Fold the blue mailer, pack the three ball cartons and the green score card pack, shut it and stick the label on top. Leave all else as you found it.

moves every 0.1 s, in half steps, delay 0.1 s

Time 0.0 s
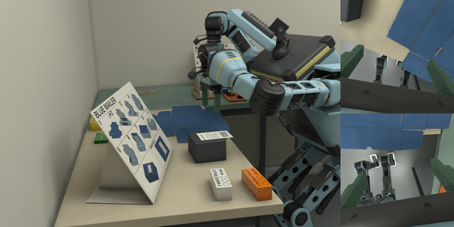C516 R550570698500600500471500596110e580524768 L535593605500600500470500595110e575570548

hold
B496499500
B484496500
B469492499
B456488499
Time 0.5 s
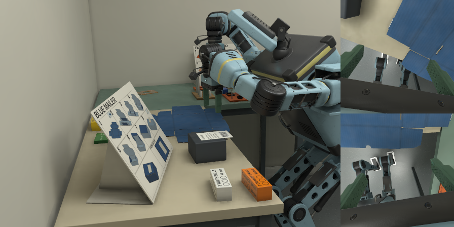C516 R552571699501600500471500596110e582524769 L537594607501600501470500595110e577570550

B447486499
B445485499
B448486499
B455488499
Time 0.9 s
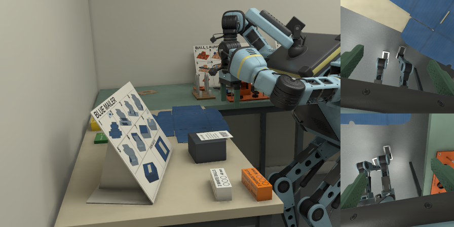C516 R574570713500600500471500596110e601524781 L558593620500600500470500596110e595570562

B467492499
B483496499
hold
hold
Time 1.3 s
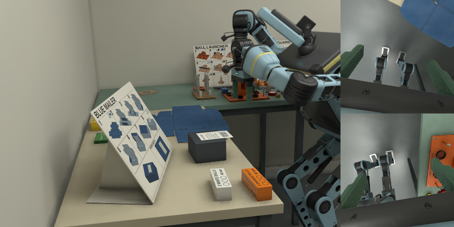C516 R585570720500600500472500596110e615524790 L569592627500600500471500596110e608570570

hold
hold
hold
hold
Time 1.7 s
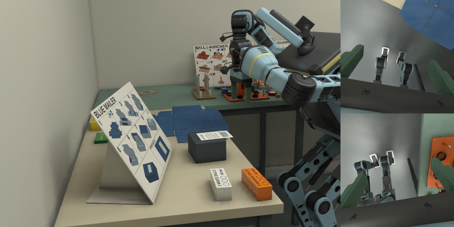C516 R584570719500600500472500596110e614524789 L568593627500600500471500596110e608570569

hold
hold
hold
hold
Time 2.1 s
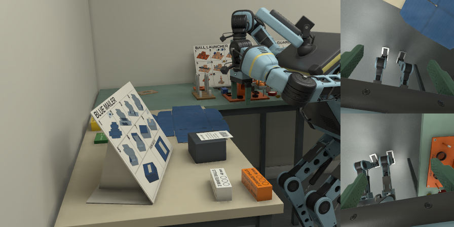C516 R584570719500600500472500596110e614524789 L568593627500600500471500596110e608570570

R501500497497502499500
R504500495495506496500
R507500493491510494500
R511500488487514492500e507504507
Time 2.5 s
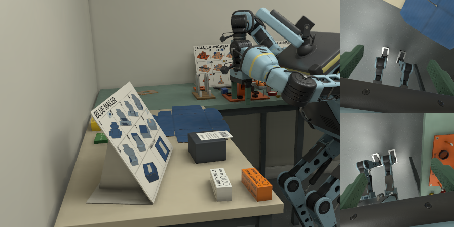C516 R584570718502600498475503597110e615524790 L568593627500600500471500596110e608570570

R512500482484518491500e510504508
R514498478481520489500e509508511
R517494474477524484500e510512515
R517490472472530480500e511514517
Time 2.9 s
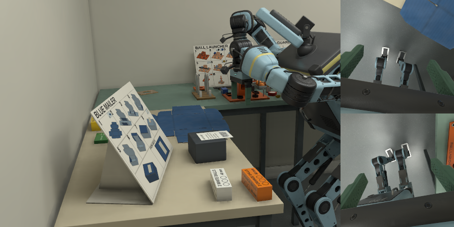C516 R587570714508598484489517598110e616525791 L568593627500600500471500596110e608570570

R517486467470534477500e512516518
R516480463467538472500e512518518
R516472460464542469500e513520520
R514462459463544462500e513524523
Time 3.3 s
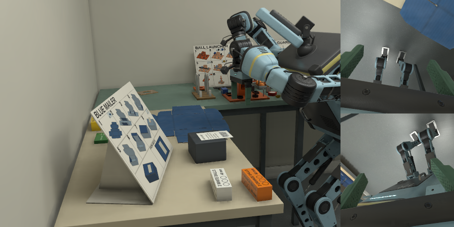C516 R591566707519589458520538590110e619528795 L568593627500600500471500596110e608570570

R508454458461546456500e510526522
R500444461459548450500e511530524
R493434464458550444500e511532524
R484426470456550438500e511534524
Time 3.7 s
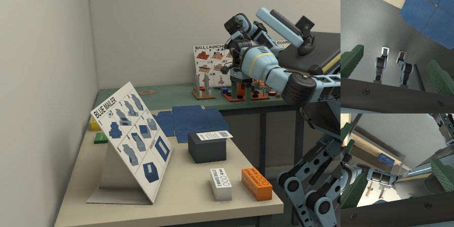C516 R592555698525564427563546562110e621534800 L568593627500600500471500596110e608570570

R474420479455550429500e511536524
R463416488453548423500e508542523
R451416499451544417500e505544521
R437418511451540410500e503542519
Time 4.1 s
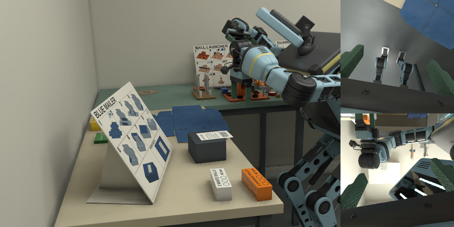C516 R585538694517523404597514520110e624541805 L568593627500600500471500596110e608570570

R425424524449536402500e502544518
R415436535447532396500e500548517
R406452544448526390500e496550515
R399472551446520387500e491550511
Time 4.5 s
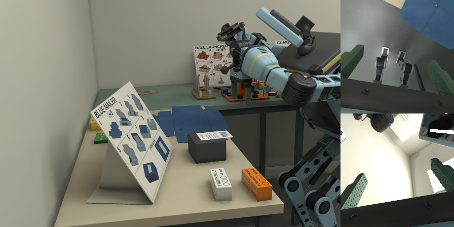C516 R569522700492481402584445504110e624550808 L568593627500600500471500596110e608570570

R396494553444514384500e487552509
R395518551444508381500e486548507
R396544546442504378500e481550503
R399568536442502375500e474554501
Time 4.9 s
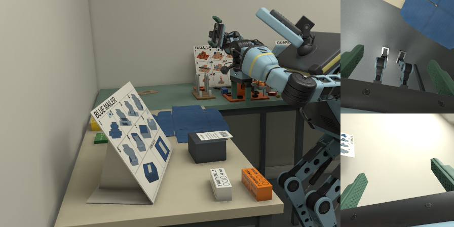C516 R546523712458466416513406532110e622560810 L568593627500600500471500596110e608570570

R407592524442498370500e470554498
R417610510443496369500e461556492
R431624491447496372500e449560486
R446624474456494380500e442556479
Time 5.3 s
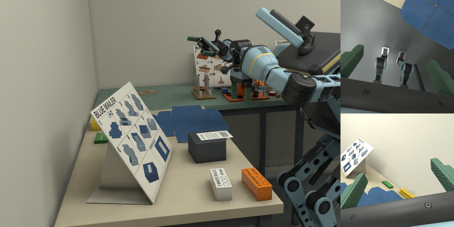C516 R527544715434487426437455564110e616571810 L568593627500600500471500596110e608570570

R456616460465496391500e437546470
R468604445476496403500e426538458
R473592434487496412500e419532448
R478578431497496425500e419522441
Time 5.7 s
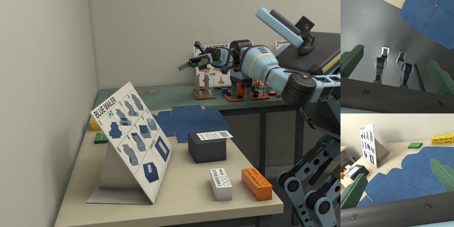C516 R518568706440521423428528564110e602582803 L568593627500600500471500596110e608570570

R483564427505496436500e419508434
R491554426513498443500e424496430
R499502503502500499500 L500500500
hold
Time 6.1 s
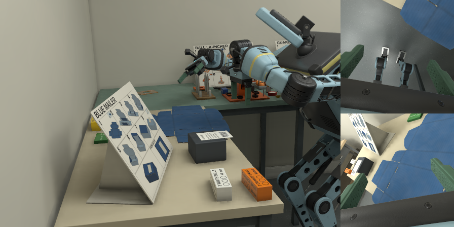C516 R515576697449536422438547562110e590585794 L568593626500600500471500596110e608570570

hold
hold
R501498502
L501500504499502503460
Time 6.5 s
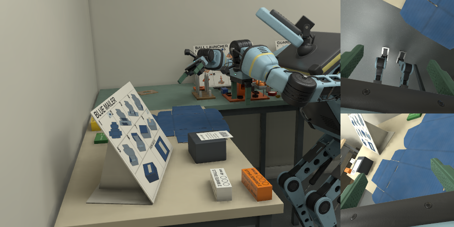C516 R515577697450537422438548562110e590585794 L568593626500600500471500596110e608570570

L502504521492524517460e505470497
L503510537483548533460e511430495
L505510547481560539465e513430498
L505510550479562541500e504460507
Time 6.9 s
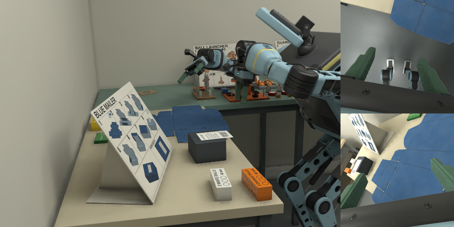C516 R516577697450537422438548562110e590585794 L568594632483598494493505600066e609563569

L504510553480562542500
L504510555482562541500
L506508556482562541500
L506506556480562542500
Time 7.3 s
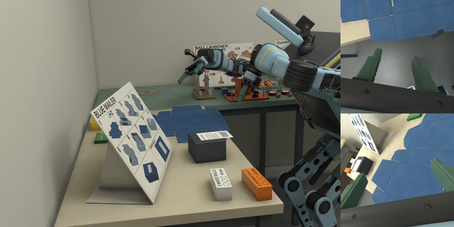C516 R515577697450537422438548562110e590585794 L569596644451587495534525591052e609558571

L507506558480562542500
L509506559480562542500
L510504561482562541500
L511504563482562541500
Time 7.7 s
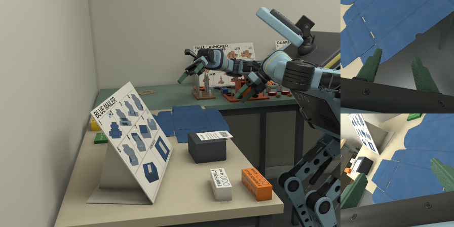C516 R516577697450537422438548562110e590585794 L570597656427567512558552562052e608558573

L512506562482562541500
L515506562480562542500
L515506562480562542500
Re501500502 L517506561482560538500e501508494
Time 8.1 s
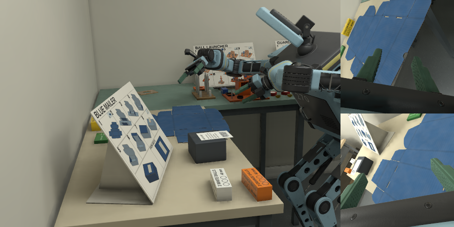C516 R516577697450537422438548562110e590585794 L573598670421547539558578524052e607561573

L511504538489540527500e503506493
Le502504496
L500500500
hold
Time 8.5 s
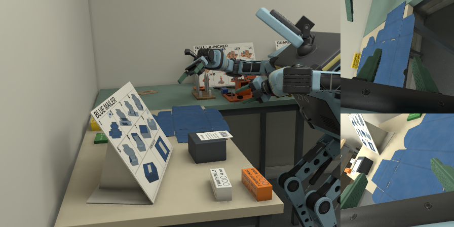C516 R516576697450537422438548562110e590585794 L575599677425538554548588505052e607562573

hold
Re502490503
Re504478507
Re504472507
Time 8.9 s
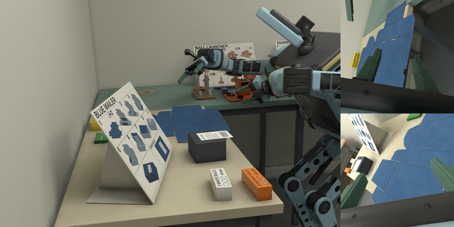C516 R515577697450537422438548562110e590584794 L575599677425538554548587505052e607563572

Re508472509
R500500500e508474509
Re507474507
Re502478503
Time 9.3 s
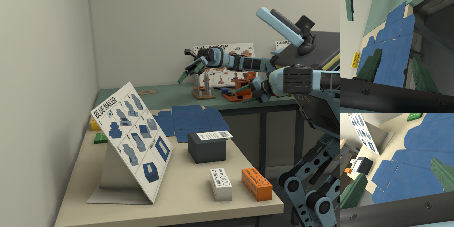C516 R515577697450537422438548562110e592578796 L575599677425538554548587505052e607562572

Re506476506
Re506478506
Re505478504
Re504480502 Le498502501
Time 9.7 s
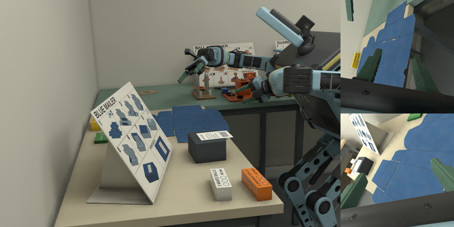C516 R515576697450537422438548562110e593573797 L575599677425538554548587505052e608562572

Re504478502 Le498500501
Re506478501
hold
hold
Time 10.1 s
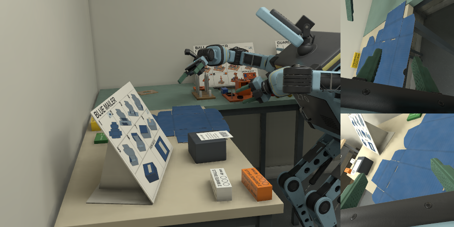C516 R515576697450537422438548562110e593568797 L575599677425538554548587505052e607562573

hold
hold
R507504474517508486460e476470475
R510508450535518469460e452436446
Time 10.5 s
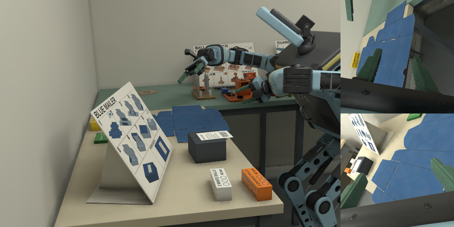C516 R515577697450539423439548563110e594568797 L575599677425538554548587505052e607562573

R513506436545524463460e433430418
R516506434549528458460e427426392
R519506432554530454460e427422363
R521504428555528453460e434432342
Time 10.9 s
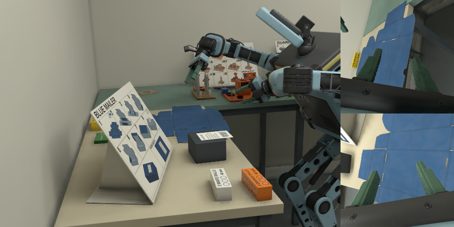C516 R519579683456575450465537586057e581554781 L575599677425538554548587505052e607562572

R524504428554526454500e446450327
R524502436549526458500e460474329 L500500500
R524502446542524462500
R515502466528514477500
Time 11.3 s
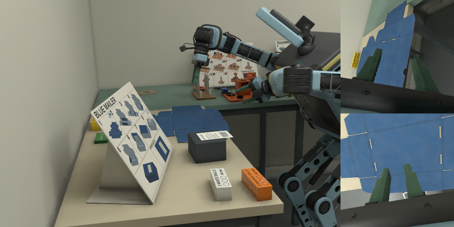C516 R524579669479597490492508599024e569543745 L575599677425538554548587505052e607562573

hold
hold
hold
R500500500
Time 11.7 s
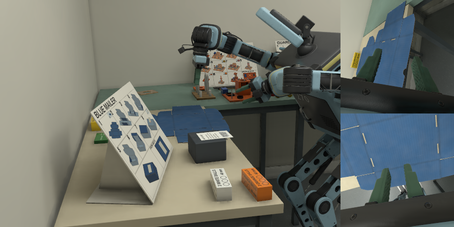C516 R525579666485599499496500600024e568542732 L575599677425538554548587505052e607562573

hold
R496520508500500500540 L496520501498500508500
R485558520500500500540 L489554502498500523500
R477588530499500498540 L485580503498500533500e486594514
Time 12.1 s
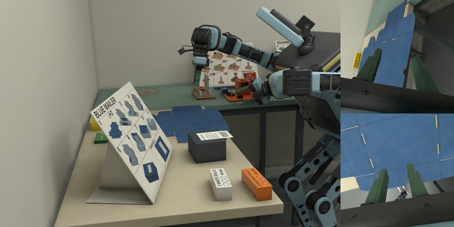C516 R524582667485599499496500600040e568543733 L574602677423535553544590504052e607564573

R474594532499498498540 L484588501498500537500e492602520
R478592532500498500539 L477580513497500531500e492586524
R478592529 L459566528498500518500e491562533
R482594524 L455544530e491534530
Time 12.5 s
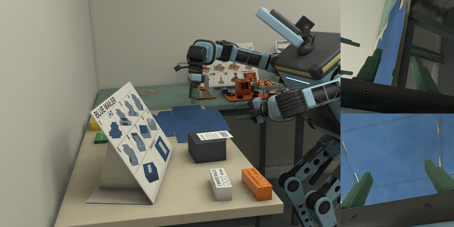C516 R519602674486599499495500600097e565552740 L569620679417518553522597502052e605584577

R488598515 L476522514
R496582505 L494504502
R500552500e497520502
R500530500e499504503
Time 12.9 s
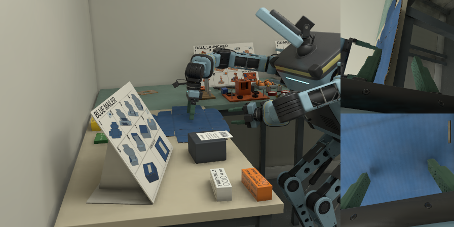C516 R517621676486599499495500600100e563562743 L564624681417516553521598502052e604589581

R500522500e499506498
R502518499
hold
hold
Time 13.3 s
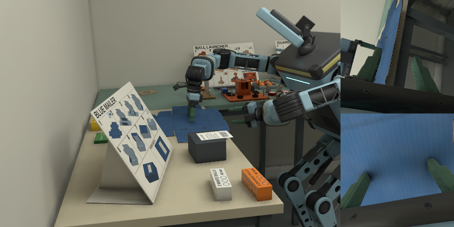C516 R517623676485599498495501600100e563563743 L565624682417517553521598502052e603589581

R501518502
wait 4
L497502499
hold
hold
hold
R516516506502496499500
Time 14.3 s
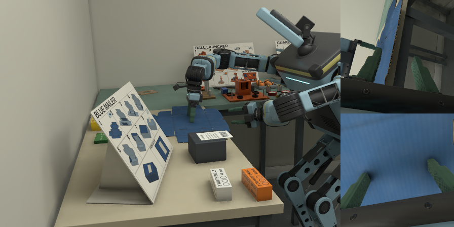C516 R517623676485599498495501600100e563563744 L565624682417517553521598502052e604589581

R529516512502494499500
R543516517501492497500 L498500501
R552516520501490497500
R555516521502490496500
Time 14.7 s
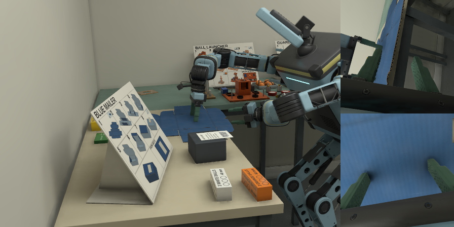C516 R523623678484599498490501600100e564563748 L564624681417517553521598502052e604589581

R555516521502492496500
R547516519502492496500
R540516516502492496500e507498522
R527516511
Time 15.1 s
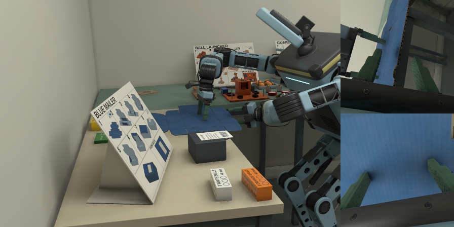C516 R532623682484599497484501599100e566562755 L564624682417517553521598502052e604589581

hold
hold
R505516504
L497500499500500500460
L489498498500500500460
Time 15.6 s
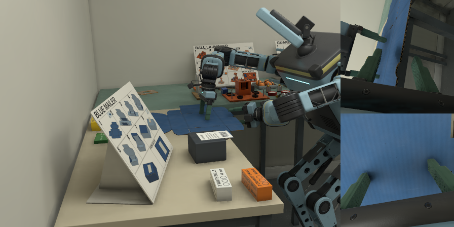C516 R534623682485599497483501599100e566561757 L564624682417517553521598502052e604589581

R503508505 L482494495500500500460
R495468513 L486492497500500500468
R481422525501500497460 L494492499
R464410546492502498460 L500490500
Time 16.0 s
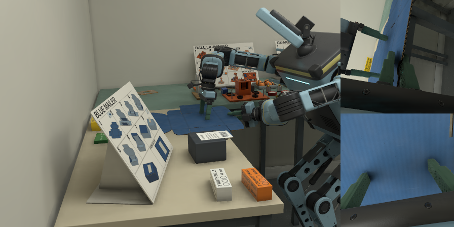C516 R534621684486599497483500599100e567561757 L562623681417516553521598502006e604588580

R452432568483504500460e527490561 L501492502
R442454585478504500500e534500571 L499474503499500503500
R438464590477504498500e533510567 L501456502499500510500e496472501
R437472593477504498500e530520559 L510450501499500513500
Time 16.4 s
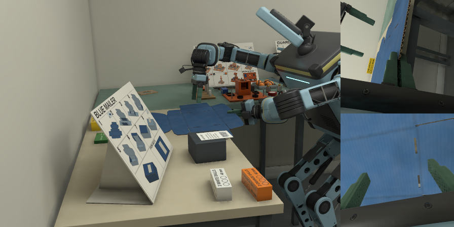C516 R524605697486598487485511598100e572558769 L562619681416515553519598502003e603586580

R437472593476504500500e529514550 L517446500498500516500
R440486593474504498460 L527454504498502516500
R441500588473504499460 L532456505500502514500
R449542568470504498460 L536458507500500514500
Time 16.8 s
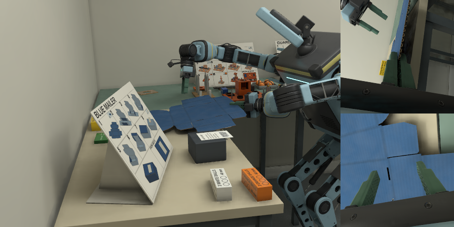C516 R511600717487594469488530595057e578562780 L565609681415507553509600501003e603580580

R464576543467502498460 L535462505497500514500
R481558522479500497471 L522476504
R494520509493500500500 L507490500501502504500e499490503
Le500496500
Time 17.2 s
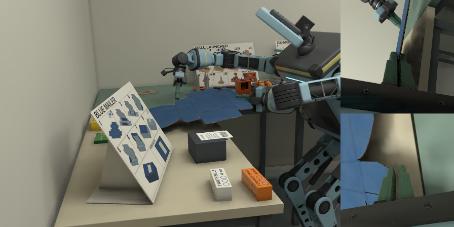C516 R502611728488586451490549587000e580571784 L572601683415502553501600499003e602578582

hold
R499506498 L498500501499498503500
R499534496
R501558487e500516500
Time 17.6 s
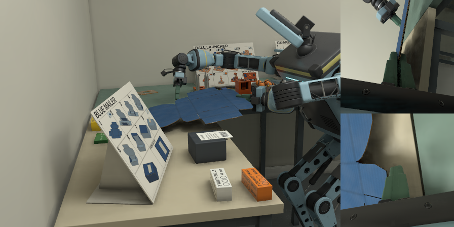C516 R502611728487586450490549587000e580571784 L572601682415500553500600500003e602578582

R501554480e498510497
R501532473 L500502500500500500500
R503514469 L500512500501500487500
R505504468 L500524500503500472500
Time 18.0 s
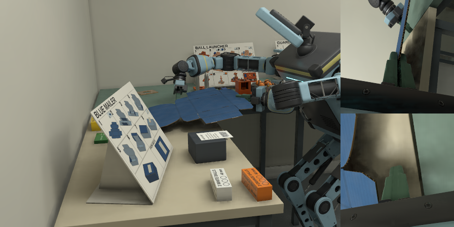C516 R502621724487586450490549587000e579573783 L572601682415500552501600500003e602578582

R504500473 L497534499505500453500e504488485
R504498481 L496540501506502441500e507476481
R503496486 L491538501505504436500
R502492489500498500500 L487536499506504433500
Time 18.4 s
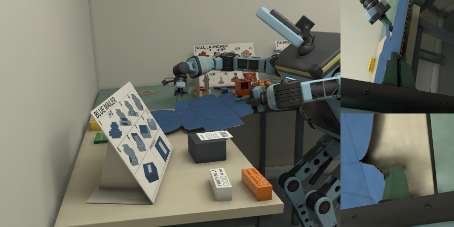C516 R503622718487586451490549587000e578574782 L571608682418525552531595504003e603576580

R501478487505490504500 L484526498505502432500
R499466484510480508500 L482514498505500432500e509422496
R500464478515470512500 L482506498504500437500
R502468474518466512500 L482500495501500444500
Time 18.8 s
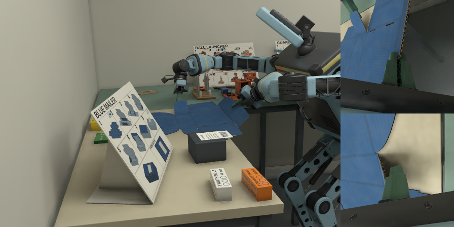C516 R503617715489587453482545587000e576572779 L568613682439556556572569508003e605567576

R504472471521464513500 L481496496501498448500e504464509
R504476463522460512500 L480494499503498450500e493512507
R504482459527458511500 L478494500503498447500e485556510
R505490451528454510500 L480496499503500447500e482564519
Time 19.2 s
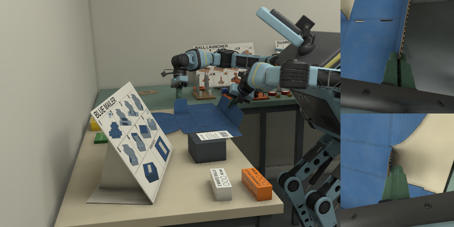C516 R504611709491593463455529584000e572567772 L563612681464573558592537510003e606560577

R505498443529448507500 L482498498504500449500e483550526
R507512442531444506500 L487502499503500462500e488530522
R506526445531444503500 L496504501501502480500e492512517
R505532453529444500500
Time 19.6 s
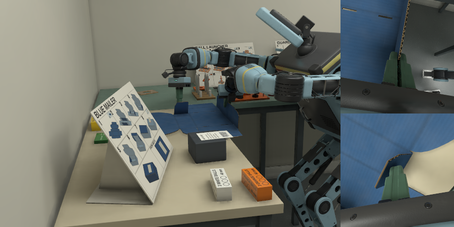C516 R505611697496598482424509565000e566563757 L559611681490578562599503511003e603571581

R504536463523444499500
R503540476516448499500
R501534487507452500500
R501524494503464501500e497508492
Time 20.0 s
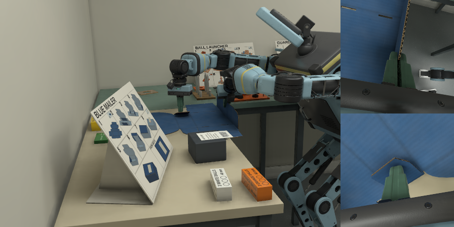C516 R506618689499600499404500530000e562565743 L559611681492578562599501511003e603571581

R501510497500482500500e501496497
R502474496499486496500
R506426494499476488500
R523398499500468486500 L500502500
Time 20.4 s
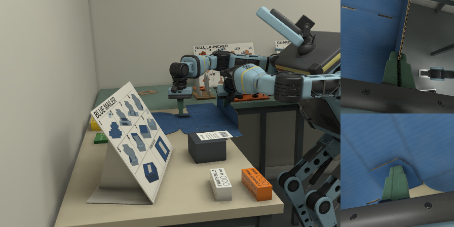C516 R506619688501600500401501510000e562565741 L559611681492578562599501511003e603570581

R549406513499470488500
R570438532499480491500e517466565 L500500500498500497500
R583470545 L501500502
R592492551
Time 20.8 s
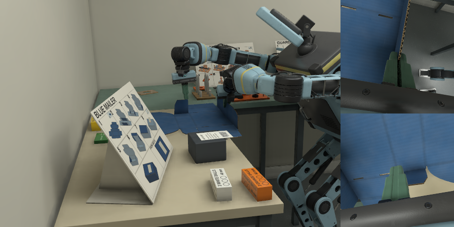C516 R516601691509600500401509490000e564557745 L559611681493578562599501511003e602571581

R599496554
R607498558e541500600
R610498559
R610500559
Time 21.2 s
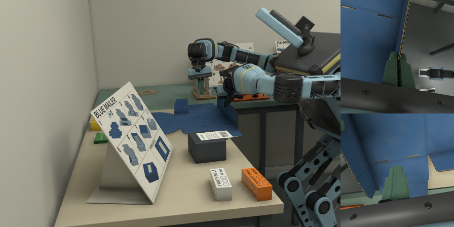C516 R537599702509600500401509489000e571556767 L559611681493579562599501511003e602571581

R606510561
R595526562e555522579
R562564557e549532566
R522586548e535536544
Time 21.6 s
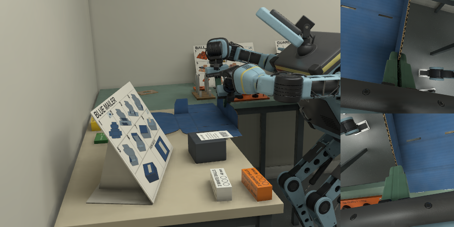C516 R559601715509600500401509489000e583560785 L559611681493578562599501511003e602571581

R479560533
R450520519500500500500
R438504501501500502500
R434502484501500504500
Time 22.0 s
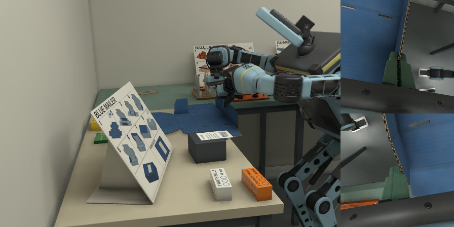C516 R557613723510600500401510489000e587565791 L559611681493579561599500511003e602571582

R437500468500500507500
R447500454
R463500441499500506500
R480500434499500506500e468488452
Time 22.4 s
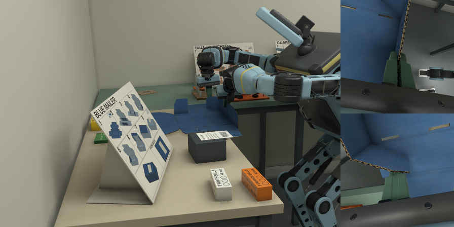C516 R544613717507600501401507489000e579564782 L559611681493579561599500511003e602571582

R499500433499500506500e473482453
R513500433499500506500e478488460
R527500443499500506500e483494468
R535498452499500506500
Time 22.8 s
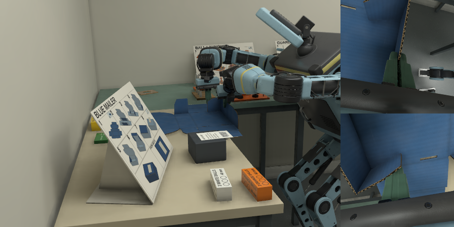C516 R543613702503600500401503489000e573562772 L559611681493579561599500511003e602571581

R541500468
R538500477499500503500
R524500489
hold
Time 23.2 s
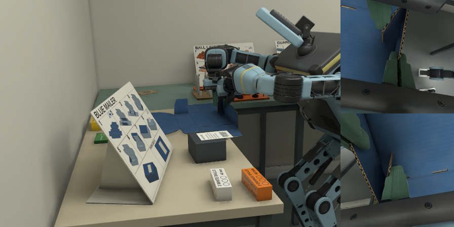C516 R551613695500600500401500489000e571560768 L559611681493579561599501511003e602571581

hold
hold
hold
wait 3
R493458497498518501500
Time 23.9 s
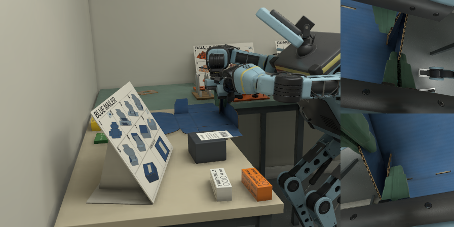C516 R552613694500600500401500489000e571560768 L559611681493579561599500511003e602571582

R481420496498534501540
R452424504500530500540e502464484 L502502499
R422454514502518499540e497478481
R406478522500508500540e492496481
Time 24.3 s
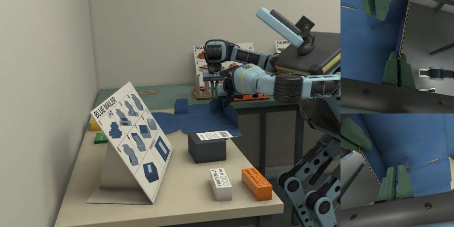C516 R547601694500600499400500506013e572555767 L559611681493579562599501511003e602571581

R400494524501502502540e489502476
R397500526501500502540
R397502523500498500535
R397510516
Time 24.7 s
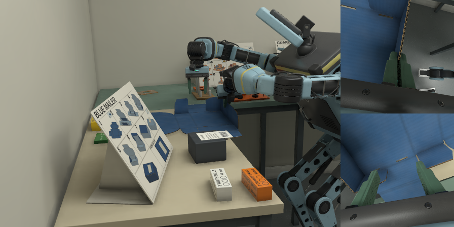C516 R526598699500600500400500510071e569555761 L559611681493579561599501511003e602571581

R405516509501500502511
R440514504
R479512502
R498532501e499508506
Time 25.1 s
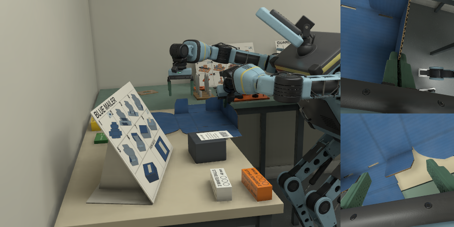C516 R507600701501600499400501510096e565558750 L559611681493578562599500511003e602571581

R502560499e498522511 L501500502
R502574499e497532514
R504570502e498526516
R514536503e503510519
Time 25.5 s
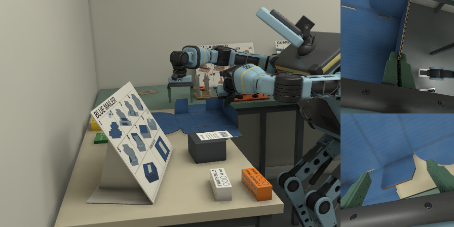C516 R507611701500600500400500510096e565562752 L559611681493579561599500511003e602571581

R526500502e506500523
R531474503e510490525
R531464503500500500496e509484520
R532460505e509484520
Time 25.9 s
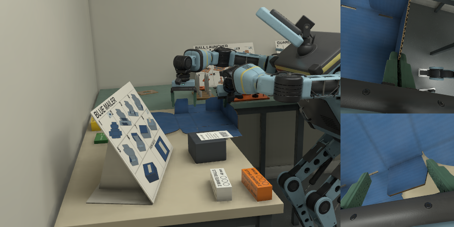C516 R512613702499600500400499510096e566562757 L560611681493579561599500510003e602571582

R537464504500500500492e511486524
R542472505e513486527
R548480506501498497497e513490527
R550486510501490497500e517490532
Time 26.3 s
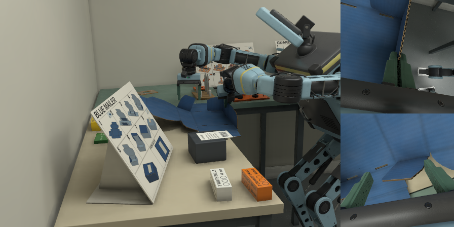C516 R519606703498600500400498510089e569559762 L560611681495579562600499508003e602571582

R552494513501482497500
R552502513501478497500
R549510513499478496500
R542516513499482496500
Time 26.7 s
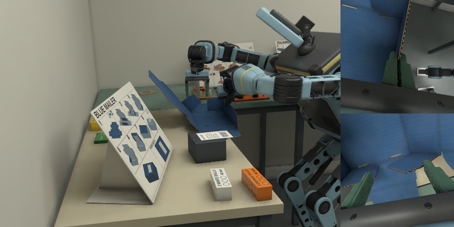C516 R529603705497600500400497499087e572558769 L560611681495579562600499509003e602572582

R536522510501486494491
R523522506
R514522503501498494493
R508522502
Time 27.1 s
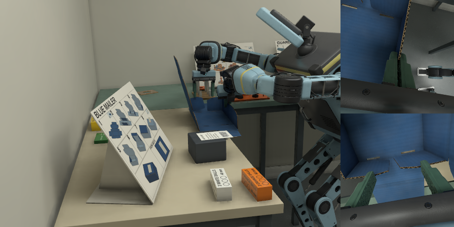C516 R537604707497600499401497489078e575559774 L560611681495579562600499509003e602571582

R504522502502500496496
R499524503
R497526502
R497528502
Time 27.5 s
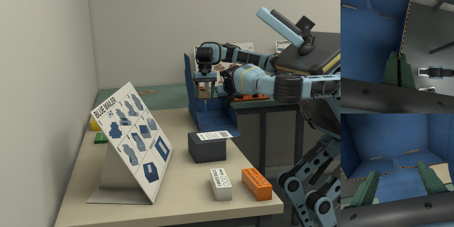C516 R538606707497600499401497489067e575560775 L560611681494579561600500509003e602571582

hold
hold
R497526502501500494505 L496500498500496500519
R498526501 L497496495
L497482478
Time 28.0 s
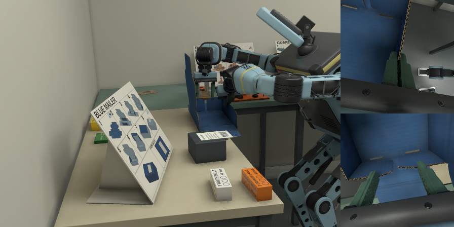C516 R538606707498600499401498489067e575560775 L560611681494579561600500509004e602571582

L500468464
L501460456
L505462451496500498500
L516476434474502493500e515454480
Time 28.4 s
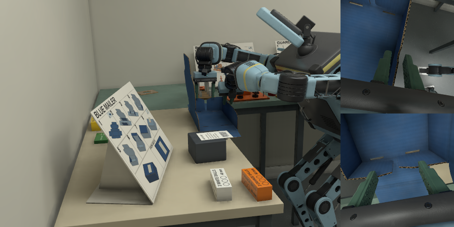C516 R538606707498600499401498489070e575560775 L561605675493579561599500511022e605569576

Re496512498 L526488417451502487478e512428499
L532490408439502485500e512420511
Re500502500 L533492406438504484500e509432518
L532504408440502482500e508448519
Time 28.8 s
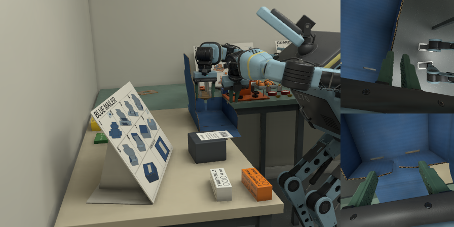C516 R538606707498600499401498489071e575561775 L566600658500593536599496510006e608556574

L528518416448502484500e504468514
L520554433467502491500e503504491
L508582447e504528473
L480562460
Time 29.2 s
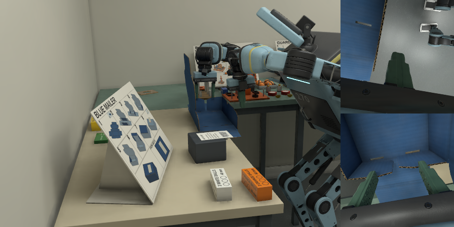C516 R538606707498600499401498489070e575559775 L573605641509600502599490511000e609550575

L452522472
L433502487499500503500
L429502502
L430502518499500506500
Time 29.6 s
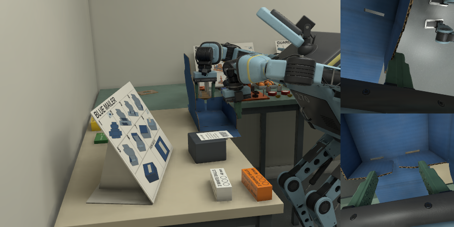C516 R538606707498600499401498489070e575559775 L565612634509600501599491511000e608555574

L436502534499500506500e476502557
L447502547499500506500e476500564
L460502558499500506500e480500564
L477502566499500506500
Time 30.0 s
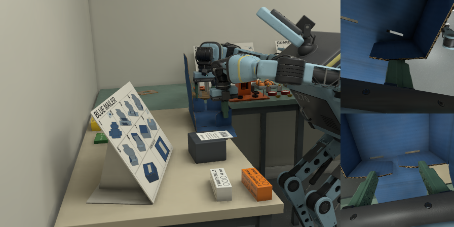C516 R538606707498600499401498489070e575559775 L553612640506600501599494511000e603556586

L494502569499500506500
L512502564499500506500
L522502555501500504500
L526502543501500504500
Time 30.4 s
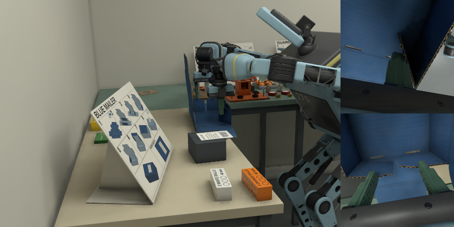C516 R538606707498600499401498489071e575559775 L551613654503600500599498511000e600556597

L526502528e502490503
L514502514e504488499
L503494505
L491456501
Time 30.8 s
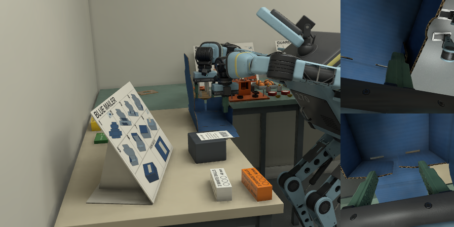C516 R538606707498600499401498488071e575559775 L556613660500600500599500511000e601554599

L480418492504500499500
L468430459518500502500
L460466426531500503500e520506407
L457494404538500503500
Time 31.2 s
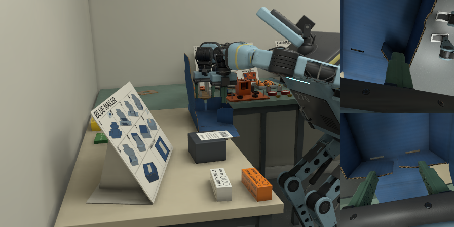C516 R538606707498600499401498488071e575559775 L553600657499600505599500511000e602551596

L457502404541500504500
L454510406539500505500
L449516409538498506500
L438530419533496509500e517556450
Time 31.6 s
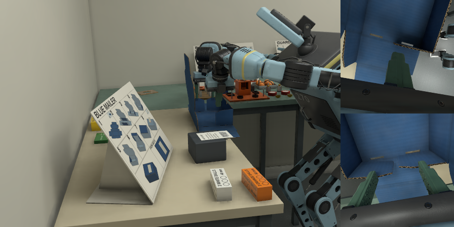C516 R538606707498600499401498488071e575559775 L544599637496594534599500511000e608559573

L427544431527496511500e509550477
L417552452521496510500e487546513
L412546480517496510500
L424540530509496506500
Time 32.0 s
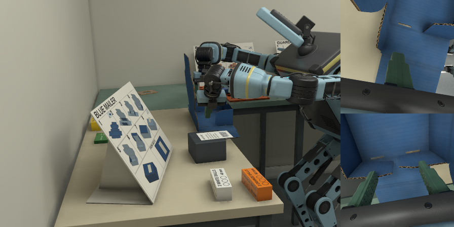C516 R538606707498600499401498489071e575559775 L530607621488584553599505514000e609570568

L445522568502496503500
L484512559500486500500
L522512526502476496500
L542512505503466493500e537494422
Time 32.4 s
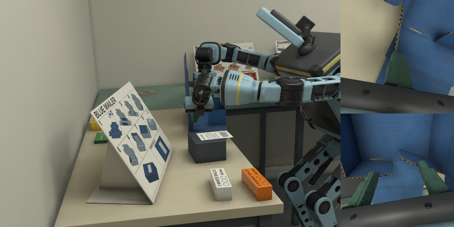C516 R538606707498600499401498489071e575560775 L519612628482581556598507520000e603574579

L547506509502454492500e542474426
L551500514501446490500e539458440
L550502524499442488500e530448463
L544500530498442487500e515440490
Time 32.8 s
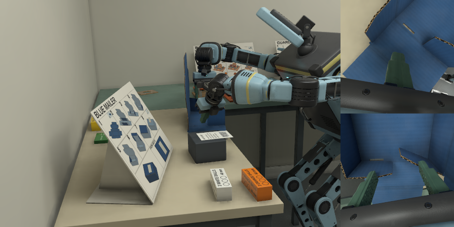C516 R537606707498600499401498489071e575560775 L529613630469582549586502551000e611570564

L535502541497444488500
L526502550492444488500
L517502558491442487500
L502502564489440488500
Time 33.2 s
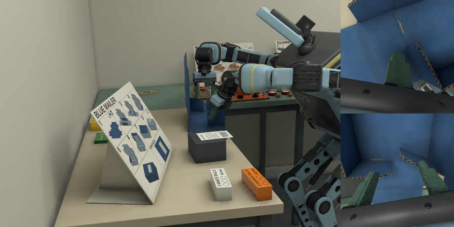C516 R538606707498600499401498489071e575559775 L537613639459586531558499582000e612558567

L484502566491440489500e461464613
L468502563493440490500e465478620
L456502553496444493500
L452502537499450496500
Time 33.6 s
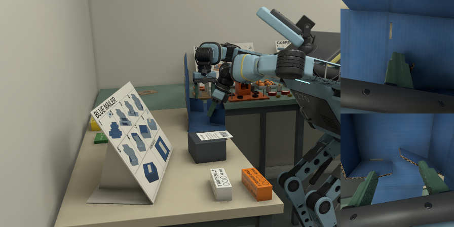C516 R538606707498600499401498489071e575559775 L535613652458591506517501599000e604550589

L460502522503462498500
L478502510503480501500
L492502503
hold
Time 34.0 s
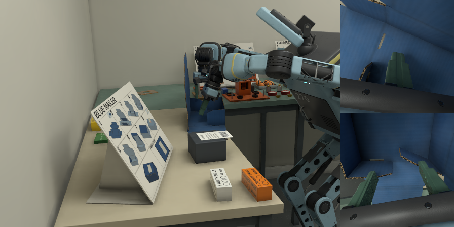C516 R537606707498600499401498489071e575559775 L527613658460592495489500599000e600553605

hold
hold
hold
hold
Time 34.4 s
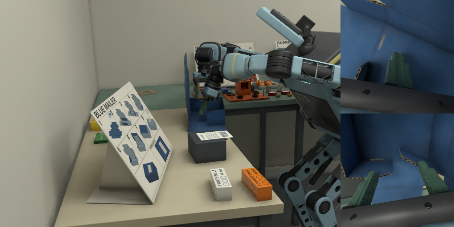C516 R537606707498600499401498489071e575559775 L527613658459591495489500599000e600553604

L496502501
hold
hold
L509502503493532493500
L522502504484562484500
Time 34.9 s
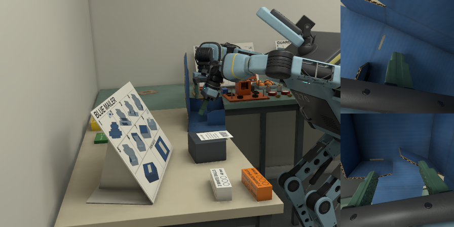C516 R537606707498600499401498489071e575559775 L527613658460591496491501600000e600553605

L527502501482574481500e500504486
L530502502481574479500e502502492
L529502500481576479500e499506498
L529504500482576481500
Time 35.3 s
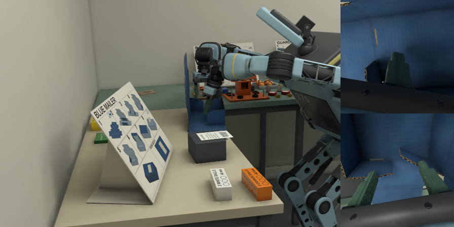C516 R538606707498600499401498489071e575560775 L534613659473596502545511588000e600554602

L532508500483576482500
L535508498486576483500
L538510499489576483500e499510491
L539514498492578484500e497510492
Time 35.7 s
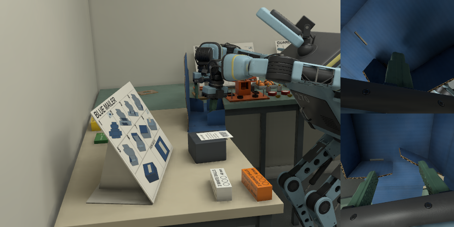C516 R538606707498600499401498489071e575560775 L541614658487599502587510548000e600557601

L542516498492578484500e498508494
L541516497492570484500e498510497
L542510498495538489500e503502486
L543506503499504496500
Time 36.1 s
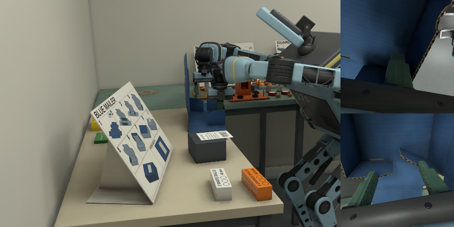C516 R538606707498600499401498488071e575560775 L551617658499600500600501497000e600558599

L541504504499486498500
R498528504502502499495 L536502507500482500500
R496528505 L530502509500482500500
R493528504 L527502508499482498500
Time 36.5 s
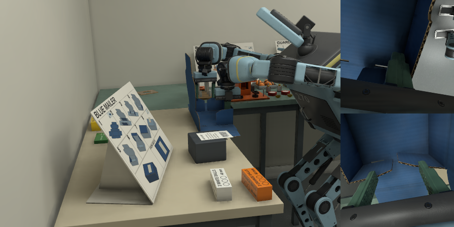C516 R538606707498600499401498488066e575560775 L559618659499600500600501505000e601557595

L516502506
hold
hold
L489454502e506474506
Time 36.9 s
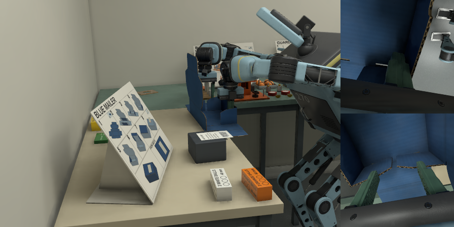C516 R538606707498600499401498488065e575560775 L562618660500600500599500511000e601556595

L477410498503498501500e510458508
L466410475514498503500e516470470
L459442443527496504500e520496426
L454470418537494504500e528520394
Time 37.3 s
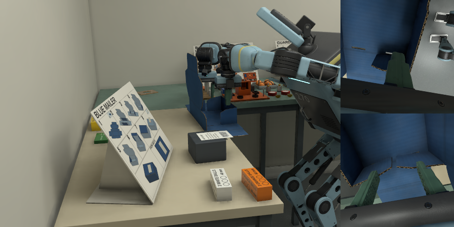C516 R538606707498600499401497488065e575560775 L558602656499600507599500512000e603551593

L455492408542496505500e532540387
L451506405545496506500
L447516408542494508500
L439532416534494511500
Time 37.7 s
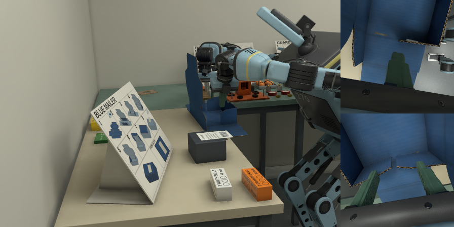C516 R538606707497600499401497488065e575559775 L548600636493593537599501516000e609558571

L429544427528494513500
L417552448521494513500e493550497
L411548475516496509500e475538531
L422534528508498504500e460522563
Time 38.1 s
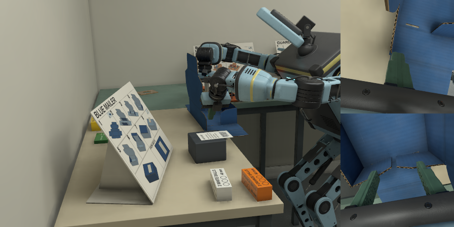C516 R538606707497600499401497488065e575560775 L533609622483583553598506521000e613571562

L445520568502496503500e462508569
L490514557500482500500e493500512
L532508519502464496500e529490449
L554506502503452493500e544468429
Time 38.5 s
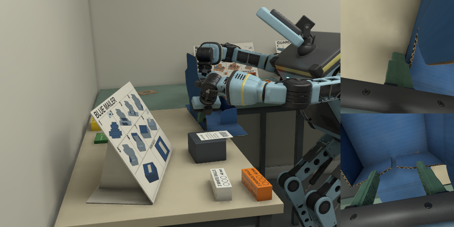C516 R538606707497600499401497488065e575560775 L526614631478581554595506530000e607574572

L559500513503444491500
L558506526501442487500
L550502531499444488500
L541502540497444488500
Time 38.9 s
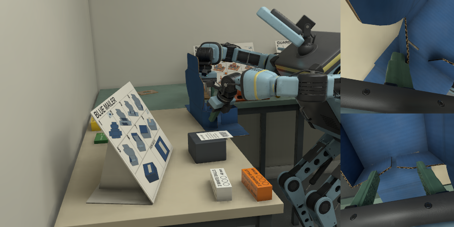C516 R538606707498600499401498488065e575559775 L538613634463583542575501566000e615566560

L529502550494444487500e481440547
L519502560493442486500e465444577
L500502565491440487500e458456596
L480502567491440487500e454470615
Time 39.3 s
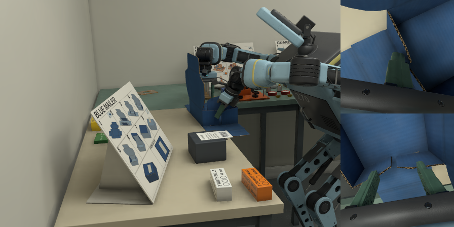C516 R538606707498600499401498488065e575560775 L544613646456587521541499591000e612554569

L459502561492440488500e459484622
L446502553494442492500e466498622
L441502537499448496500
L444502524504458499500
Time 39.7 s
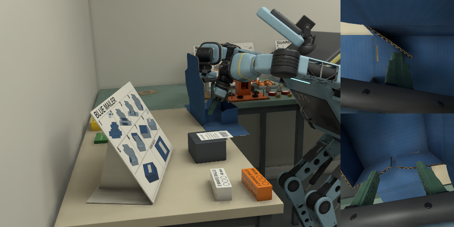C516 R538606707498600499401497488065e575560775 L536613658459591498499502600000e603551595

L463502510504474499500
hold
hold
hold
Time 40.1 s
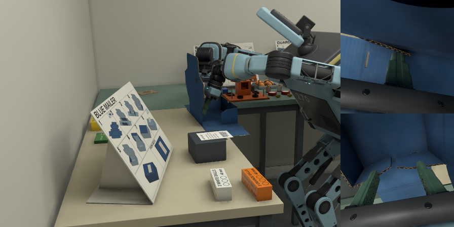C516 R538606707497600499401497489065e575560775 L530613660460592493483500599000e600554605

R499524503501500494506 L517458503
L539420500e520444479
L556428472509500496500e529446432
R499528503 L564460438519500489500e531472392
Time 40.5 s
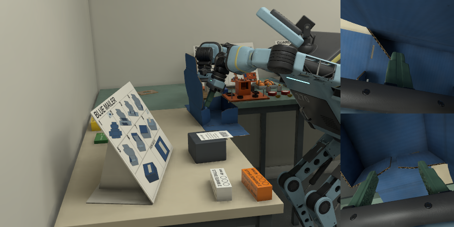C516 R538606707498600499401498489070e575560775 L536602660460591494483499599000e602548603

L563480414525500483500e539496368
L564492409525502483500e546510368
L561500408526502485500e556520371
L557508406528500484500
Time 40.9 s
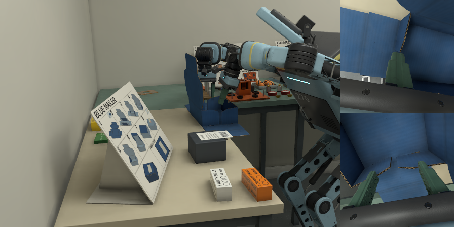C516 R538606707498600499401498489070e575559775 L550598642469594511483483597000e611545577

L547524406531502489500
L537540405533502495500
L527550407533502499500e584570400
L520556412533502502500e587570415
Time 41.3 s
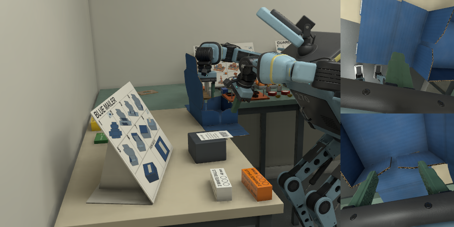C516 R538606707498600499401498489070e575560775 L560604621473591533483462591000e626556551

L517564418533502502500e586578430
L515572429531500503500e576572449
L508592458520500501500e543560474
L502602492e507546496
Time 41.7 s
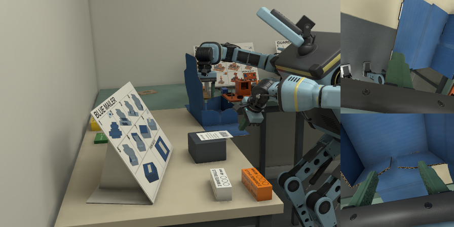C516 R538606707498600499401498489070e575559775 L565618604471580553485442580000e644571536

L496572515
L492530524
L492508527
L492498527
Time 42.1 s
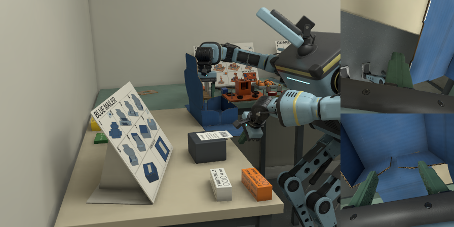C516 R538606707498600499401498489070e575560775 L564631608472580554485441579000e643578536

L495482521
L496468515
L496458519505502497500
L493450526511506495500
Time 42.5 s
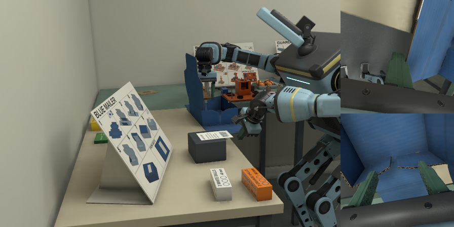C516 R538606707498600499401498489070e575560775 L564626610472580553484441579000e641576537

L490438536516510492500e479486512
L487426542518510491514e471484517
L482424548519512489507e463486525
L476434547520512491521
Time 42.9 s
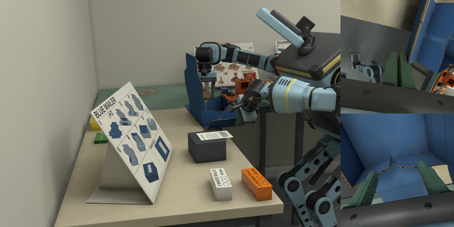C516 R538606707498600499401498489070e575560775 L562612617480574564486433573010e637574539

L475450546521508495500
L475470546521504498540
L475484546518500502500
L475498546519498504536
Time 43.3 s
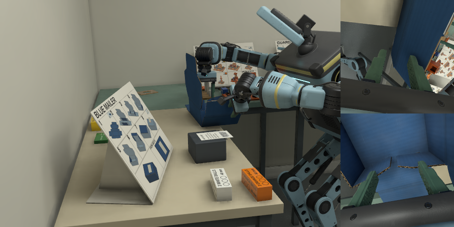C516 R538606707498600499401498489070e575559775 L557602627486564575488423563045e630574544

L475510546517500503500
L473516549511500502512e471516525
L472514552503500501500e465502531
L475510553494500499490e463490535
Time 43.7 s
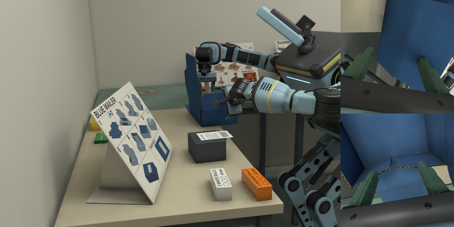C516 R538606707498600499401498489070e575559775 L553604637485556581490417555077e625579549

L480506552484498498500e462470537
L486508551476498497486e463458542
L490506546472500495500e461448550
L491508540472500495500
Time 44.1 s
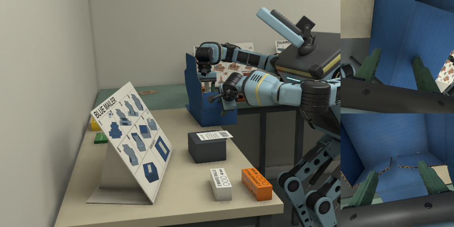C516 R538606707498600499401498489070e575560775 L549605647485566574488425565055e617574557

L491508533474500493500
L494508523474500493493
L496518512464500493500
L497526509454500492494
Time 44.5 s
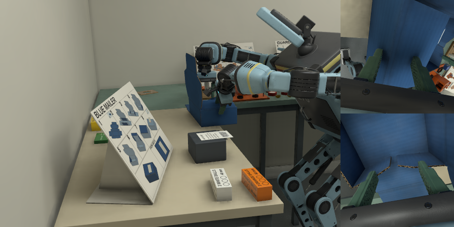C516 R538606707498600499401498489070e575560775 L548606652489580559485440579049e610564567

L497538507446500491500
L496550505440500490500e470458599
L498562497442500489500e474476597
L501566487450500490500e478494582
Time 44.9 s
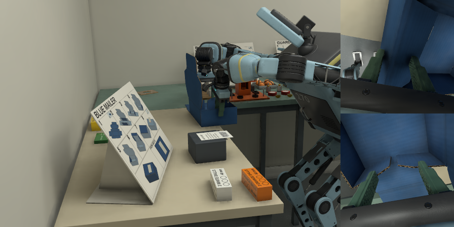C516 R538606707498600499401498489070e575560775 L548612653495597522482477596044e605554584

L500552486464500493500
L499530488481500496460
L501512487492500498460
L502506484497500499460
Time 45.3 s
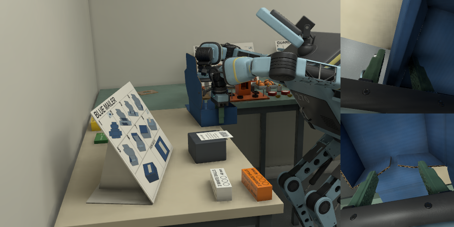C516 R538606707498600499401498489070e575560775 L548621651499600501481499598035e601553596

L500506483499500498471
hold
L498508497496498498500
hold
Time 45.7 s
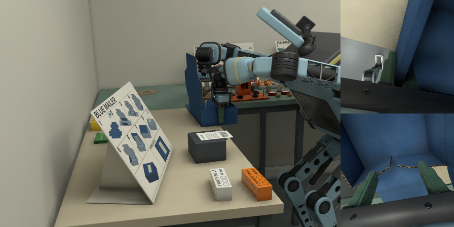C516 R538606707498600499401498489070e575560775 L549620649499600501482499598009e602553594

hold
R499524484502498499500 L494506477
R498522461502496499500 L490504449500502500500
R496520433502494496500 L485504416499504498500
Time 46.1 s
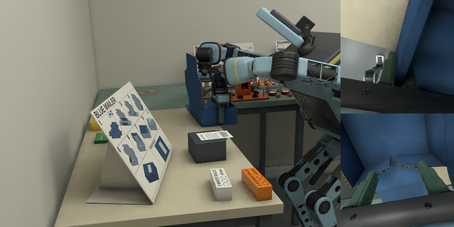C516 R538606705498600499401498488070e574560774 L549620647499600500483500599009e602553594

R494518420 L482504399499504498500e518502440
R497516420502500499500 L483504403e519498446
R497514435 L487504420499500498500
R499494462501502497500 L492504452
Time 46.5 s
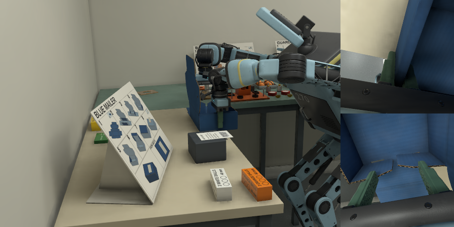C516 R537606689498600499401498487070e568558761 L546620628499600500487500599009e605553583

R497474492499506496460
R496466534489534488460e514488532 L499504496
R495474571480564477460
R493486589477576472460
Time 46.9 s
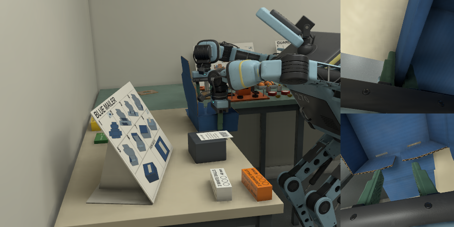C516 R537601690505600495400505504043e568556759 L545620624499600500486500599009e606554579

R494492591477578470464
R496500587478580471500e550522589
R496504587478580471500 L500504500502500499500
R495508590478578471500 L499504498504500499500
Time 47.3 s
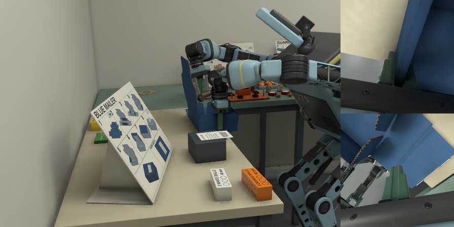C516 R536599710516594471423530556000e577561779 L545620624499600500486500599009e606554579

R494512588477578470500 L501504497512500499500
R493516582478578471500 L501504497517500500500
R492526570479574473500 L501504497520500501500
R494564545486548483500 L502504499517500500500
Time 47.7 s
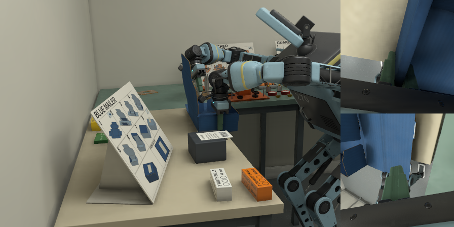C516 R534602728511584447474554580000e591568795 L545620624498600508486491599009e608555576

R498598518493520493500e526524521 L502504499513500501500
R502578484e505512504 L500504500507500500500
R506532462e491502494
R506506455e486496490
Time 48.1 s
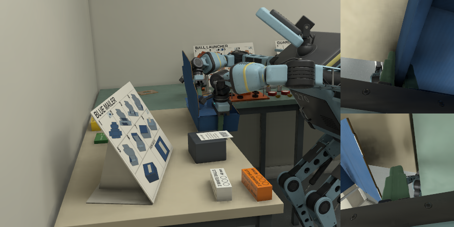C516 R534617730507580441489560580000e597573800 L545620623497599515486484598009e609557571

R504494463497500499500
R503482472492500498500 L500504500493500497500
R503470476487500499500 L499504503485500496500
R502462474484500498500 L499504503481500496500
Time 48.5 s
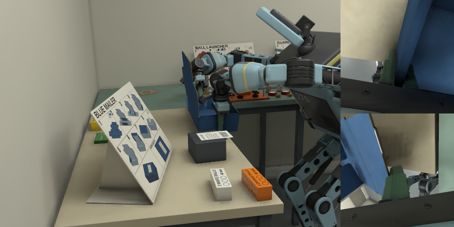C516 R535615723507578438490562577000e595573799 L545620623498599512486488598009e609557573

R503460469484498498514 L501504504483500497500
R504462463486500497507 L499504503489500498500
R506466459486500497521 L501504502493500497500
R505470458484500498500
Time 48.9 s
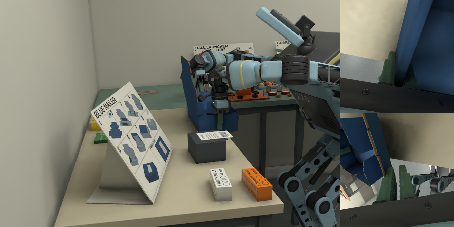C516 R536606716509571430491571570005e594572798 L545620624499600501486499599009e607554578

R506476455482500498538
R505486453482500498500
R506500452482500498536
R505510451484500498500e485504488
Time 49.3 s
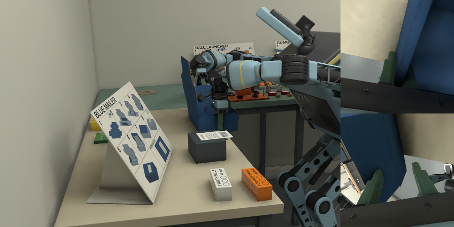C516 R537602706510561421492579561057e593573797 L545620624499600500486500599009e606554579

R507514449490500499512e484500487
R506512445
R506510445504500499490
R505506446516500502500
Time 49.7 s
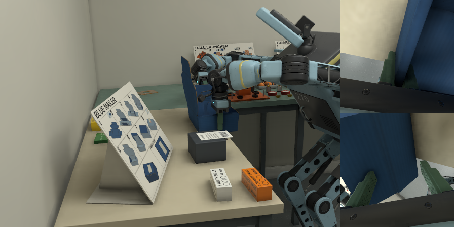C516 R539604695510556418492583556076e589573794 L545620624499600500486500599009e606554579

R505506451524500503481
R506504455527500504500
R505508461528500503500
R504504466527500504500e472462459
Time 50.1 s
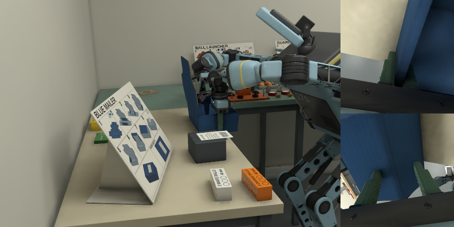C516 R540605685509569428491572569056e582570787 L545620623499600500487500599009e606554579

R502506477527500504492
R501514487535500505500
R499526496548500506496
R499536498558500507500
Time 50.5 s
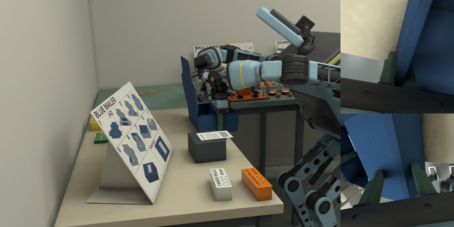C516 R540606681506585447489553584046e577562778 L545620623500600500486500599009e606554579

R498546501560500508500e467454416
R497568509562500506500e469464410
R497584517557500505500e471484418
R496560515538500506500
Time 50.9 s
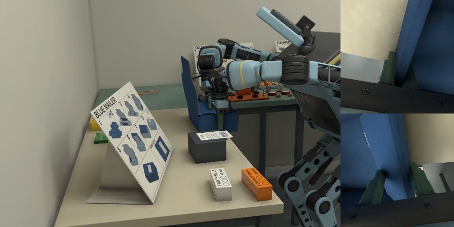C516 R540616682502599486487514598044e570552762 L545620624500600500486500599009e606555579

R498524511519500504460
R499510513508500502460
R497504517503502501462
hold
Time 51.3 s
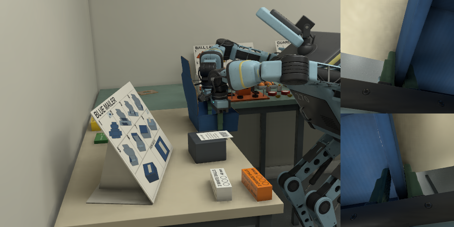C516 R540621685499600499487501599020e568552755 L545620624500600500486500599009e606554579

hold
hold
hold
hold
R488496493500498500500 L493490497500498500514
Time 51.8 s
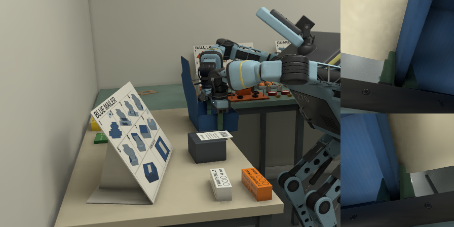C516 R540621686499600499488501599009e568552756 L545620624500600500486500599009e606554579

R478492488500496500500 L483478492500498500508e498490511
R470494484500496500500 L478476488499496498500e497490517
R464496483500496500500 L476484485499496498489e496498515
R462498482500494500500 L472492483500494500500
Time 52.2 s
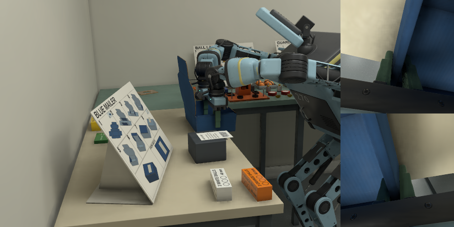C516 R535620683500600500485500599009e567552753 L542617622500600500484500599011e606553581

R459498479500494500514 L468498485500494500497
R458492477500494500508 L468500485500494500500
R457484479501494502500 L466500482501494502500
R457484479501494502500e495496457 L468500481499494503500
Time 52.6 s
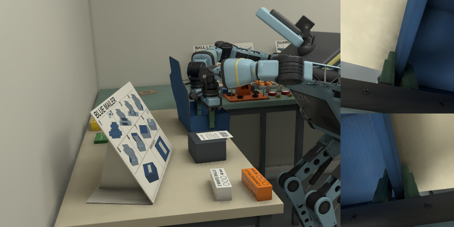C516 R526619679500600499481501598017e565554746 L535616618500600501480500598009e604555584

R457486479500494500490 L469500480498494501500
R459490482500494500500 L472500483497494499500
R465496480498494501500 L473504489497496499500
R471502481 L476508490497496499500
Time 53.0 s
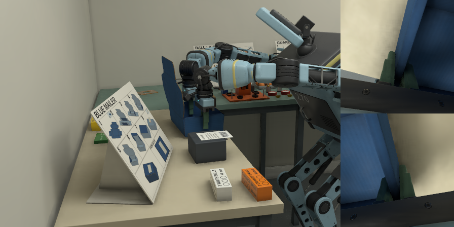C516 R516617675500600501477499597009e564555736 L529616614500600501476499597009e602559589

R476506482498496501497 L482512491497496499500
R487512487 L491518497
R496516493 L498522501
R501518497 L501526504
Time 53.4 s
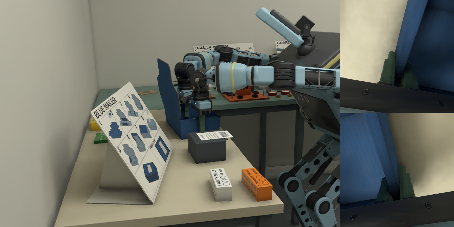C516 R512619673500600501475499597009e563558730 L525618612500600501474499596009e600562593

R502522496 L501534504
R502526496 L501542504500500500500
R501534497 L499550503500500500504
R501542497 L501554504501500497500
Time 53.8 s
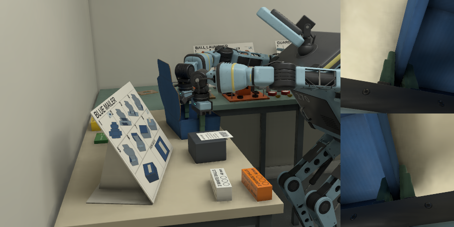C516 R512620673499600499475500597009e563559730 L525619612499600499474500596009e600563593

R501550497502498499504 L499554503
L499548503e501512497
R502536496 L498534504502500499506
R502532496501498497500 L498530504501500497504
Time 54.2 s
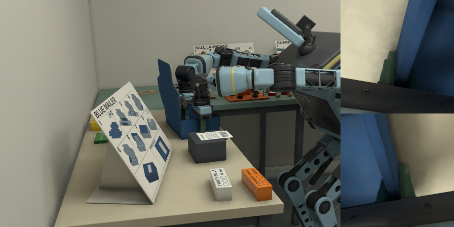C516 R512622673498600499475500597009e562561731 L526623612499600500474500596010e600564593

hold
hold
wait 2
R502512496501498497515e501496497 L498506504501500497515e500510500
R502500496501498497519 L498492504501500497519e500494500
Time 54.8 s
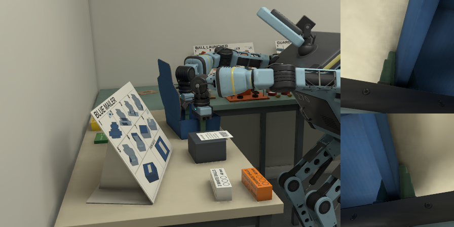C516 R512623673498600499475500597009e562561731 L526624612499600500474500596009e600564593

R502496496e501494497 L499490503
R502492503 L502490499500500500500e499492503
Le502500496
R500502500 L501502502
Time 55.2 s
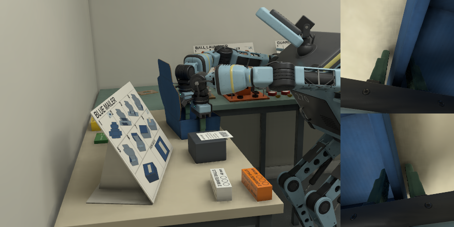C516 R512621672499600499474500597028e563559730 L525622612500600500474500596028e600562593

R495464496 L494464506
R494426492 L496424512
R492400491 L499400510
R487400495e511462466 L499400503
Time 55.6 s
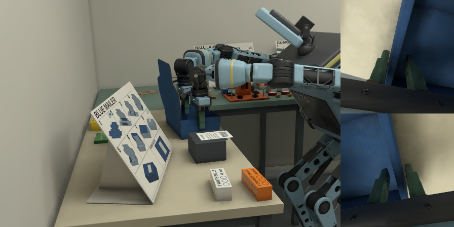C516 R511611671499600499474500597028e563556729 L525611614500600500474500597028e600560596

R488436496e511470473 L499436498
R494480499500502500472e504488488 L500480500500500500472
R498502504e498502501 L499504496
R497506507 L500506493
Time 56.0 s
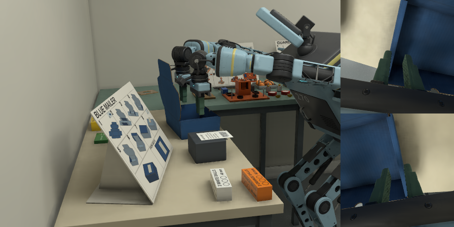C516 R509600671499600499475501597017e565551724 L525600614500600500474500597014e600555601

R499512506 L501512494
R499520503 L502520499
R500528500 L500528500
R500532500 L499532498
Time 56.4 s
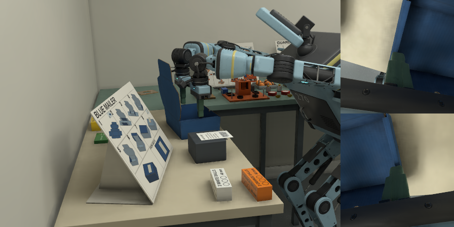C516 R509603672499600499475501597000e565552726 L525603613500600500474500597000e600556598

R500534500 L500534500
R500546500 L500544500
R498548501 L500546500
hold
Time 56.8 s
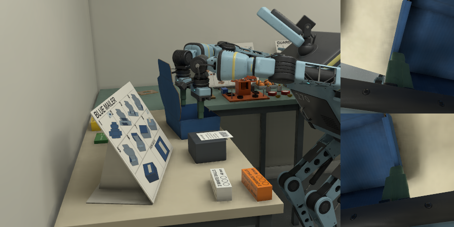C516 R509604672498600498475501597000e564553726 L525604613497600500473499596000e600557597

hold
L500546500
hold
hold
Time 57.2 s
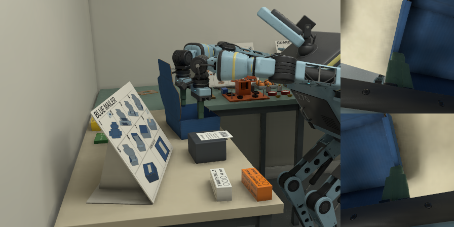C516 R509604672498600498475501597000e564554726 L525605613497600500473499596000e600557597

hold
hold
R499498503 L503492493e502484506
R503454505 L510444483498502494540e508466504
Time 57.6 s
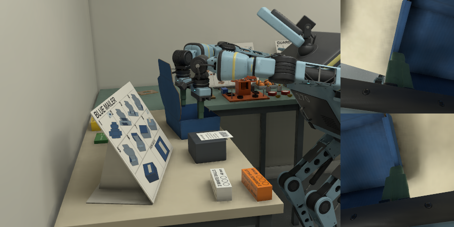C516 R509604672498600498475501597000e564554726 L525605613498600501474499596000e600557597

R511422512 L524432460499516498540e523456458
R527416515 L546458443500532500540e535462412
R532426519 L554482425500540500540e544468393
R539426529 L560494409502546499539e554476387
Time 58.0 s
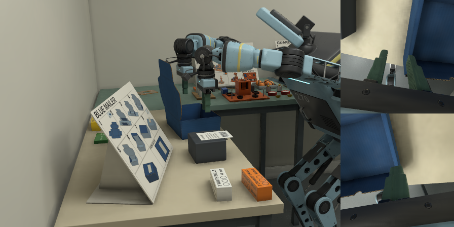C516 R513590674499600499475501597000e566547728 L532594604499600500489500599041e605549588

R551420540 L569498398502552499500
R561414544e529448558 L577498393499554498500
R562412545 L579498392499554498500
R560414546 L576502391501554497500
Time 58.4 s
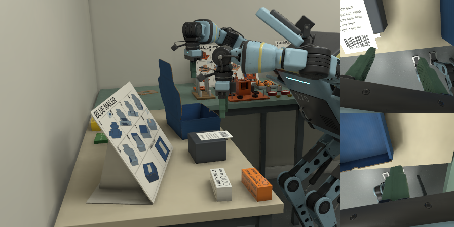C516 R524572683499600499474501597000e571537740 L547594582499600500528501596073e619546563

R555422542 L573502390501554497500e580512422
R534450525502500499500 L575500389500556500500e581510431
R513482508 L576500391500556500500e586514438
L575502389499554498500e580520446
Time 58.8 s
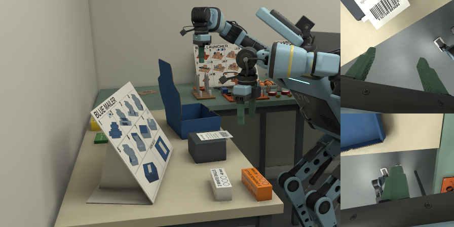C516 R534559690499600499474500597000e577530749 L564594558499600500564501577073e636549545

L573502390499554498500e578522455
L576500391499556498500e575522461
L576500391499556498500e573524468
L575500389499554498500e565520475
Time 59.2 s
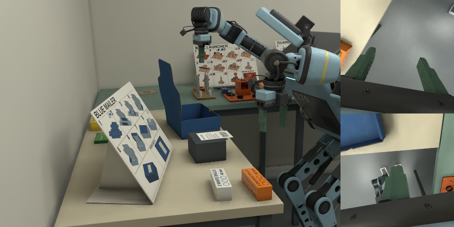C516 R534559690499600500474500597000e577530748 L580594534499600500590501544073e654553535

L575502389499554498500e559520480
L573500390499556498500e555522485
L569498398500552500500e543518488
L544500437500532500500e525506495
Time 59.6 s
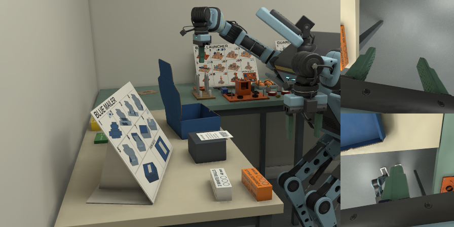C516 R534559690499600500474500597000e577530748 L597594511500600500600500505073e667558530

L514500478499512498500e507498500
Le498500501
L497500502
L500502500
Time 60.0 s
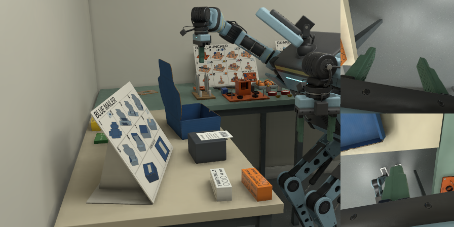C516 R534559690499600500474500597000e577530748 L601594505500600500600500496073e671559530

hold
hold
R500500500 L500498500
hold
hold
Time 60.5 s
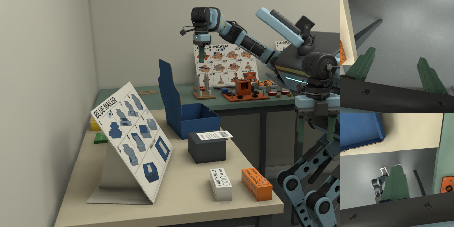C516 R534559690499600500474500597000e577530748 L601594505500600500600500496073e671559530

hold
B502499500
B510498502
B520496504
B531494505
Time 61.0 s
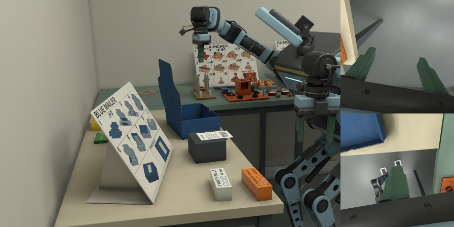C516 R532558689499600500474500597000e575530748 L599593505500600500600500496073e669559529

B541492506
B550490508
B556489510
B561488511
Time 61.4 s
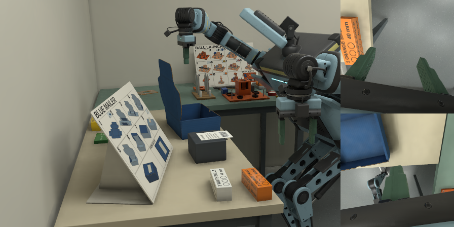C516 R512559684499600500472500596000e557530744 L584594501500600500600500498073e655559528

B564487511
B565487511
B565487511
B563488511
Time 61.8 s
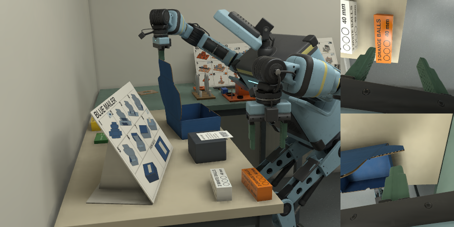C516 R483559676499600500469500595000e527530737 L561594495500600500600500502073e632559524

B560489510
B554490509
B547491508
B538492506
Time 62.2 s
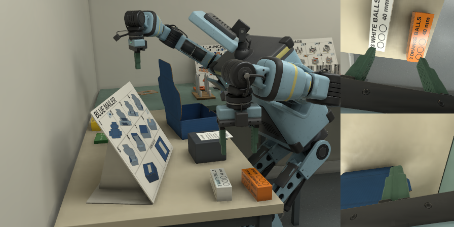C516 R458559667500600500466500594000e499530730 L541594489500600500600500505073e611559520

B528494505
B518496503
B508498502
hold
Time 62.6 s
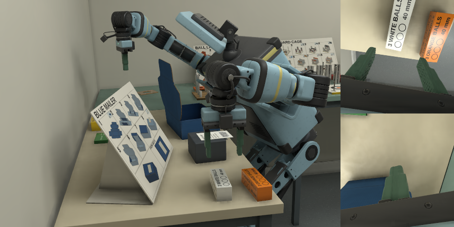C516 R447559663500600500465500594000e485530725 L532594486500600500600500506073e600559517

hold
hold
hold
hold
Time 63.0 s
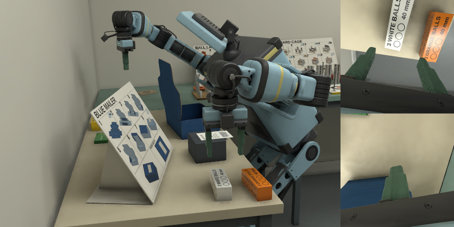C516 R447559663499600500465500594000e484530725 L533594486500600500600500506073e600559517

hold
hold
R474526508502470503540 L496526519
R449554517504438507540 L492554539500502500500
R437568521507426507540 L492570542
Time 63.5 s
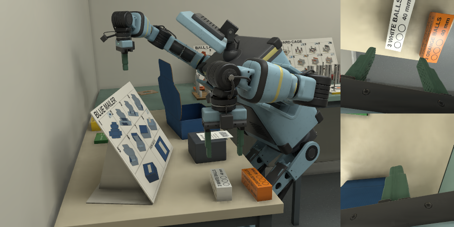C516 R445560663498600500457499590005e483531726 L532596488500600500600500506073e600560517

R437564521506426508540e482534509 L493570533
R439562520506426508539e486532512 L498574523
R439564520507426510500e485536513 L500572514
R437566518507426510500e483538511 L499558506
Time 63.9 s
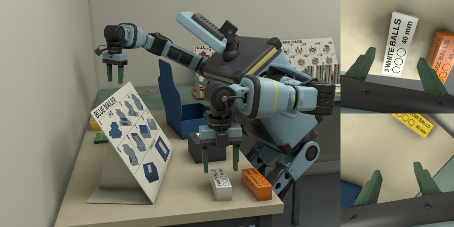C516 R432575668492600502416492554062e479539728 L531611495500600499600500505073e604565516

R437564518506426508500e486538512 L498538501501500502468
R440564519506426508500e487536509 L500518500
R445560518506430508500
R466536511503456505500
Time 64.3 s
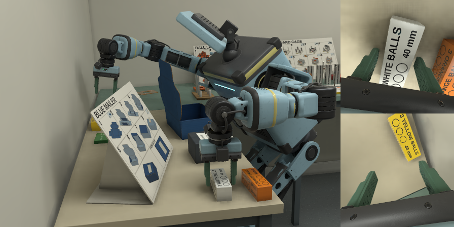C516 R418589672484599499401484502072e476548730 L531620495500600500600500505054e605568516

R488510503
R499498498 L500500500500500500497
L500492500
L500450500499500498496
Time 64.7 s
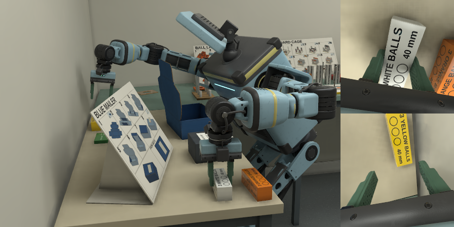C516 R414593673482598497403482482072e475551730 L531620495500600500600500505041e605568516

L500402500500500500508e489472502
L500380500e483462504
L500388500e480458506
L500432500e486474504
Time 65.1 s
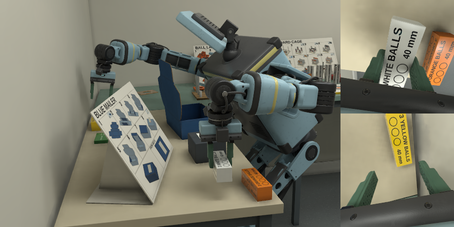C516 R414593673482598497403482483072e475550730 L531603495499600500600501505041e603563517

L500476500499500498500
hold
hold
hold
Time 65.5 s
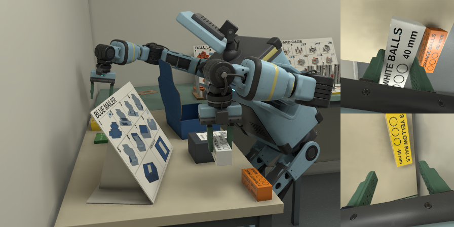C516 R414593673482598498403482483072e475551730 L531594496500600500600500505041e601559517

hold
R492522484499502506500 L500500546500472500500
R484546470498504508500 L499500592500442500500
R482560466498504508500 L501500613500432500500
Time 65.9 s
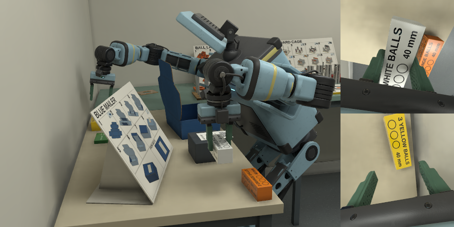C516 R412597671480598497403480484072e475551730 L531594502500600499598500519041e602560517

R484562472497504507500 L500500615503428501500
R487566480497502507500 L500500615503428501500e499486503
R489570491 L502500617502428499500
R493564497 L502500617502428499500
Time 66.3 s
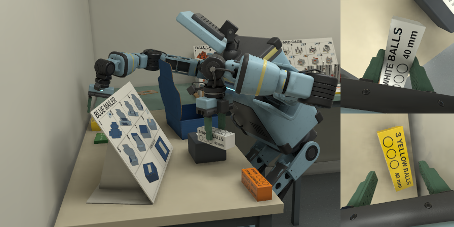C516 R409610665475597496404475486072e472558726 L530594526500600499575500566041e604559517

R497548499e495518496 L499500616503426501500
R502528499501500497500e499508498 L499500616501426502500
R513508501501500487500e497504492 L502500617500428500500
R521498503503500479487e498500487 L502500617502428499500
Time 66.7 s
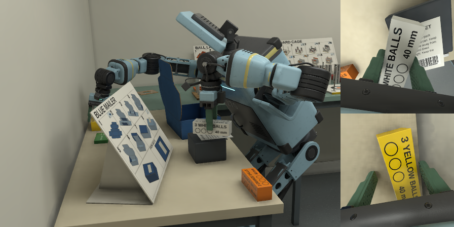C516 R409619665477597497404477486072e471562726 L530594551500600499530501595041e599554518

R519498504504500473500e497502473 L500500618502426499500
R515500504504500471476e496506462 L502500617503426501500e441448530
R513500501504500478500 L501500581503448501500e461460524
R512498499502500489500 L501500533
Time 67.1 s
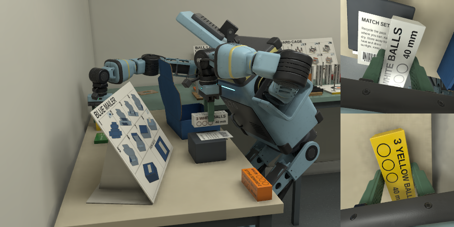C516 R413619666496600499401496486042e471563720 L530594576500600499478501598041e587544523

hold
R503500501 L500500500500500500500
hold
R499496503
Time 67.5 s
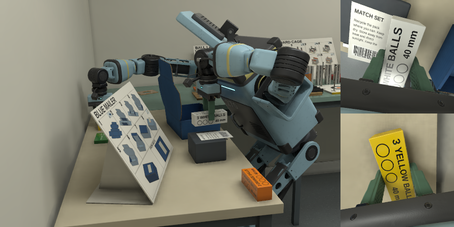C516 R414619666499600500401499486042e471563719 L530594578500600500474500597041e585542524

R500462500
R500418500
R505392504
R511392512e513448501
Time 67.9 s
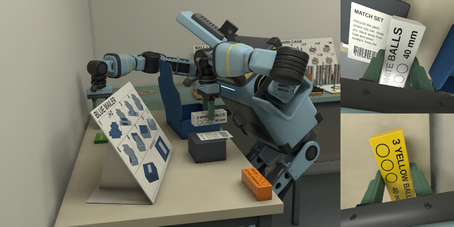C516 R414607666499600500401499486042e471560718 L530594578500600500474500597041e585542525

R526406531e514452532
R542422551e517460565
R553436568e523468588
R559444574e528474592
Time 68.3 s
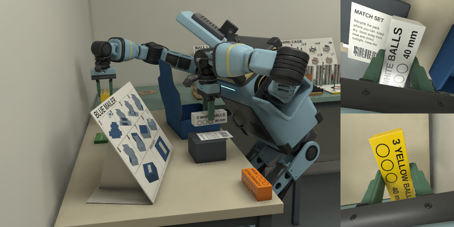C516 R421588674499600500401499486042e474550725 L530594578500600500474500597041e585542525

R562448574
R561450572
R541466550
R516486520
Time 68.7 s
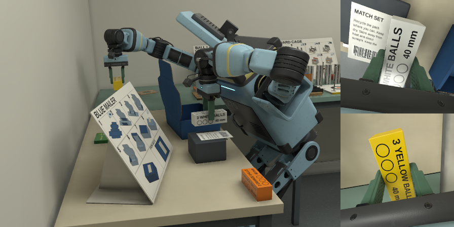C516 R434577690499600500401499485042e481546744 L530594578500600500474500597041e585542525

hold
hold
hold
B493502500
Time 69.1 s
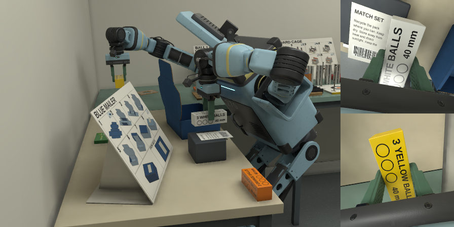C516 R434576691499600500401499485042e482545747 L530594578500600500474500597041e585542525

B479506500
B464510499
B454512499
B451513499
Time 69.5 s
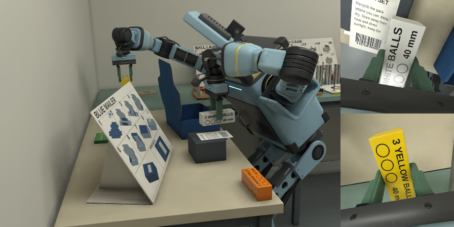C516 R445577692500600500401500486042e490545748 L540594579501600500474500597041e593542526

B455512500
B466509500
B483505500
hold
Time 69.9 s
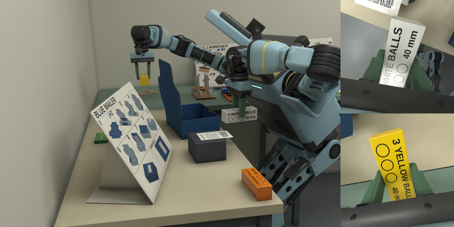C516 R464576695499600500401499486042e510545751 L559594582500600500474500597041e612542528

hold
hold
hold
hold
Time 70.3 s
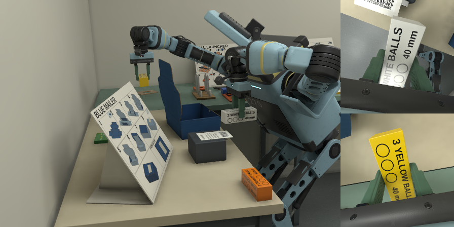C516 R463577695499600500401499486042e511546751 L558594581500600500474500597041e613542528

hold
hold
hold
L496500508
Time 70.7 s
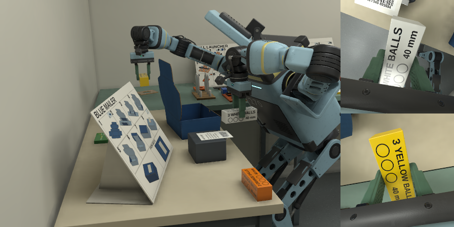C516 R463577695499600500401499486042e511545751 L558594581500600500474500597041e613542528

L464500543e436502516
L432500582e379514535
L415502603e363512554
L414502606
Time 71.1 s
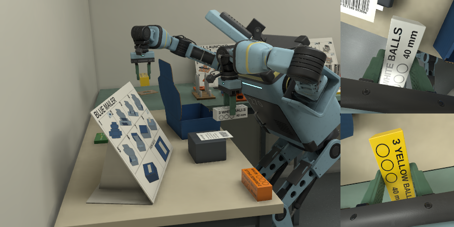C516 R463577695499600500401499486042e511545751 L549594593501600500474500597041e600543532

L416500605
L416500605
L415500603e414488599
L421500597e429492596
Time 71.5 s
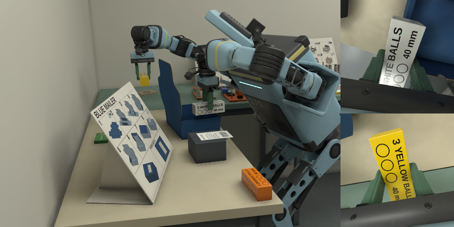C516 R463576695499600500401499486042e511545751 L530594616501600500474500597041e575542550

L451500560e459496561
L483500521
hold
hold
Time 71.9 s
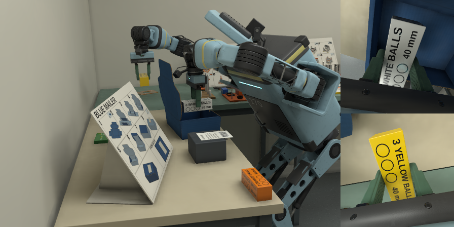C516 R463576695499600500401499486042e511545751 L522594626501600500474500597041e565541563

hold
hold
L498540497
L497580495
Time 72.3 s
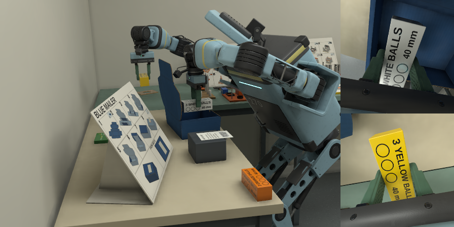C516 R463576695499600500401499486042e511545751 L521595626500600500474500597041e565541563

L498598497
R502500506500504500500 L500590500e487540495
R521500539500520500500 L503564501e492524498
R547498570500540500500 L503536501
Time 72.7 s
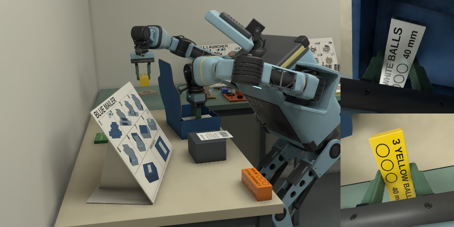C516 R464577696499600500401499488042e511546751 L521615626501600500474500597041e562550562

R583498570498548501500 L501514502
R612500548500546500500 L500508500500500500515
R627500535500544500500 L499502498500500500510
R629500531499546498500e540538563
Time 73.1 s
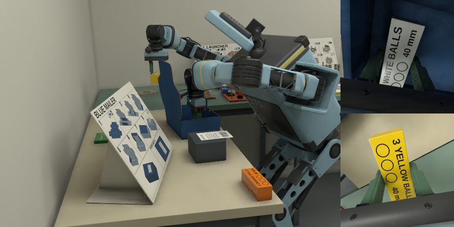C516 R483577709499600500402499522042e519550768 L521618626500600500474500597054e561552561

R629502524499550498500e532542551
R621510508499554498500e523526530 L500494500
R584522456501554497500e489498488 L500458500
R541532403501552497500 L501418497
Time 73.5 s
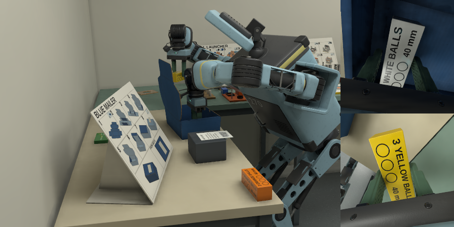C516 R509578712498600499418499557042e527557779 L521617626501600500474500597051e561552561

R514538375499548498500 L504402488
R504538370499546498500 L510408476
R501538369499546498500e445464393 L525434452e542468462
R500540367497546499500e453468387 L539464426e557482438
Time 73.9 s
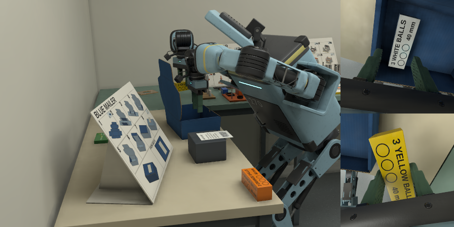C516 R512586686499600501443499582042e516551763 L523597622500600500474500597051e566544560

R502538366497544499500e460476383 L549486412e563500426
R501536376498542501500e468484384 L547498415e564508430
R501524422498526501500e483492427 L529500447
R500510471
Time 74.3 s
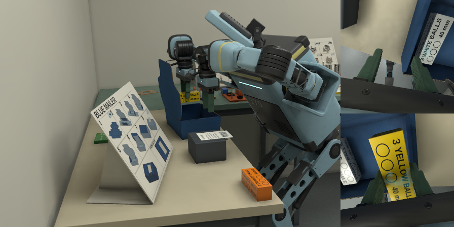C516 R513594660499600501472499596042e507545739 L533594604500600501474499597051e579542546

L499500503
hold
hold
hold
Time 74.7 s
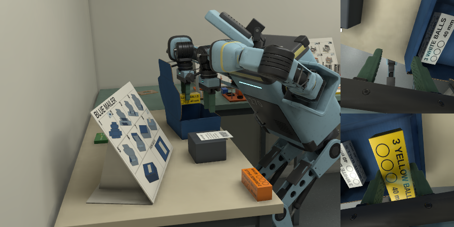C516 R512594659499600500473500596042e506545735 L533594604500600500474500597051e581542544

R499498498 L500500500
R499498498 L500500500
hold
hold
R502540499500502500500 L504500445500530500521
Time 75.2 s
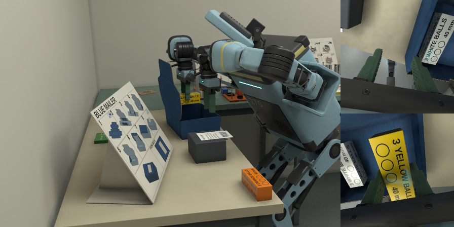C516 R512594659499600500473500596042e506545735 L533594604500600500474500597051e581542544

R503580498 L507500392500560500500
R502598496500500500500e485542496 L509500366500572500500
R501590497e488536496 L508500369500574500500
R501564502 L508498372500574500500
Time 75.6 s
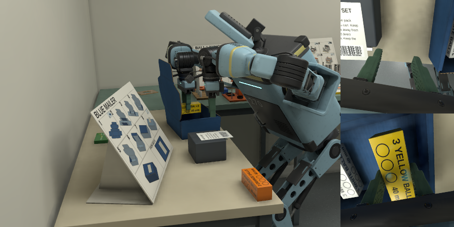C516 R513608658499600500473500596042e504551734 L534594585500600500509500600051e591549534

R501536502 L508498372500574500500e565528464
R500516500 L508500369500574500500e556526472
R500508500500500500510 L508500369497574499500e550520478
L508500372497574499500
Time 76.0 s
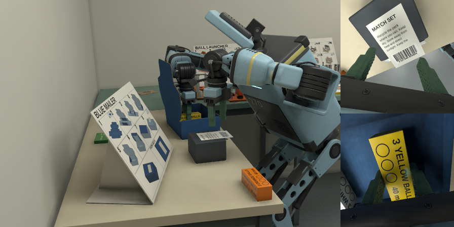C516 R513618658499600500473500596042e502555734 L537594557500600501560499580072e604556526

L507498375498572501500
L506500376500570500500
R500496500 L506500376498570501500
R500460500 L507498377498570501500e511502498
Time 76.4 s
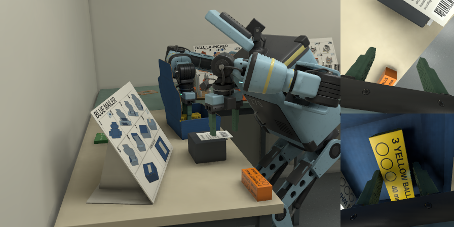C516 R513618658499600500473500596052e502555734 L539594530500600501593499538072e612560523

R500416500 L507498382497568499500e498496501
R497388507 L504498413497550499500
R492382517 L500500461498524501500
R482390538 L497500492498506501500
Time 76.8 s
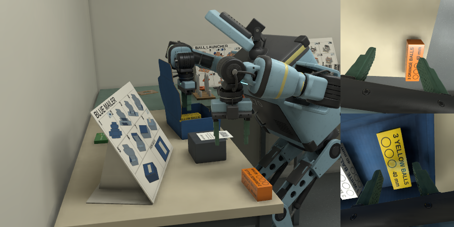C516 R513603659499600500473500596052e505548735 L541594506501600501600499493072e612561522

R474404566e528472556 L498498501
R466414583e531480568
R466416586e531488564
R455418576e524492547
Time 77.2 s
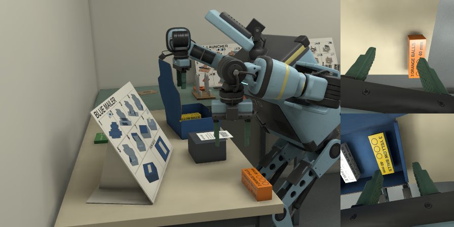C516 R507581671499600499473501596052e510542747 L541594505500600500599500490072e612561522

R435422565e518490527
R414430548
R397442530503502501500
R420462513
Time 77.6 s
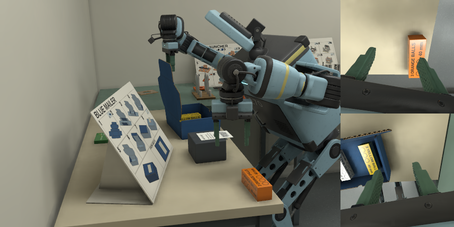C516 R494564685500600499473501596052e514540753 L541594505500600500600500490072e612561522

R461486502
hold
hold
hold
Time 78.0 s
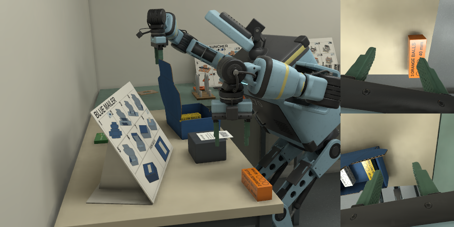C516 R484559687500600500473500596052e513539749 L540594505500600500600500490072e612561522

hold
hold
R498500501
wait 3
B504498506
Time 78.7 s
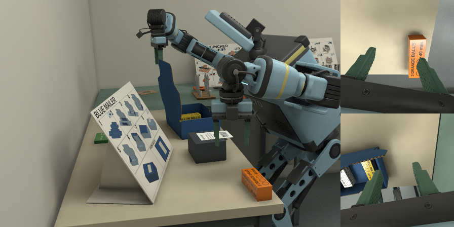C516 R483559687499600500474500596052e513539749 L540594505500600500600500490072e612561522

B514495520
B526491537
B537487551
B542485559
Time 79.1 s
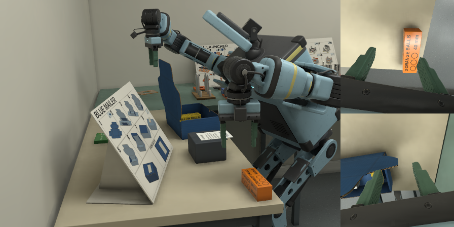C516 R475558676499600500466500594052e503539742 L546594499500600500600500498072e614561522

B542485560
R502500499 B537487553
B527491539
B514496521
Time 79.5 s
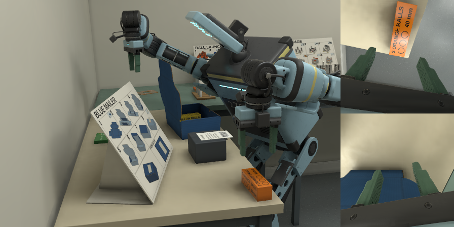C516 R457559649499600500451500587052e473539718 L556594486500600500599500515072e621561520

hold
hold
hold
hold
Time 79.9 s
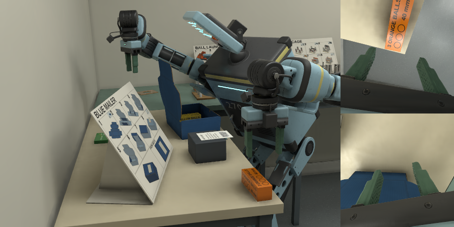C516 R456559645499600500449500586052e468539712 L559594485500600500599500517072e623561520

hold
hold
hold
hold
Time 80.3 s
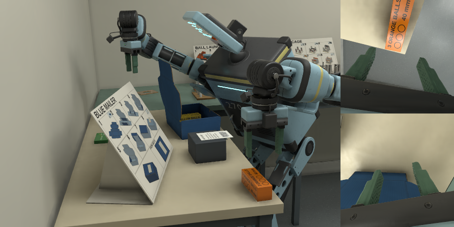C516 R456559645499600500449500586052e468539713 L559594485500600500599500517072e623561520

R493506497498494501532 L499504503
R464538483491468504500 L495526518
R434572470484442508500 L489552534
R417590462481428511500 L487566535500498500500
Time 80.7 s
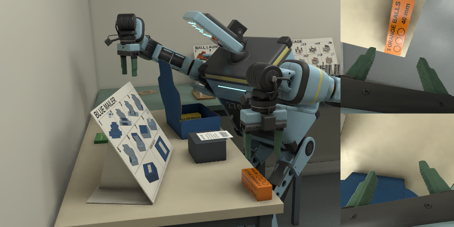C516 R451564643497600495436502577080e467541713 L558598487500600500599500517072e624562520

R417590459479426512500e481556508 L490568528
R418590461479426512500e484554506 L495572521
R420590460476424511500e484554494 L497572514
R420590460476424511500 L499558506
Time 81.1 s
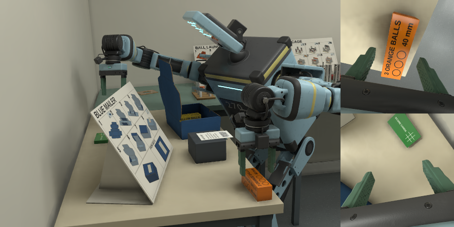C516 R433584634497597478405504531084e463554714 L556613493500600499598500518072e627567519

R425584464479430512500 L498536501503500501468
R454552478487456509500 L500516500
R484518491 L500504500500500500500
R499498498
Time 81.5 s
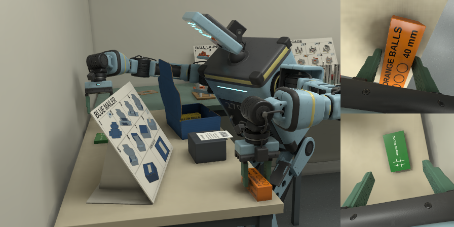C516 R421598628503594466400500491084e460564710 L556620493500600501598500518045e628571519

hold
hold
L500500500
hold
L500492500
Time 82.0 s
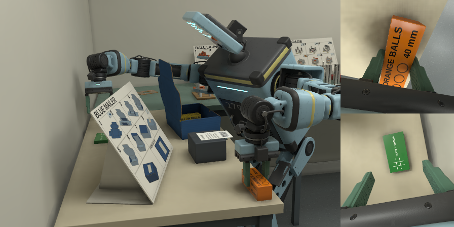C516 R421598628502594466400499491084e460564710 L556620493500600500598500518042e628571519

L500450500e497478499
L499404498e493460504
L500382500
L500390500
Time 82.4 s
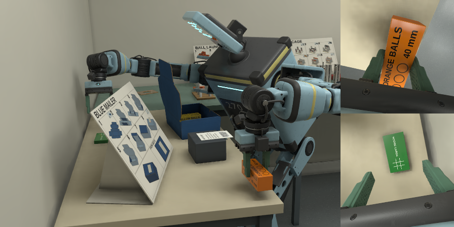C516 R421597628502594466400499491084e460564710 L556609493500600500598500518042e627566519

L500432500
L500476500
hold
hold
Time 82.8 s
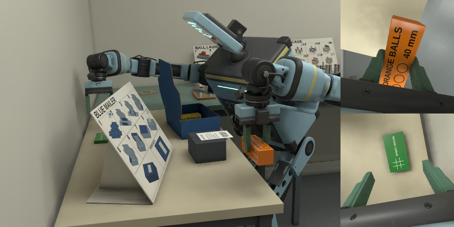C516 R421598628502594466400499491084e460564710 L556594493500600500598500518042e624561520

hold
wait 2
R501498502 L499502503
hold
L500500500
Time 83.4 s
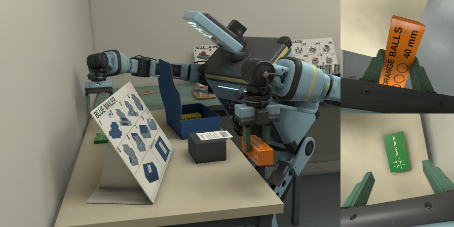C516 R421597628502594466400499491084e460564710 L556594494500600500598500517042e624561520

hold
hold
R502526482 L483500536500468500500
R504552466500502500500 L465500569500436500500
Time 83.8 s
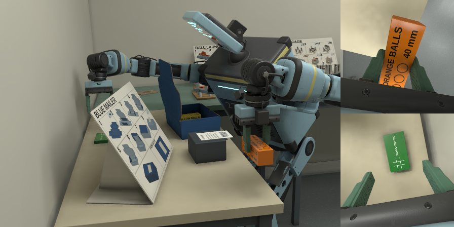C516 R421598628502594465400499491084e460564710 L556594494500600500598500520042e624561520

R503566464 L458500584500422500500e481490501
R503568472 L458500584500422500500e478482503
R502570482 L459498583500422500500
R502570489 L459500583500422500500
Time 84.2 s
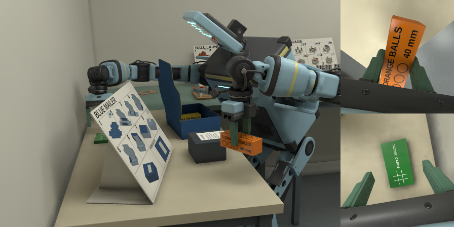C516 R422612621502594466400499492084e459569706 L546594512500600500572500570042e621559520

R499554496e499518498 L459500583500422500500
R501536497500500500469e500508500 L459500583500420500500
R500516500 L459500583501420502500
L460502580501422502500
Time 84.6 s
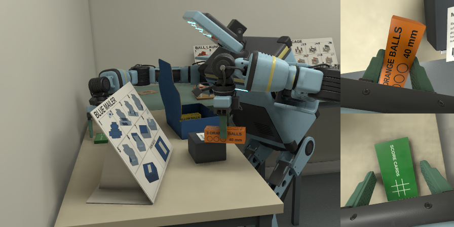C516 R422622620502594466400499492070e459574705 L537594530500600499521501598042e612556521

L458498581501422502500e450476515
L459500583500422500500e447470519
L459500583500422500500e445470522
R500492500 L462500576500426500500
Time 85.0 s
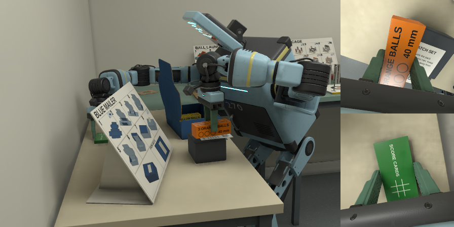C516 R421622620502594466400499492055e459574705 L528594548500600499464501593042e601552524

R500450500 L476500547501454502500
R500400500 L491500516501484502500
R506376506e506446501
R515384519500502500500e507448514
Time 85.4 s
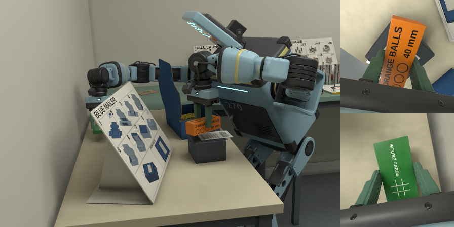C516 R422608620502594466400499492055e459570705 L523594556500600499439500580042e594548527

R530420555e509470557
R547458584e513492595
R558486604e520506612 L501500502
R557496599e525510606
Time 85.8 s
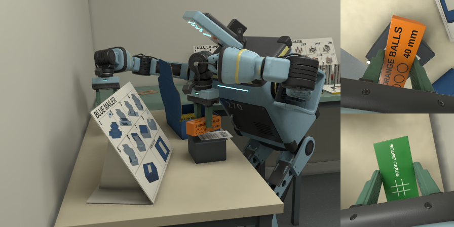C516 R429593633501594465400499493055e461563716 L523594556500600500440500580042e594548527

R538502564e520512569
Re507502522
hold
R499502498
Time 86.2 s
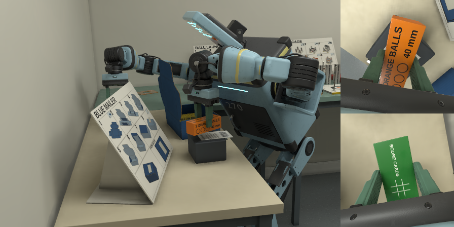C516 R436593644501594465400499493055e465565731 L524594556500600500440500580042e594548527

hold
hold
hold
R501502502 L500498500
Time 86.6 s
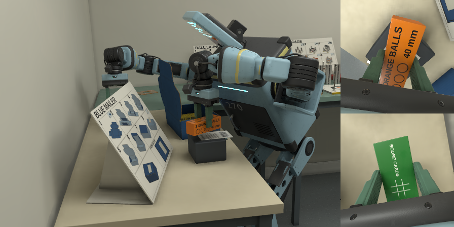C516 R436593644502594466400499493055e465565730 L524594556500600500440500580042e594548527

hold
R498500501
hold
hold
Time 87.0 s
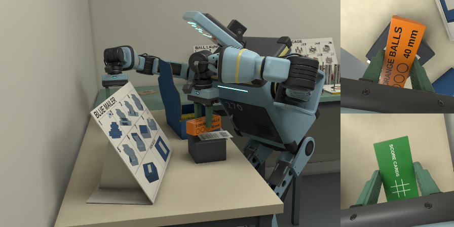C516 R436594645502594466400499493055e465565731 L524594556500600500440500580042e594548527

B496501496
B487503486
B473506471
B460509456
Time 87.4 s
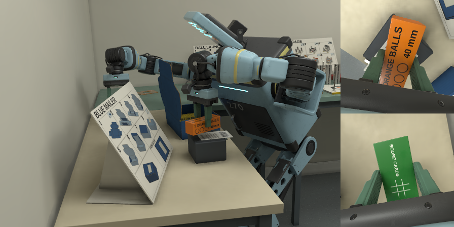C516 R438594650501594466400500496055e468565734 L523594559500600500442500581042e594548528

B450511445
B444513438
B441514435
B442514435
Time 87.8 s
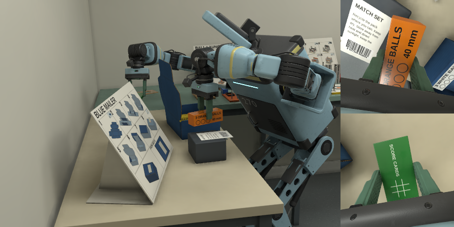C516 R459594687495594466401499513055e499565761 L528594582500600500457500590042e592548539

B447513441
B455511450
B467508463
B480505477
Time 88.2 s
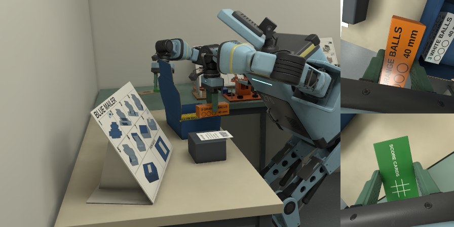C516 R486593718489594467404499529055e540565786 L537593604500600500472500596042e592548551

hold
hold
hold
hold
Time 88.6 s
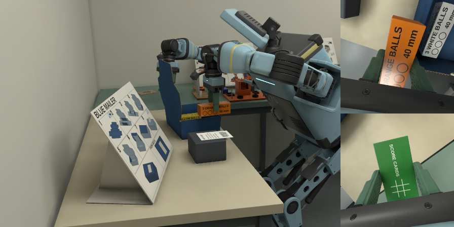C516 R490594722488594468405499532055e550565790 L537594606500600500475500597042e592548553

hold
hold
R500500500
hold
hold
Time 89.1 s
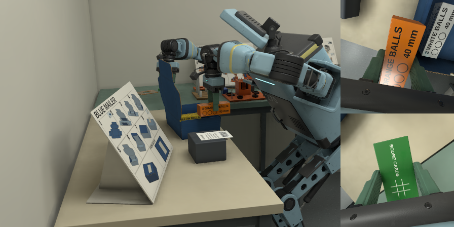C516 R490594722488594468405499531055e549565790 L537594606500600500475500597042e592548553

L475500546
L449500590
L438502612e424488595
L438502612e433488601
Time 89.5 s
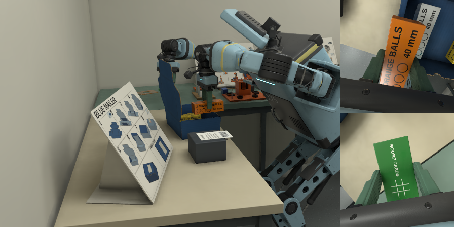C516 R490594722488594468405499532055e549565790 L530594619500600500475500597042e584548561

L439500611e439496606
L444500603e449500604
L464502565e473502564
hold
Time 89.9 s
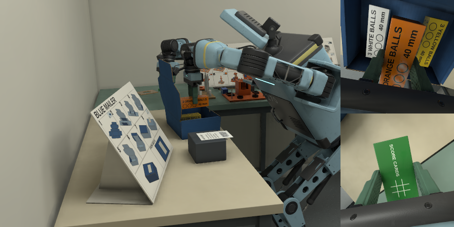C516 R490594722488594468405499532055e549565790 L518594641501600500475501597042e571546583

L499500498501498502500
hold
hold
hold
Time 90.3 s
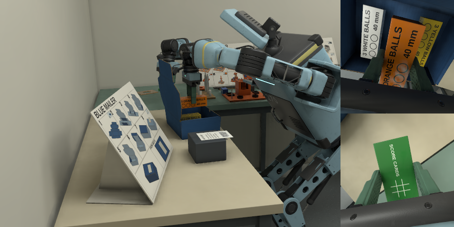C516 R490594722488594468405499531055e549565790 L518594641500600500474500597042e570547586

hold
L499500498
hold
L499500498
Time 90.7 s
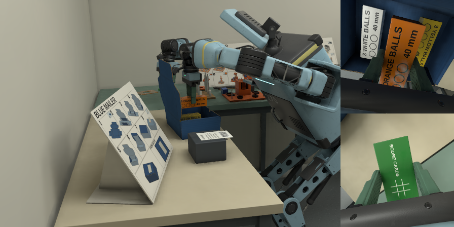C516 R490594722488594468405499532055e549565790 L517594641500600500474500597042e570547586

hold
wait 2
L497540499
L496580501
L497598499
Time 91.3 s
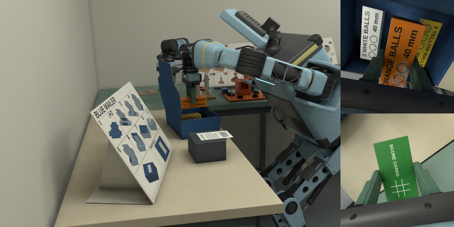C516 R490594722488594468405499532055e549565790 L517597641500600500474500597042e569548585

L499590498e493536490
L502564499e496526493
L501534502e496518498
L501518502e497512499
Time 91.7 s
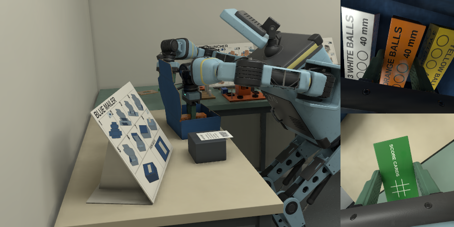C516 R490594722488594468405499532055e549565790 L517616641500600500474500597042e567557584

L500508500500500500510e500500500
Le502496499
hold
hold
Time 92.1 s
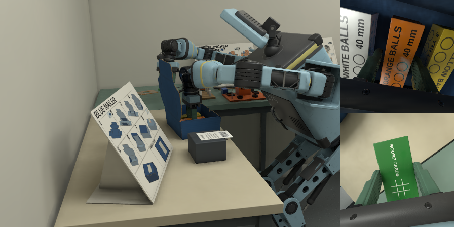C516 R490594722488594468405499532055e549564790 L517618641500600500474500597052e567558584

R501494494500498500500
R512458463500490500500
R522422429500482500500 L500492500
R528406409500480500500 L499452498
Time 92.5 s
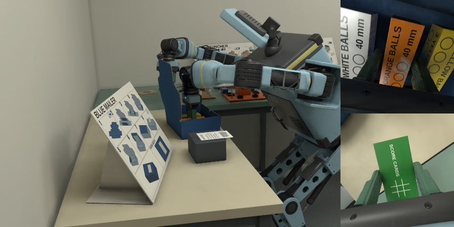C516 R491590719490594467404499529055e548563789 L517618641500600500474500597052e567558584

R531414402500478500500 L499410496
R534438393500478500500e465454422 L503394483
R536466382500478500500e468462420 L506404462
R538486373500478500500e469478417 L510440428
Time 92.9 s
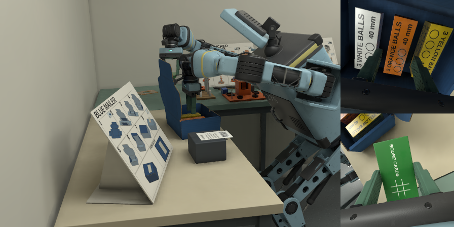C516 R497573698495594466401499513055e540554774 L517602640500600500474500597052e569551583

R539496372500476500500e471486414 L515474401
R539508372500476500500e475488409 L519494388
R537520376500478500500e479494408 L519498388
R535550387500478500500e479514418 L519500388e551506429
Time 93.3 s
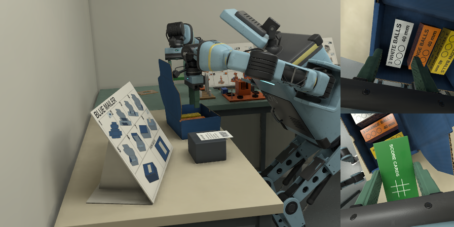C516 R506572671501594466400499495055e534550754 L520594621500600500474500597052e577548570

R530576401498478501500e481532429 L518500387e552506434
R528592409497478499500e484542436 L516500388e552506441
R526588420500478500500e488540438 L517500397
R515556451500486500500 L511500434
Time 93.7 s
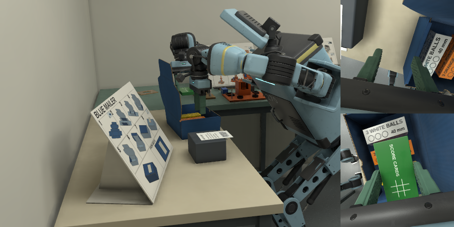C516 R513586648507594467402499479055e530555738 L524594596500600500474500597052e588550555

hold
R499502503
hold
hold
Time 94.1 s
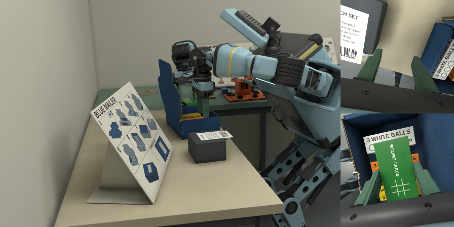C516 R515593642509594467404499473055e529558732 L526594588500600500474500597052e592550552

hold
R499498498
hold
hold
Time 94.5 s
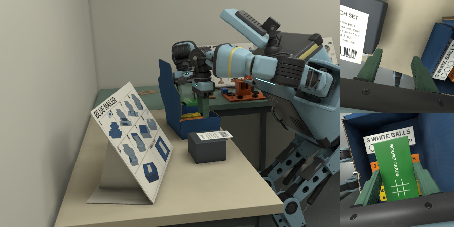C516 R515593642509594467404499473055e529558732 L526594588500600500474500597052e592550552

hold
R500528500 L494488506509526513485
R501556502500502500500 L492478513518554527500
R503570501 L491474516523564530500
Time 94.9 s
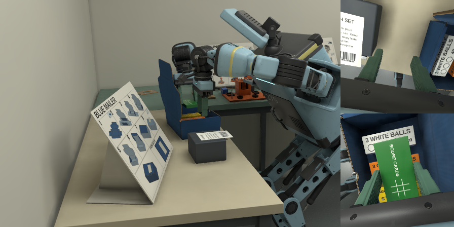C516 R515597642508594467404499473055e528559732 L525592589494600505487495599042e593551551

R500564500e496528508 L490472517523566530500
R500550500 L491470518522566529500
R500530500 L492472517520564530500e523520480
R500516500 L495470518523564530500
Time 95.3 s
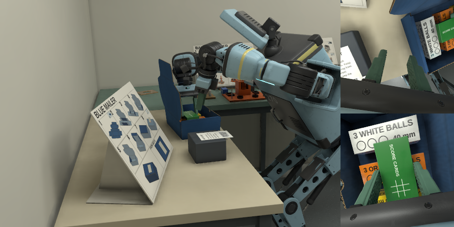C516 R515610642508594467403499474055e527566734 L523586593479594528538482591037e599556545

R500508500500500500522 L497470517523566530500
L497472517523566530500
L497470517523564530500
L500470517521564532500
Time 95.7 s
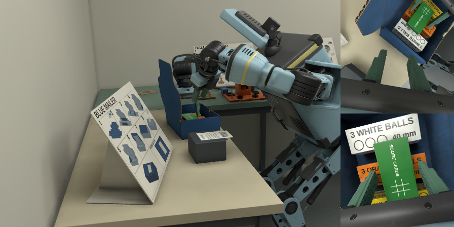C516 R515611641508594467403499474076e527567734 L522580596479582553579483558037e601562542

R501490502 L501472516520560530500e480516509
R502446503 L499482510512538518500
R506400513500500500460 L499494503504514507500
R520400547499500498460e510452544
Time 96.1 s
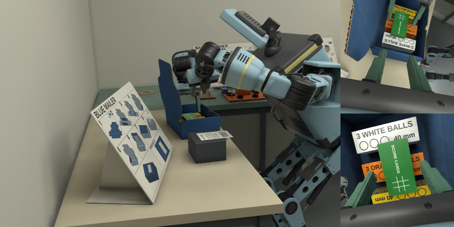C516 R515603642508594467403499474077e528565734 L522575599487572568596494526037e598566543

R533426584498500497463e511468581
R524446611498500497500e516484603 L499500503
R504458620499500496500e522496608
R477464619498500494500e524502593
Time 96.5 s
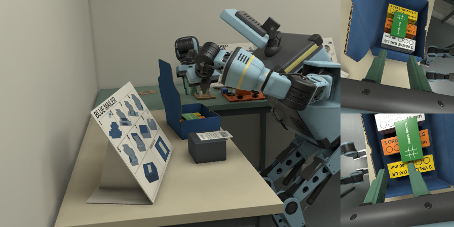C516 R520588661509593466403500474036e530557749 L522575599487572568596493526037e598566543

R452464614e524502575
R437464610499500496500e522506562
R427464602498500494500e518498541
R411468586
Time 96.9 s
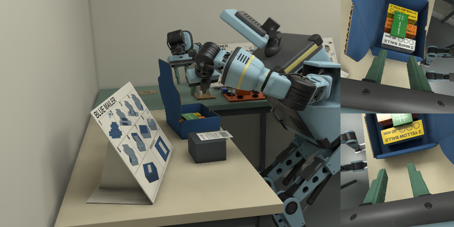C516 R509579685512592464404503474036e535558766 L522575599486572568596494526037e598566543

R398474571499500496500
R400476553
R407482541501500497500
R424486530
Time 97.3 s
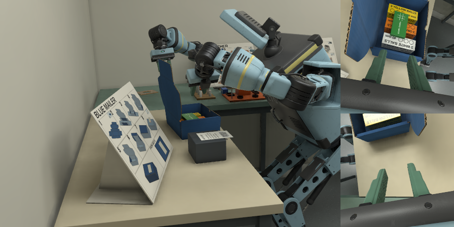C516 R489573699515591463404505474036e535557765 L522575599487572568596493526037e598566543

R460494515
R488500503500502500500
hold
hold
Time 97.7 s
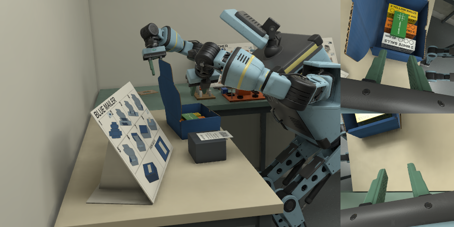C516 R481572702516591462404506474036e533555757 L522575599487572568596493526037e597566543

hold
hold
R500500500 B496504500
B489511500
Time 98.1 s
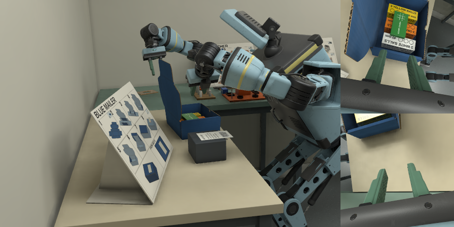C516 R481572702516591462404506474036e533555757 L522575599487572568596493526037e597566543

B480519500
B475524500
B475525500
B481520500
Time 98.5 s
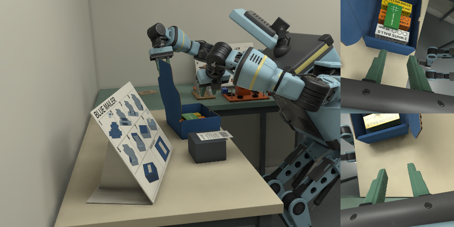C516 R492572696516591462404506474036e542555752 L533575593487572568596493526037e606566539

B490510500
hold
hold
hold
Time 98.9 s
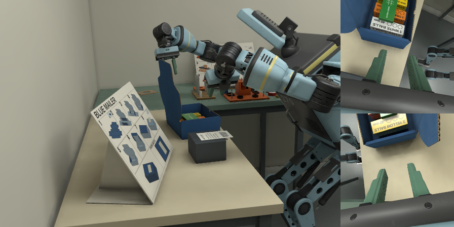C516 R497572694516591462404506474036e549555749 L538575590486572568596493526037e613566535

hold
hold
hold
hold
hold
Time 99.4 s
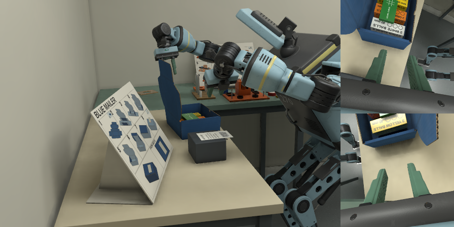C516 R496572694516591462404506474036e548555749 L537575590487572568596493526037e613566535

L493500497
L456500489
L421500479500502500500
L436502483
L474500493
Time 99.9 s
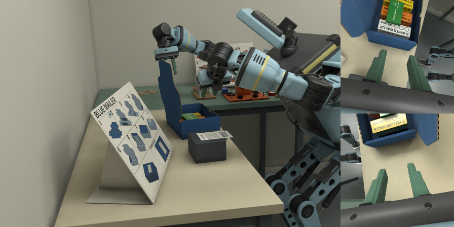C516 R497572694516591462404506474036e548555749 L529575587487572569597493525037e606565540

hold
hold
R476502492498500501506 L472502497499500503506
R448504484499500503500 L443504495498500504500
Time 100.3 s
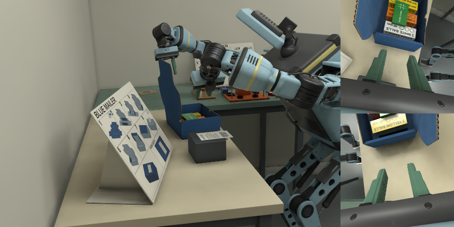C516 R497572694516591462404506474036e548555749 L526575587487572569597493525037e603565542

R443508476499500503500 L436506497498500504500
R451508473501500504500 L441508501
R468512466499500506500 L452514515499500506500e467490544
R484518455499500506500 L462524533499500506500
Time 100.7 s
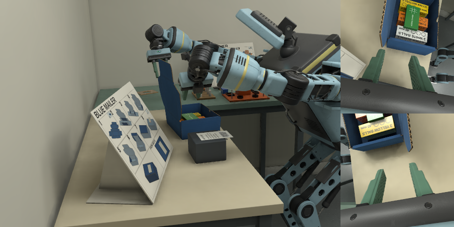C516 R486573689514591461403504474042e546552732 L513576586486572568597496525043e593563553

R498524446499500506500 L471532543499498506500
R508526444501500504460 L480536549499500506460
R508516461499500503460 L490526536498500504460
R504506485498500501464 L497510517498500501462
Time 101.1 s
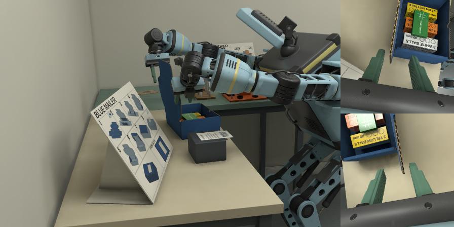C516 R485578678511591461403501474036e545554728 L507583594483572567597500525039e590565558

hold
R500500500
hold
hold
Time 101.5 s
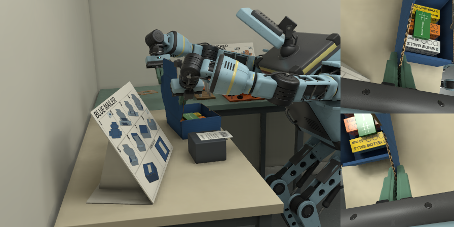C516 R485579676511591461403500474002e545555729 L506584596483572567597500525002e590566558

R500500500
hold
R506500501500514500500 L506500501501486502500
R513500501500532500500 L513500505501468502500e545506438
R518500502500542500500e507506572 L520500508501458502500
R522500500500550500500e515500572 L522500512503450501500
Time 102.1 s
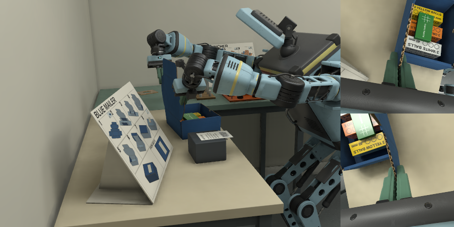C516 R486579677506591460401500485002e545557735 L508584597475572564593501536002e594566552

R523500499500556500500 L522500514502446499500
R525500495500560500500 L522502519502442499500e548472463
R524498493500560500500 L521502520502440499500e538458477
R522500490500560500500 L518502524499442498500e523452494
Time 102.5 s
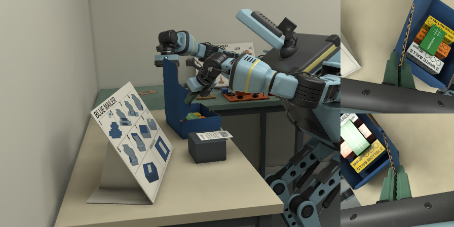C516 R491579676489591460403500525002e548556749 L512584599451572549571501570002e606564540

R520500487500560500500 L515502526499442498500
R520500484500560500500 L512504525500442500500
R522500483499558503500 L511504527499444503500
R522502483497558507500e506472494 L509506528501444504500
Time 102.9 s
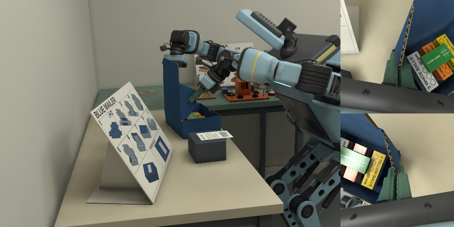C516 R496579674473591469424500565002e550554753 L515584604433571523534501594002e609554541

R519502482496556505500 L507506529501444504500
R519504482494550509500 L508510526499450510500
R524510486491540518500 L510516522498460518500
R528512491490530524500 L513518520498468523500
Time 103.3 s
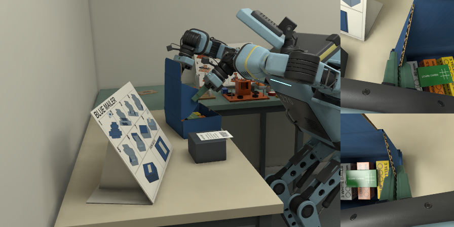C516 R501580671457588481458499591002e551549751 L517584610425566494492501600002e602547550

R526514492490528524500 L512520518500472524500
R525518495487522528500 L514526514497478528500
R527526501488510537500 L518532509493490536500e476520521
R528532505489500541500 L520538508491498540500e478526515
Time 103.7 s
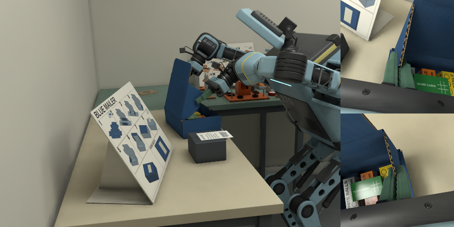C516 R506583669437576485479502598002e551550753 L521587614416548475471499596002e595548557

R528536505490498543500 L519540507491500540500
R521530503492498532515e498522511 L515532504493502529500
R509516499496498512514 L507520503498502511500
R501504497
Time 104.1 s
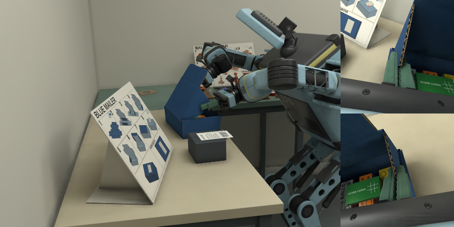C516 R512590671417552480478503598003e552555758 L525594615406519472471497596002e590555560

R497500499502500499500 L500506500502500496500
R498500501
hold
R518488505
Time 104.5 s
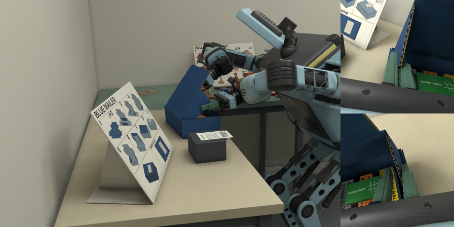C516 R512590671417551479478503597016e551555758 L525594615406517472471497596002e590555561

R552466513
R553454522509488496500e526466528 L500506500
R520458530529468490500e543460558
R493466536540452485500e551476572
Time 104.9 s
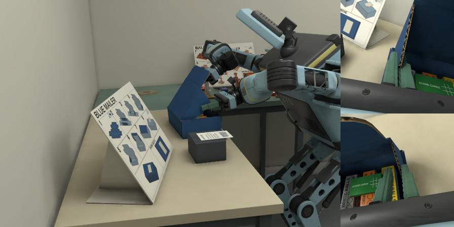C516 R520585673418553478475501597016e554551761 L525594615405517473472497596002e590555560

R486466536542446484500
R485466532542446484500
R482464524542446484500
R477458513544444483500e488502486
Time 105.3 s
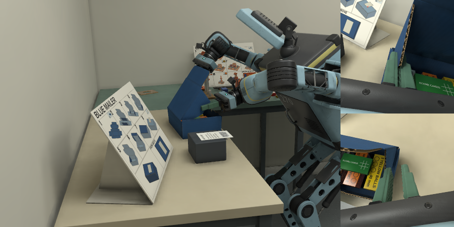C516 R518577681435569469440479577016e563548774 L525594615405517472472497596002e590555560

R473456503547442483500e464512457
R469454490548440482500e458488427
R464448476551438483540
R469446461549440484540
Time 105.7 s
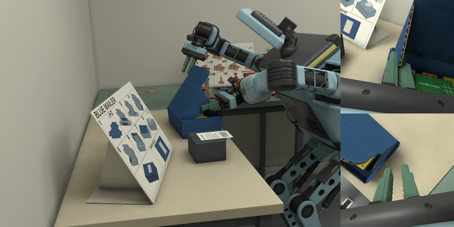C516 R513567682459587472411470535016e558547765 L525594615405517472471497596002e590555561

R475454452547442483540
R485470431535456488540
R497488403521476495531
R508500386512488499500e501482379
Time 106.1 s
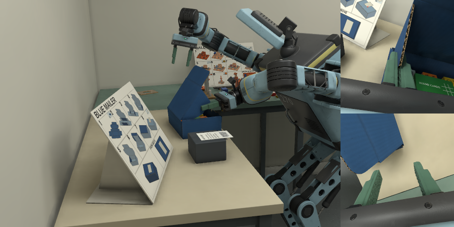C516 R508557671479597488403477487063e552538738 L525594615405517472472497596002e590555561

R513508380507492500500e511486380
R516510381506492498500e518494377
R518512380506492498500e529502367
R513508412504494499500
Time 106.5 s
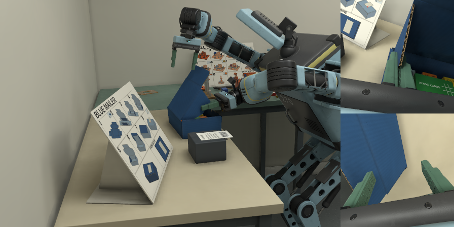C516 R510558645481598494405480478080e554535711 L525594615405517473472497596002e590555561

R506504459
hold
hold
hold
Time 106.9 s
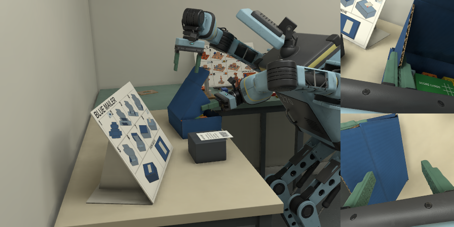C516 R512559634482598495405481475080e558536697 L525594615405517473472497596002e590555560

hold
R498500501
R497500502
hold
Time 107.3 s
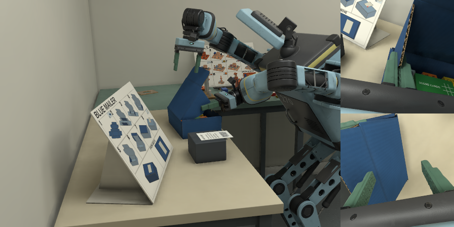C516 R512559634482598495405481475080e558536698 L525594615405517473472497596002e590555561

hold
R503504501
R523512509500502500500
R542524520500504500500
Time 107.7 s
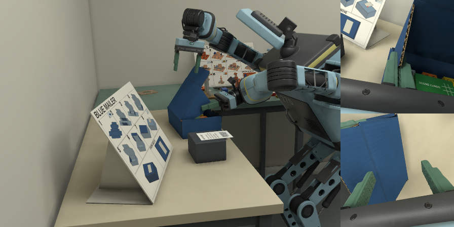C516 R513560634482598495405481475080e558536698 L525594615405517473472497596002e590555561

R542536520
R532546512501502497500
R523556506
R517564503e485520524
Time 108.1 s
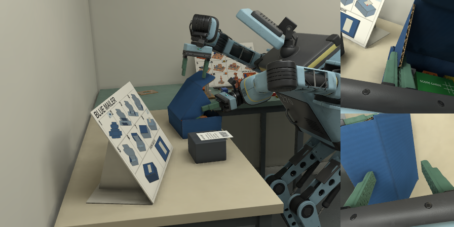C516 R521567638482598495404481477079e553538709 L526595616405518473472497596002e590556561

R500562500
R483554497501498502493
R474544493500498507500 L495496496
R472534490498500508503
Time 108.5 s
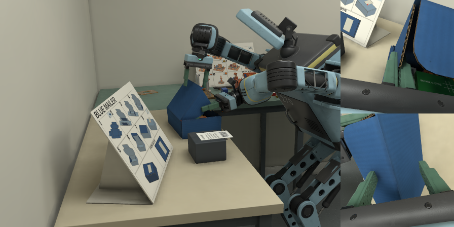C516 R520577637482598495405481477072e551542712 L525595615406519473472497596002e590556561

R495518482503500493500
R520502469506500477500 L499498498500500500514
R535484462507500471500 L501498502501502502507
R534476465507500474500 L501500502499500503511
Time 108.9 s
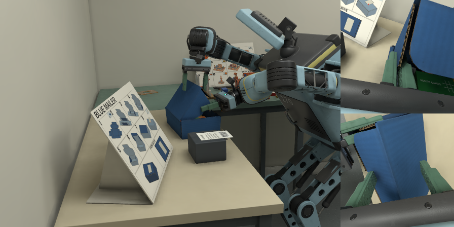C516 R521579633491600498403491476076e551544706 L525595615406520472471497596012e590556560

R522482478504500485500
R509494492501500494500 L500502500500500500500
hold
L504500502
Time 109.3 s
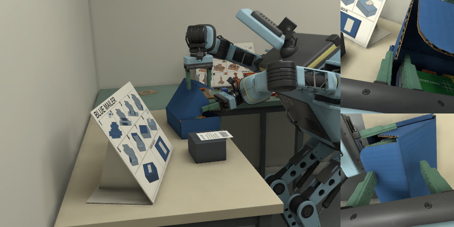C516 R526576629501600500403501476075e554544696 L525595615406519472471497596016e590556561

L522494507
L546490515e498488508
L563486518e496488512
L567486513501502497500e502486506
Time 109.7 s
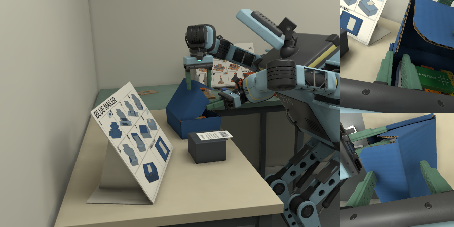C516 R526576629501600500403501476075e554544696 L532594617406519472471497596016e590555561

L549494479509510482500e543476449
L528502441520520465500e600478387
R499500498501500502503 L513504426524526457500e633494365
R504506499499500506500 L491508443526530453500e621524390
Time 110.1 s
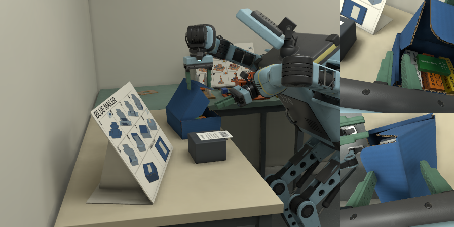C516 R525576629501600500403501476076e554544697 L541593611408537484480492598016e600551550

R508512502497500507495 L466510460528530452500e591530424
R511516505497500507492 L452512467528530452484e555532456
R509516503498500508500 L445510472526530453500e519538478
R509514503498500508500 L440512475526530456500e483546500
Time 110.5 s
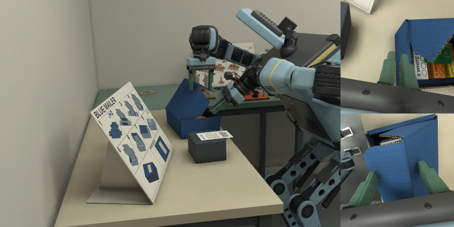C516 R528579630496600499403496476071e553544700 L534595601427567514496476597003e619556533

R509512503498500508500e496494519 L439512481525528459500e460546515
R509512503498500508500 L441512487523524463500
R511512502497500507500 L441512491520522465500
R511514502499500506495 L441516494518522469500
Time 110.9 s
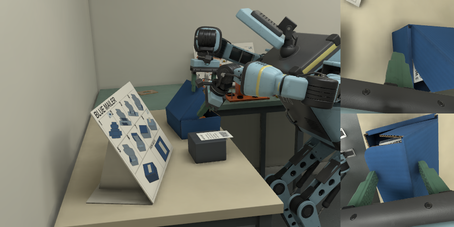C516 R530581630489599497403489476071e552543705 L521597597454580539505458591000e612565535

R508512502499500506500 L436516502513516477500
R508512502499500506500 L435520507509510484500
R509514503499500506500 L433520511505508487500
R508512502499500506500 L437526525507508488500
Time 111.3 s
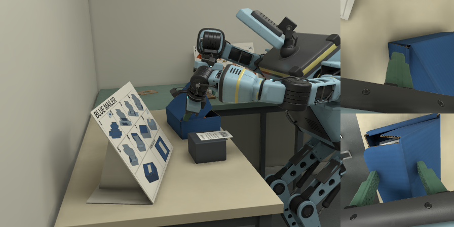C516 R532583631485599496404484477066e551544707 L507601598473581552508449585000e597569548

L441534552506506491500
R500504500498500501492 L451540571503504493500
R493512497498500508500 L481544587e472512552
R488524496495500518484 L510540590
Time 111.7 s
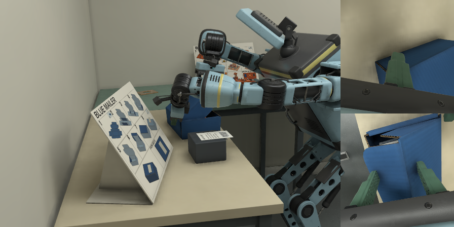C516 R532585631481598495405481477060e550544709 L496609610482581556508444583000e583572568

R485526496493500526500 L515524555500498500500
R483526497492500532500 L509512520
R490532499492500532500e500494517
R501540502493500529503
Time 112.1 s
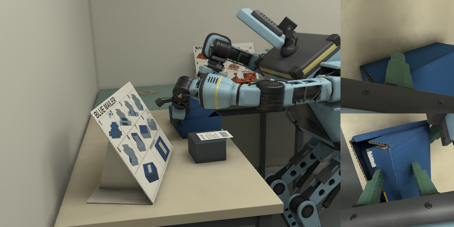C516 R530590630463592491410462478050e550544711 L498612620481581556507444583000e582574570

R507544503495500528500
R509544503495500521515
R518528505499500496500
R527512508507500471515
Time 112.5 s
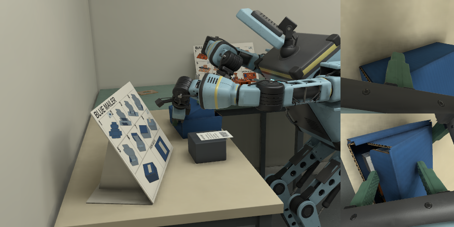C516 R532599631448585487418447480067e549544713 L498612620481580556507444582000e582574570

R530508509513500458500
R526510507511500456500 L497498495
R522518504510500454500e493524490 L484486484
R514522503511498456500 L475474473
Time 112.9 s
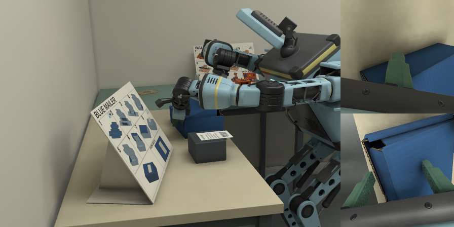C516 R538600632475597494406474478082e548548713 L498613620481581556508444583000e582574570

R508522502509498463500 L483460468
R506522501507500471505 L494452466
R503522501 L497448463
R502518499501500494500 L499454467
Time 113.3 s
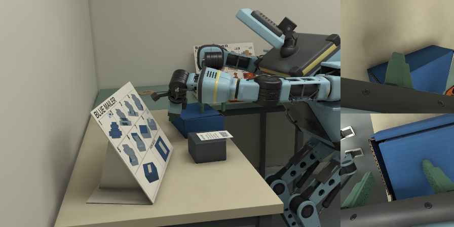C516 R540604633499600500403499476086e547554710 L495604613481581556508444583000e581570573

R499512498501500497497 L499472481
hold
hold
hold
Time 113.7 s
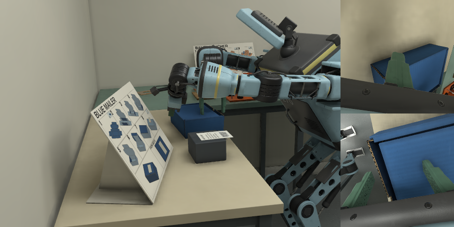C516 R539605633499600500403499477084e546555709 L495599609481581556508444583000e581567574

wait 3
R502500499
R502460499
R500422500e514458496
R501434502
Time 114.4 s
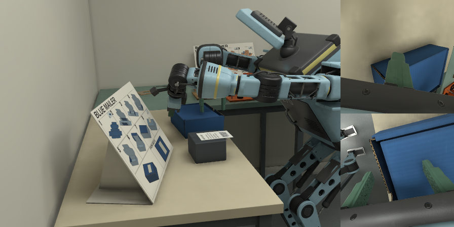C516 R539600633500600500403500477084e547554709 L495599609481581556507444583000e581567574

hold
R499498498
R499500498
hold
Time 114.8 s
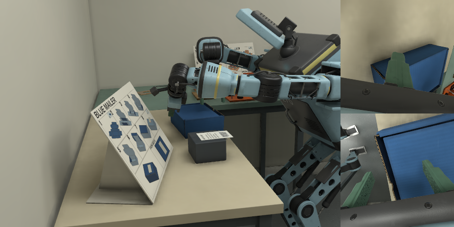C516 R539594633500600500403500476084e548549708 L495599609481581556508444583000e581567574

hold
hold
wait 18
L503496498498502501536
L514476488487512509500
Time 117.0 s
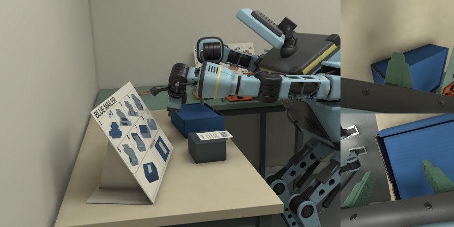C516 R540594633500600500403500476084e548549708 L495599609481581556508444583000e581567574

L529458475475524517500
Re500500500 L545466463465534526500e539460436
L554488454456542532500
L557498452450546533500
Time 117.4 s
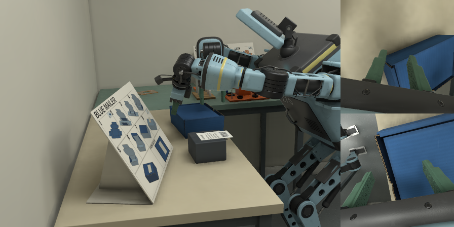C516 R540594633500600500403500476084e548549708 L501592605479587545527461588036e586561566

L555498453451546535500
L556496455451546535500
L555494453452546532500
L555492456452546532500
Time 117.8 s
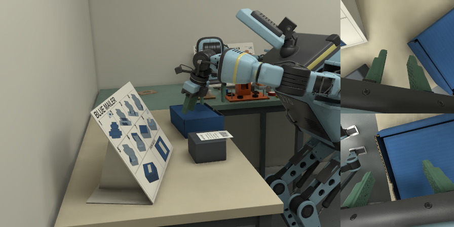C516 R540594633500600500403500476084e548549708 L513592594466592520561505579036e598557549

L555494456452546532500e572490442
L553492457451548535500e576494444
L553492457451546535500e576504449
L553490460452546532500e584510449
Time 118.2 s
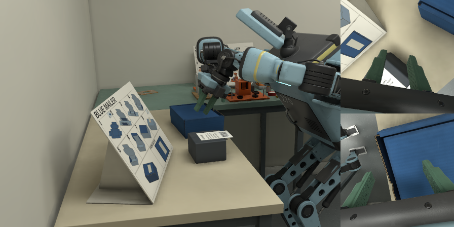C516 R540594633500600500403500476084e548549708 L524590585447584502576547545036e613555537

L550490464455542530500
L532492479473526521500
L510500493490510507500
hold
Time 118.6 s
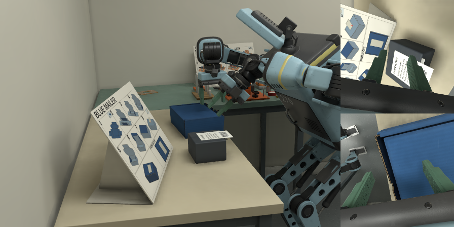C516 R540594633500600500403500476084e548549708 L534588577429570495570571505036e629558528

L498502501
hold
hold
hold
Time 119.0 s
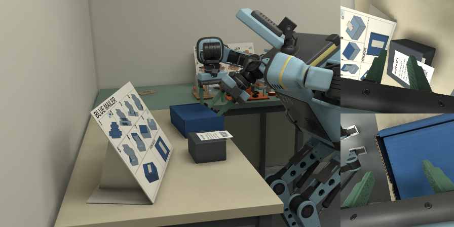C516 R540594633500600500403500476084e548549708 L534588577429570495570571504036e629558528

hold
R502500499
hold
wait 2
B496500505
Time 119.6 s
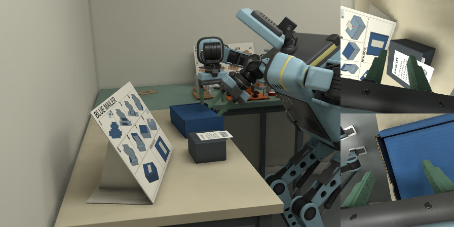C516 R540594633500600500403500476084e549549708 L534588577429570495570571504036e629558528

B485501519
B472502533
B467502538
B474501530
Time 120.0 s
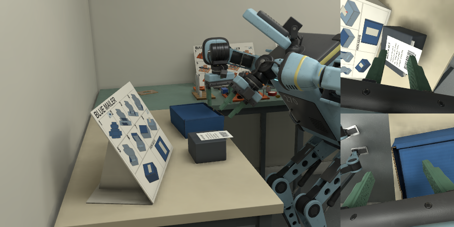C516 R550594626501600500405501470084e552549704 L548588570430571491570571509036e642558528

hold
hold
hold
hold
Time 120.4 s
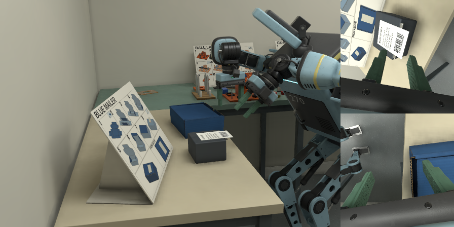C516 R556594623500600500406500467084e558549699 L556588568430571488570571511036e657558528

hold
hold
hold
hold
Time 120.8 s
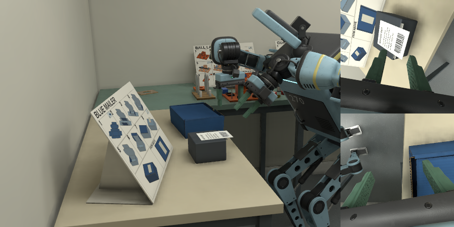C516 R556594623500600500406500467084e557549699 L556588567430570488570571511036e656558528

hold
R466498525500522500460 L499524496496500519500
R429496552498542501460 L500548493494498541500
R417496563498548501460 L498556494494500545500
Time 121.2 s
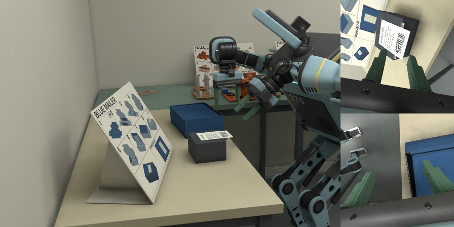C516 R552594626500600500403500477075e557549701 L556592566424563486562577510036e657560528

R424496559500546500460e491496552 L496548498494500545500
R425496557501546502500 L492544496495500542500
R416496561499552503500 L471538493496500537500e497566499
R405496571498558501500 L446530488495500528500
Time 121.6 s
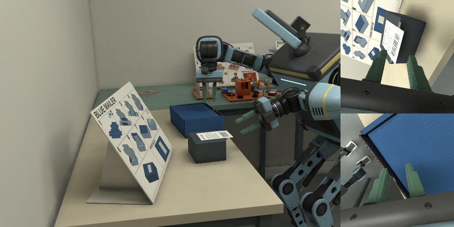C516 R535593639499600499401499512028e554549712 L555602565408536484535593506036e663574525

R399496575500560500500 L443520490497500517500
R402498576501560502500 L455506494499500506464
R403494575499560503500e499498520 L478500496
R407494572499558503500 L493498497
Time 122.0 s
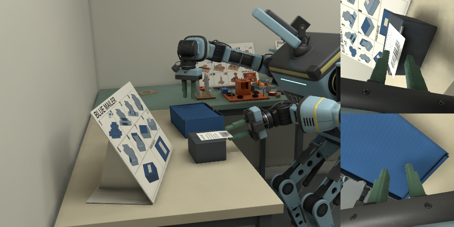C516 R513592655499600499416499555028e553550720 L544606563405526483526597505021e657582526

R439496546499538503500
R477500516 L500498500
L500494500
L500470500501500497500
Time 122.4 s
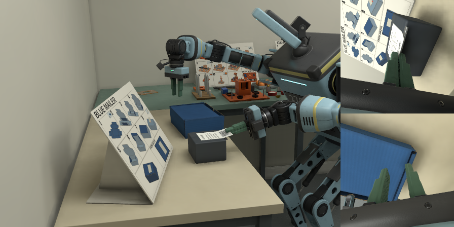C516 R502591664498600499431499572028e553551722 L544604563405525483524597504000e657581526

L500430500e503462498
L502404506e498448501
L492428549498500501500e458460513
L479474598498498501500
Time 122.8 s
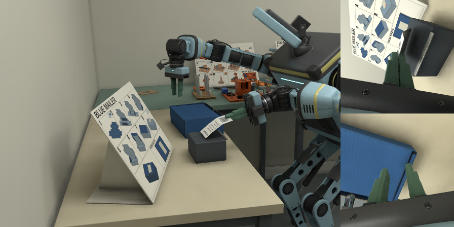C516 R503591663497600499430499572028e553550722 L544589564405525482525597504000e657575526

L472498623
L471496628499498503500e382500558
L474498626499498503500e384500571
L474500626499496503500e387496583
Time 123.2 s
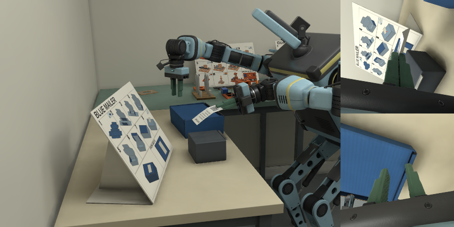C516 R502591663497600499430499572028e553551722 L538588591405524481524597504000e635573535

L471500625e396498592
L472500627499498503500e406498600
L474500626499498503500e416502607
L474498626499498503500e426502615
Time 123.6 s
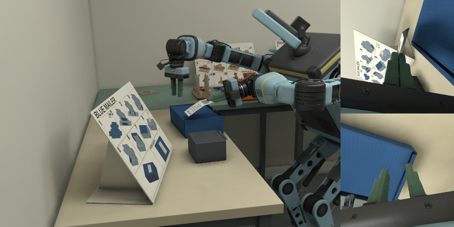C516 R502591663497600499430499572028e553551722 L531587618405522479522597504000e612572555

L474498626499498503500e436504620
L475498620499498503500e449504618
L485498578e472500577
L495498528
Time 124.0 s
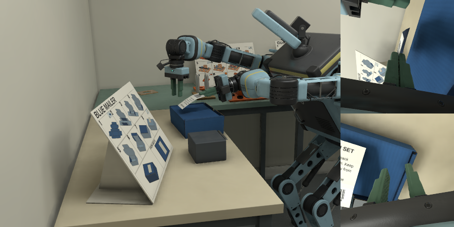C516 R502591664497600499430499572028e553551722 L526587644405521477520598504000e598573580

hold
hold
hold
hold
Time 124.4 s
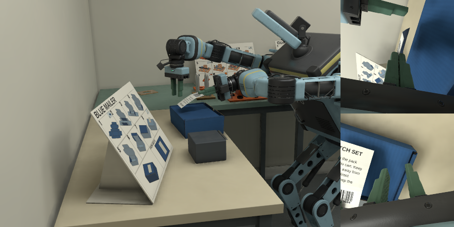C516 R503591663497600499430499572028e553551722 L526587645405521477520598504000e597573583

hold
R498500501
hold
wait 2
R522506461 L512522504
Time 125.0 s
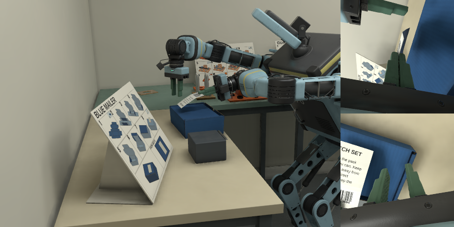C516 R502591664497600499430499572028e553551722 L525587645405521478520598504000e597573583

R541514422 L523542506500498500500
R543526406e503506436 L522548504
R528534416e505510436 L514544503
R514542445e503516457 L509538503
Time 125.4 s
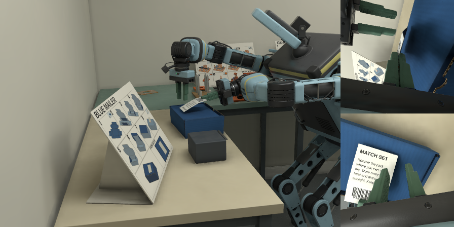C516 R509594650497600500430498572028e553552713 L529594646405521477520598504000e597577584

R507546474 L508532502
R502542492 L504518502
R501534497 L501506502
R500520500
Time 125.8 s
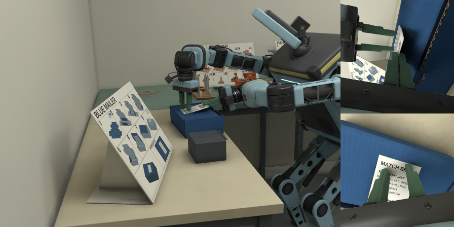C516 R511603643498600500430499572028e553556708 L531601647405521477520598504000e597580584

R501512502500498500500 L500500500500500500514
L500500500500500500510
hold
hold
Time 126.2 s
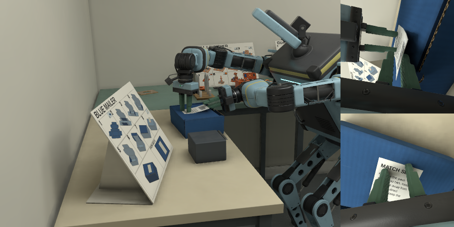C516 R511604643497600499430499571028e553556708 L531601647405521477520598505010e597581585

hold
hold
L504500499
L521498503
L542494505501500497500
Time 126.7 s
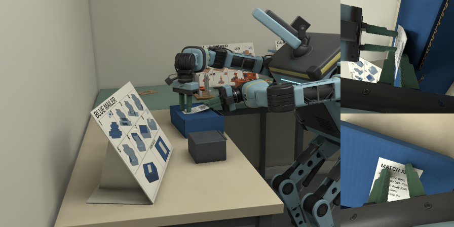C516 R511604643497600499430499571028e553556709 L532601647405520477520598505010e597581584

R501498502 L557486491503500486500e505486482
R507488503 L563478468505500475500
R533486509 L552472438507500471500
R558496514 L538472414507498471500
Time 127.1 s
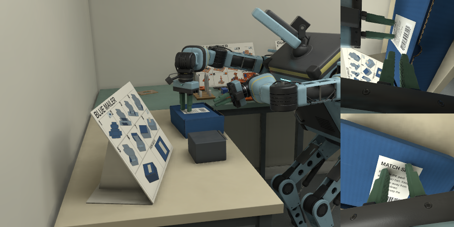C516 R512603643498600499430499571028e553556709 L544597643408533478532595507010e598579580

R545512513 L532472404506498469500
R521522505 L529474411505500472534e548476414
R504518499 L517484443505500482500e534480446
Le510498483
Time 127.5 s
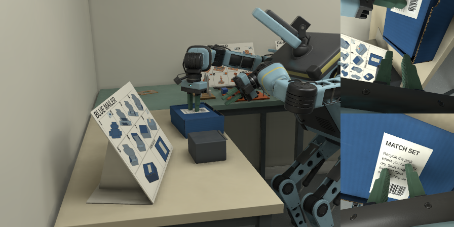C516 R520605645497600499430499571028e552555716 L551591624416551480550586512024e607575562

Re501500497
hold
L499500498
R500508500
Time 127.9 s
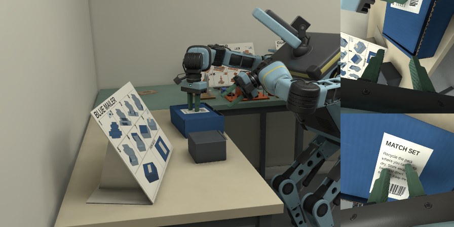C516 R520605645497600499430499571027e552555716 L551591623417553480551585512044e609575560

R503498501
R508488502
R534486508
R558494514
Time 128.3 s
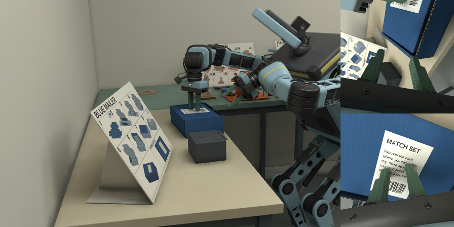C516 R521603645498600499430499571028e552554716 L551591623417553480551585512044e609575559

R545512513
R518522505e499504513
R503518501e499504503
R500506500e501498502
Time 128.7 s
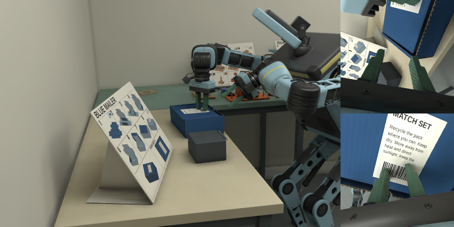C516 R529605648497600499430499571028e552554722 L551591623417553480551585512044e609575559

R500488500
R499466503502500499522
R500438517500500500500
R500422539
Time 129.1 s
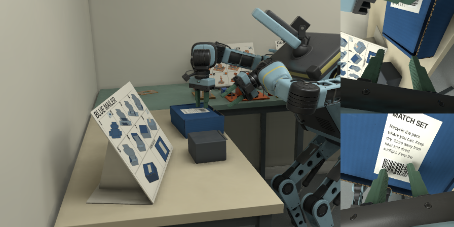C516 R529600648498600500430499571041e552552722 L551591623417553480551585512044e609575559

R502432564
R505450579e514476570
R510468587e516484581
R514476592e516496585
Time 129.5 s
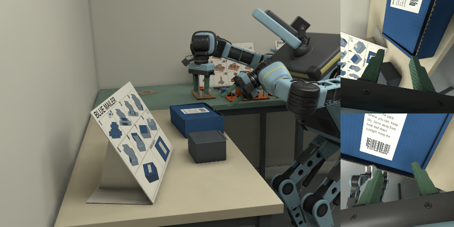C516 R530587662497600499430499571050e555546733 L551591623417553480551585512044e609575559

R515482594e519502586
R513484588
R508492555
R503498519
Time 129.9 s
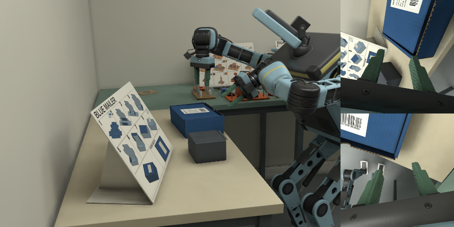C516 R533583681497600499430499571050e559546751 L551591623417553480551585512044e609575559

hold
hold
hold
hold
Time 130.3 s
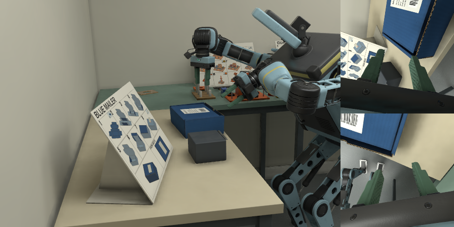C516 R533583682498600499430499571050e559546753 L551591623417553480551585512044e609575559

hold
hold
hold
hold
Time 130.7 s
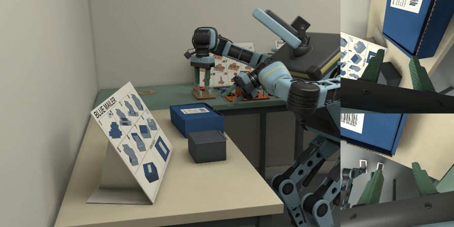C516 R533583682498600499430499571050e559546753 L551591623417553480551585512044e609575559

hold
hold
hold
hold
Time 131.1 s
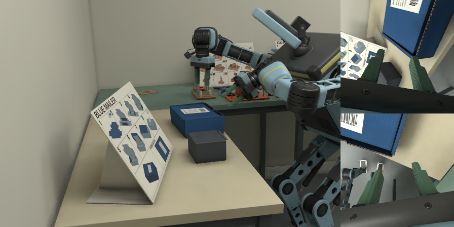C516 R533583682498600499430499571050e559546753 L551591623417553480551585512044e609575559

done
